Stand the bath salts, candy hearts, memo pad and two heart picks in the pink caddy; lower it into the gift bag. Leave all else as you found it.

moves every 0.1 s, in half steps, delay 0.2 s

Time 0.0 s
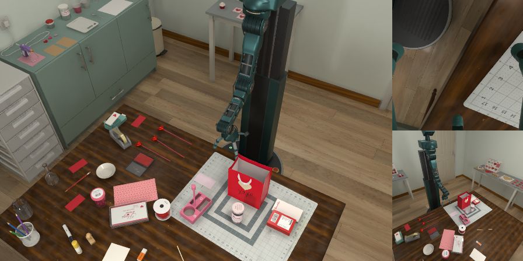C546 R534903603500600500443500418148t500416653i573542653m427542653e553819641

hold
R498494494496506504500
R497486484490514510500
R495472470483524517500
R490452456477534525500
R488432444475544529500
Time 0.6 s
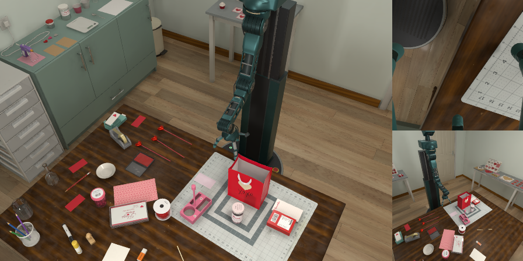C546 R532900599492599493435490425148t500416653i573542653m427542653e555820645

R485414435473552529500
R485404431473558527500
R487400428475560525500
R489398426475560521500
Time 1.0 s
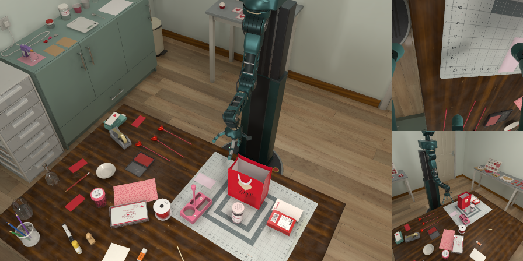C546 R529884587469594483419465453148t500416653i573542653m427542653e558821649

R489396430477560519500
R489394432477560517500
R493394434477560513500
R495392438476560509500
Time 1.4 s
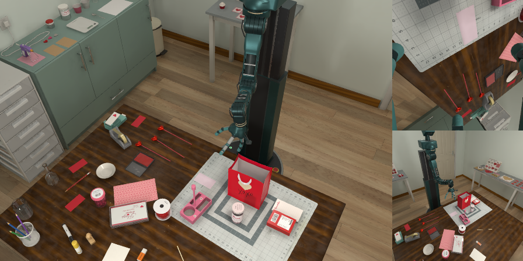C546 R526861571447584487415447499148t500416653i573542653m427542653e558820642

R496390440474558507500
R498388444472556507500
R500384448472554505500
R502382452470552503500
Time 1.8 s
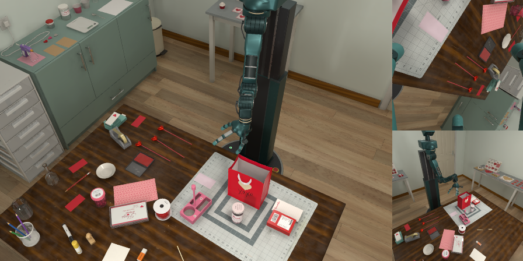C546 R524834557437578499432447551148t500416653i573542653m427542653e557813622

R504382458468550503500
R505380464464548503500
R505378468464546503500
R505378474464544503500
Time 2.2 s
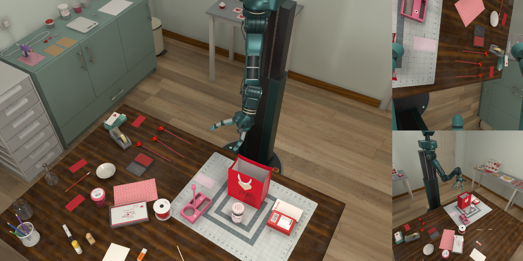C546 R525811548437577504456459580148t500416653i573542653m427542653e558806609

R507376478464544503500
R507374482462542504500
R507374488464540503500
R508376492466538503500
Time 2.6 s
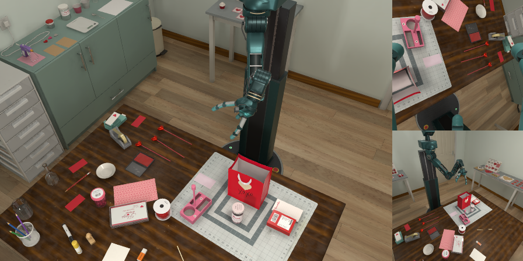C546 R526784542437577504487484598148t500416653i573542653m427542653e561794595

R508378496468536501500
R508388500472532501500
R508404504476528501500
R506426504480522501500
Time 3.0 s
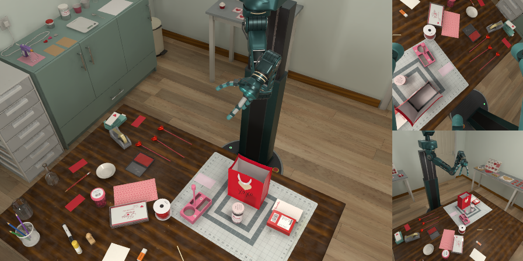C546 R528757541437577502516510598148t500416653i573542653m427542653e565777583

R504444504486516501500
R504466502492510502500
hold
R500498500
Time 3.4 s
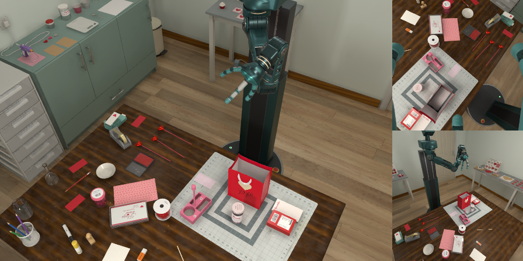C546 R529741542437577502531523592148t500416653i573542653m427542653e569763577

R498500500
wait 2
B500500501
B497500509
B492500523
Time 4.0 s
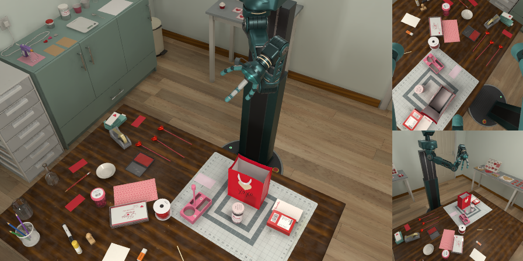C546 R529741542436577502531523592148t500416653i573542653m427542653e570763577

B488500538
R508496506 B484499551
R510496506 B480499562
B478499568
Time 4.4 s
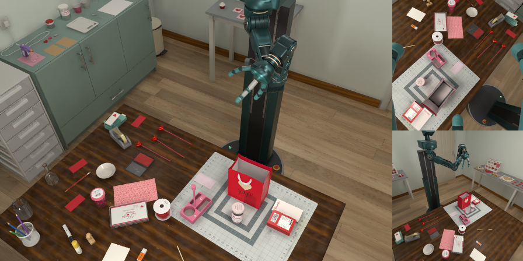C546 R545741541437577495521523595148t500416653i573542653m427542653e582763581

B477498571
R498500500 B477498571
R498500500500498498500 B478499566
R496500500 B480499559
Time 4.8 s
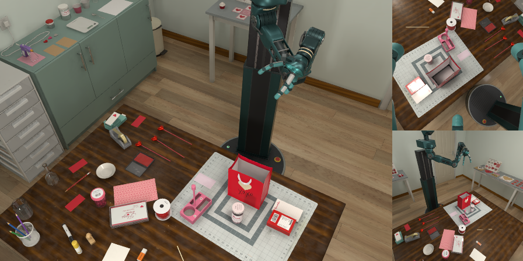C546 R576741546438577484503523597148t500416653i573542653m427542653e601763590

B484499551
B488499539
B492500523
R496502494500502500500 B498500509
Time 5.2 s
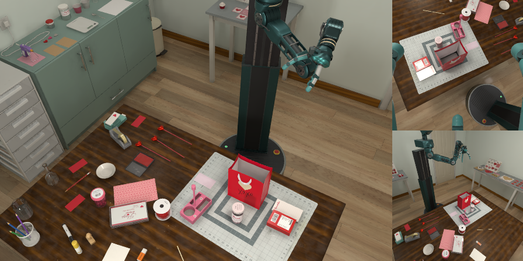C546 R604741557443577472485523596148t500416653i573542653m427542653e623763606

R494502494 B507500510
B519500522
B532501539
B543502553
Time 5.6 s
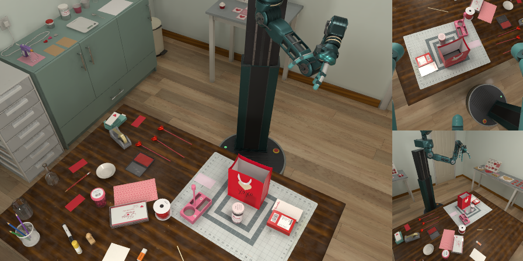C546 R607741557444577470482524595148t500416653i573542653m427542653e625763607

R507506488 B551503562
R508504492 B556503568
B558504570
B557504570
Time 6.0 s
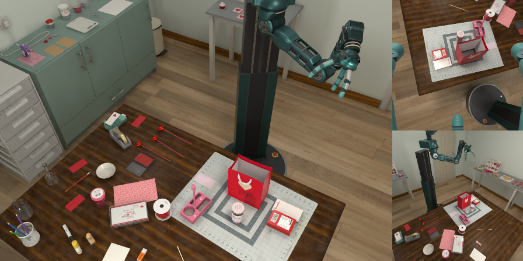C546 R629741542450577462467523591148t500416653i573542653m427542653e636763597

B554503564
B547502555
B537502545
B526501533
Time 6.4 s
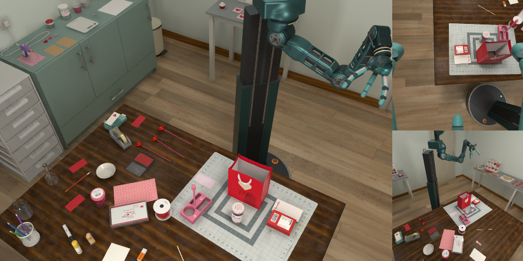C546 R659741531458577453449523583148t500416653i573542653m427542653e655763586

R494496508 B514501516
R490496508 B505500500
B505500488
B512500477
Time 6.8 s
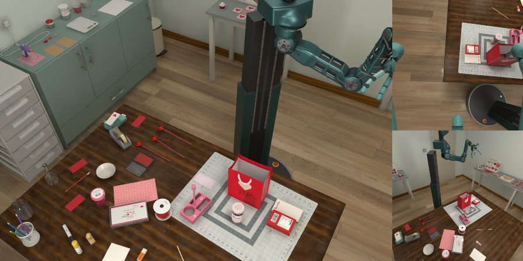C546 R673742527462577449442523578148t500416653i573542653m427542653e666763582

B519500467
R503506482 B525499457
B531499448
B536498441
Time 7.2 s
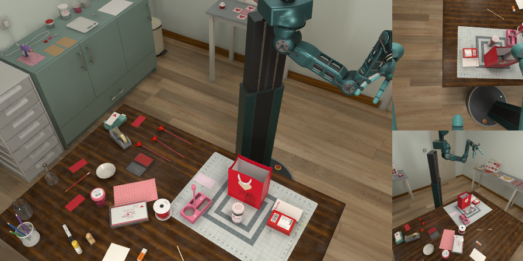C546 R664741518459577452448524582148t500416653i573542653m427542653e663763573

B539498434
B542498429
B545497425
B547497420
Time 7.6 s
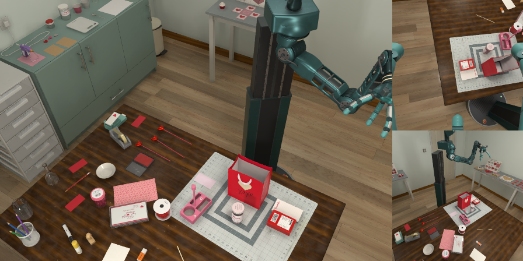C546 R641741485449577462467523591148t500416653i573542653m427542653e650763538

R498502494 B548497420
B547496420
B546496421
B544497427
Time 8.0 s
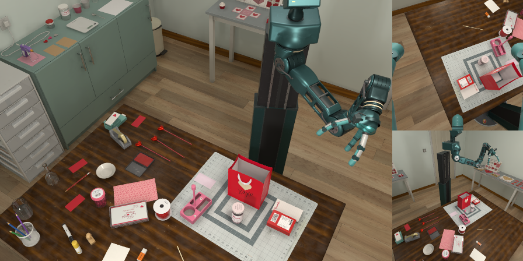C546 R607741456442577475490523597148t500416653i573542653m427542653e628763506

B542497433
B538497437
B533498444
B528498455
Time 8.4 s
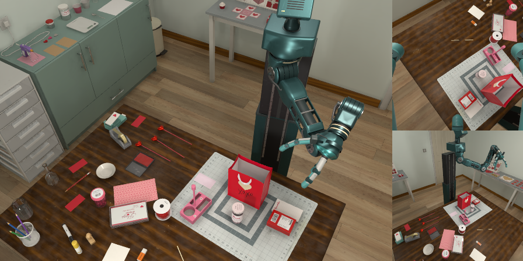C546 R571741439438577488511523597148t500416653i573542653m427542653e603763483

B523499463
R504496506 B517499473
B510499483
R508498506 B504499493
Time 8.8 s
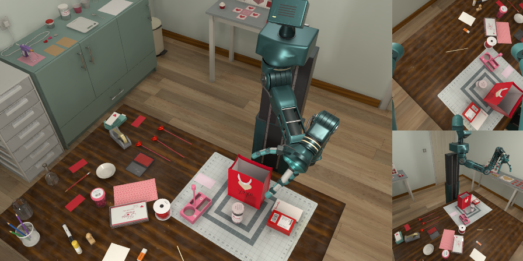C546 R550741432437578496522523595148t500416653i573542653m427542653e587763472

hold
hold
hold
R496500498
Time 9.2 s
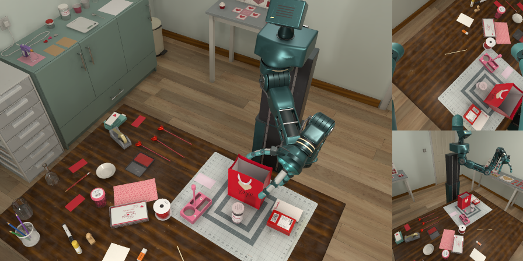C546 R549741432437577496523523594148t500416653i573542653m427542653e586763471

hold
hold
hold
hold
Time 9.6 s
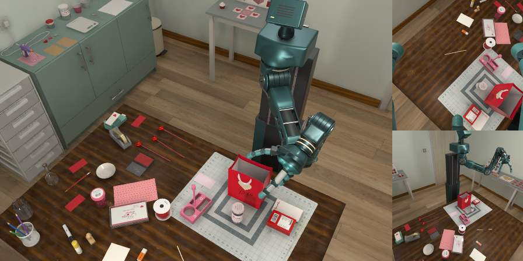C546 R548741432437577496523523594148t500416653i573542653m427542653e586763471

R498520504502498500500t500503500i498499500m502499500 B500500500
R494544506504496498500t500508500i493496500m507496500
R490568508508494498500t500512500i490494500m510494500
R488584510510492496500t500510500i490494500m510494500
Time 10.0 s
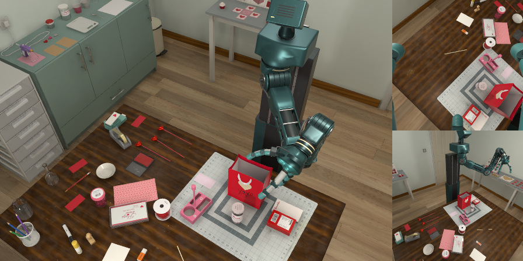C546 R548744433437577497522522595148t500418653i571541653m429541653e585765472

R487600517512490494500t500508500i491495500m509495500
R485610523514488493500t500505500i491495500m509495500
R485616527516486491500t500505500i491495500m509495500
R485618533516484489500t500506500i491495500m509495500
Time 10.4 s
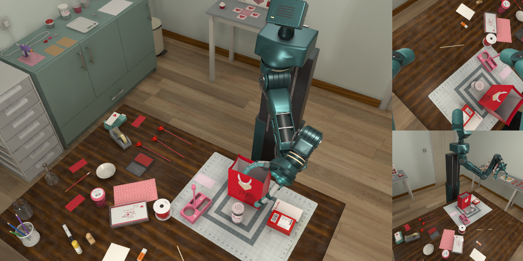C546 R546764436440580499516514598121t500431653i559534653m441534653e581779478

R485616537517484487500t500507500i490494500m510494500
R484614541517484485500t500508500i490494500m510494500
R484612547519482483500t500508500i496498500m504498500
R484610553521482481500t500508500i496498500m504498500
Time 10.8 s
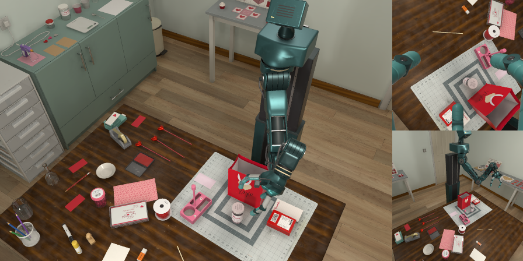C546 R542793444448585503504499600095t500440653i546527653m454527653e573800494

R484608557521484481500t500508500
R486606561519484481500t500499499i496497499m504497499
R487602563517484479500t500512498i480488495m520488495
R487600567515484479500t500504500i499500500m501500500
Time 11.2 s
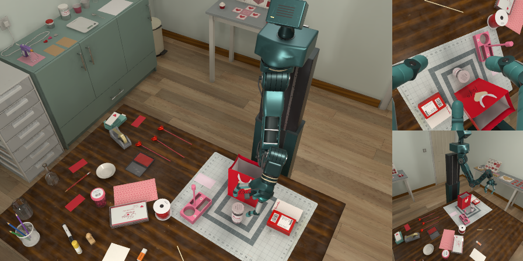C546 R540817457459591510489484598084t500448653i542524653m458524653e567811512

R489602571515484477500t500513499i490494498m510494498
R493600570513486477500t500498501i510506502m490506502
R495600568509486480500i507504501m493504501
R497602568507488480500
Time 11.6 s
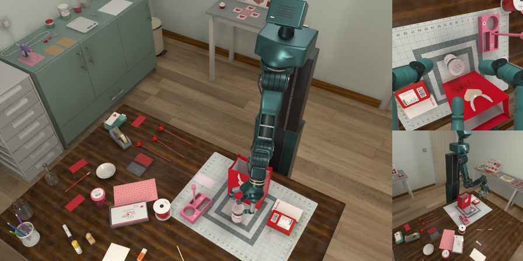C546 R538836470471594516476477594064t500457652i533519651m467519651e565817526

R497602562505490482500
R498600556503490484500
R500590544503492484500
R499578530501494486500
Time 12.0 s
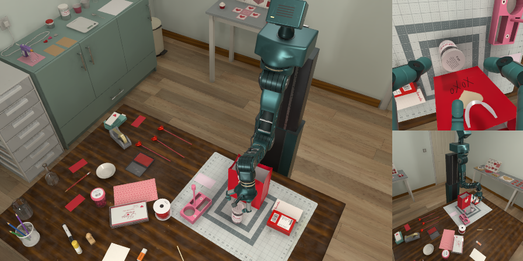C546 R538862486485597519463477590079t500452653i541524652m459524652e569821547

R499562516500496492500
R500544506
R500524502
hold
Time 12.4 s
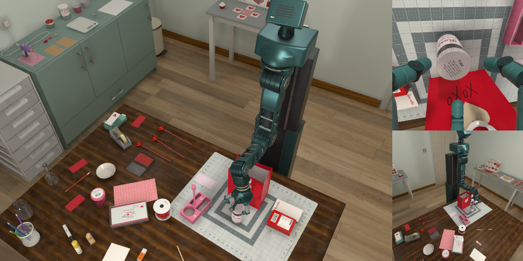C546 R538875490491598519459479589079t500452653i541524652m459524652e571821550

hold
hold
R500514500t500505500i496497500m504497500
R500530498500498500500
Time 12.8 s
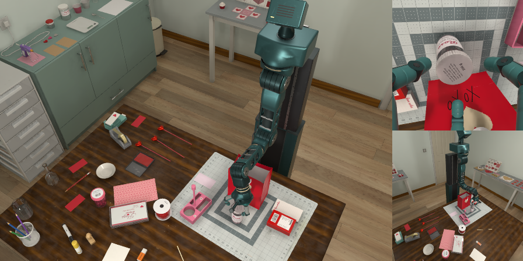C546 R538877490491598519459479589079t500452653i541524652m459524652e571821551

R500538498t500505500
R500538500t500506500i496497500m504497500
R500534500i496497500m504497500
R500526500t500506500i496497500m504497500
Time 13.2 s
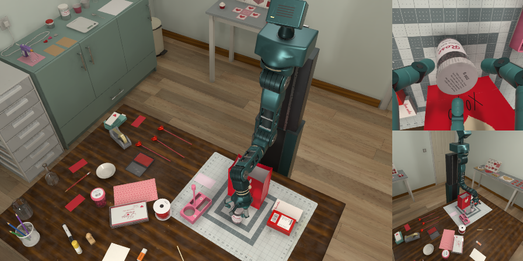C546 R538883490491598519458479588070t500457653i538522653m462522653e571821550

R500514500t500506500i495497500m504497500
R500504500t500506500i495497500m505497500
Rt500506500i495497500m505497500
Rt500506500i495497500m505497500
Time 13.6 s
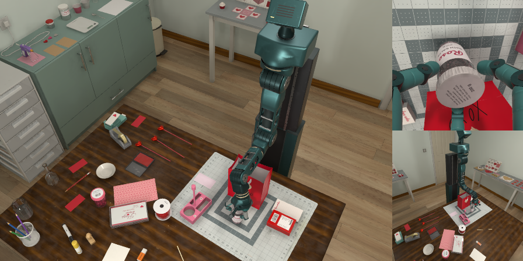C546 R538888490491598519458479588055t500466653i531518653m468518653e571821550

Rt500500499i495497500m505497500
Rt500505498i495497498m505497498
Rt500514495i485491494m515491494
Rt500522492i476486488m524486488
Rt500524490i472484486m527484486
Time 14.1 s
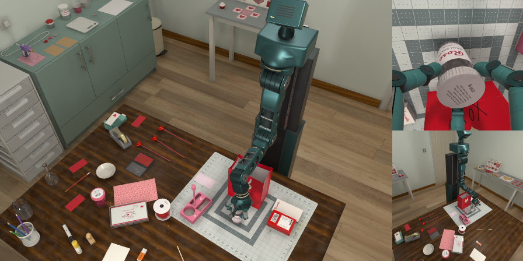C546 R538888490491598519458479589049t500468652i529517653m472516653e571821550

hold
R500496500t500522491m526485487
R500478500
R496456498500502500500
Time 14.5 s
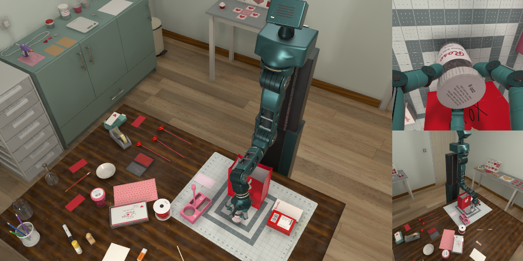C546 R538888490491598519458479589046t500470652i528516652m473516652e571821550

R476444493502516500500
R449442484502530500500
R419446477500542500500
R397454474500548502500
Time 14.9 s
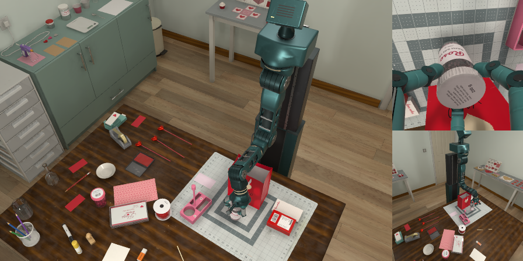C546 R534878489493598520466479592046t500470652i528516652m473516652e571821549

R383468477500552504500
R377480483500554504500
R376488491500554502500
R376494499500554502500
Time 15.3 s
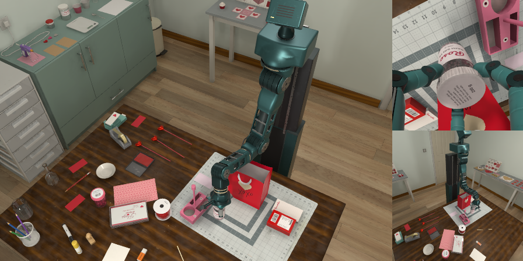C546 R512870484499598521502479598046t500470652i528516652m473516652e560819538

R378500513498556502500
R387506525498556502500
R407510528498550502500
R431514527498542502500
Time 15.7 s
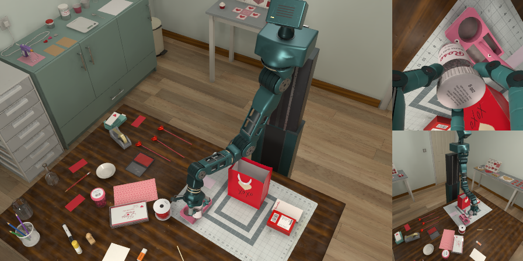C546 R482870487509598519546479586046t500470652i528516652m473516652e539812529

R465520523498528502500
R493524516498512500500
R506518508
R504506502500500502500
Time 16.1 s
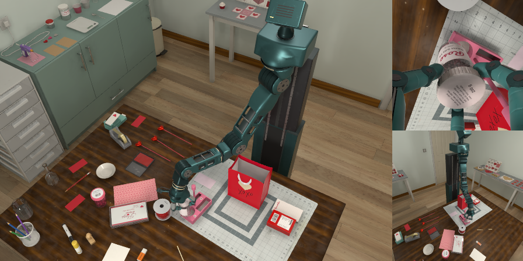C546 R473873491513598515564480574046t500470652i528516652m473516652e533809529

hold
R500498500
R500498502
R504498506
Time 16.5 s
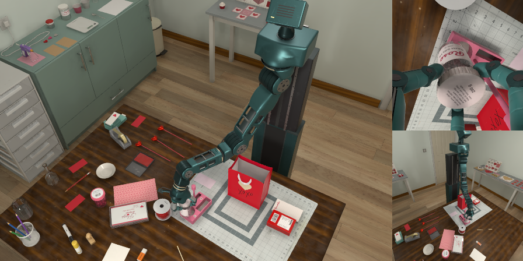C546 R473875492513598515564480574046t500470652i528516652m473516652e534809529

R510500512500502502500
R515502517500504502500
R515506519498504502500
R513506515
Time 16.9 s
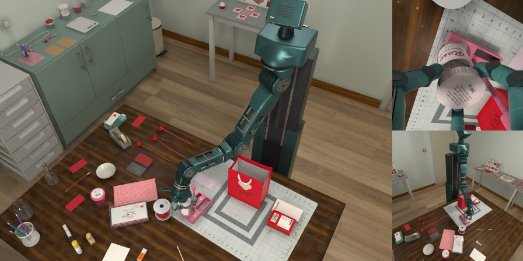C546 R475875494512598515565481573046t500470652i528516652m473516652e536811530

R510508512500502500500
R506506508
R502506504500502500500
R500504502
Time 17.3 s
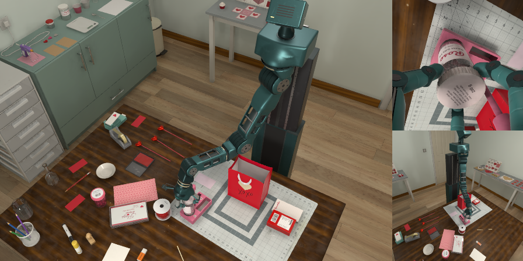C546 R477877497512598514567482572046t500470652i528516652m473516652e540813534

R500506500
R500508500
R500508500
R500512500
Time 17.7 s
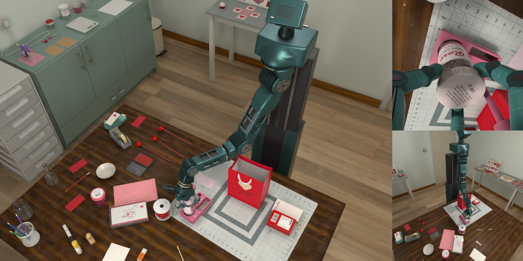C546 R477879497512598514567482572046t500470652i528516652m473516652e540813534

R502518500
R500522500
R500524500
R500520500
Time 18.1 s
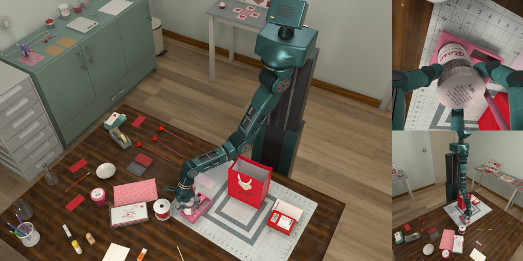C546 R477882497512598514567482572046t500470652i528516652m473516652e540813534

R500516500
R500510500
hold
hold
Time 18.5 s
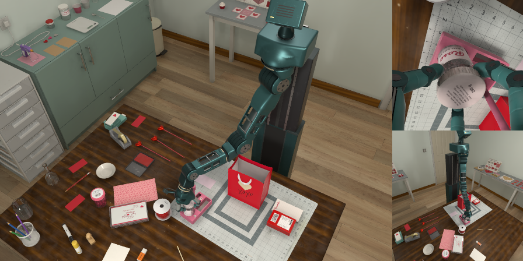C546 R477887497512598514567482572046t500470652i528516652m473516652e539813533

R502500500t500517494i479487490m520489491
Rt500506498i493495498m507496498
Rt500499500i501500500m499500500
Rt500499500
Rt500499500i501501500m499501500
Rt500498500i501501500m498501500
Rt500494500i504503500m495503500
R500500500t500489500i508505500m492505500
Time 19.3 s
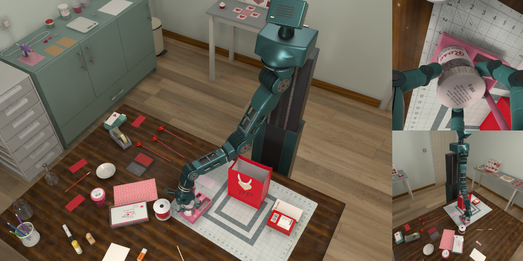C546 R477887497512598513567482572051t500467652i530518652m471517652e539813533

Rt500492500i506503500m494504500
hold
hold
hold
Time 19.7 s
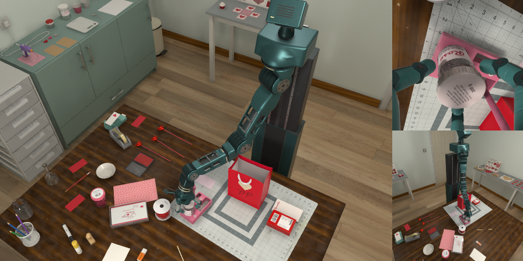C546 R477887497512598513567482572069t500457653i537521653m463521652e539813533

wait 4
R500498500
R500484500
R500470500
R500460500
R502454500
R500454500
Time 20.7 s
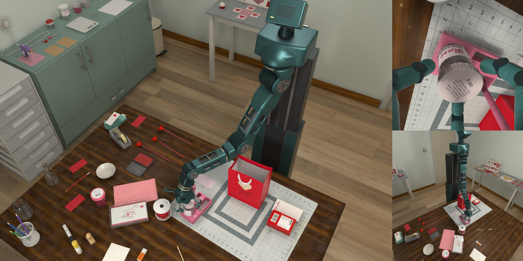C546 R477884497512598513567482572069t500457653i537521653m463521652e540813533

R500462500
R500478500
R500492500
hold
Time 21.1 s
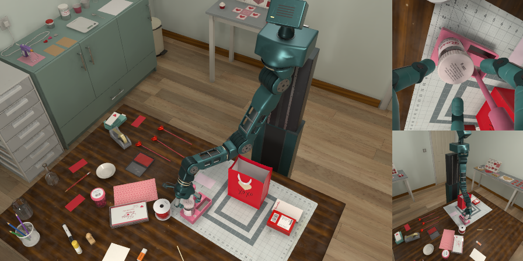C546 R477874497511598513567483572069t500457653i537521653m463521652e541813534

hold
R496484496496498504500t500503500i497499500m502499500
R492464494492496508500t500509500i493496500m507496500
R492448494490494510500t500503500i497498500m503498500
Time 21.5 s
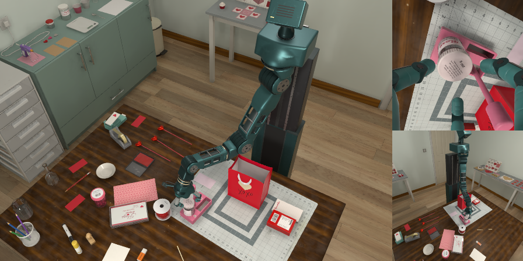C546 R477873497511598513567483572069t500457653i537521653m463521652e540813534

R496438498488494510500t500509498i488493497m512493497
R508428508488494510500t500504500i497498500m502499500
R519428521490496508500i497498500m503498500
R531454535494496502500t500506499i493496498m507496499
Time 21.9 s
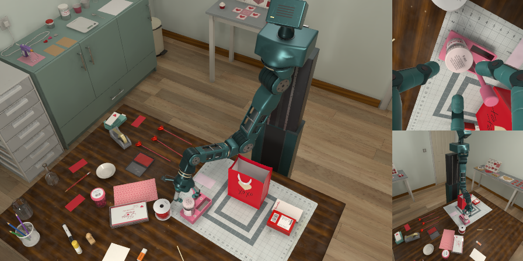C546 R476861496503600506565494576051t500466652i529516651m471517651e543815536

R536484543496498498500t500500501i500500501m500500501
R530504537498498498500t500499500m499500501
R519512525
R510510512t500499500
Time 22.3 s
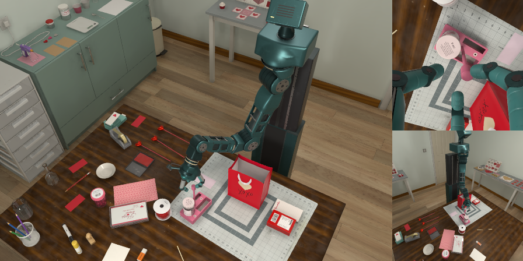C546 R482852503500600500563500577043t500469652i525515652m474515652e549818541

R504506504500500500500
hold
hold
R498512500t500503500i497498500m502499500
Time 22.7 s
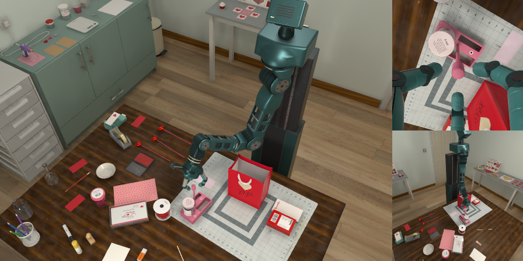C546 R484854506500600500563500578048t500468652i528516653m472516652e553819543

R498526500t500505500i495497500m504498500
R500528502t500505500
R500522500t500505500i495497500m504498500
R502514500t500505500i495497500m504498500
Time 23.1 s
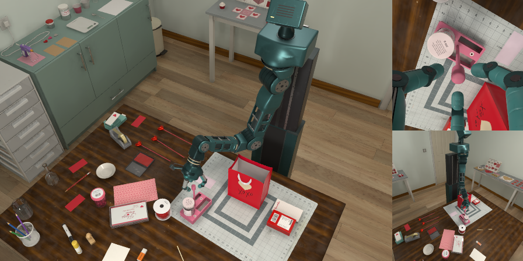C546 R484858506500600500563500578040t500472652i524514653m475514652e554819544

R502504500498500500500t500505500i495497500m504498500
R500500500t500505500i495497499m504498500
Rt500505500i495497499m504498500
Rt500505500i495497500m504498500
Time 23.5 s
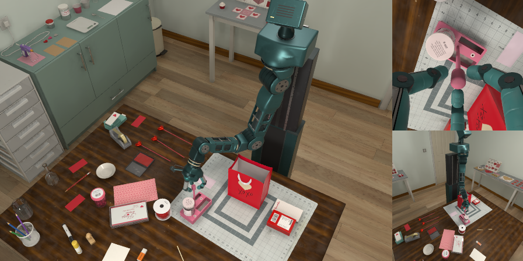C546 R484860506500600499563500578029t500478652i519511653m479512652e554819544

R500500500t500505500m504498500
Rt500505500i496498500m504498500
Rt500505500i500500499m504498500
Rt500503498i494497497m505497498
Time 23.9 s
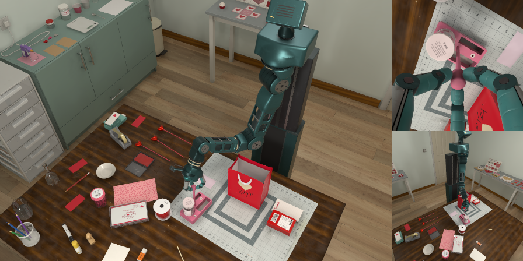C546 R484860506500600500563500578019t500484653i515509653m483510653e554819544

Rt500511494i483490491m515491492
Rt500516491i478487487m520489487
Rt500515492
Ri480489488
hold
R500496500
R500478500
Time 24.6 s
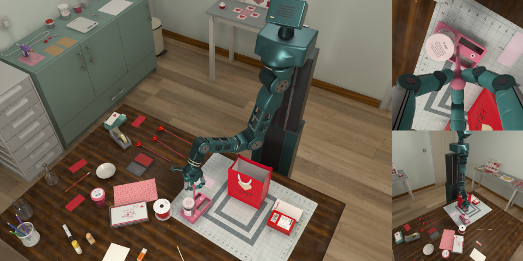C546 R484860506500600500563500578015t500486652i513508652m485509652e554819544

R498458502500498500500
R489444516502490498500
R479436533504482496500t500517491i478487486m521488487
R464440552504474498500t500519489i476486483m523487484
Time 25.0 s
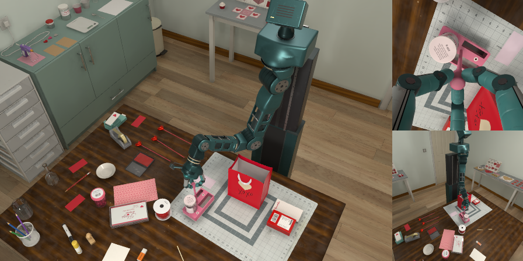C546 R484855506500600500562500579015t500485652i513508652m485509652e553819544

R455452566502470498500t500521488i473484481m526485482
R447468574500470496500
R441480576500472496500i474485481
R437490575498474496500
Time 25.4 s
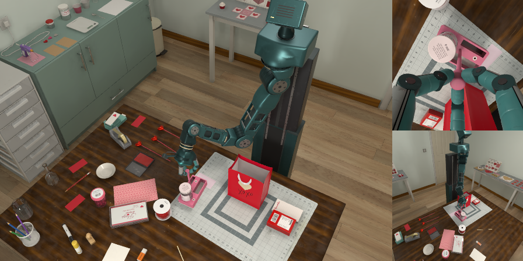C546 R474843521502600502542497590014t500486652i513507652m485509652e539814545

R433498573498476498500
R433508571498476498500
R435516569496476498500
R441530567496476500500
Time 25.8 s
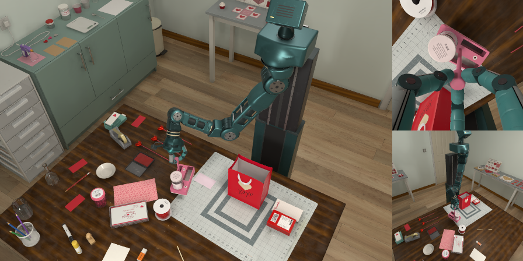C546 R462842535504600502526497596014t500486652i513507652m485509652e528809550

R451544564498476504500
R468554547498480508500
R485556529498486508500
R496550512500492504500
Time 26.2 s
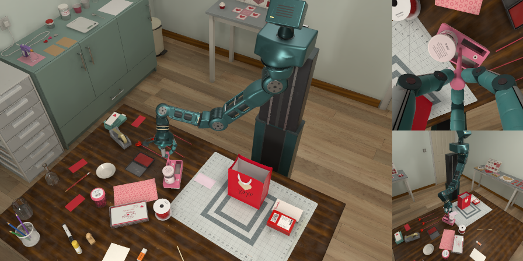C546 R449852550503600500507500600014t500486652i513507652m485509652e515799559

R500538502
R500520498500500502500
hold
hold
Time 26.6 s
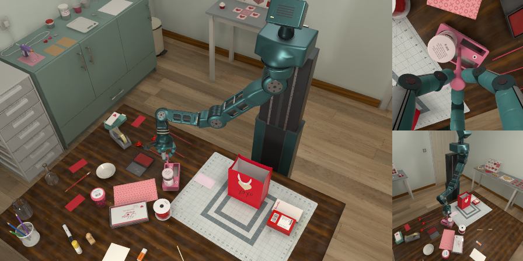C546 R449860552500600500504500600014t500486652i513507652m485509652e514798560

R502502500t500516491i480488487m520488487
Rt500505498i493496497m507496497
Rt500499500i501500500m499500500
R500502498t500499500
Rt500498500i501501500m499501500
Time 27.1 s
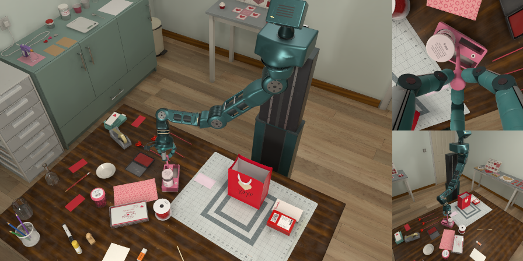C546 R449861552500600499504501600016t500485652i514508652m484509652e514799560

Rt500498500i501501500m499501500
Rt500493500i505503500m496503500
Rt500490500i510506499m491505499
Ri508504500m492504500
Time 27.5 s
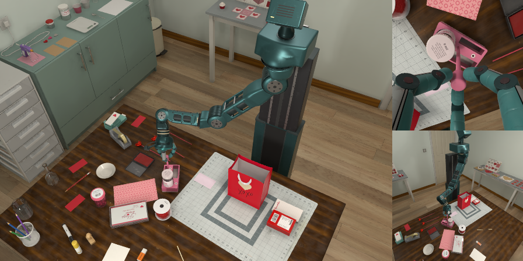C546 R449861552500600500504500600023t500482652i516509652m482511652e514799560

Rm497502500
hold
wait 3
R500496500
R500480500
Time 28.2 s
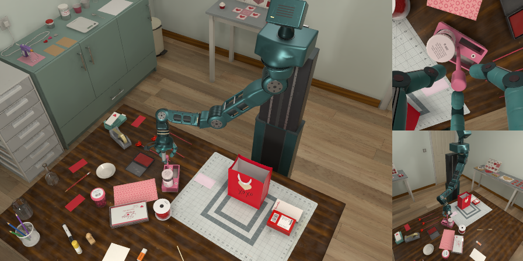C546 R449861552500600500504500600038t500473652i524514652m476514652e514799560

R500462500
R500454500
R502456500
R502472500
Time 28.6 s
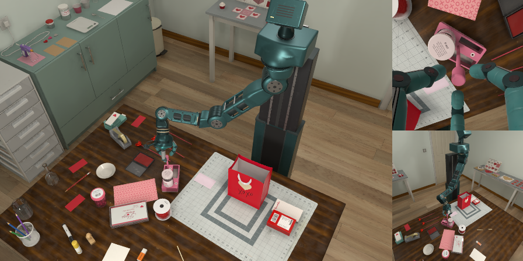C546 R449857552500600500504500600038t500473652i524514652m476514652e514799560

R500490500
hold
hold
R511498482504494498500t500496500i503502500m497502500
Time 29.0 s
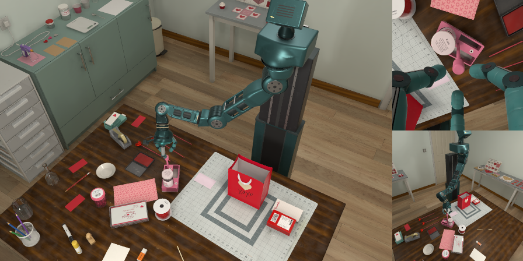C546 R449850552500600500504500600038t500473652i524514652m476514652e514799560

R524496461508488496500t500490500i508505500m492504500
R538502442512484496500t500485500i512507500m488507500
R551512430516482493500t500483500i515509500m485508500
R565526421520478489500t500483500i516509500m484509500
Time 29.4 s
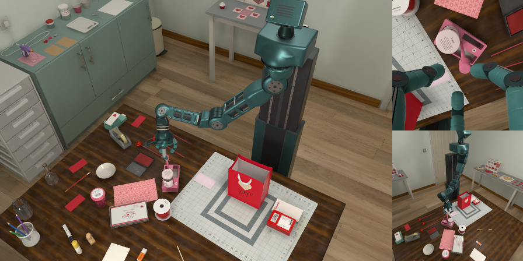C546 R452850546502600504498497600049t500467652i528516652m472516652e517801555

R575536419519474487500t500483500i516509500m484509500
R581542419520472489500t500482500i516509500m484509500
R585546422518472491500t500482500i516509500m484509500
R589548428518470491500i512507500m488507500
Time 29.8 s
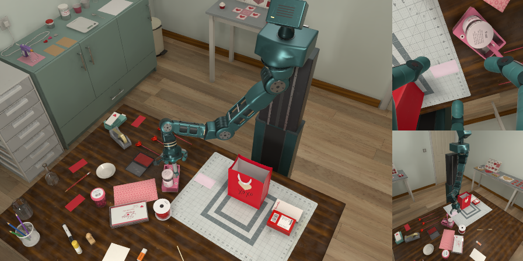C546 R465855532507598516482485597087t500448652i544526653m456526652e522805546

R593550430518466489500
R595550434516464489500
R598548438516462489500
R600544444514460489500
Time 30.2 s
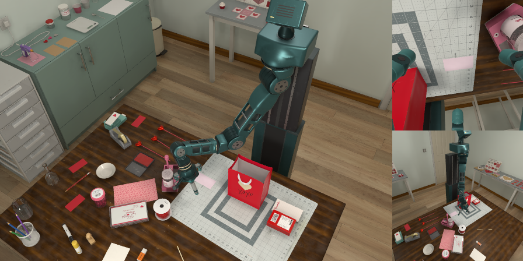C546 R486867514508594534455473585123t500430652i561535653m440535653e536812534

R604542448512456490500
R608540450510454492500
R610534453508454492500
R614530459506452492500
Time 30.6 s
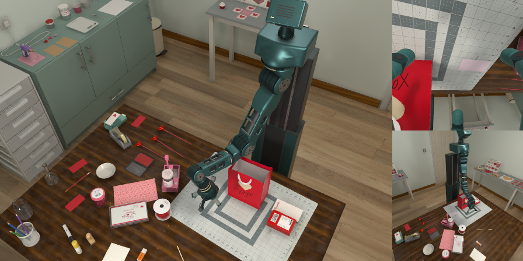C546 R506875503503589545432469567124t500430652i561535653m439535652e544814530

R616528461504450492500
R617524465504450492500
R621520469502450492500
R621516471500450494500
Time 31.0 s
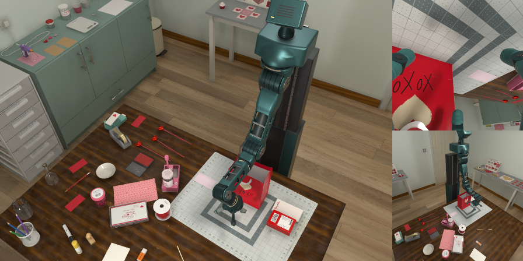C546 R533883492488587548410470531124t500430652i561535653m439535652e558816526

R623512473500448494500
R623508479500450494500
R623504483500452494500
R622500487500452496500
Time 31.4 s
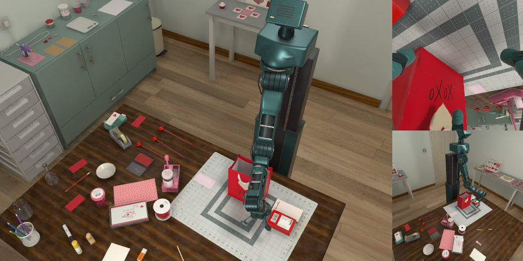C546 R559886486473587542404473493124t500430652i561535653m439535652e569817524

R618498489500454496500
R604496494500458496500
R584498499500466498500
R550510500500480498500
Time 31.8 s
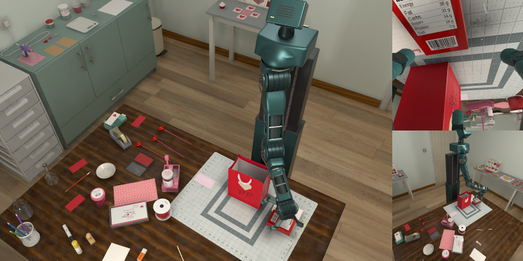C546 R585886483461587530412475459124t500430652i561535653m439535652e579815521

R518522499500492498500
R502518498
hold
hold
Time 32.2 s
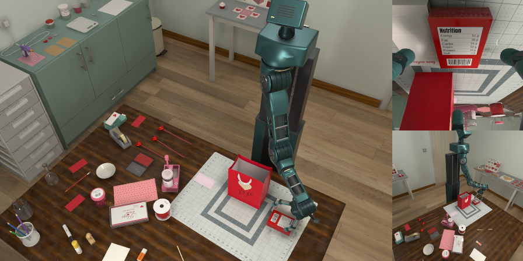C546 R594889483457587525419475447124t500430652i561535653m439535652e583814519

hold
R498510500t500505500i499499500m502499500
R498520498t500507500i497498500m504498500
R498528498m504497500
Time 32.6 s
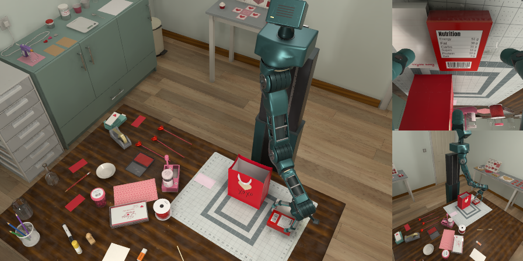C546 R594890483458587524419476447124t500430652i561535653m439535652e583814519

R500532498500500498500t500502500i497498500m504497500
R500532498i497498500m504497500
R500528498i497498500
R500522500t500502500i496498500
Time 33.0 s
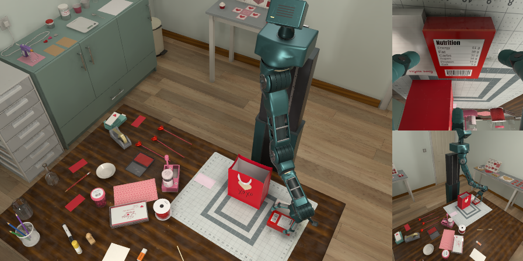C546 R594895483458587525418476447115t500436652i558534653m443533652e584813516

R500516500t500501500m504498500
R500510500t500510500i487492500m515492500
Rt500501500i498499500m502499500
Ri502501500m496502500
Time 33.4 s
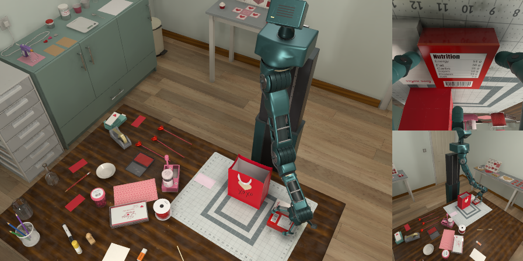C546 R594901483459588525418476447107t500438652i554531653m448530652e585811512

Rt500496500
Rt500499500i498499500m504498500
Rt500506500i491495500m510494500
Rt500512500m510494500
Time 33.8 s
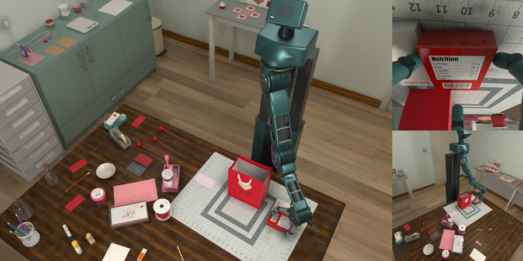C546 R594901482459588525418476447104t500440652i553530653m448530653e585811512

Rt500512500i496497500m504498500
Rt500498500i500500499
R500500500t500502500i491495499m507496499
Rt500509499i481490498m515491497
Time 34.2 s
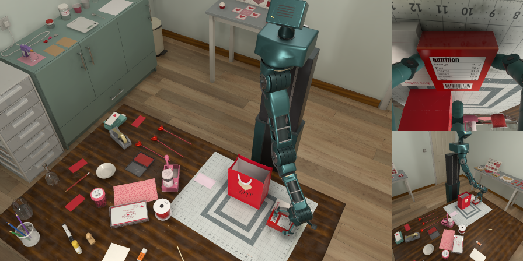C546 R594901483459588525418476448091t500445653i550529653m457525653e585811512

Rt500516499i476487497m520488496
Ri479488497
Rt500520498i476487496m511494497
hold
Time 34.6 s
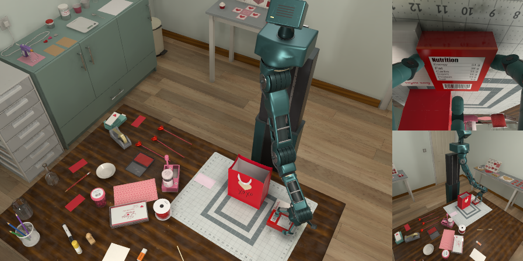C546 R594901483459588525418476447080t500444653i547527652m470517650e585811512

hold
hold
hold
hold
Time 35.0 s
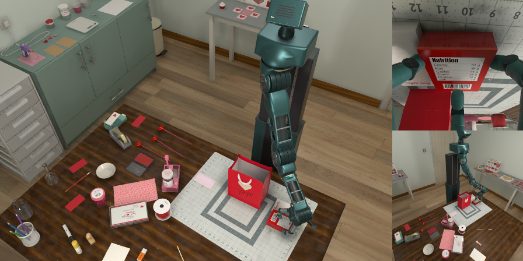C546 R594901483459588525418476448071t500445653i547527652m480511647e585811512

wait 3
R500490500
R500478500
R500464496
R498450490504502498500
R497432468506504494500
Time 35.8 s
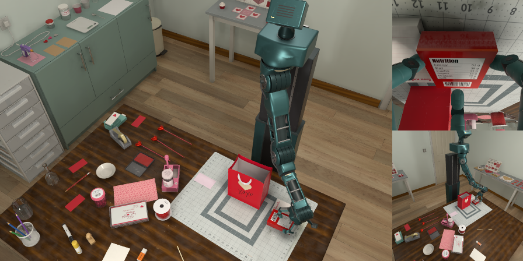C546 R594896482459588524418476447071t500445653i547527652m480511647e584812515

R496424442503506486500
R495430422497506474500
R493444416491506466500
R493458422485506467500
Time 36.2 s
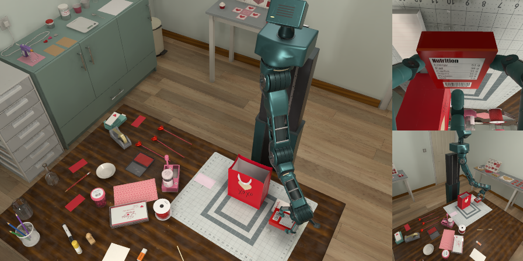C546 R593883474468591527415485450071t500445653i547527652m481511647e582811512

R493468436483506469500
R496476452483504477500
R499484466487502485500
R501492482494502492500
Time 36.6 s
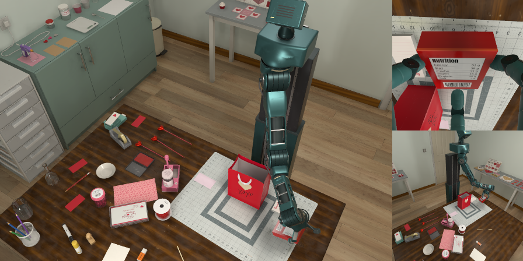C546 R592875457492598517411501454071t500445653i547527652m481511647e576808505

hold
hold
hold
B499500499
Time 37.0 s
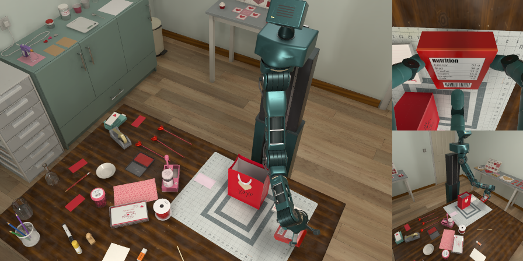C546 R593873454497599513411503455071t500445653i547527652m481511647e575807504

B492500490
B480500473
R500498504 B467501455
R500494508498500500500 B458502443
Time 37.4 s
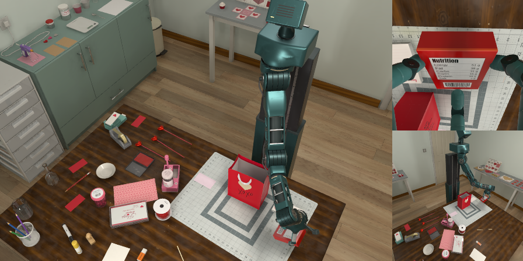C546 R590874456498599513409503458071t500445653i547527652m481511647e574807508

B455503440
B458502445
B466501456
B478501472
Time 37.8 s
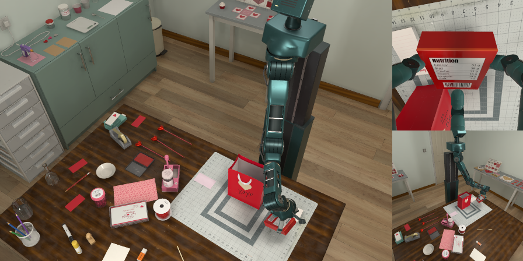C546 R582873471499599512404503473071t500445653i547527652m481511647e574807521

B494500486
B511500486
B525500472
B531499460
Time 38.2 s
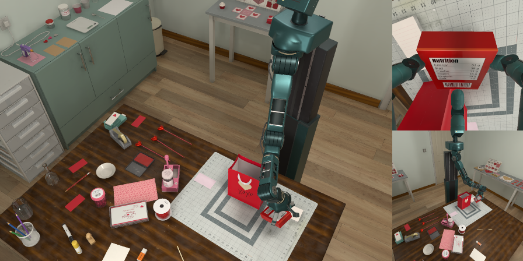C546 R579873478500599512402502480071t500445653i547527652m481511647e575807531

B529499461
B517500476
hold
R514494507
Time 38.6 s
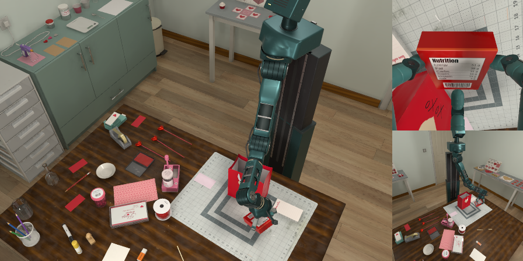C546 R555874471503599513400504491071t500445653i547527652m481511647e559807525

hold
hold
hold
hold
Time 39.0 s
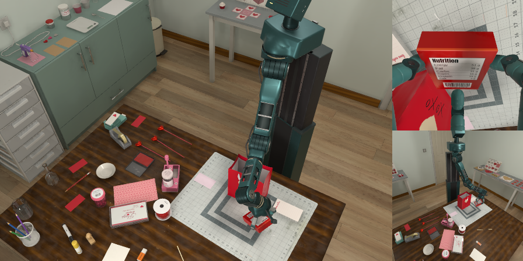C546 R558873472501599512400502491071t500445653i547527652m481511647e559807525

hold
hold
hold
R498498502498502500500
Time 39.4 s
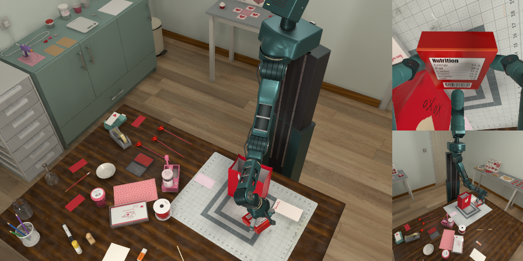C546 R557873471502599513400503491071t500445653i547527652m481511647e559807525

R478500505494508494500
R457502514488516489500
R435500525479524483500
R421498533473530479500
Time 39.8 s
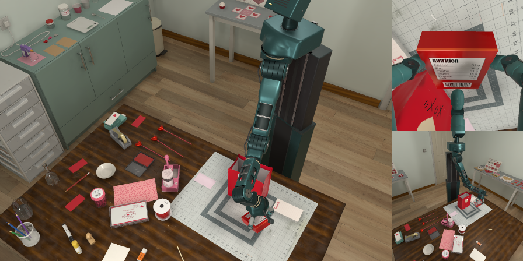C546 R555873472505599509400505495071t500445653i547527652m481511647e558808527

R412496542465538479500
R404498548459544484500
R402500554457548488500
R404502558456550494500
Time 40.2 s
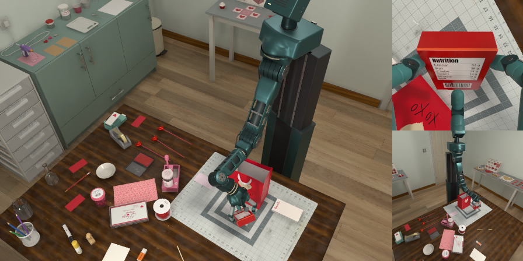C546 R534873481519596478405524521071t500445653i547527652m481511647e551815545

R408504562456552500500
R415504566458552506500
R423506567462554512500
R429508569465556515500
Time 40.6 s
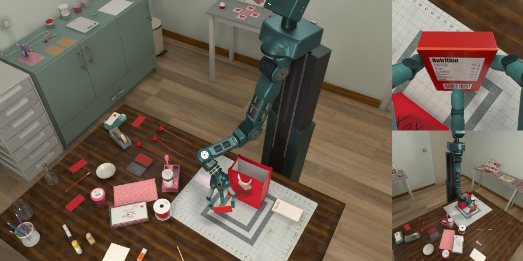C546 R516873492509584446417536542071t500445653i547527652m481511647e553818558

R435510571471558519500
R441512570475560521500
R449512572479562523500
R455512576483562523500
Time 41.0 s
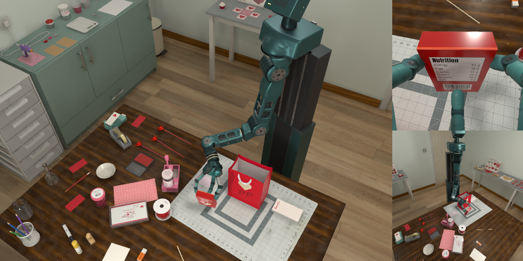C546 R500874507472567431435541565071t500445653i547527652m481511647e564821568

R457510584487564521500
R460510590489564520500
R462508598493564518500
R464508604497566516500
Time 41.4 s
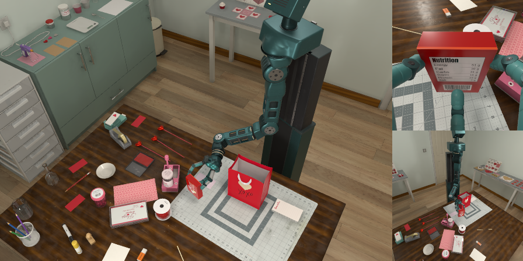C546 R487875528429549449468542585071t500445653i547527652m481511647e579821569

R466508605501564514500
R468510599504560512500
R475510577504550508500
R482514551504538504500
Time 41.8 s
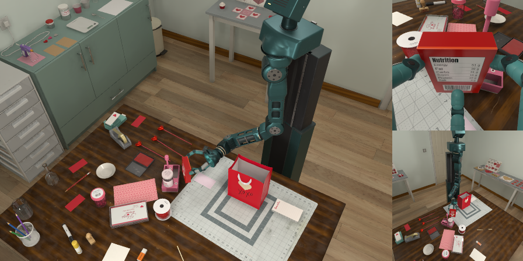C546 R479877552409539488506542591071t500445653i547527652m481511647e584820568

R487518523502520502500
R486520505502506500500
hold
R496504498
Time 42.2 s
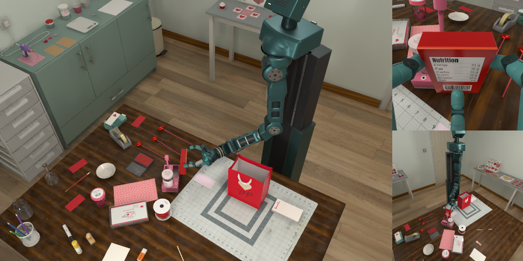C546 R476880560408538505522540589071t500445653i547527652m481511647e582821569

hold
hold
hold
hold
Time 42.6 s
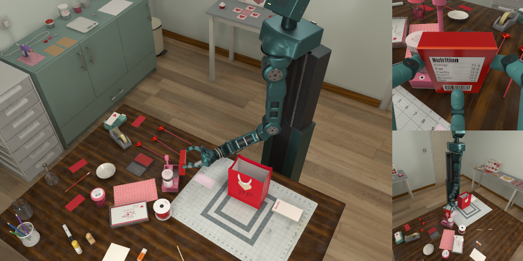C546 R475881560408538505522540589071t500445653i547527652m481511647e581821569

R482506497500500510500
R462512498501498518500
R458512500501498514500
R466510501500500504500
R478508501
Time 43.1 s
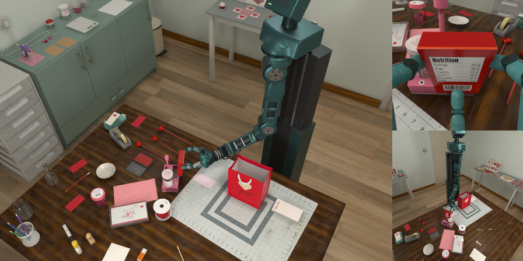C546 R470882559405530505518541589071t500445653i547527652m481511647e568821570

R490508500
R498510500
R500510498
R502508496
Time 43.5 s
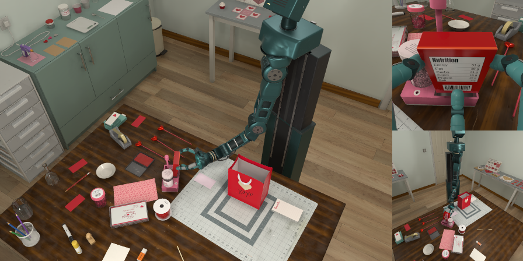C546 R466884559405530505518541589071t500445653i547527652m481511647e563821570

R504506494
R506504494498500498500
R504502496498500496500
R498504500496500492500
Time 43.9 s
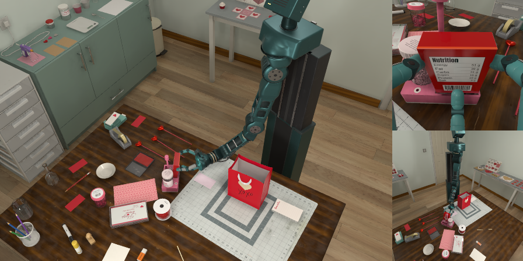C546 R467886559405530505518541589071t500445653i547527652m481511647e560820570

R492508502494500488500
R490512506493498486500
R488514508493498486500
R488518506494500488500
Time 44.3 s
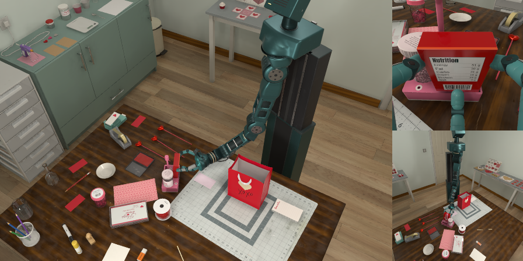C546 R466887558407536504520543588071t500445653i547527652m481511647e561820570

R492518504496500490500
R496518502
R498514502
hold
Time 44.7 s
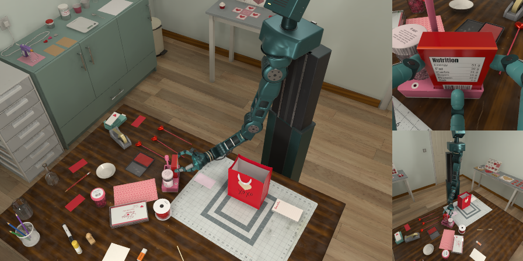C546 R464891560410544501524545586071t500445653i547527652m481511647e558820571

R500502500
hold
hold
Rt500514498i482489498m499500500
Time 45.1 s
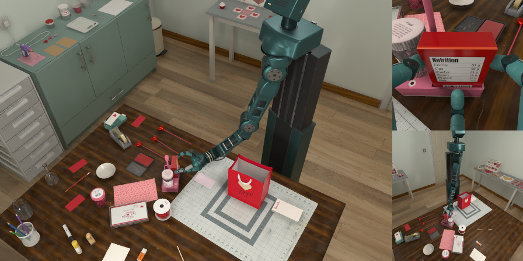C546 R464894560411545501524545586071t500445653i547527652m481511647e553819571

Rt500505500i494496500
Rt500499500i501500500
Rt500499500m499501500
Rt500498500i501500500m498501500
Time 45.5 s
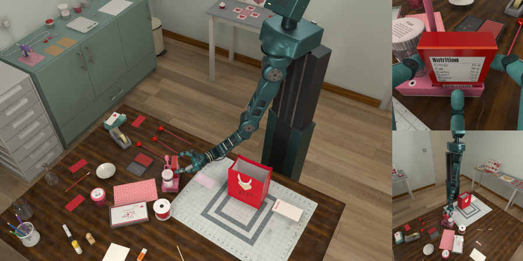C546 R464893560411545501524545586073t500444652i548528653m480512647e553819571

Rt500498500i501501500m497501500
Rt500495500i504502500m492504502
Rt500489500i510506500m480511504
Rt500489500i510506500m473516505
Rt500494500i506503500m474515503
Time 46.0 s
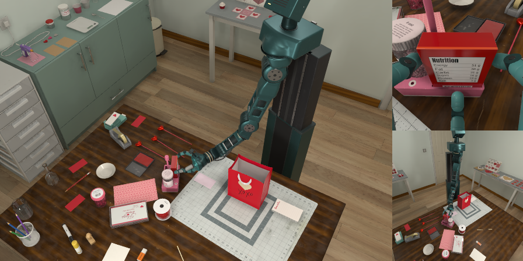C546 R464893560410545501524545586083t500439653i551530653m475515649e553819571

Rt500501500i500500499m483510501
Rt500504500i497498500
Rt500504500
Rt500503500m498501500
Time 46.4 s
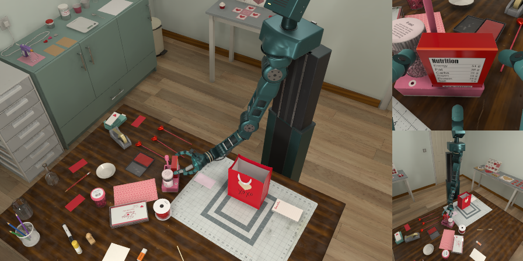C546 R464893560410545501524545586115t500432653i558533652m447531653e553819571

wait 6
R502498500
R512492500
R522486499
R530480499
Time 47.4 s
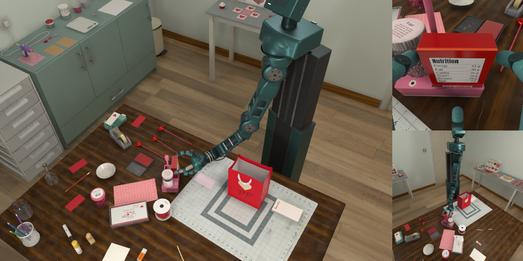C546 R464893560411545501524545586113t500436653i556532653m445532653e554819571

R532476501
R530478501
R526480501
R516488499
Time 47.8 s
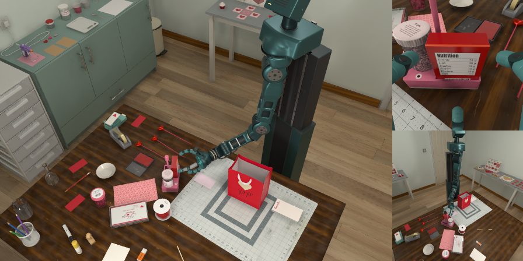C546 R471889560411545501524545586113t500436653i556532653m445532653e568821570

hold
hold
hold
R505498482504490502500t500499500m499501500
R510494460506476504500
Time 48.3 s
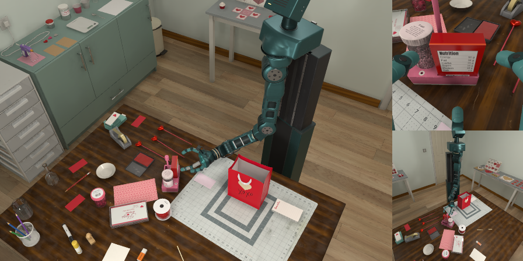C546 R474887560411545501524545586113t500436653i556532653m445532653e575821569

R518490439510462506500
R523486423512450507500
R528484407514438509500
R532482397518428509500i501500500
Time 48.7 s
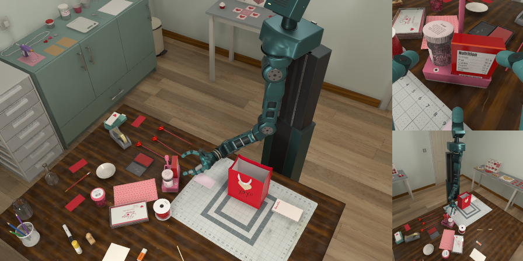C546 R476885551410542489508541591114t500435653i556532653m444532653e575821569

R538482392520422507500
R542484392520420507500
R548486392520418507500
R552488394522420507500
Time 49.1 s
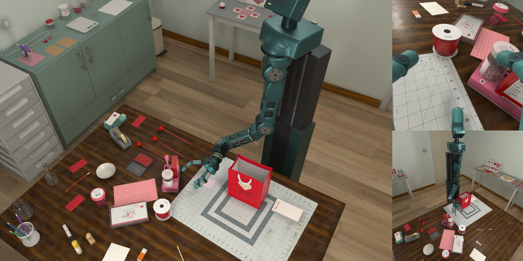C546 R484881526427542446453526584114t500435653i556533653m444533653e569821570

R560494397524422507500
R568498401526422509500
R580500409528424511500
R589504416528430511500
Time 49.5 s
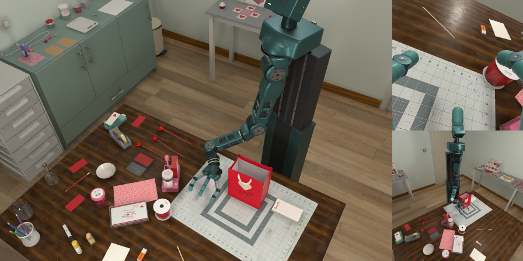C546 R495880505458549423416511553114t500435653i557533653m444533653e561820567

R597508426528436511500
R605508436529440513500
R610510443527444517500
R614514451527448517500
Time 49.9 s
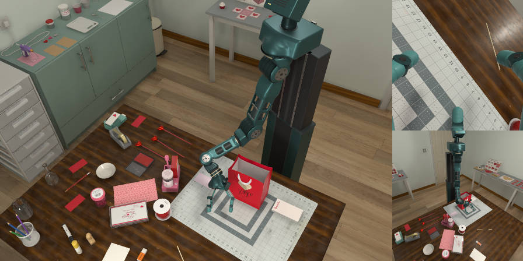C546 R515881486495564424400497504114t500435653i557533653m444533653e554818560

R616514461527450519500
R617512471527450521500
R619510481525450521500
R622508491523450521500
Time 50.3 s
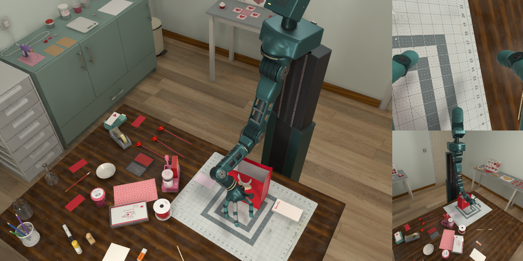C546 R540885476512580441408487463114t500435653i557533653m444533653e558818552

R622508509521450519500
R621508525517450517500
R612508543509450514500
R603508562502448510500
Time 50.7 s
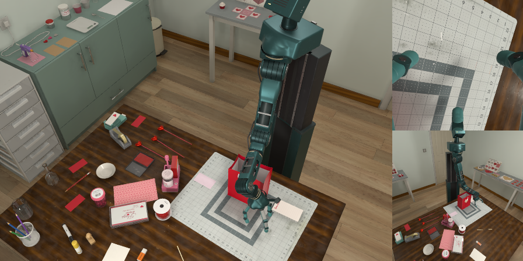C546 R570887475517592464434483426114t500435653i557533653m444533653e568817545

R587510580500446504500
R572510589498446498500
R554510584498450494500
R537512569500454494500
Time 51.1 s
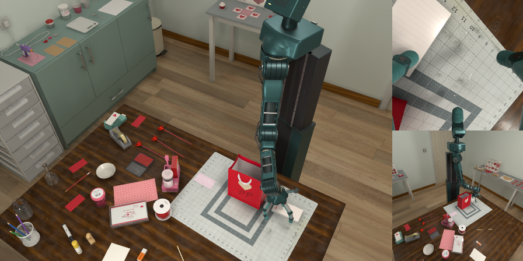C546 R590889487521594473465481408114t500435653i557533653m444533653e573819552

R520518541500470496500
R507524516502486498500
R502518504502496498500
hold
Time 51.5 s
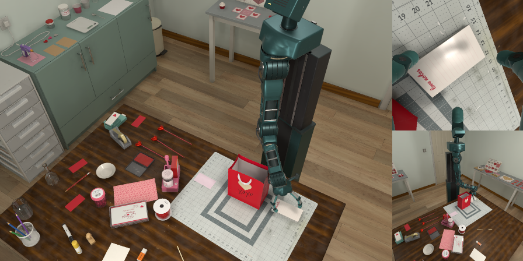C546 R599893503531593481496481402114t500435653i557533653m444533653e574821560

R500500500500500500500
hold
R500502500t500503500i498499500m501499500
R500516500t500509500i493496500m506497500
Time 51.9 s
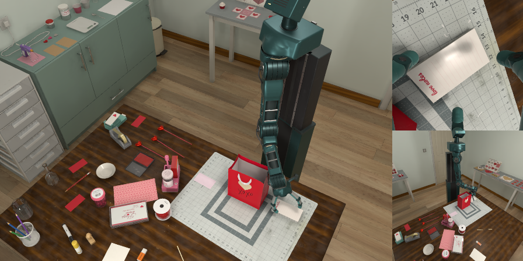C546 R599895503532593481497481402114t500435653i557533653m444533653e574821560

R498528500t500512500i490494500m509495500
R498536500500502500500i490494500m509495500
R500538500t500505500i490494500m509495500
R500534502t500503500i490494500m510494500
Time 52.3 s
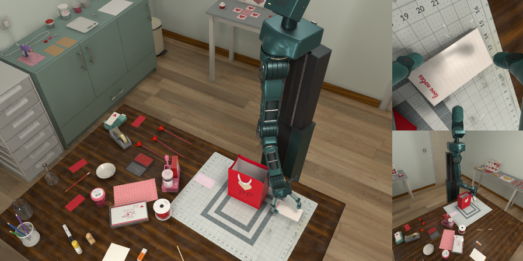C546 R599899503532593481497481402097t500444653i549528653m450529653e574820558

R500526500t500504500i496498500m509495500
R500514500t500498500i496497500m499500500
Rt500507499i492495498m508495498
Rt500522496i474485492m526485493
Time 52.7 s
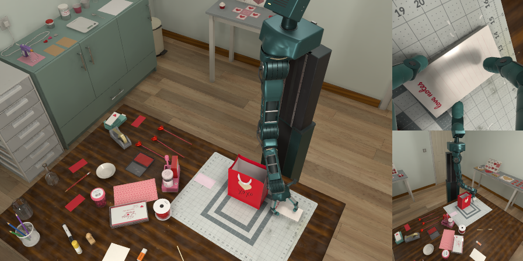C546 R599905503532593481496481402083t500447653i540523653m457525653e575820556

Rt500536490i462478481m542476482
Rt500538489i465480481m545474479
Rt500542487i478487487m548472476
Rt500538489i497498502m544475480
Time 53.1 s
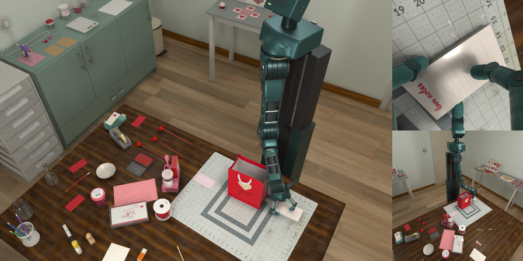C546 R599906503532593481496481402058t500449652i510506642m458524652e575820556

Rt500532492i510506510m538478485
Rt500525496i517510513m531482491
Rt500519498i518511510m523486495
Rt500516498i515509506m519489496
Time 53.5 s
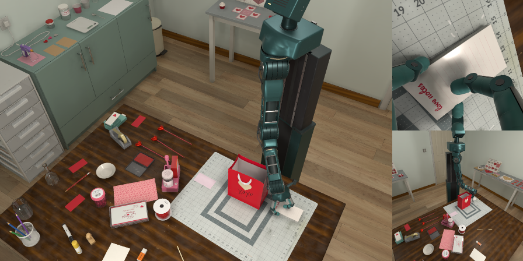C546 R599906503532593481496481402051t500450652i501501639m458524652e575820556

Rt500515498i510506503m518489497
Rt500520497i500500499m524486494
Rt500528494i488493494m533481489
Rt500534491i481489489m540477484
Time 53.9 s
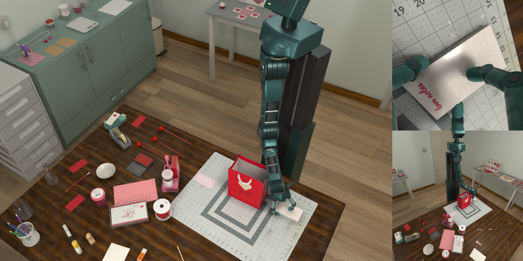C546 R599906503532593481496481402066t500449653i520512649m458524653e575820556

Ri485492491
R500496500t500529493i498499499m535479487
R500480500t500525495i508505506m531482491
R498462498500504500500t500521496i513507508m527485493
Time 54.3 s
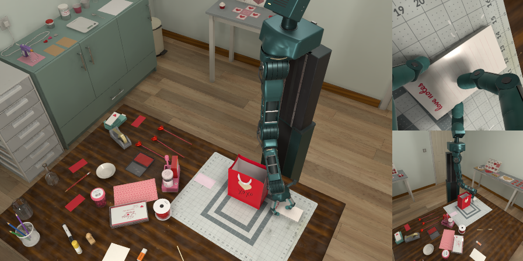C546 R599906503532593481496481402054t500450652i505503640m458524652e575820556

R497452482506520498500t500519497i512507506m524486494
R495448464512538496500t500518497m523487495
R484446441514554491500t500520497i501501500m525486494
R473444423515564487500t500524495i494497497m531483491
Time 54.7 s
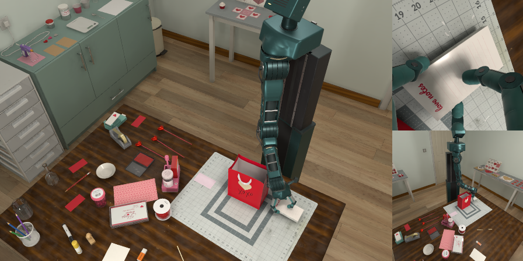C546 R599899502531593481490483402062t500450652i515509647m457525653e574820558

R461442418515568481500t500528494i490494494m535480488
R449438420515568477500
R439432422515566473500t500527494i496498498m534481489
R431428425515564471500t500525495i502501502m532482490
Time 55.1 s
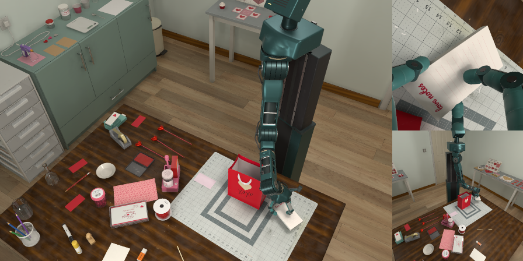C546 R593886486530593477446497416060t500450652i513508645m457525653e572819549

R425424429513560471500t500523496i505503504m530483492
R423418433513558469500t500522496i506503504m528485493
R421416439511554468500t500520496i505503502m526485493
R420416445509552468500m526486493
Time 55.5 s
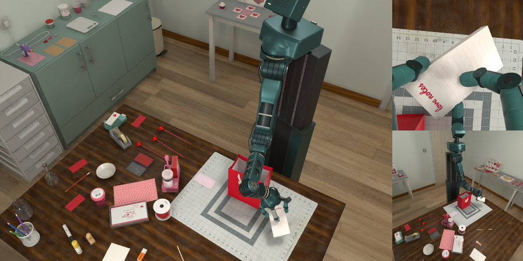C546 R578870470537588471415520452059t500450652i511507645m457525653e563815540

R416416449509552468500
R416414451511550468500t500522496i499499499m528484492
R416414453511546470500t500524495i496497498m531483491
R416416457509544470500t500525495i495497498m533482490
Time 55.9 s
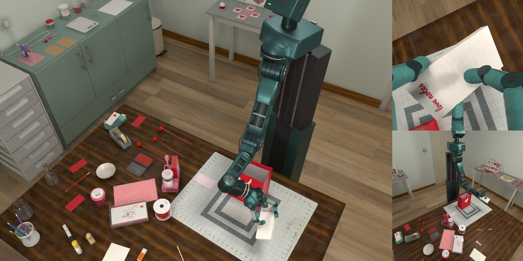C546 R558849456545580460412548495063t500450652i516509647m457525653e550809533

R424426465509538472500m533482490
R437438473507532476500t500524495i499500500m531483491
R453452478505524482500t500523496i502501501m530484492
R467468485503516486500t500521496i504502502m528485493
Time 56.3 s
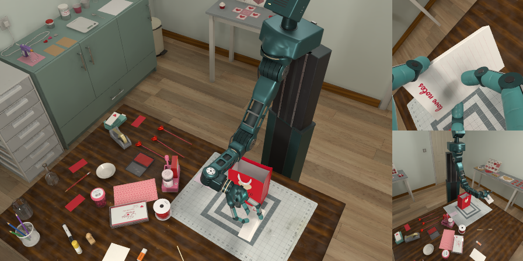C546 R543834448549573452426563522059t500450652i512507645m457525653e543805531

R484482493t500520496i504503502m527486493
R496494498500504498500t500520497m526486494
Rt500521496i501501500m527486493
Rt500522496i499499499m529485492
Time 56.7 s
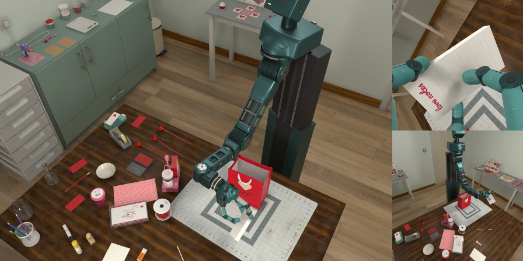C546 R535826444550569448437570533061t500450652i515508646m457525653e538802529

Rt500523495i497498498m530484491
Rm531484491 B495500494
Rt500524495m531484491 B485500482
Rt500523495m531484491 B474501471
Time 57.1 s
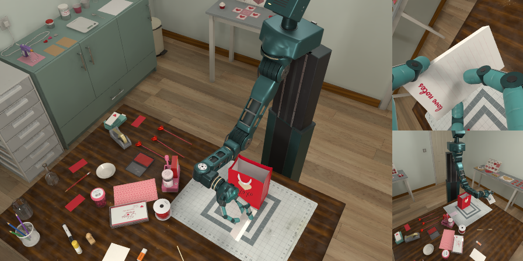C546 R535826444550569448437570534061t500450652i515509646m457525653e538803530

R504494508t500522496i501500501m530485492 B464501462
R506494510m529485492 B455501454
Rt500521496i502501501m529486492 B448502444
R502498502m528486493 B443503434
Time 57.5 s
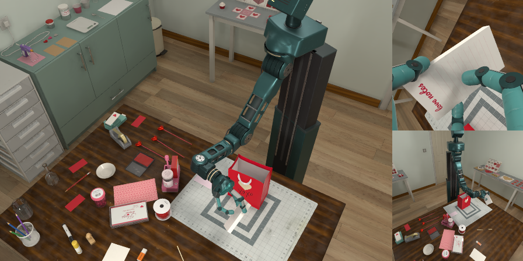C546 R529826455545569444441570540060t500450652i513508645m457525653e542803541

Rm528486493 B439503429
Rm528486492 B437504427
R502498500m529486492 B437504424
Rt500522496i499499500m530485492 B439504427
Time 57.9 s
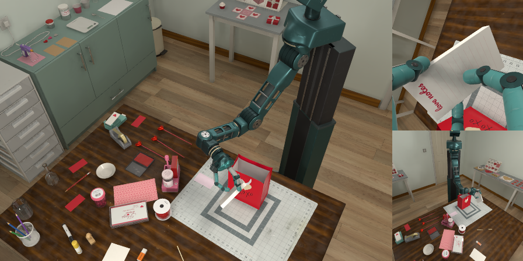C546 R527826483533569436450570550061t500450652i515509646m457525653e555803564

Rm530485492 B443503433
Rm530485492 B449503440
Rm530486492 B456502447
R496504496m529486492 B465502458
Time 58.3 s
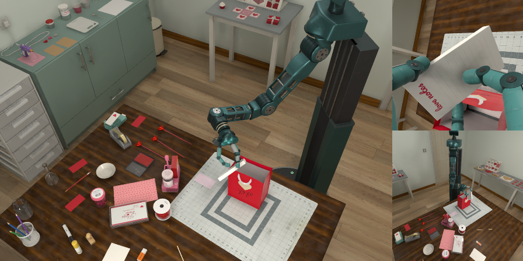C546 R531825517516569430463570561061t500450652i514508646m457525653e580803590

Rt500521496i501501500m529486492 B475501469
R496502498m528487492 B485501483
Rt500520496m528487493 B495500493
R496502496t500521496m528487493 B506500491
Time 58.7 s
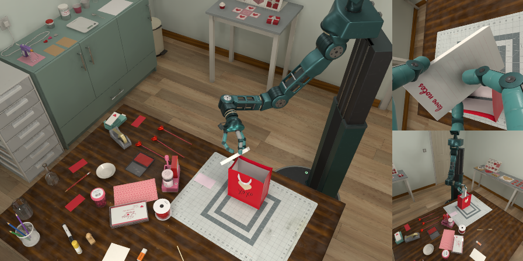C546 R535826532508569428470570565061t500450652i514508646m457525653e589803597

Rt500522496i499500500m530486492 B516500480
Rm531486492 B526499465
R492502504m531486492 B534499452
R492502506m530486492 B542498444
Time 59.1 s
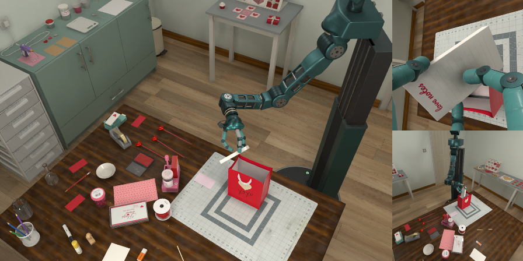C546 R530826535505569428472570566061t500450652i515509646m457525653e585803601

R494502506m530487492 B548497437
R496500504t500521496i501500500m529487492 B554496429
Rm529487492 B559495425
Rm529487492 B562495423
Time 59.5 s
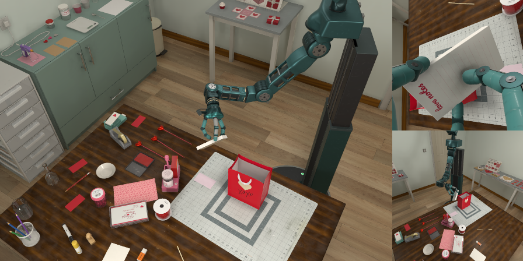C546 R504826556495569428482570569061t500450652i514508646m457525653e570803611

Rm529487492 B564495422
Rm530487492 B565495421
R502498504t500522496i499500500m530487492 B564495423
Rm531487492 B560495427
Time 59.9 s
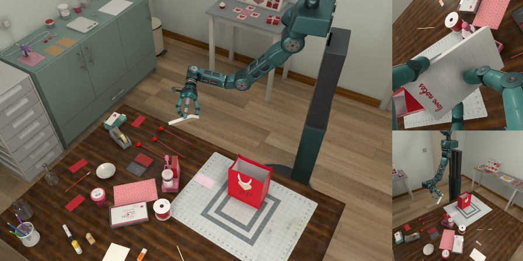C546 R470826596479569431498570571061t500450652i515509646m457525653e546803635

Rm531487492 B555495433
Rm530487492 B550496440
Rt500521496i501500500m530488492 B544497450
R504496496m529488492 B536497459
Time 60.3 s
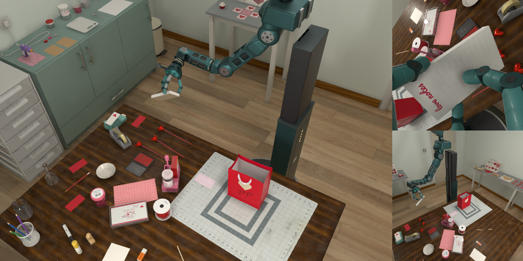C546 R446826644464569438515570570061t500450652i514508646m457525653e529803664

Rm529488492 B528498468
Rm530488492 B518498481
R504498494t500522496i499500500m530487492 B509499493
R504496492m531487492 B505499502
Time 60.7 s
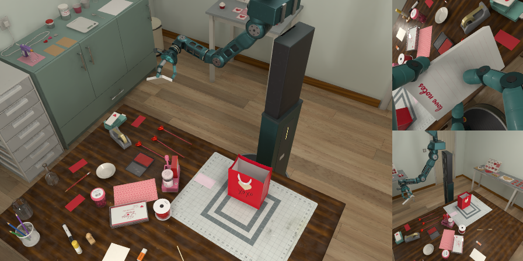C546 R436826674456569443524570567061t500450652i515509646m457525653e522803682

R504496492m531487492 B509499510
Rm531488492 B517499521
Rt500521496m530488492 B527499534
R492506506i501500500m530488492 B536500547
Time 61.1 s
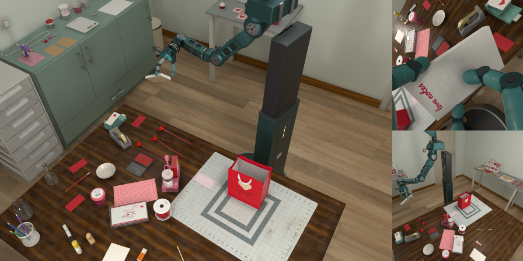C546 R434825676455569443524570567061t500450652i514508646m457525653e519803685

R492504504500498500500m530488492 B543501558
R494502498m530489492 B549502567
Rm530489492 B555503574
Rm531488492 B560504580
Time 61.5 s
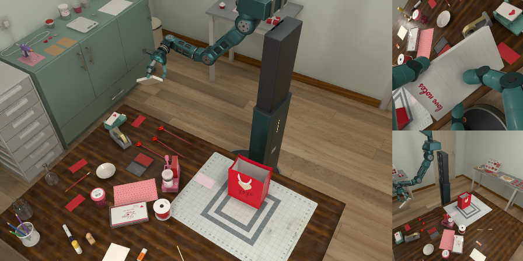C546 R417826668463569438514570570061t500450652i515509646m457525653e497803688

Rt500522496i499500500m531488492 B563505583
Rm531488492 B565506585
Rm531488492 B567506585
Rm531488492 B567506583
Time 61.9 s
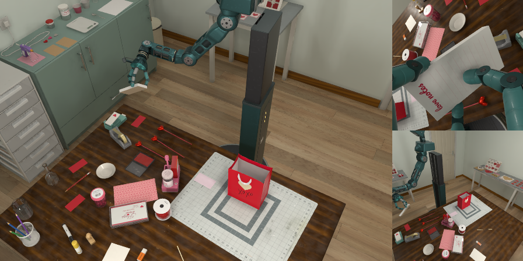C546 R398826650476569432500570571061t500450652i515509646m457525653e475803686

Rt500521496m530489492 B566507581
Ri501500500m530489492 B563506577
Rm530489492 B559506569
Rm530489492 B554505563
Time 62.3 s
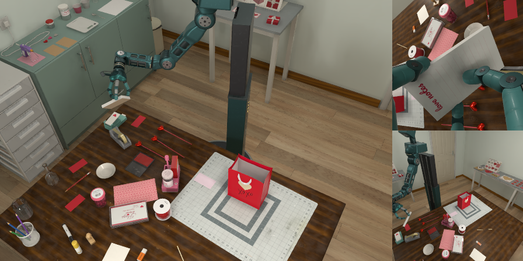C546 R378826623494569428483570569061t500450652i514508646m457525653e445803677

Rm530489492 B548505555
Rm531489492 B541504546
Rt499522496i499500500m532489492 B534503536
R504496502m532489492 B526503526
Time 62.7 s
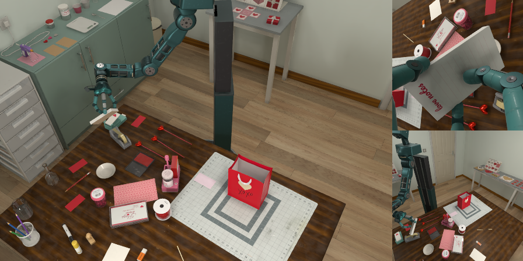C546 R367826598509569429469570564062t500450652i515509646m457525653e422803664

Rm532489492 B517502517
R502496506500502500500m531489492 B508502506
R504496506t499521496m531489492 B503502505
Ri501500500m531490492 B504502515
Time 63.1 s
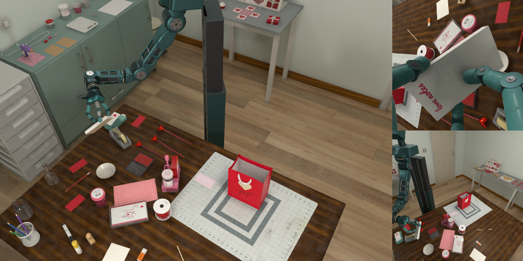C546 R363826585516569430463570561061t500450652i514508646m457525653e410803657

Rm530490492 B508502529
R500502494m530490492 B512502539
Rm531490492 B516503547
Rm531489492 B519503555
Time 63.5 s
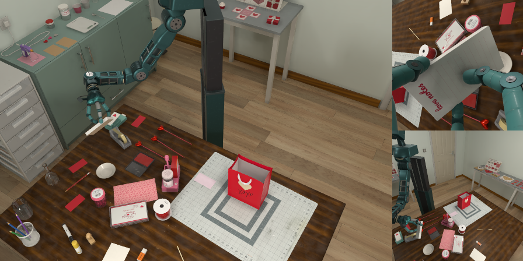C546 R366825581518569430461570560061t500450652i515508646m457525653e410803653

R498500498500498500500t499522496i499499500m532489492 B521503558
R502498500m532489492 B523503563
Rm532489492 B524503566
Rm532490492 B524503565
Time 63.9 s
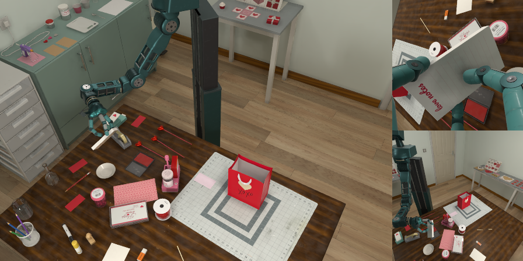C546 R377826558531569435450570551061t500450652i515509646m457525653e407803638

Rt499521496i501501500m531490492 B523503563
Rt499521496m531491492 B522502559
Rm530491493 B520502554
Rt499521496m531491492 B518502549
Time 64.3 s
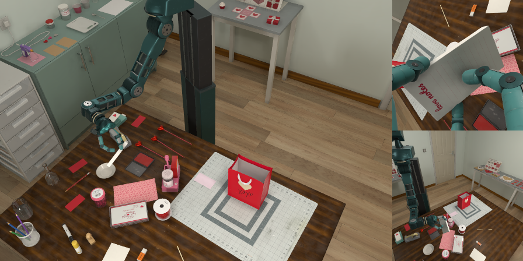C546 R399826532547570446439570537061t500450652i514508646m457525653e407803615

Rm532490492 B515502542
R500498502t499522496i499499500m533490492 B512502532
Ri498499499m533490491 B508501522
R498498504m533490491 B503501512
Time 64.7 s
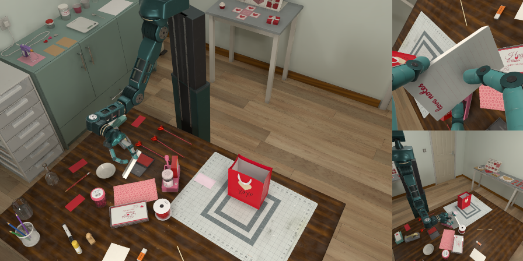C546 R413826520554570453434570527062t500450652i515509646m457525653e409803605

R496498504t499522496i500500499m532490492
Rt499521496i501501501m532491492
Rt499521496m532491492
Rt499522496m532491492
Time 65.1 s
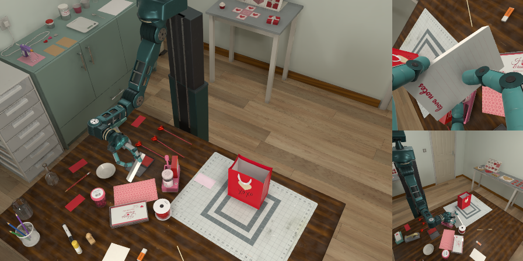C546 R416826517556570455433570525061t500450652i514508645m457525653e409802602

Rt499521496m532491492
Rt499521496m532491492
Rt499521496m531491492
Rm531491493
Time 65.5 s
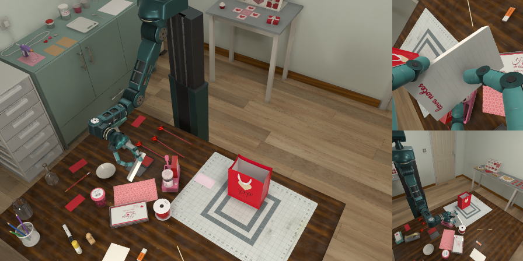C546 R417826517556570455433570524061t500450652i515509647m457525653e410802602

Rm531491493
Rm531492493
R500502500t499520497m531492493 B500500500
R500512500t499520497m531492493e500512500
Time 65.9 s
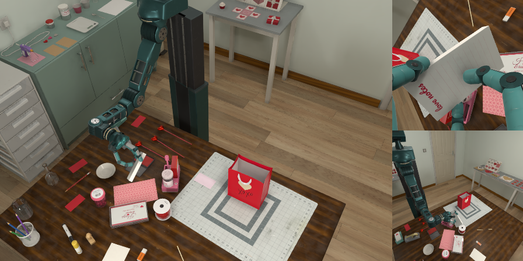C546 R418826517556569455433570524061t500450652i515509647m457525653e410802602

R500524500t499520497m531492493e500526500
R500536500t499521496m532492492e500538500
R500546500t499521496m532491492e500542500
R500552500t499521496m532491492e500542500
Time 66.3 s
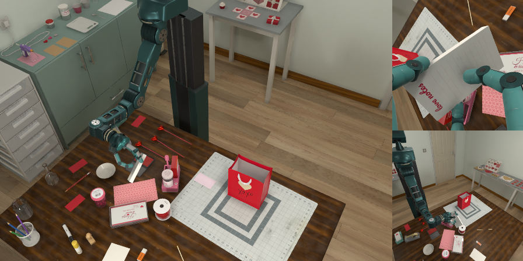C546 R418829517556570455433570524062t500450652i515509647m457525653e410805602

R500546500t499521496m532492492e500540500
R500540500t499521496m532492492e500540500
R500538502t499521496m532492492e500540500
R500536502t499521496m532492492e500540500
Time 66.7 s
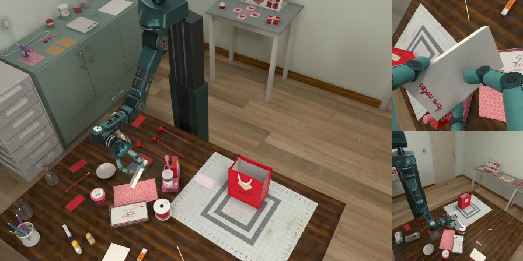C546 R418840517556569455433570524062t500450652i515509647m457525653e410814602

R498538500t499521496m532492492e500540500
R498538500t499521496m532492492e500540500
R500538500t499521496m532492492e500540500
R500540500t499521496m532492492e500540500
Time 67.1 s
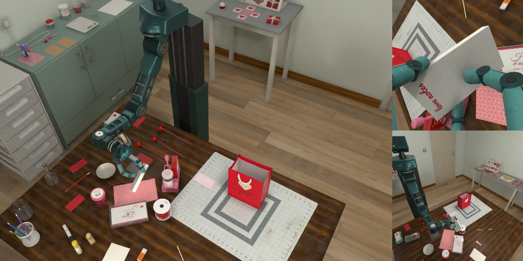C546 R418848517556569455433570524062t500450652i515509647m457525653e410823602

R500540500t499521496m532492492e500540500
R500534500t499521496m532492492e500540500
R500524500t499521496m532492492e500540500
R500510500t499521496m532492492
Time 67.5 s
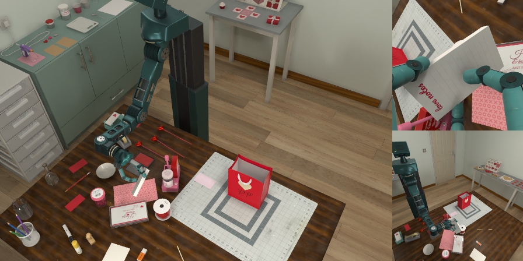C546 R417857517556569455433570524062t500450652i515509647m457525653e410832602

Rt499521496m532492492
Rt499521496m532492492
Rt499520496m532492492
R500502502t499520496m532492492
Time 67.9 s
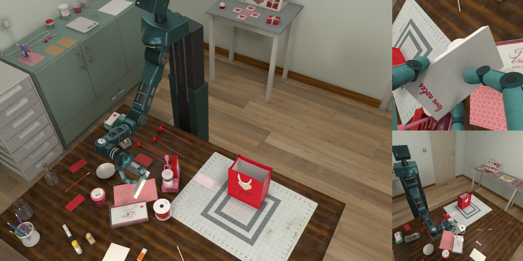C546 R417860517556569455433570524062t500450652i515509647m457525653e410837602

R500502502t499521496m532492492
R503504516508500492500t499521497m532492492
R505510536517498483500t499520497m532492492
R506518558527498473500t499520497m532492492
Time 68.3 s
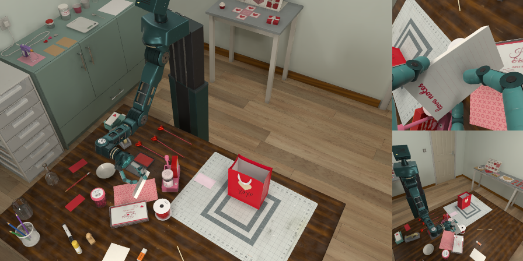C546 R418861517557569456433570525062t500450652i515509647m457525653e410837602

R509526574535500465500t499520496m532492492
R512530588544500458500t499521496m533492492
R512534600550500454500t499521496i500500499m533492492
R514534603552502452500t499521496m533492492
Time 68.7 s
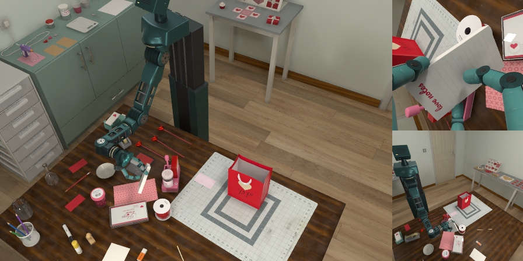C546 R420864529570564468447576538062t500450652i515509647m457525653e410840606

R516536601554502452500t499521497m533492492
R516534585550504456500t499522496i498499500m534491491
R515532569543504464500t499524495i497498499m536490490
R516532543529504477500t499524495m536490490
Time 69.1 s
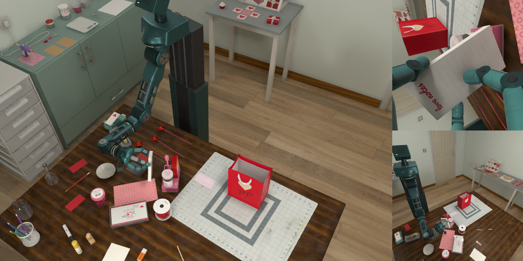C546 R423871551589543489475570567061t500450652i515509646m457525653e412845617

R519532519514502489500t499523495i499499499m535491490
R514522505506500498500t499522496i501501501m534492491
Rt499521496i503502501m533493492
Rt499520496m532493492
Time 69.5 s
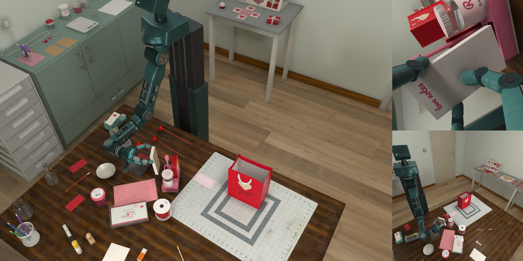C546 R427877562596527494490556582059t500450652i512507645m458525652e415848622

Rt499520496i502501501m532493492
R500500500t499522496i499500500m533492492
R514502497500500496500t499523496i497498499m535491491
R530506497500498490500t499523495m535491490
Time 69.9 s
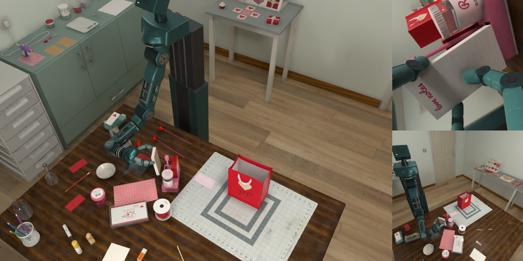C546 R428879562596527494489555583061t500449652i515509646m458524652e415848622

R536510499t499523496i499499499m535491491
R532508499t499522496i501500500m534492491
R522508499t499521496i502501501m533493492
R514508501t499521496i502501501m533493492
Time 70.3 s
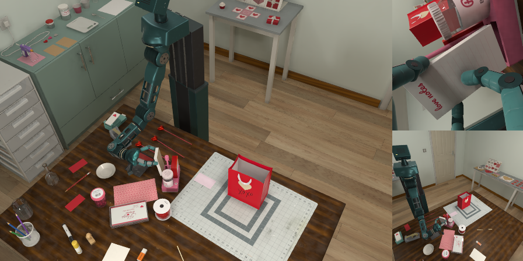C546 R434880561597523495491556582059t500449652i512507645m458524652e418849623

R506510500t499521496m533493492
R500512500t499521496m533493492
R496508502t499521496m533493492
R494506504t499521496m533493492
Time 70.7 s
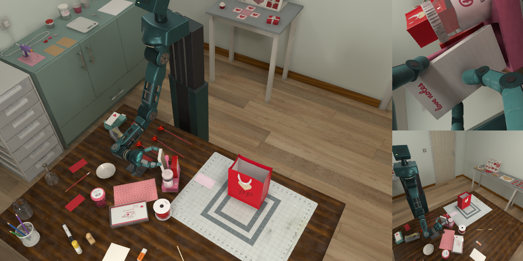C546 R437882561597523495491556582061t500449652i514508646m458524652e418849623

R496504506t499521496m533493492
R498502506502500502500t499521496m533493492
R502504502504500508500t499521496m533493492
R508506496504500512500t499521496m533493492
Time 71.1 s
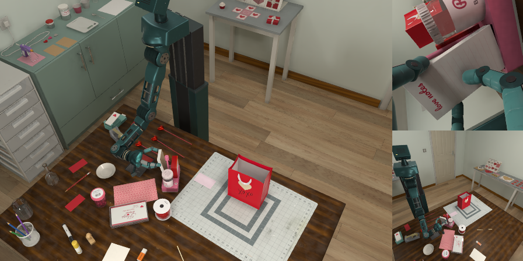C546 R436883562597523495491556582061t500449652i514508646m458524652e418849623

R512510494507500514500t499521496m533493492
R512512494507500514500t499521496m533493492
R512516494504500512500t499521496m533493492
R510520494504500510500t499521496m533493492
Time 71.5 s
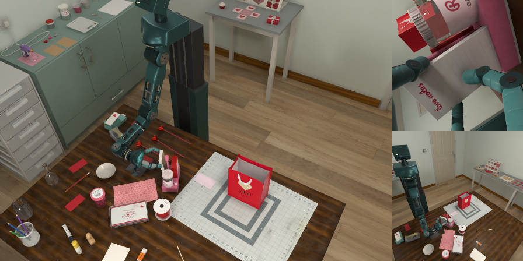C546 R438886561595532496486551585061t500449652i514508646m458524652e421851625

R506518496502500506500t499521496m533493492
R502514498t499521496m533493492
R500508500t499521496m533493492
Rt499521496m533493492
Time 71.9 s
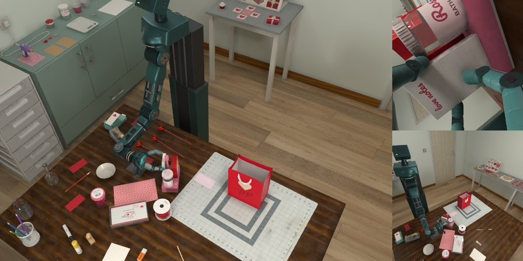C546 R439889560593537497483548586061t500449652i514508646m458524652e421851624

R500500500t499521496m533493492
Rt499521496m533493492
Rt499518497m529493494
Rt500508499m512497499
Rt500499500m500500501
Rt500499500i501501500m499500500
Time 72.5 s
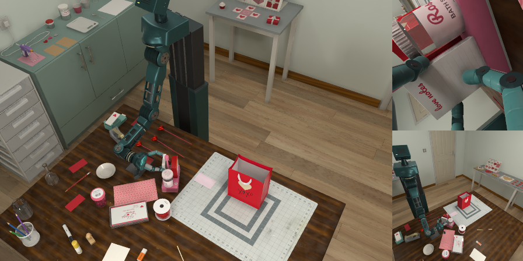C546 R439890560593538497483548586061t500449652i514508646m458525652e421851624

Rt500498500i502501500m499501499
Rt500498500i503502500m499501499
Rt500496500i505503501m497502500
Rt500489500i518511505m492505500
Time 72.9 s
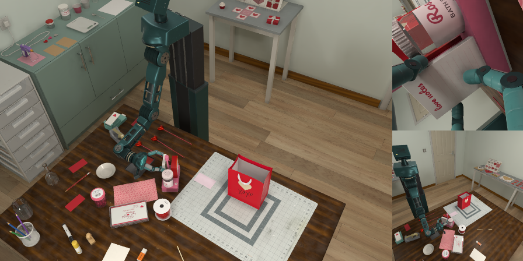C546 R439890560593538497483548586065t500447652i515509646m455526653e421851624

Rt500488500i525514506
Rt500489500i526515505m497502500
Ri518510502m501499500
Rt500496499i510506500m503498500
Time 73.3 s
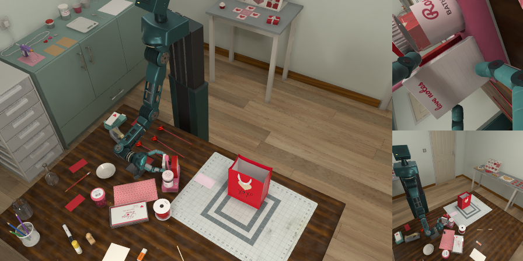C546 R439890560593537497483548586096t500436653i539522652m448530653e421851624

Rt500498499
Rt500499499
Rt500501500
hold
Rt500502500
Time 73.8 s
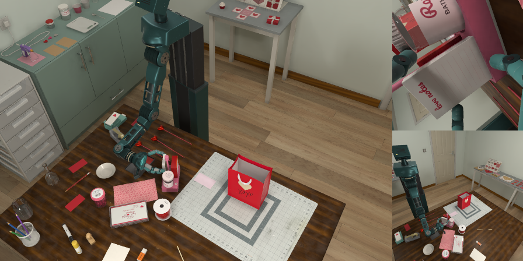C546 R439890560593537497483548586104t500433652i549528652m451528653e421851624

Rt500502500
Rt500502500
Rt500502500
R498500500
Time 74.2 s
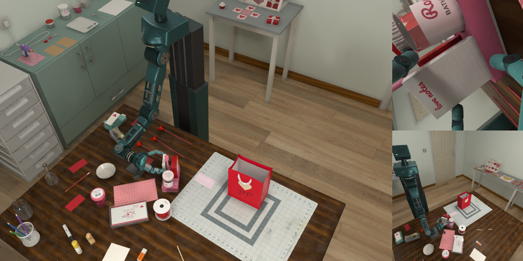C546 R439890560593537497483548586102t500436652i549528652m451528653e421851624

R490494500t500501501
R480488499t500500501
R472484499
R468480501t500499500
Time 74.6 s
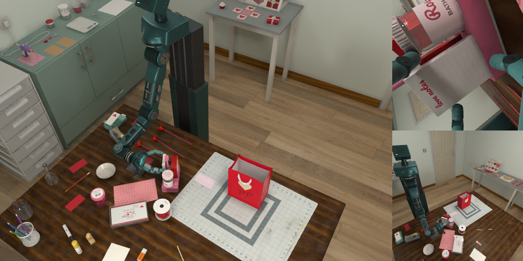C546 R438889560593537497483548586101t500438652i549528652m451528653e421850624

R468480501
R472482501t500502500
R482490501t500504500
Rt500505500
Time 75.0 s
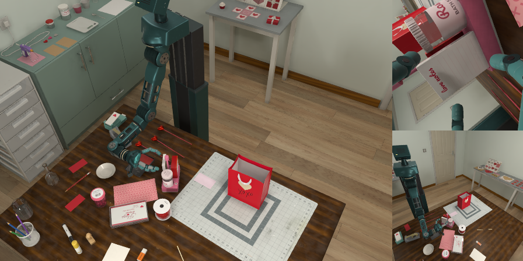C546 R431885560593538497483548586101t500437653i549528652m451528653e417849623

Rt500504500
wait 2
Rt500498501i503502501m498501501
Rt500489502i510506502m491505502
Rt500480501i518510501m483510501
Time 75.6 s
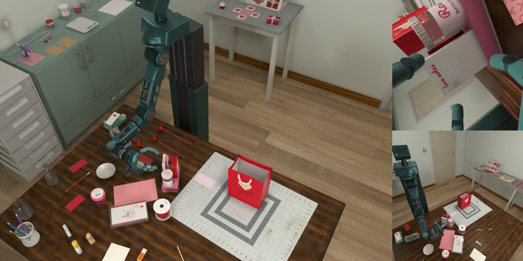C546 R430885561593537497483548586097t500443653i549528652m451528653e416849622

Rt500481500i520511499m480511499
Rt500485498i515508498m485509498
Rt500491498
hold
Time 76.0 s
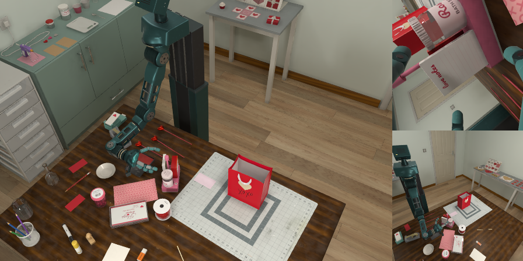C546 R430885560593537497483548586140t500422654i568539653m432539654e416849622

hold
hold
R490486490496498504500t500504500i498499500m501499500
R479474483490498510500t500511500i493496500m506496500
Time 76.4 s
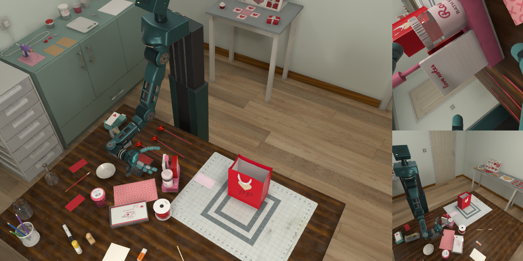C546 R430885560593537497483548586148t500415652i573542652m427542653e416849622

R469462475485498517500t500513500i489494500m510494500
R461456470481498521500t500510500i490494500m510494500
R448458462477500529500t500507500i490494500m509495500
R442466458475502535500t500505500i490494500m509495500
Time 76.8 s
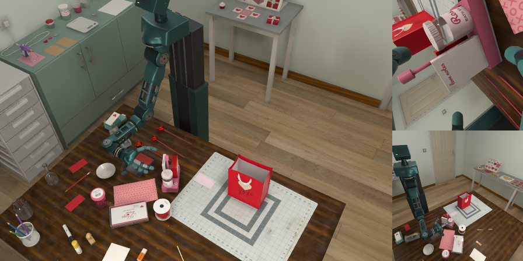C546 R424879556589546495477554581131t500427652i564537653m435537653e414848620

R442478460479506535500t500504500i490494500m509495500
R447490466485508531500t500505500i490494500m509495500
R459496476489508524500t500507500i490494500m509495500
R469498481491508520500t500508500i490494500m510494500
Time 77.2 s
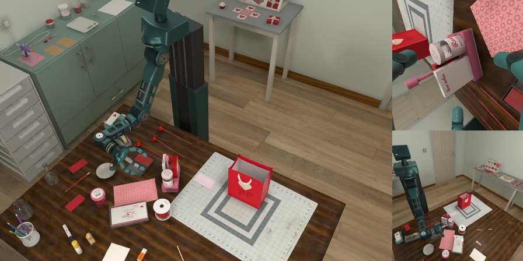C546 R410873547573567483464558573107t500435653i551529653m447530653e409844616

R484500491t500509500i490494498m510494500
Rt500509500i490494494m510494498
Rt500508500i490494489m510494492
Rt500508500i489494486m510494488
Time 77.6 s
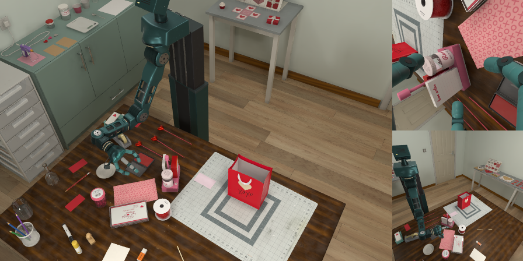C546 R406873544566572478461558572085t500444653i540523651m457525653e408844616

Rt500511496i490494490m511494486
Rt500512492i491495495m510494491
Rt500511488i492496498m509495495 B498500494
Rt500512488m507496499 B495500485
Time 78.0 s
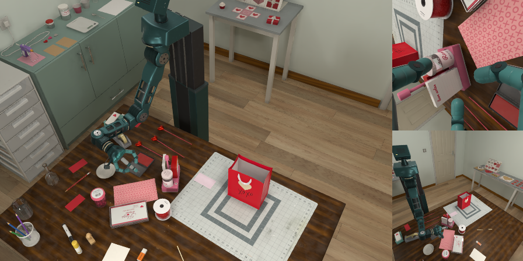C546 R406873544566572478461558572055t500456650i526515637m472516639e408844616

Rt500510492 B491500474
Rt500508496 B488500463
Rt500506499 B485501453
R498500502t500505499 B482501445
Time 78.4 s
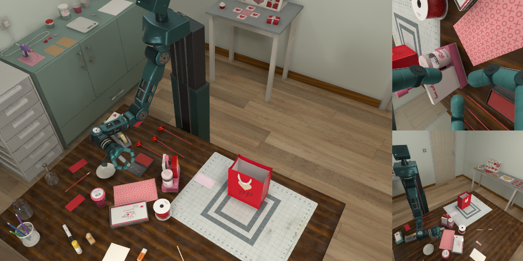C546 R401873549564572474465558574035t500471637i520512636m479512637e408844619

Rt500495502i497498499m504498498 B480501439
Rt500502500i499500500m501500500 B478501433
B476502427
B475502423
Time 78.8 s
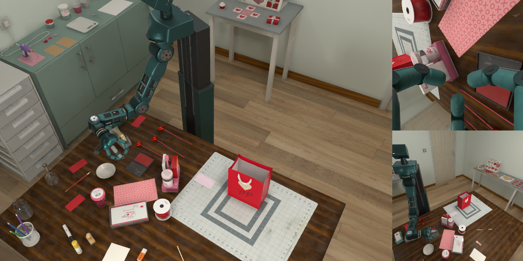C546 R388873565559572463479558579031t500473638i519511636m481511636e407843632

R500498502 B474502423
B474502423
B474502422
B475502425
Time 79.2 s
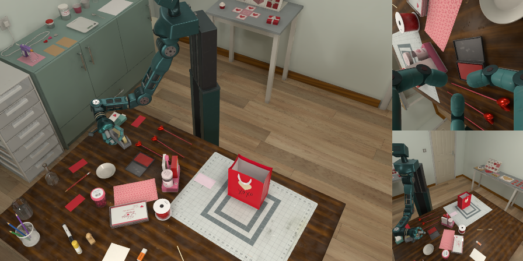C546 R376873590549572451498558582029t500477637i519511636m481511637e410843650

B477502430
B479502435
B481501442
B483501451
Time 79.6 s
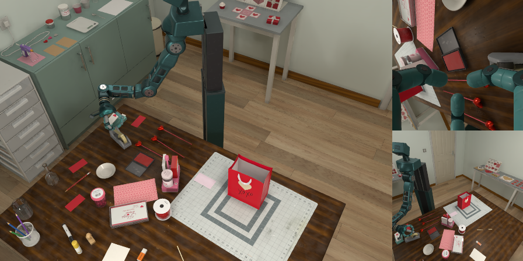C546 R371873616536572441516558580029t500477637i519511636m481511637e417843668

R500500496 B486501458
B490501467
R500502498 B493501478
B496501489
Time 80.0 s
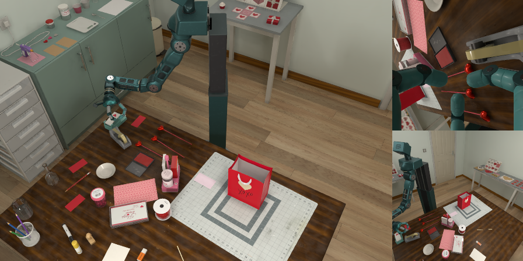C546 R371873633527572436527558577029t500477637i519511636m481511637e425843678

R500502498 B496501501
R500500498 B487500516
B474500534
R508496498 B461499551
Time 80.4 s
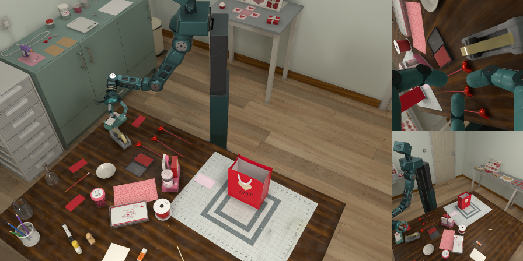C546 R373873634527572436529558576029t500477637i519511636m481511637e429844679

R512494496 B452498564
B446497571
B445496573
B447496571
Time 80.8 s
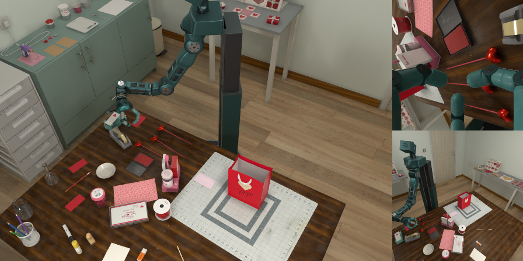C546 R397873617535572440518558580029t500477637i519511636m481511637e443844672

R496500502500500500500 B452497563
B460497551
B471498538
R494502500 B484499520
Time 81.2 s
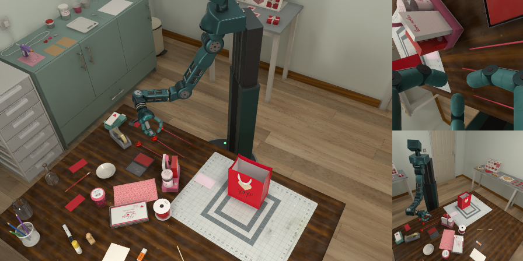C546 R436873600547572449500558582029t500477637i519511636m481511637e472844662

R492504502
R490504502
hold
hold
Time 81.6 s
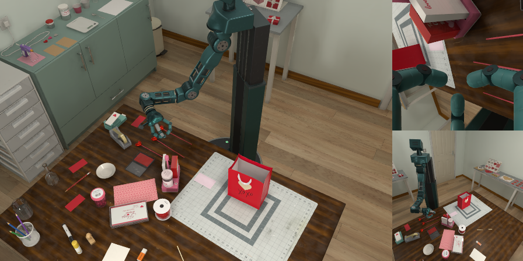C546 R443873598549572451497557582029t500477637i519511636m481511637e477844661

hold
hold
hold
hold
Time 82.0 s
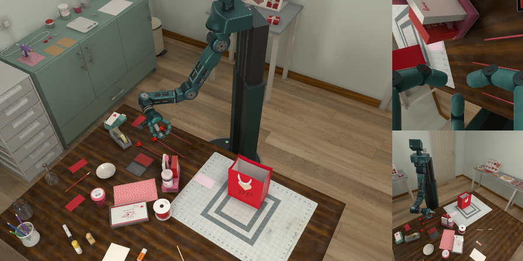C546 R443873598549572451497558582029t500477637i519511636m481511637e476844661

R495512518508506502500
R492524538516514503500
R490534558524522507500
R487544577534530511500
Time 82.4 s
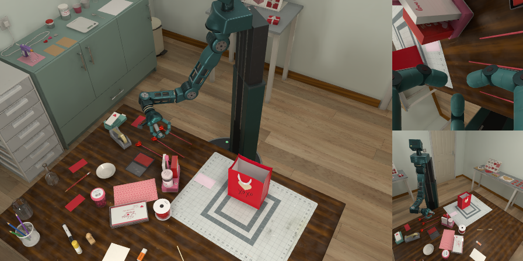C546 R441876602546576453501553585029t500477637i519511636m481511637e478845663

R488552593543540516500
R492558602549548522500
R500560604553552524500
R504562600553552526500
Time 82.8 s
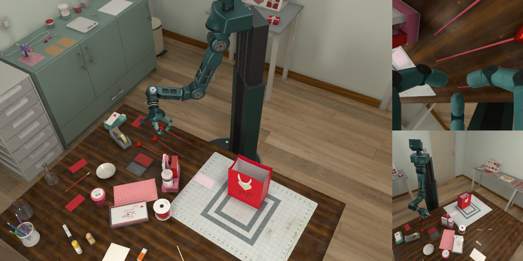C546 R438885619528589465519530593029t500477637i519511636m481511637e487850668

R505562584545544524500
R505560564535536519500
R504554538520522511500
R501544514510510506500
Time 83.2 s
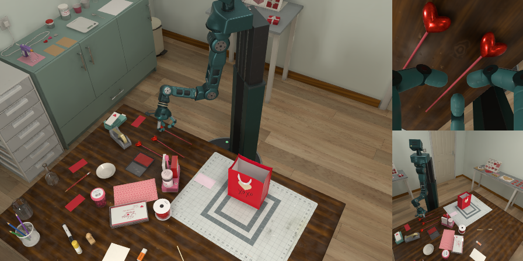C546 R439899639504600493549504587029t500477637i519511636m481511637e506855672

R500526504
R502510500
hold
hold
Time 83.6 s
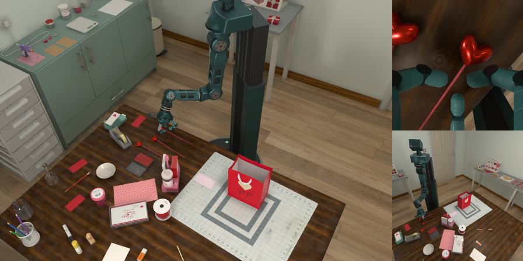C546 R439907643501600500556500583029t500477637i519511636m481511637e512855673

R502514500500498502500t500503500i498499500m503498500
R504526500t500505500i496498500m505497500
R504528500
R502524500t500504500i496498500m505497500
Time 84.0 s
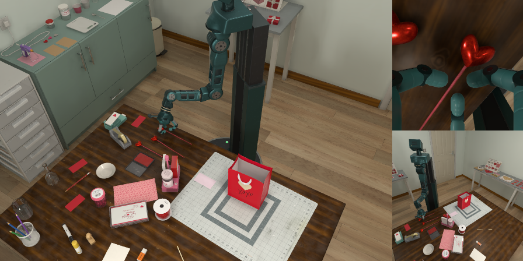C546 R439909643500600500555500583026t500478637i518511636m482510637e513855673

R500514500t500504500i496498500m505497500
Rt500504500i496498500m505497500
Rt500504500i496498500m504498500
Rt500504500i496498500
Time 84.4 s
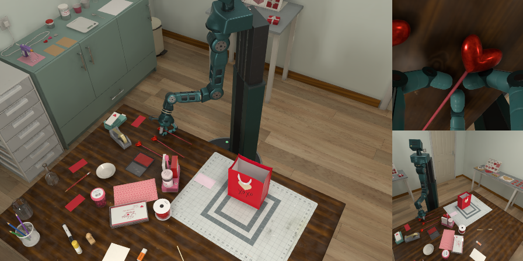C546 R440913643500600500555500583014t500484637i514508636m488507637e514855673

Rt500504500i496498500
Rt500501498i498499498m503498498
Rt500502498i497498497m505497497
hold
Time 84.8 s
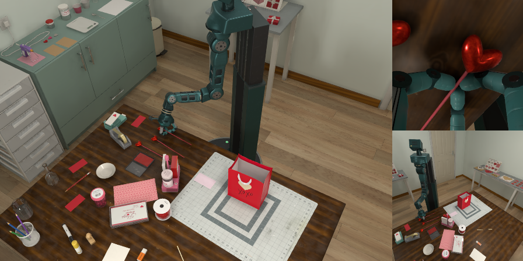C546 R440913643500600500555500583007t500488637i510506637m490506637e514855673

Rt500503499i497498499
hold
Rt500503498i498499499
hold
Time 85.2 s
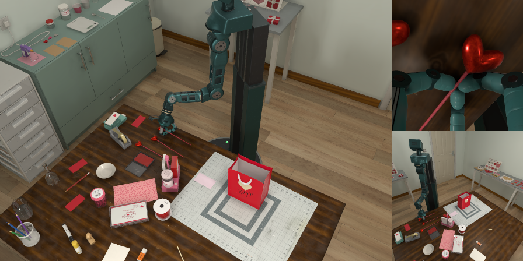C546 R440913643500600500555500583004t500488636i508505635m493504635e514855673

R500496500
R500478500
R500456498500498502500
R491436486497490514500
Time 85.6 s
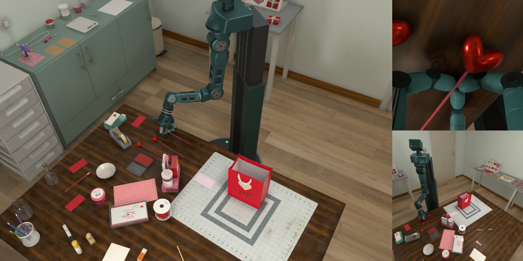C546 R440912643500600500555500583004t500488636i508505635m493504635e514855673

R483422471493480528500
R472412455494470540500
R464406441492466546500
R457406432490468546500
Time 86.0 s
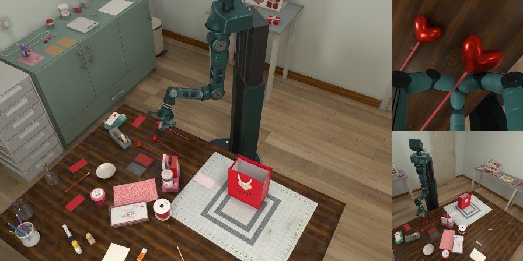C546 R436897639485599496545510589004t500488636i508505635m493504635e515856674

R453408428490470546500
R455414426492472544500
R457414422490474544500t500503498i499498499m502497498
R461416418488476545500i499498499m502497499
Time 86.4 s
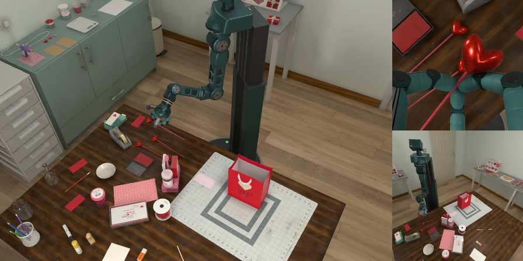C546 R425874621450585482512528595004t500488636i508505635m493504635e512855672

R463418417486478545500i499498499m502497499
R468420413486482545500i499498499m502497498
R472422409484484545500i499498499m502497498
R480424407482484543500i499498499m502497498
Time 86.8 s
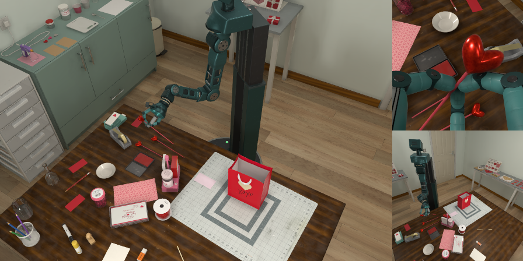C546 R416855602429562465486536592003t500488636i508505635m493504636e506854668

R488426404480486539500i499498499m502497498
R504432398479488535500i499498499m502497498
R520440395479488531500t500504498i499498499m502497498
R542452396479488527500i500498499m502497498
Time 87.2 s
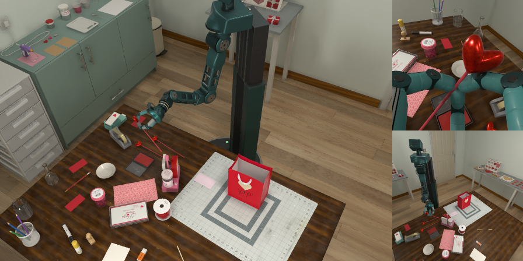C546 R412840584420537453468540586003t500488636i508505635m493504636e502853663

R562464401483488521500i500498499m502497498
R582482411489484518500t500503498i500498499m502497498
R595496422495482518500i499498499m502497498
R606516440503480518500i499498499m502497498
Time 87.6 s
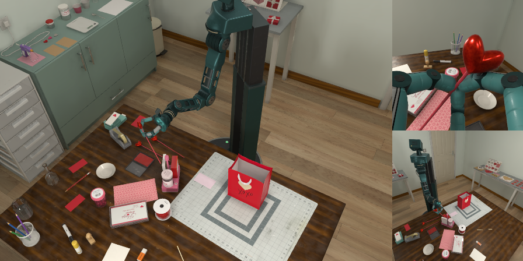C546 R425830558421513441451543576003t500488636i509505635m493504636e502852654

R610532455511478522500i499498500m501497499
R603554472521478527500i499498500m501497499
R591568482527478533500i499498500m501497499
R568574487528480537500i499497499m502497498
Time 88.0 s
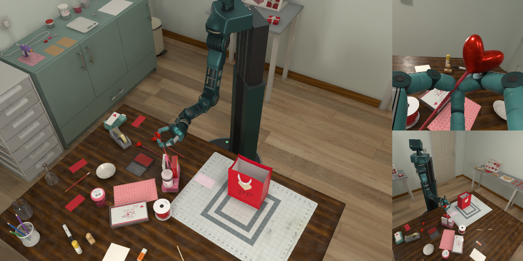C546 R446834548428506431436531570004t500488636i509505635m493504636e507853655

R541572486525484533500i500497499m502497498
R517558485517490521500i500497499m502497498
R501538484508496510500i500497499m501497498
R496520490i500497499m501497498
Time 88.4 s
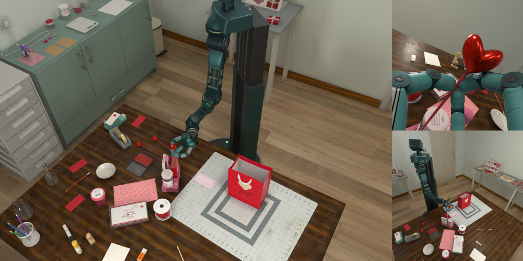C546 R459851544436503423423499564003t500488636i508505636m493504636e511854659

Ri500497499m501497498
Ri500497499m501497498
Ri500497499m501497499
R500500498i500497499m501497499
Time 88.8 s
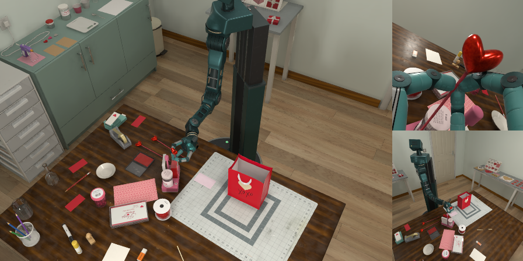C546 R458854543436503423423497564003t500488636i508505636m493504635e510854658

R494502488500502502500i500497499m501497499
R489504478498506502500i500497499m502497498
R489506478498508502500i500497499m502497498
R491508484500506502500i500497499m502497498
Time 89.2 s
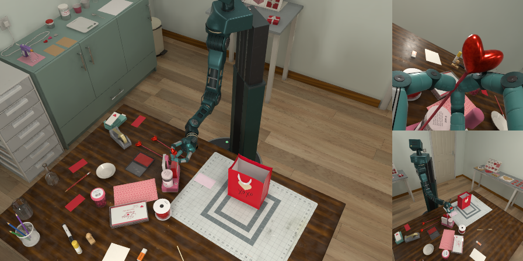C546 R457854540435502424424497565004t500488636i508505635m493504636e509853656

Ri500497499m501497499
Ri500497499m501497499
Ri500497499m501497499
R500500500i500497499m502497498
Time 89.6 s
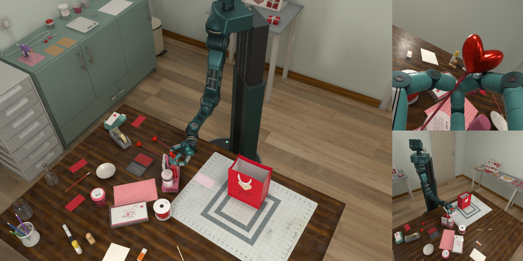C546 R456855538432502426426496567004t500488636i508505635m493504636e509852653

Ri500497499m502497498
Ri500497499m502497498
R502502500i500497499m501497498
R502504500i500497499m501497498
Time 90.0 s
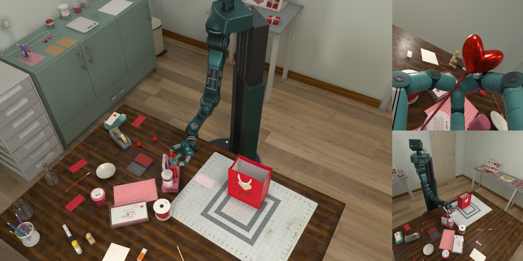C546 R456855538433502426426496567004t500488636i508505635m493504636e509852653

R500506500i500497500m501497499
R500506500i500497499m501497499
R500508500i500497499m501497499
R500514500i500497499m502497499
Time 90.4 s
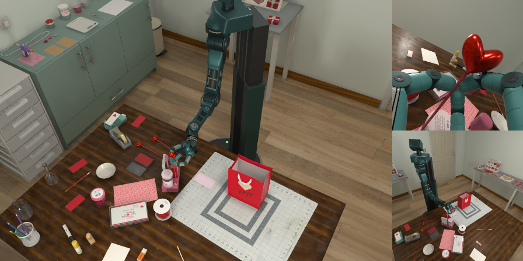C546 R456856538433502426426496567004t500488636i509505636m493504636e509852653

R500520500i500497499m502497498
R500524500i500497499m502497498
R500526500i500497499m501497498
R500520500i500497499m501497498
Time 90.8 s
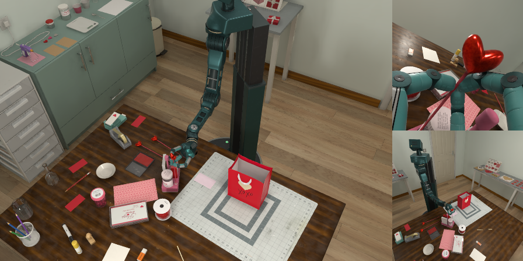C546 R456860538433502426426496567003t500488636i508505635m493504636e508852653

R500514500i500497499m501497499
R500508502i500497499m501497499
Ri500497500m501497499
Ri500497499m502497498
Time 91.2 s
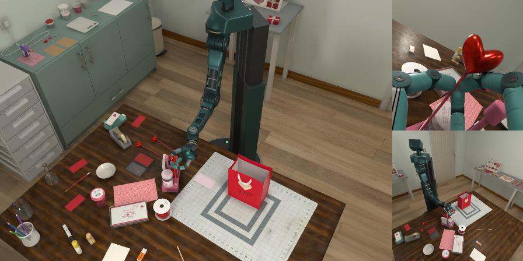C546 R456864538433502426426496567004t500488636i508505635m493504636e508852653

R500500500i500497499m502497498
Ri500498499m501497499
Rt500501500i500499500m500499500
Rt500499500i501500500m499500500
Rt500498500i501501500m499501500
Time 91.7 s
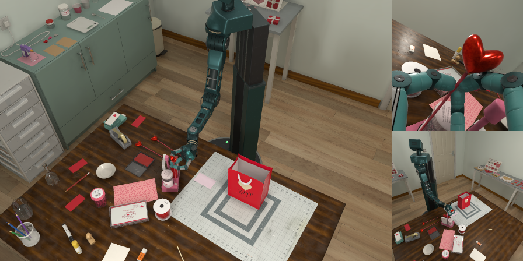C546 R456864539433502426426496567004t500488636i509505635m493504636e508852653

Rt500498499i502501500m498501500
Rt500498499i503502500m497501500
Rt500495500i506503500m493504500
Rt500492500i508505500m490506500
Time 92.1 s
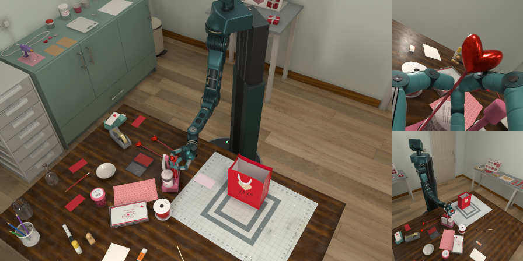C546 R456864538433502426426496567007t500486636i510506636m492505636e508852653

Rt500494501i507504501
hold
hold
hold
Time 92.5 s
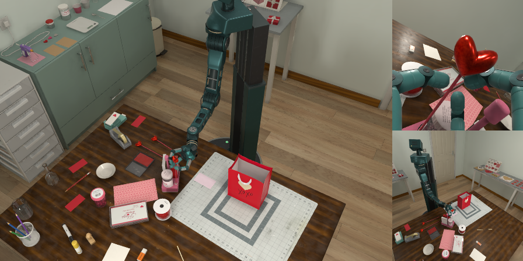C546 R456864538433502426426496567024t500479636i517510636m483510636e508852653

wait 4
R502500502
R513500513
R525500527
R532498537498500500500
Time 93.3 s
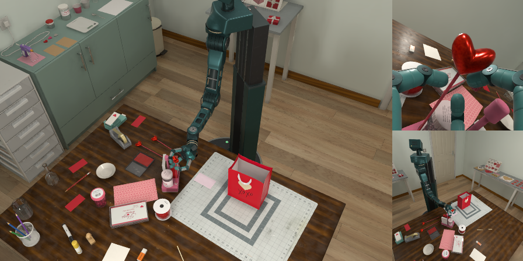C546 R457864539433502426426496567027t500478637i519511636m481511636e508852653

R530498537
R519498521
hold
hold
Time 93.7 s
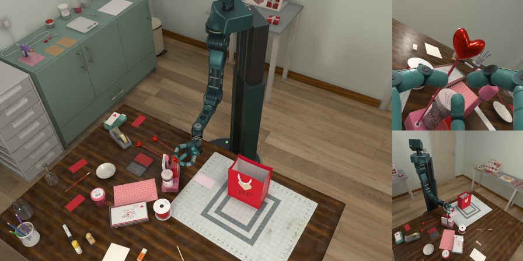C546 R463864546433502426426497567027t500478637i519511636m481511636e512854661

R500502500
R500500504502500502500t500499500i501501500m499500500
R507500516505498514500
R513500531507496530500
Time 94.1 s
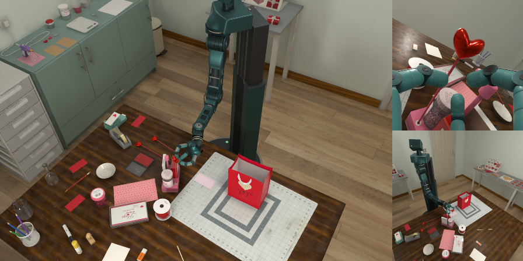C546 R463864546433501426426496567028t500478637i519511636m481511636e513855662

R518502545512494546500
R518504555516494555500
R517508561523492567500
R511512564529490575500
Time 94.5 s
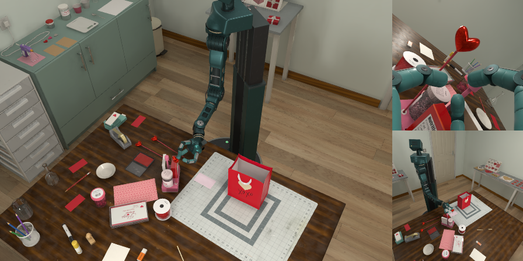C546 R467864555437488423429467563029t500477637i520511636m480511636e516856671

R502516558533488577500
R494520554535486577500
R484522551539484572500
R476524549541482570500
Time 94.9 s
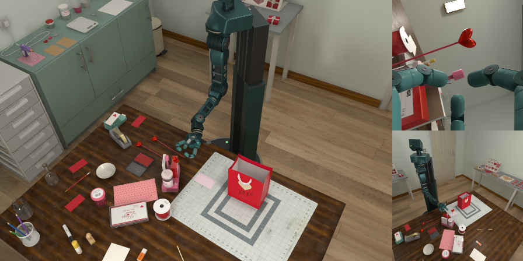C546 R469867568456477413458420542029t500477637i520511636m480511636e522855681

R470524549545478568500
R464522552547476566500
R460522556549478564500
R458526558551478564500
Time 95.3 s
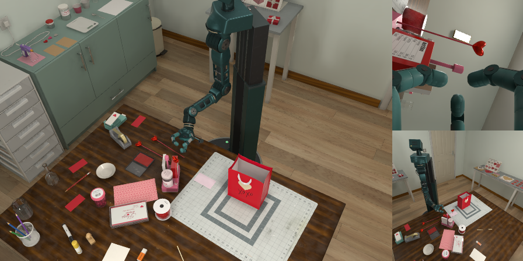C546 R464872578478489403496401512029t500477637i520511636m480511636e524855681

R454528560553476562500
R450530560554474558500
R447534562558470554500
R445536562562468547500
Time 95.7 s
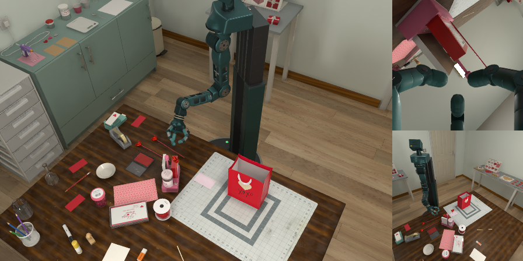C546 R454880593496527404548416474029t500477637i520511636m480511636e522855677

R444538558566466541500
R444538552568464535500
R446538546569460531500
R450536540571460527500
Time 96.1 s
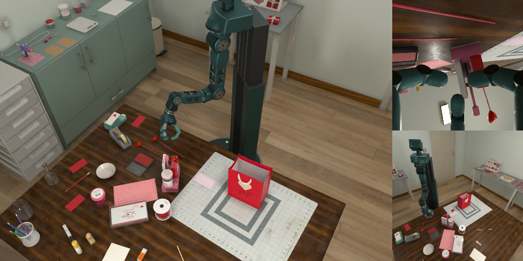C546 R444889606503564423575448459029t500477637i520511636m480511636e515856673

R457536534571460523500
R463534528569460521500
R473532519561462518500
R481528513549468514500
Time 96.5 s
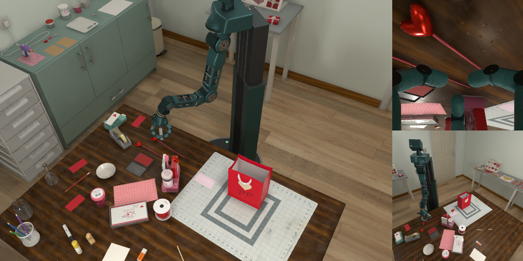C546 R434898616505595468593484468029t500477637i520511636m480511636e503854665

R488530508530480509500
R496530502514490503500
R500520500
R500508500
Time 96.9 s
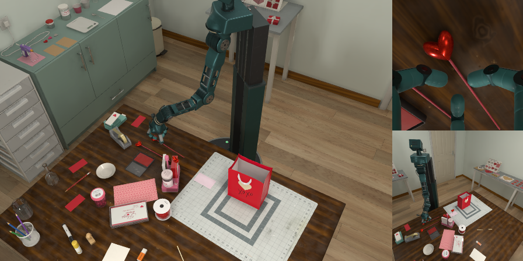C546 R430905620500600500599500485029t500477637i520511636m480511636e499852659

hold
hold
R500508500t500503500i498499500m502499500
R500518498498500502500t500506500i496498500m504498500
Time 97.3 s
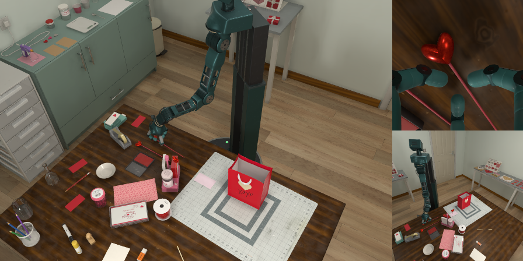C546 R430907620500600500599500486029t500477637i520511636m480511636e499852659

R500522498
R500522498i496498500m504498500
R500520498t500501499i497498499m502499499
R500514500t500501500i498499500m501499500
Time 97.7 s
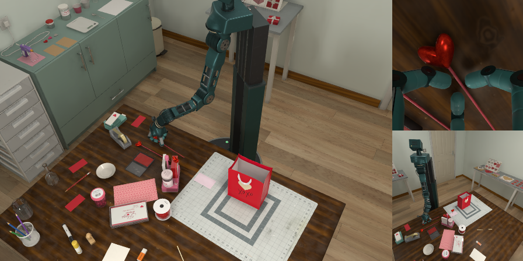C546 R430910620499600500599501486021t500482637i517510636m483510636e499852659

R500508500t500501499i498499499m502499499
Rt500502499i496498498m504498498
Rt500500501i500500501m500500501
Rt500499501
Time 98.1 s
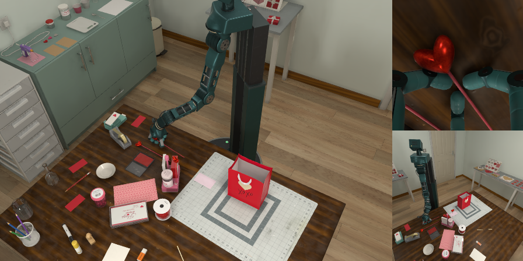C546 R430913620499600500599501486016t500484636i514508636m486508636e499852659

Rt500501501i499500502m501500502
Rt500504501i496498501m504498501
Rt500505500
Rt500503500i499499500m502499500
Rt500501499i497499498m503499498
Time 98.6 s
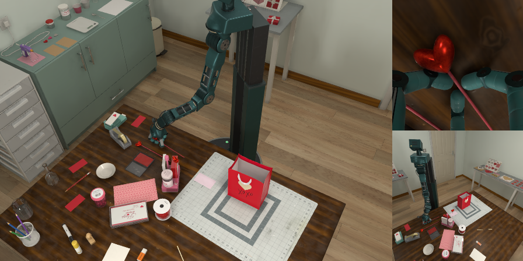C546 R430913620499600500599501486010t500486637i511506637m488507637e499852659

Rt500502498i496498497m504498497
hold
Rt500503498i495497497m504498497
Rm503498498
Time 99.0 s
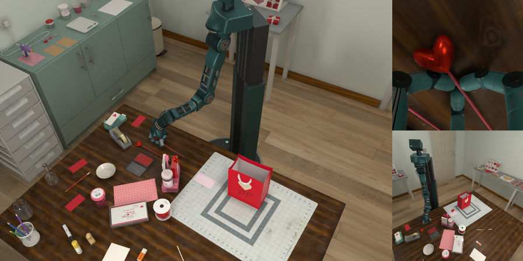C546 R430913620499600500599501486007t500488636i510506636m490506636e499852659

hold
hold
hold
hold
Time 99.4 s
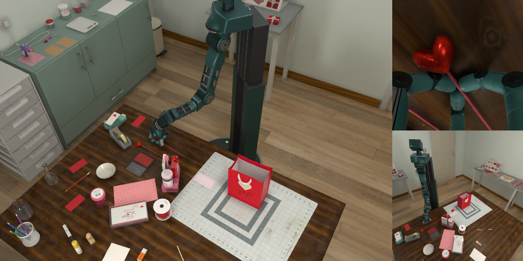C546 R430913620499600500599501486005t500490635i510506636m491505635e499852659

hold
R500478500
R502456500498502498500
R506448498488516489500
R512454498477530477500
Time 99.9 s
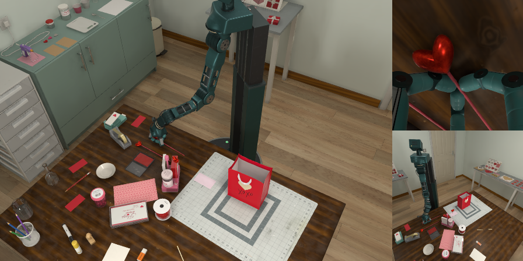C546 R430910620499600499599501486005t500490635i510506636m492505635e499852659

R518454493469538467500
R526454489464542461500
R531452485460544460500
R533454483460546460500
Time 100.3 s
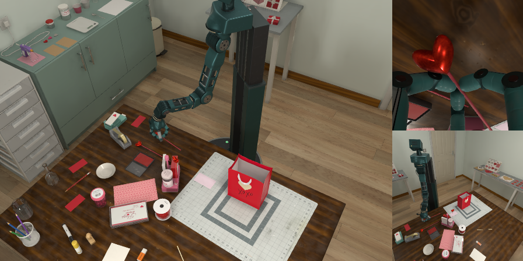C546 R435898617518595474589473463004t500490635i510506636m492505635e495851660

R535458481460546460500
R537462478460544458500
R535464477460544458500
R533468475462544456500
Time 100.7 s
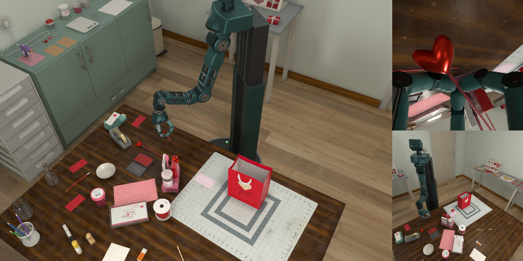C546 R442889613528578444564441451004t500490635i510506636m492505635e495852663

R529470471464542453500
R529472469464542451500
R527476469466542451500
R525476467466540449500
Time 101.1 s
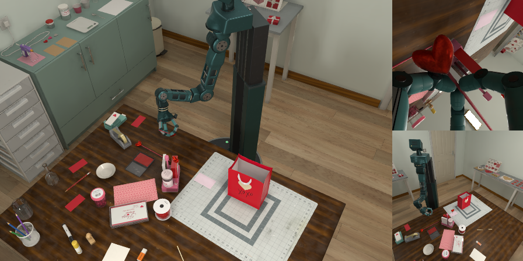C546 R450880605524544414518410459004t500490635i510505636m492505635e500853668

R521476467468538447500
R519476467468536445500
R517476469470536445500
R513474469472534443500
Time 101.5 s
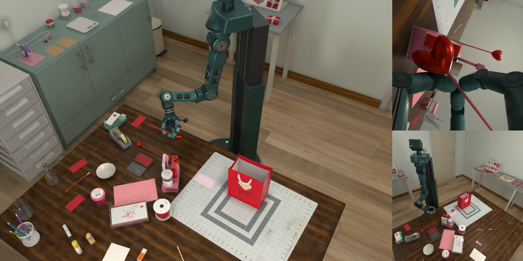C546 R454875598510518402477405480004t500490635i510505636m492505635e505855671

R511472470472530441500
R511472472473528439500
R509472472473526437500
R505470474473522437500
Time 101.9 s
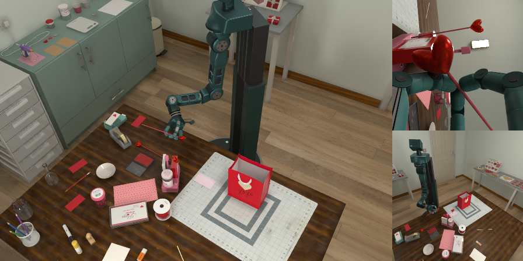C546 R456868591488497401437423510004t500490635i510506636m492505635e513855673

R503470476475516435500
R499470476477512433500
R497470478477508433500
R495472478479504433500
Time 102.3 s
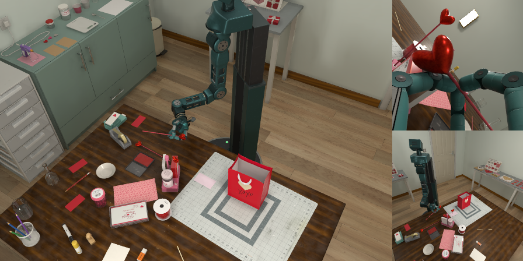C546 R456862585469489406412465533004t500490635i510506636m492505635e518856674

R491472480479500431500
R487474483477498431500
R487478485477498433500
R487478487479498433500
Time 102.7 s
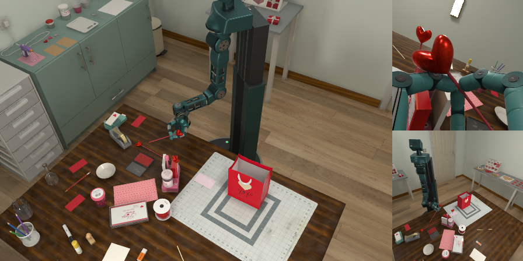C546 R454855581461493408410526536004t500490635i510506636m492505635e517856674

R488480489479496433500
R488484489479496435500
R490490490482496443500
R494494494484496453500
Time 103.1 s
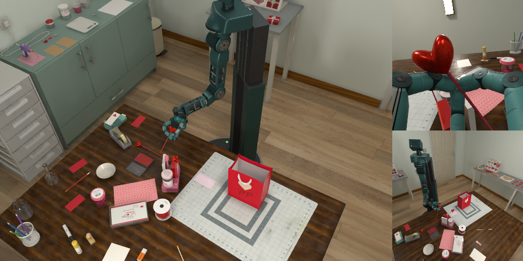C546 R451851578461499408435572526004t500490635i510506636m492505635e516856673

R498506490489498470500
R497518484496500488500
R498514488
R500504496
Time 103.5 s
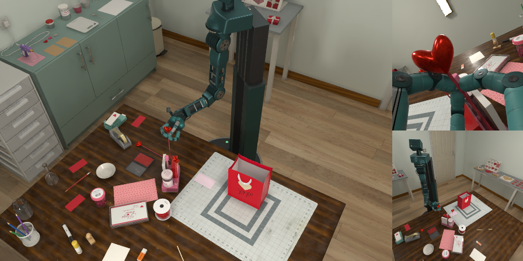C546 R450852575463500407454587518004t500490635i510506636m492505635e514855672

R500500500500500500500
hold
R500500498
R499500484500502500500
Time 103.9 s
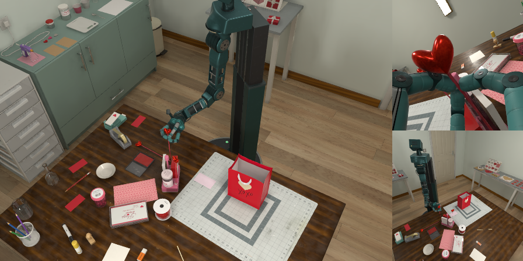C546 R450853575463500407455587518004t500490635i510506636m492505635e514855672

R499502470500504498500
R498504458502504498500
R498504454502504498500
R498506460
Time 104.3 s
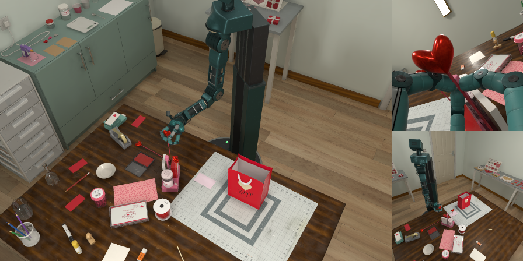C546 R449853570461501408456588519004t500490635i510506636m492505635e513855670

R499508470502502500500
R499506480
R500504490
R500502496
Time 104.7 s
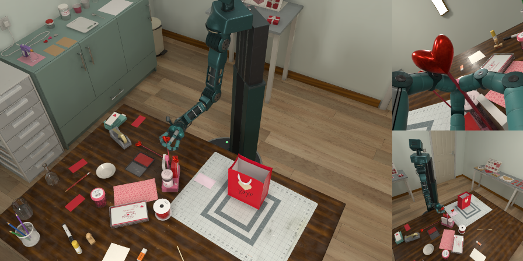C546 R449854562460502409456588521004t500490635i510506636m492505635e509855666

hold
hold
R500502500
hold
R500504500
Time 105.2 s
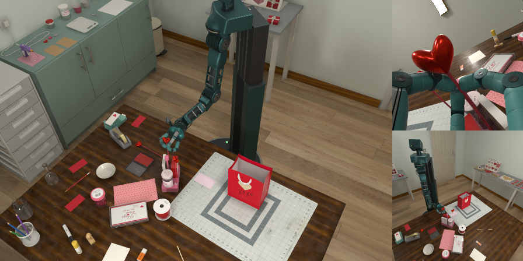C546 R449855561460502409456588521004t500490635i510506636m492505635e509855665

R500506500
R500508500
R500510500
R500514500
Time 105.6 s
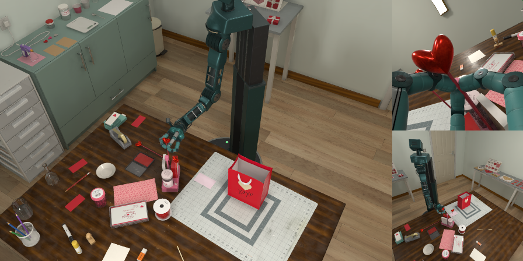C546 R449856561460502409456587521004t500490635i510506636m492505635e508854664

R500518500
R500524500
R500524500
R500520500
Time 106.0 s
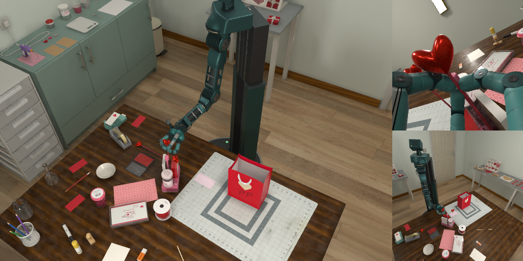C546 R449859561460502409456588521004t500490635i510506636m492505635e508854664

R500514500
R500508500
hold
hold
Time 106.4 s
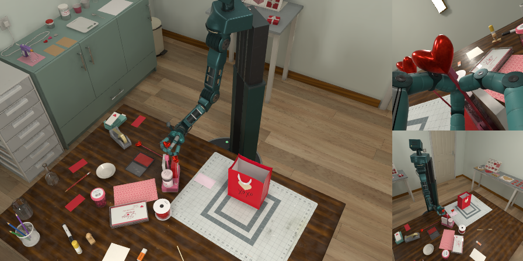C546 R449863561460502409456588521004t500490635i510506636m492505635e507854663

hold
Rt500500499i497498498m501499499
Rt500495501i502501500m496502501
Rt500490502i507504501m491505502
Rt500490502i509505501m490506502
hold
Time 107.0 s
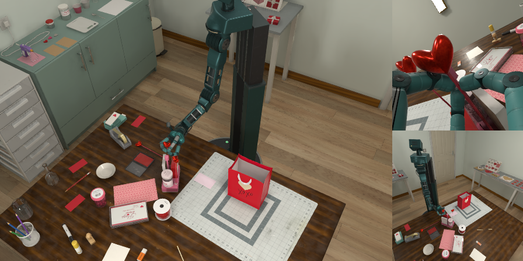C546 R449864561460502409456587521008t500487635i511506636m490506635e507854663

Rt500497500m496502500
hold
hold
hold
hold
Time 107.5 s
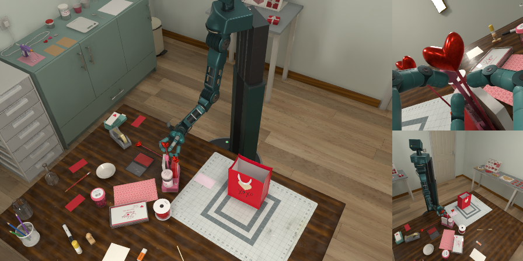C546 R449864561460502409456588521028t500478637i519511637m481511636e507854663

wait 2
R504498510
R511492526
R518486541
R522482551
R522480553
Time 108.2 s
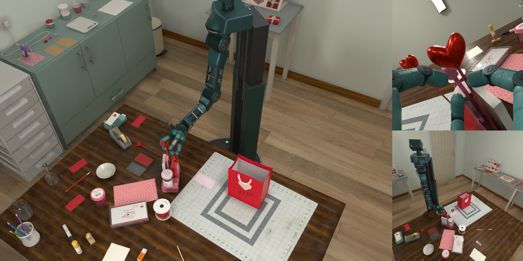C546 R451863565460502409457588521028t500478637i519511637m481511636e509855665

R522482549
R515488533
R507496514
hold
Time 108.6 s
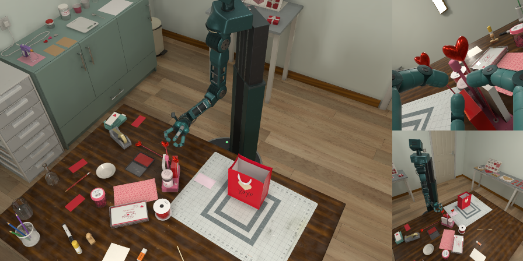C546 R456859576460502409457587521028t500478637i519511637m481511636e519856675

R498500500
hold
hold
Rt500498502i502501502m498501502
Rt500485511i513508511m487508511
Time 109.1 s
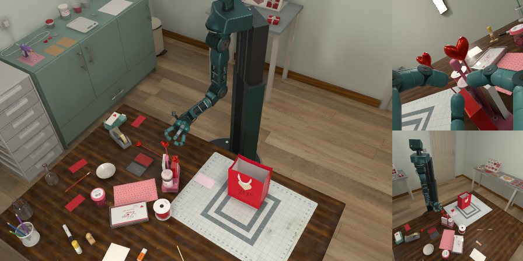C546 R456858577460502409456587521028t500478637i519511637m481511636e519856676

Rt500465517i533519518m467519518
Rt500449513i546527513m454527513
Rt500458505i541524504m459523504
Rt500471499
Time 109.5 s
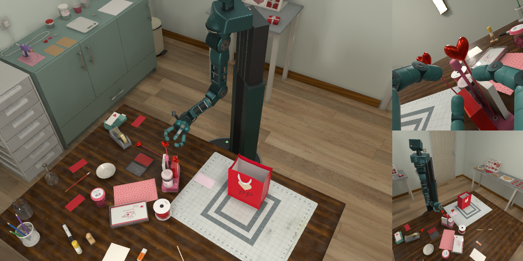C546 R456858577460502409456588521058t500462648i532518648m468519648e519856676

Rt500487498m490506498
hold
hold
R500492488506496502500t500510500i495497500m506497500
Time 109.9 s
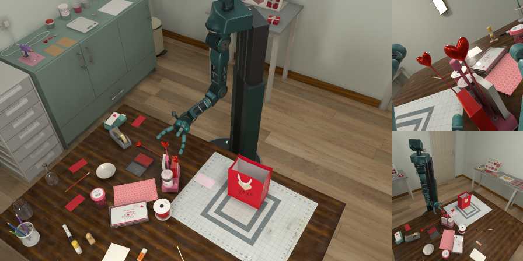C546 R456858577460502409456588521148t500417653i572542653m428542652e519856675

R497482474514490505500t500514500i490494500m511494500
R493474466522482507500i490494500m510494500
R488474462528478507500t500507500i491495500m510494500
R482478461536474507500t500505500i491495500m510494500
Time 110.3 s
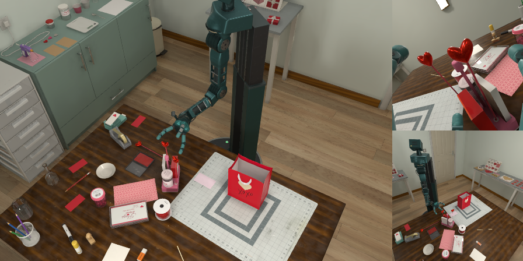C546 R456857574463506407454586524138t500425653i567539653m433539653e518856674

R480482461544474502500t500504500i491495500m510494500
R481486465550478494500t500505500i491495500m510494500
R481486469551482486500t500506500i491495500m510494500
R483484471555488480500t500508500i490495500m510494500
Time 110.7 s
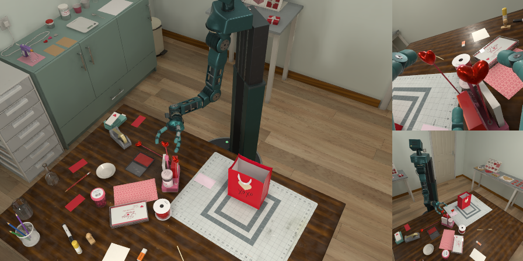C546 R453852565479530407445575536113t500433653i556532653m445532653e507854666

R487482471559496478500t500508500i490494500m510494500
R489480470563506475500t500508500i490494500m510494500
R493478470567516473500t500508500i490494500m510494500
R497476470567530475500t500508500i489494500m511494500
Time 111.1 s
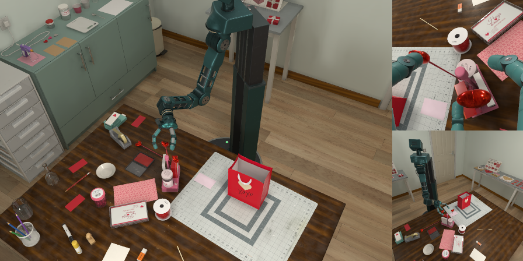C546 R449850559494566425450563560090t500442653i545526653m457525653e491848652

R499476472565542477500t500510500i489494500m509495500
R501476478557550482500t500512500i495497500m505497500
R503476484550556488500t500512500i495497500m503498500
R504480490540556492500t500509500i498499500m501499500
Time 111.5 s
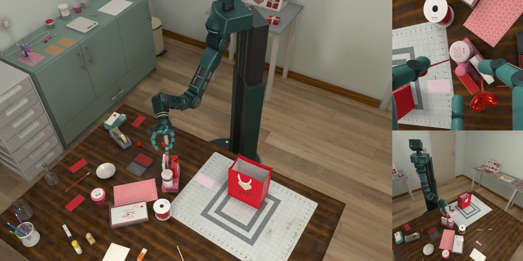C546 R448845553500596472481528594061t500454653i531518653m470517653e480830626

R504486496528548495500t500503499i493496498m506497498
R502506498516530497500t500502500i499500500m501500500
R500522500508512500500t500503499i498499499m502499499
R500518502502504502500t500506499i496497499m504498499
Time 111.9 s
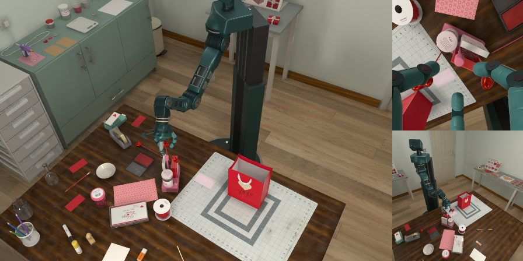C546 R449842552501600496516503599050t500464653i528516653m473516652e481822617

Rt500501500i501501500m499501500
R500500500t500501501m497502501
hold
hold
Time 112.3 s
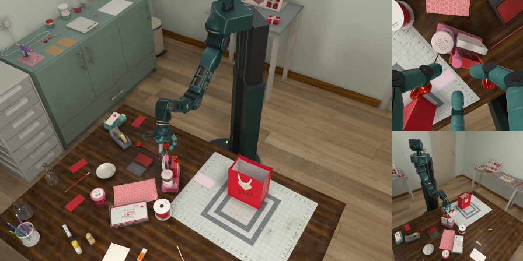C546 R449845552500600500522500598044t500467652i525514652m475514651e482823617

hold
R500500500
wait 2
R502514500t500506499i496498500m504498500
R502528500
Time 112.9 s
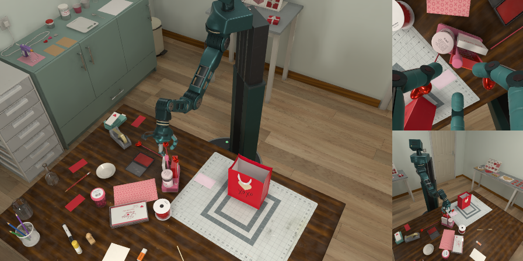C546 R449845552500600500522500598048t500468653i527516652m472516652e482823617

R500538500t500506500m504498500
R500542500500498500500t500504500i496498500m504498500
R502542500t500504500i496498500m504498500
R500538500t500505500i496498500m504498500
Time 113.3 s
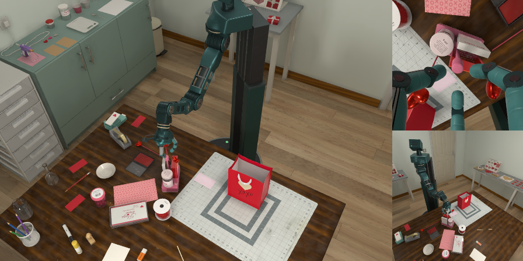C546 R449852552500600500522500598038t500474652i524514652m476514652e483825618

R500532500500500500500t500505500i496498500m504497500
R500524500t500504500i496498500m504498500
R500514502t500505500i496498500m504497500
Rt500505500i496498500m504497500
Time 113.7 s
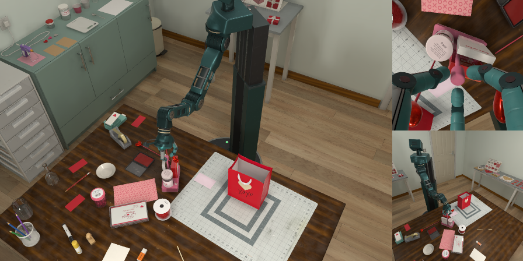C546 R449859552500600500521500598027t500480652i519511652m480511653e485828621

R500500500t500505500i496498500m504497500
Rt500499500i496498500m505497500
Ri499500500m502499500
Rt500510495i490494494m510494494
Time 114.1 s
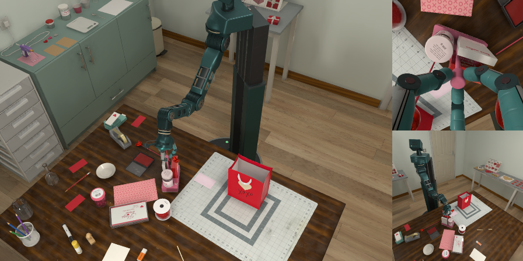C546 R449860552500600500521500598019t500483653i515509653m485509653e485828621

Rt500519491i480488487m520488487
Rt500524487i473484481m527484480
Rm526485481
hold
hold
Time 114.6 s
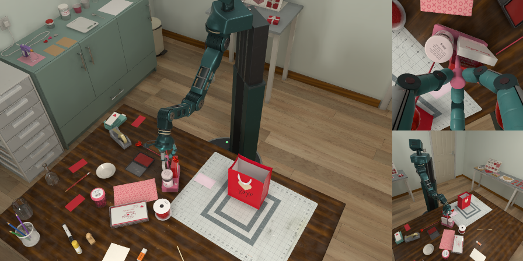C546 R449861552500600500521500598015t500485652i514508652m487508652e485828621

hold
hold
R500496502
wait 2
R500474500
R502448498
R514424491500494500500
R527410485502486498500
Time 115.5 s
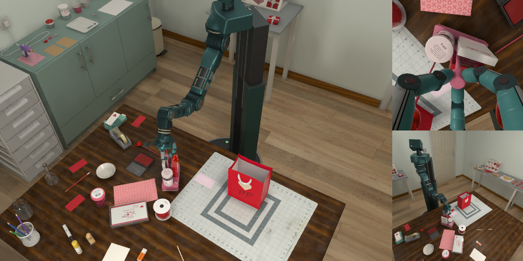C546 R449857552500600500521500598015t500485652i514508652m487508652e485828621

R545406474504480498500
R557410468504478498500
R565416465504478498500
R569420463504478498500
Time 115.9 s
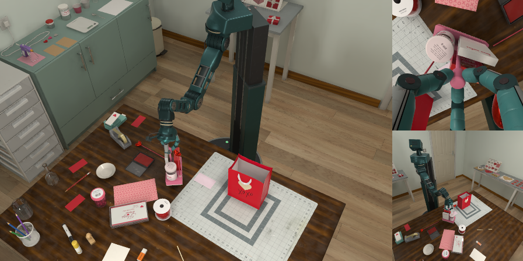C546 R456839548501600502510498599015t500485652i514508652m487508652e484820614

R573424463502476498500
R575426465502476498500i474486482m526486482
R579428465500476498500
R581430467500476498500
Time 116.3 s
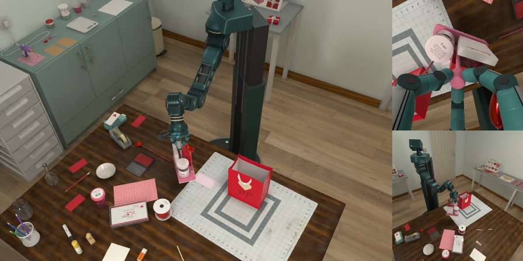C546 R472823539502600504492496600015t500485652i514508652m487508652e488807603

R583434469498476500500
R585436472498476500500
R589440476498474498500i474486482m526487482
R593444480496474498500i474487482m526487482
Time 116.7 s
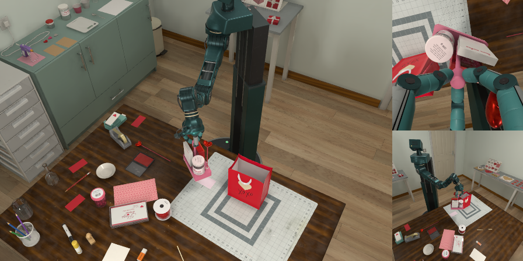C546 R492807531501600504472496596015t500485652i514508652m487508652e498792594

R597454484496474500500i474487482m526487482
R602460488496474500500i474487482m526487482
R606472494498472498500i474487482m526487482
R608482498498472498500i474487482m526487482
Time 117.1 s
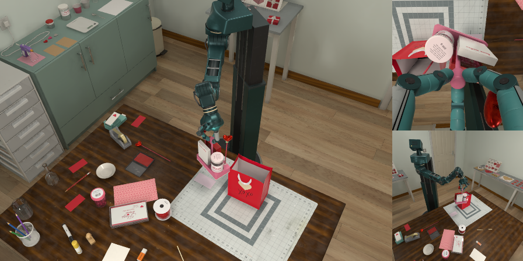C546 R513798527500600502453498588015t500485652i514508652m487508652e509783590

R608492500498472498500i474487482m526487482
R606498504498472500500i474487482m526487482
R598502506498474500500i474487482m526487482
R588504504498476498500i474487482m526487482
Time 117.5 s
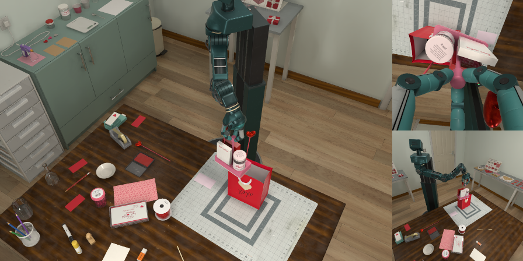C546 R536796526500600501435499576015t500485652i514508651m487508652e522780589

R570504505498482498500t500523487i474487482m526487482
R548502506500488500500i474487482m526487482
R524498503500494500500i474487482m526487482
R506496502i474487482m526487482
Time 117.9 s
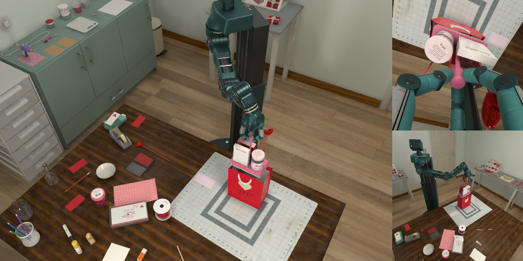C546 R552798526500600501426500567015t500485652i514508652m487508652e530780590

Ri474487482m526487482
Ri474487482m526487482
Ri474487482m526487482
Ri474487482m526487482
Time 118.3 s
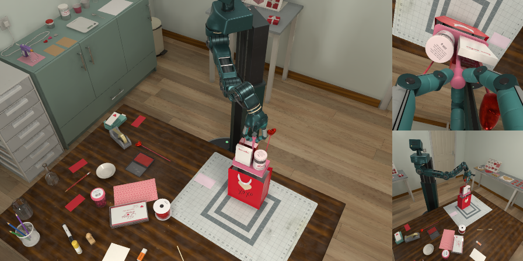C546 R553798526500600501425500566015t500485652i514508651m487508652e531779590

Ri473488483m526488483
Ri473488483m526488483
Ri473488482m526488482
Ri473488482m526488482
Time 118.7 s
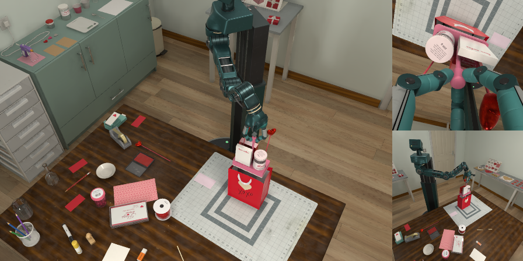C546 R553798526500600501425500566015t500485652i514508652m487508652e531779590

Ri473488482m526488482
R500496504i473488482m526488482
R500498502i473488482m526488482
R502502500i473488482m526488482
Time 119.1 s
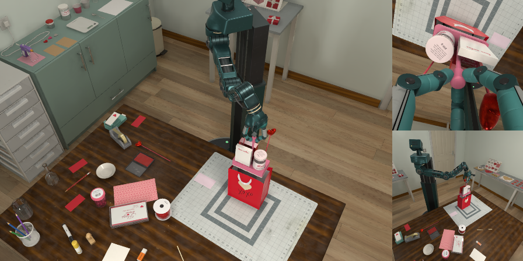C546 R553798526500600501425500566015t500485652i514508652m487508652e531779590

R502504498i473488482m526488482
R502506498500502500500i473488483m526488483
R502508498i473488483m526488483
R502510500i473488482m526488482
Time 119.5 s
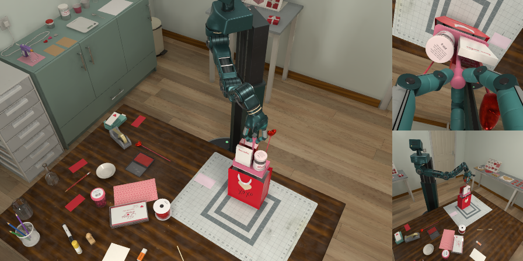C546 R554799526500600501425500566015t500485652i514508652m487508652e532780590

R500512502i473488482m526488482
R498516502i473488482m526488482
R498522502i473488482m526489482
R500524502i473488483m526489483
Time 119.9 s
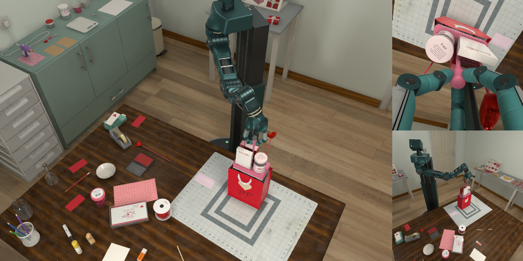C546 R554803525500600501425500567015t500485652i514508652m487508652e532782591

R500528502i473489483m527489483
R500530502i473489482m527489482
R500536502i473489482m527489482
R498542502i473489482m527489482
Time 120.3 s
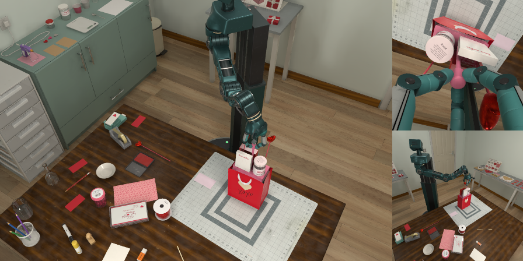C546 R554809526500600501425500567015t500485652i514508652m487508652e532786591

R498546502i473489483m527489483
R500550502i473489483m527489483
R500556502t500523486i473489482m527489482
R500560502i473489482m527489482
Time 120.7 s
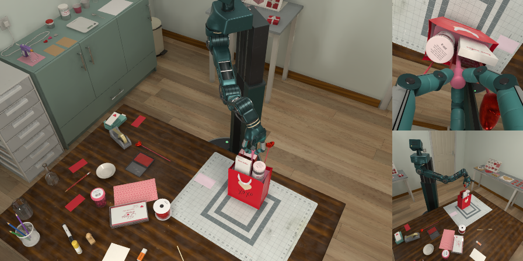C546 R554819525500600501425500567015t500485652i514508652m487508652e531794593

R500564502i473489482m527489482
R500564502i473489483m527489483
R500562502i473489483m527489483
R500556500i473489482m527489482
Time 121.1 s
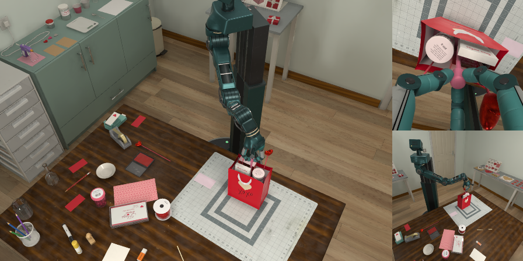C546 R554836526500600501425499567015t500485652i514508652m487508652e531804597

R500552500i472489482m527489482
R498548502i472489482m527489482
R498542502i472489482m527489482
R500538502i472489482m527489482
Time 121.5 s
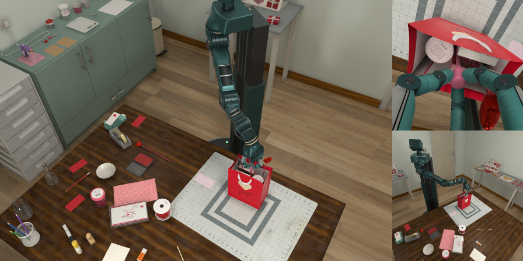C546 R554849525500600501425500567015t500485652i514508652m487508652e530809599

R500532502i472489482m527489482
R500528502i472489482m527489482
R500524502i472489482m527489482
R500518500i472489482m527489482
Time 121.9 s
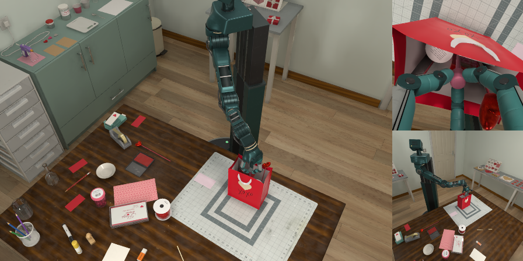C546 R554856526500600501425500567015t500485652i514508652m487508652e530812600

R500510502t500523487i472489482m527489483
R500502502t500522488m526485482
hold
hold
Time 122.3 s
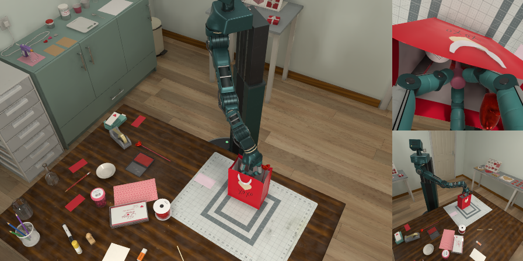C546 R554860525500600501425500567015t500485652i514508652m487508652e530813601

R500502500t500519489i477487484m523487484
Rt500508495i488493493m512493493
Rt500495499i502501499m498501499
Rt500491501i507504501m492504501
R500500500t500491501i508504501m491505501
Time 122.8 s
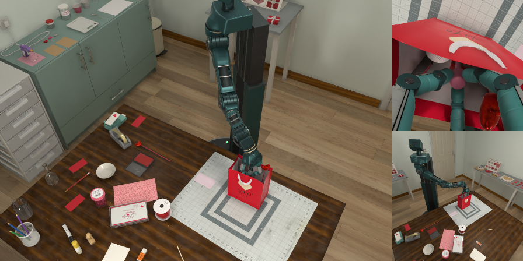C546 R554860525501600501425500567016t500484652i514508652m486508652e530813601

Ri507504501
Rt500498500i503502500m497502500
Ri500500501m500500499
Rt500501500i499499500m501499500
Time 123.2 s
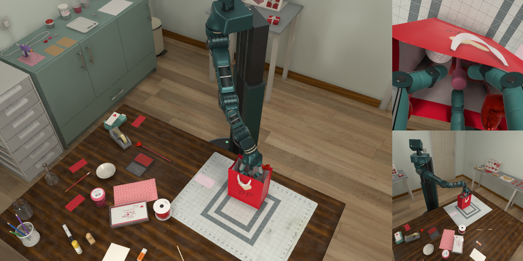C546 R554860525500600501425500567035t500475652i522513652m478513653e530813601

hold
hold
hold
R500490502
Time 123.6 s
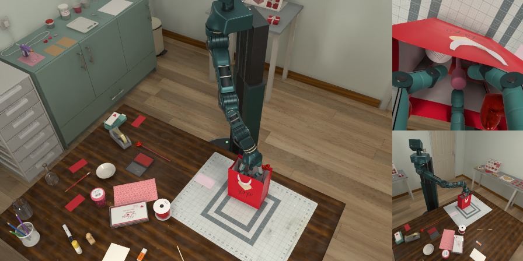C546 R554860525500600501425500567033t500476652i521512652m479512653e530813601

R500472502
R500454500
R500442500
R500432500
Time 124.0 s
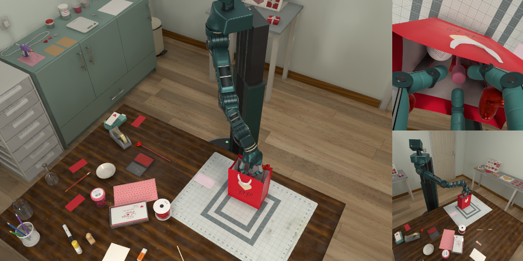C546 R554856526501600501425500567032t500476652i521512652m479512653e530812601

R500420500
R500416500
R498420502
R498430502500500500500
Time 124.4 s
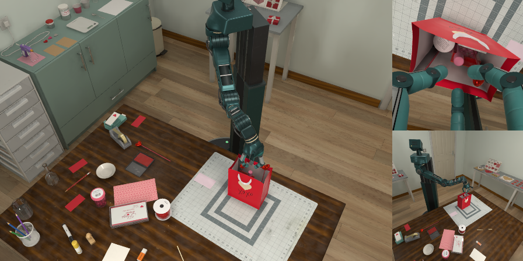C546 R554840526501600500425500567032t500476652i521512652m479512653e530807598

R500442500
R500462500
R500484500
hold
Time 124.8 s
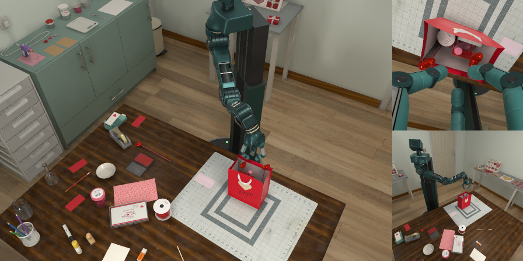C546 R554826526501600500425500567032t500476652i521512652m479512653e531800595

R500500500
hold
hold
R500500500
hold
R500500498
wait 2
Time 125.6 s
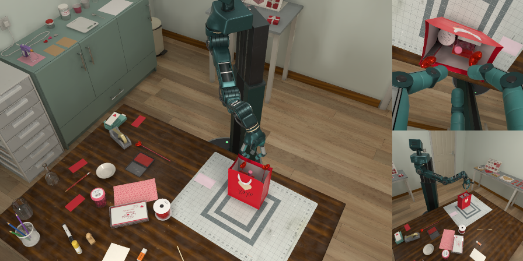C546 R554825525501600501425500566032t500476652i521512652m479512653e531798595

hold
hold
hold
hold
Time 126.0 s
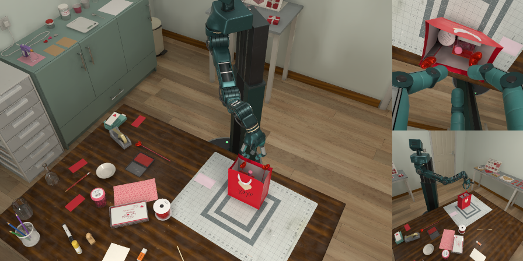C546 R554825525501600501425500566032t500476652i521512652m479512653e531798595

hold
hold
hold
hold
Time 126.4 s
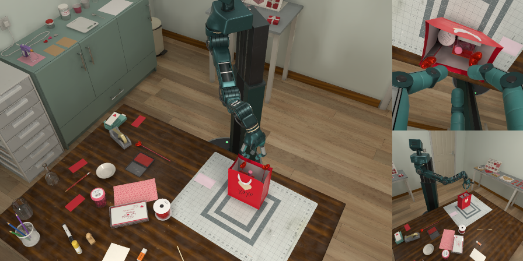C546 R554825525501600501425500566032t500476652i521512652m479512653e531798595

done
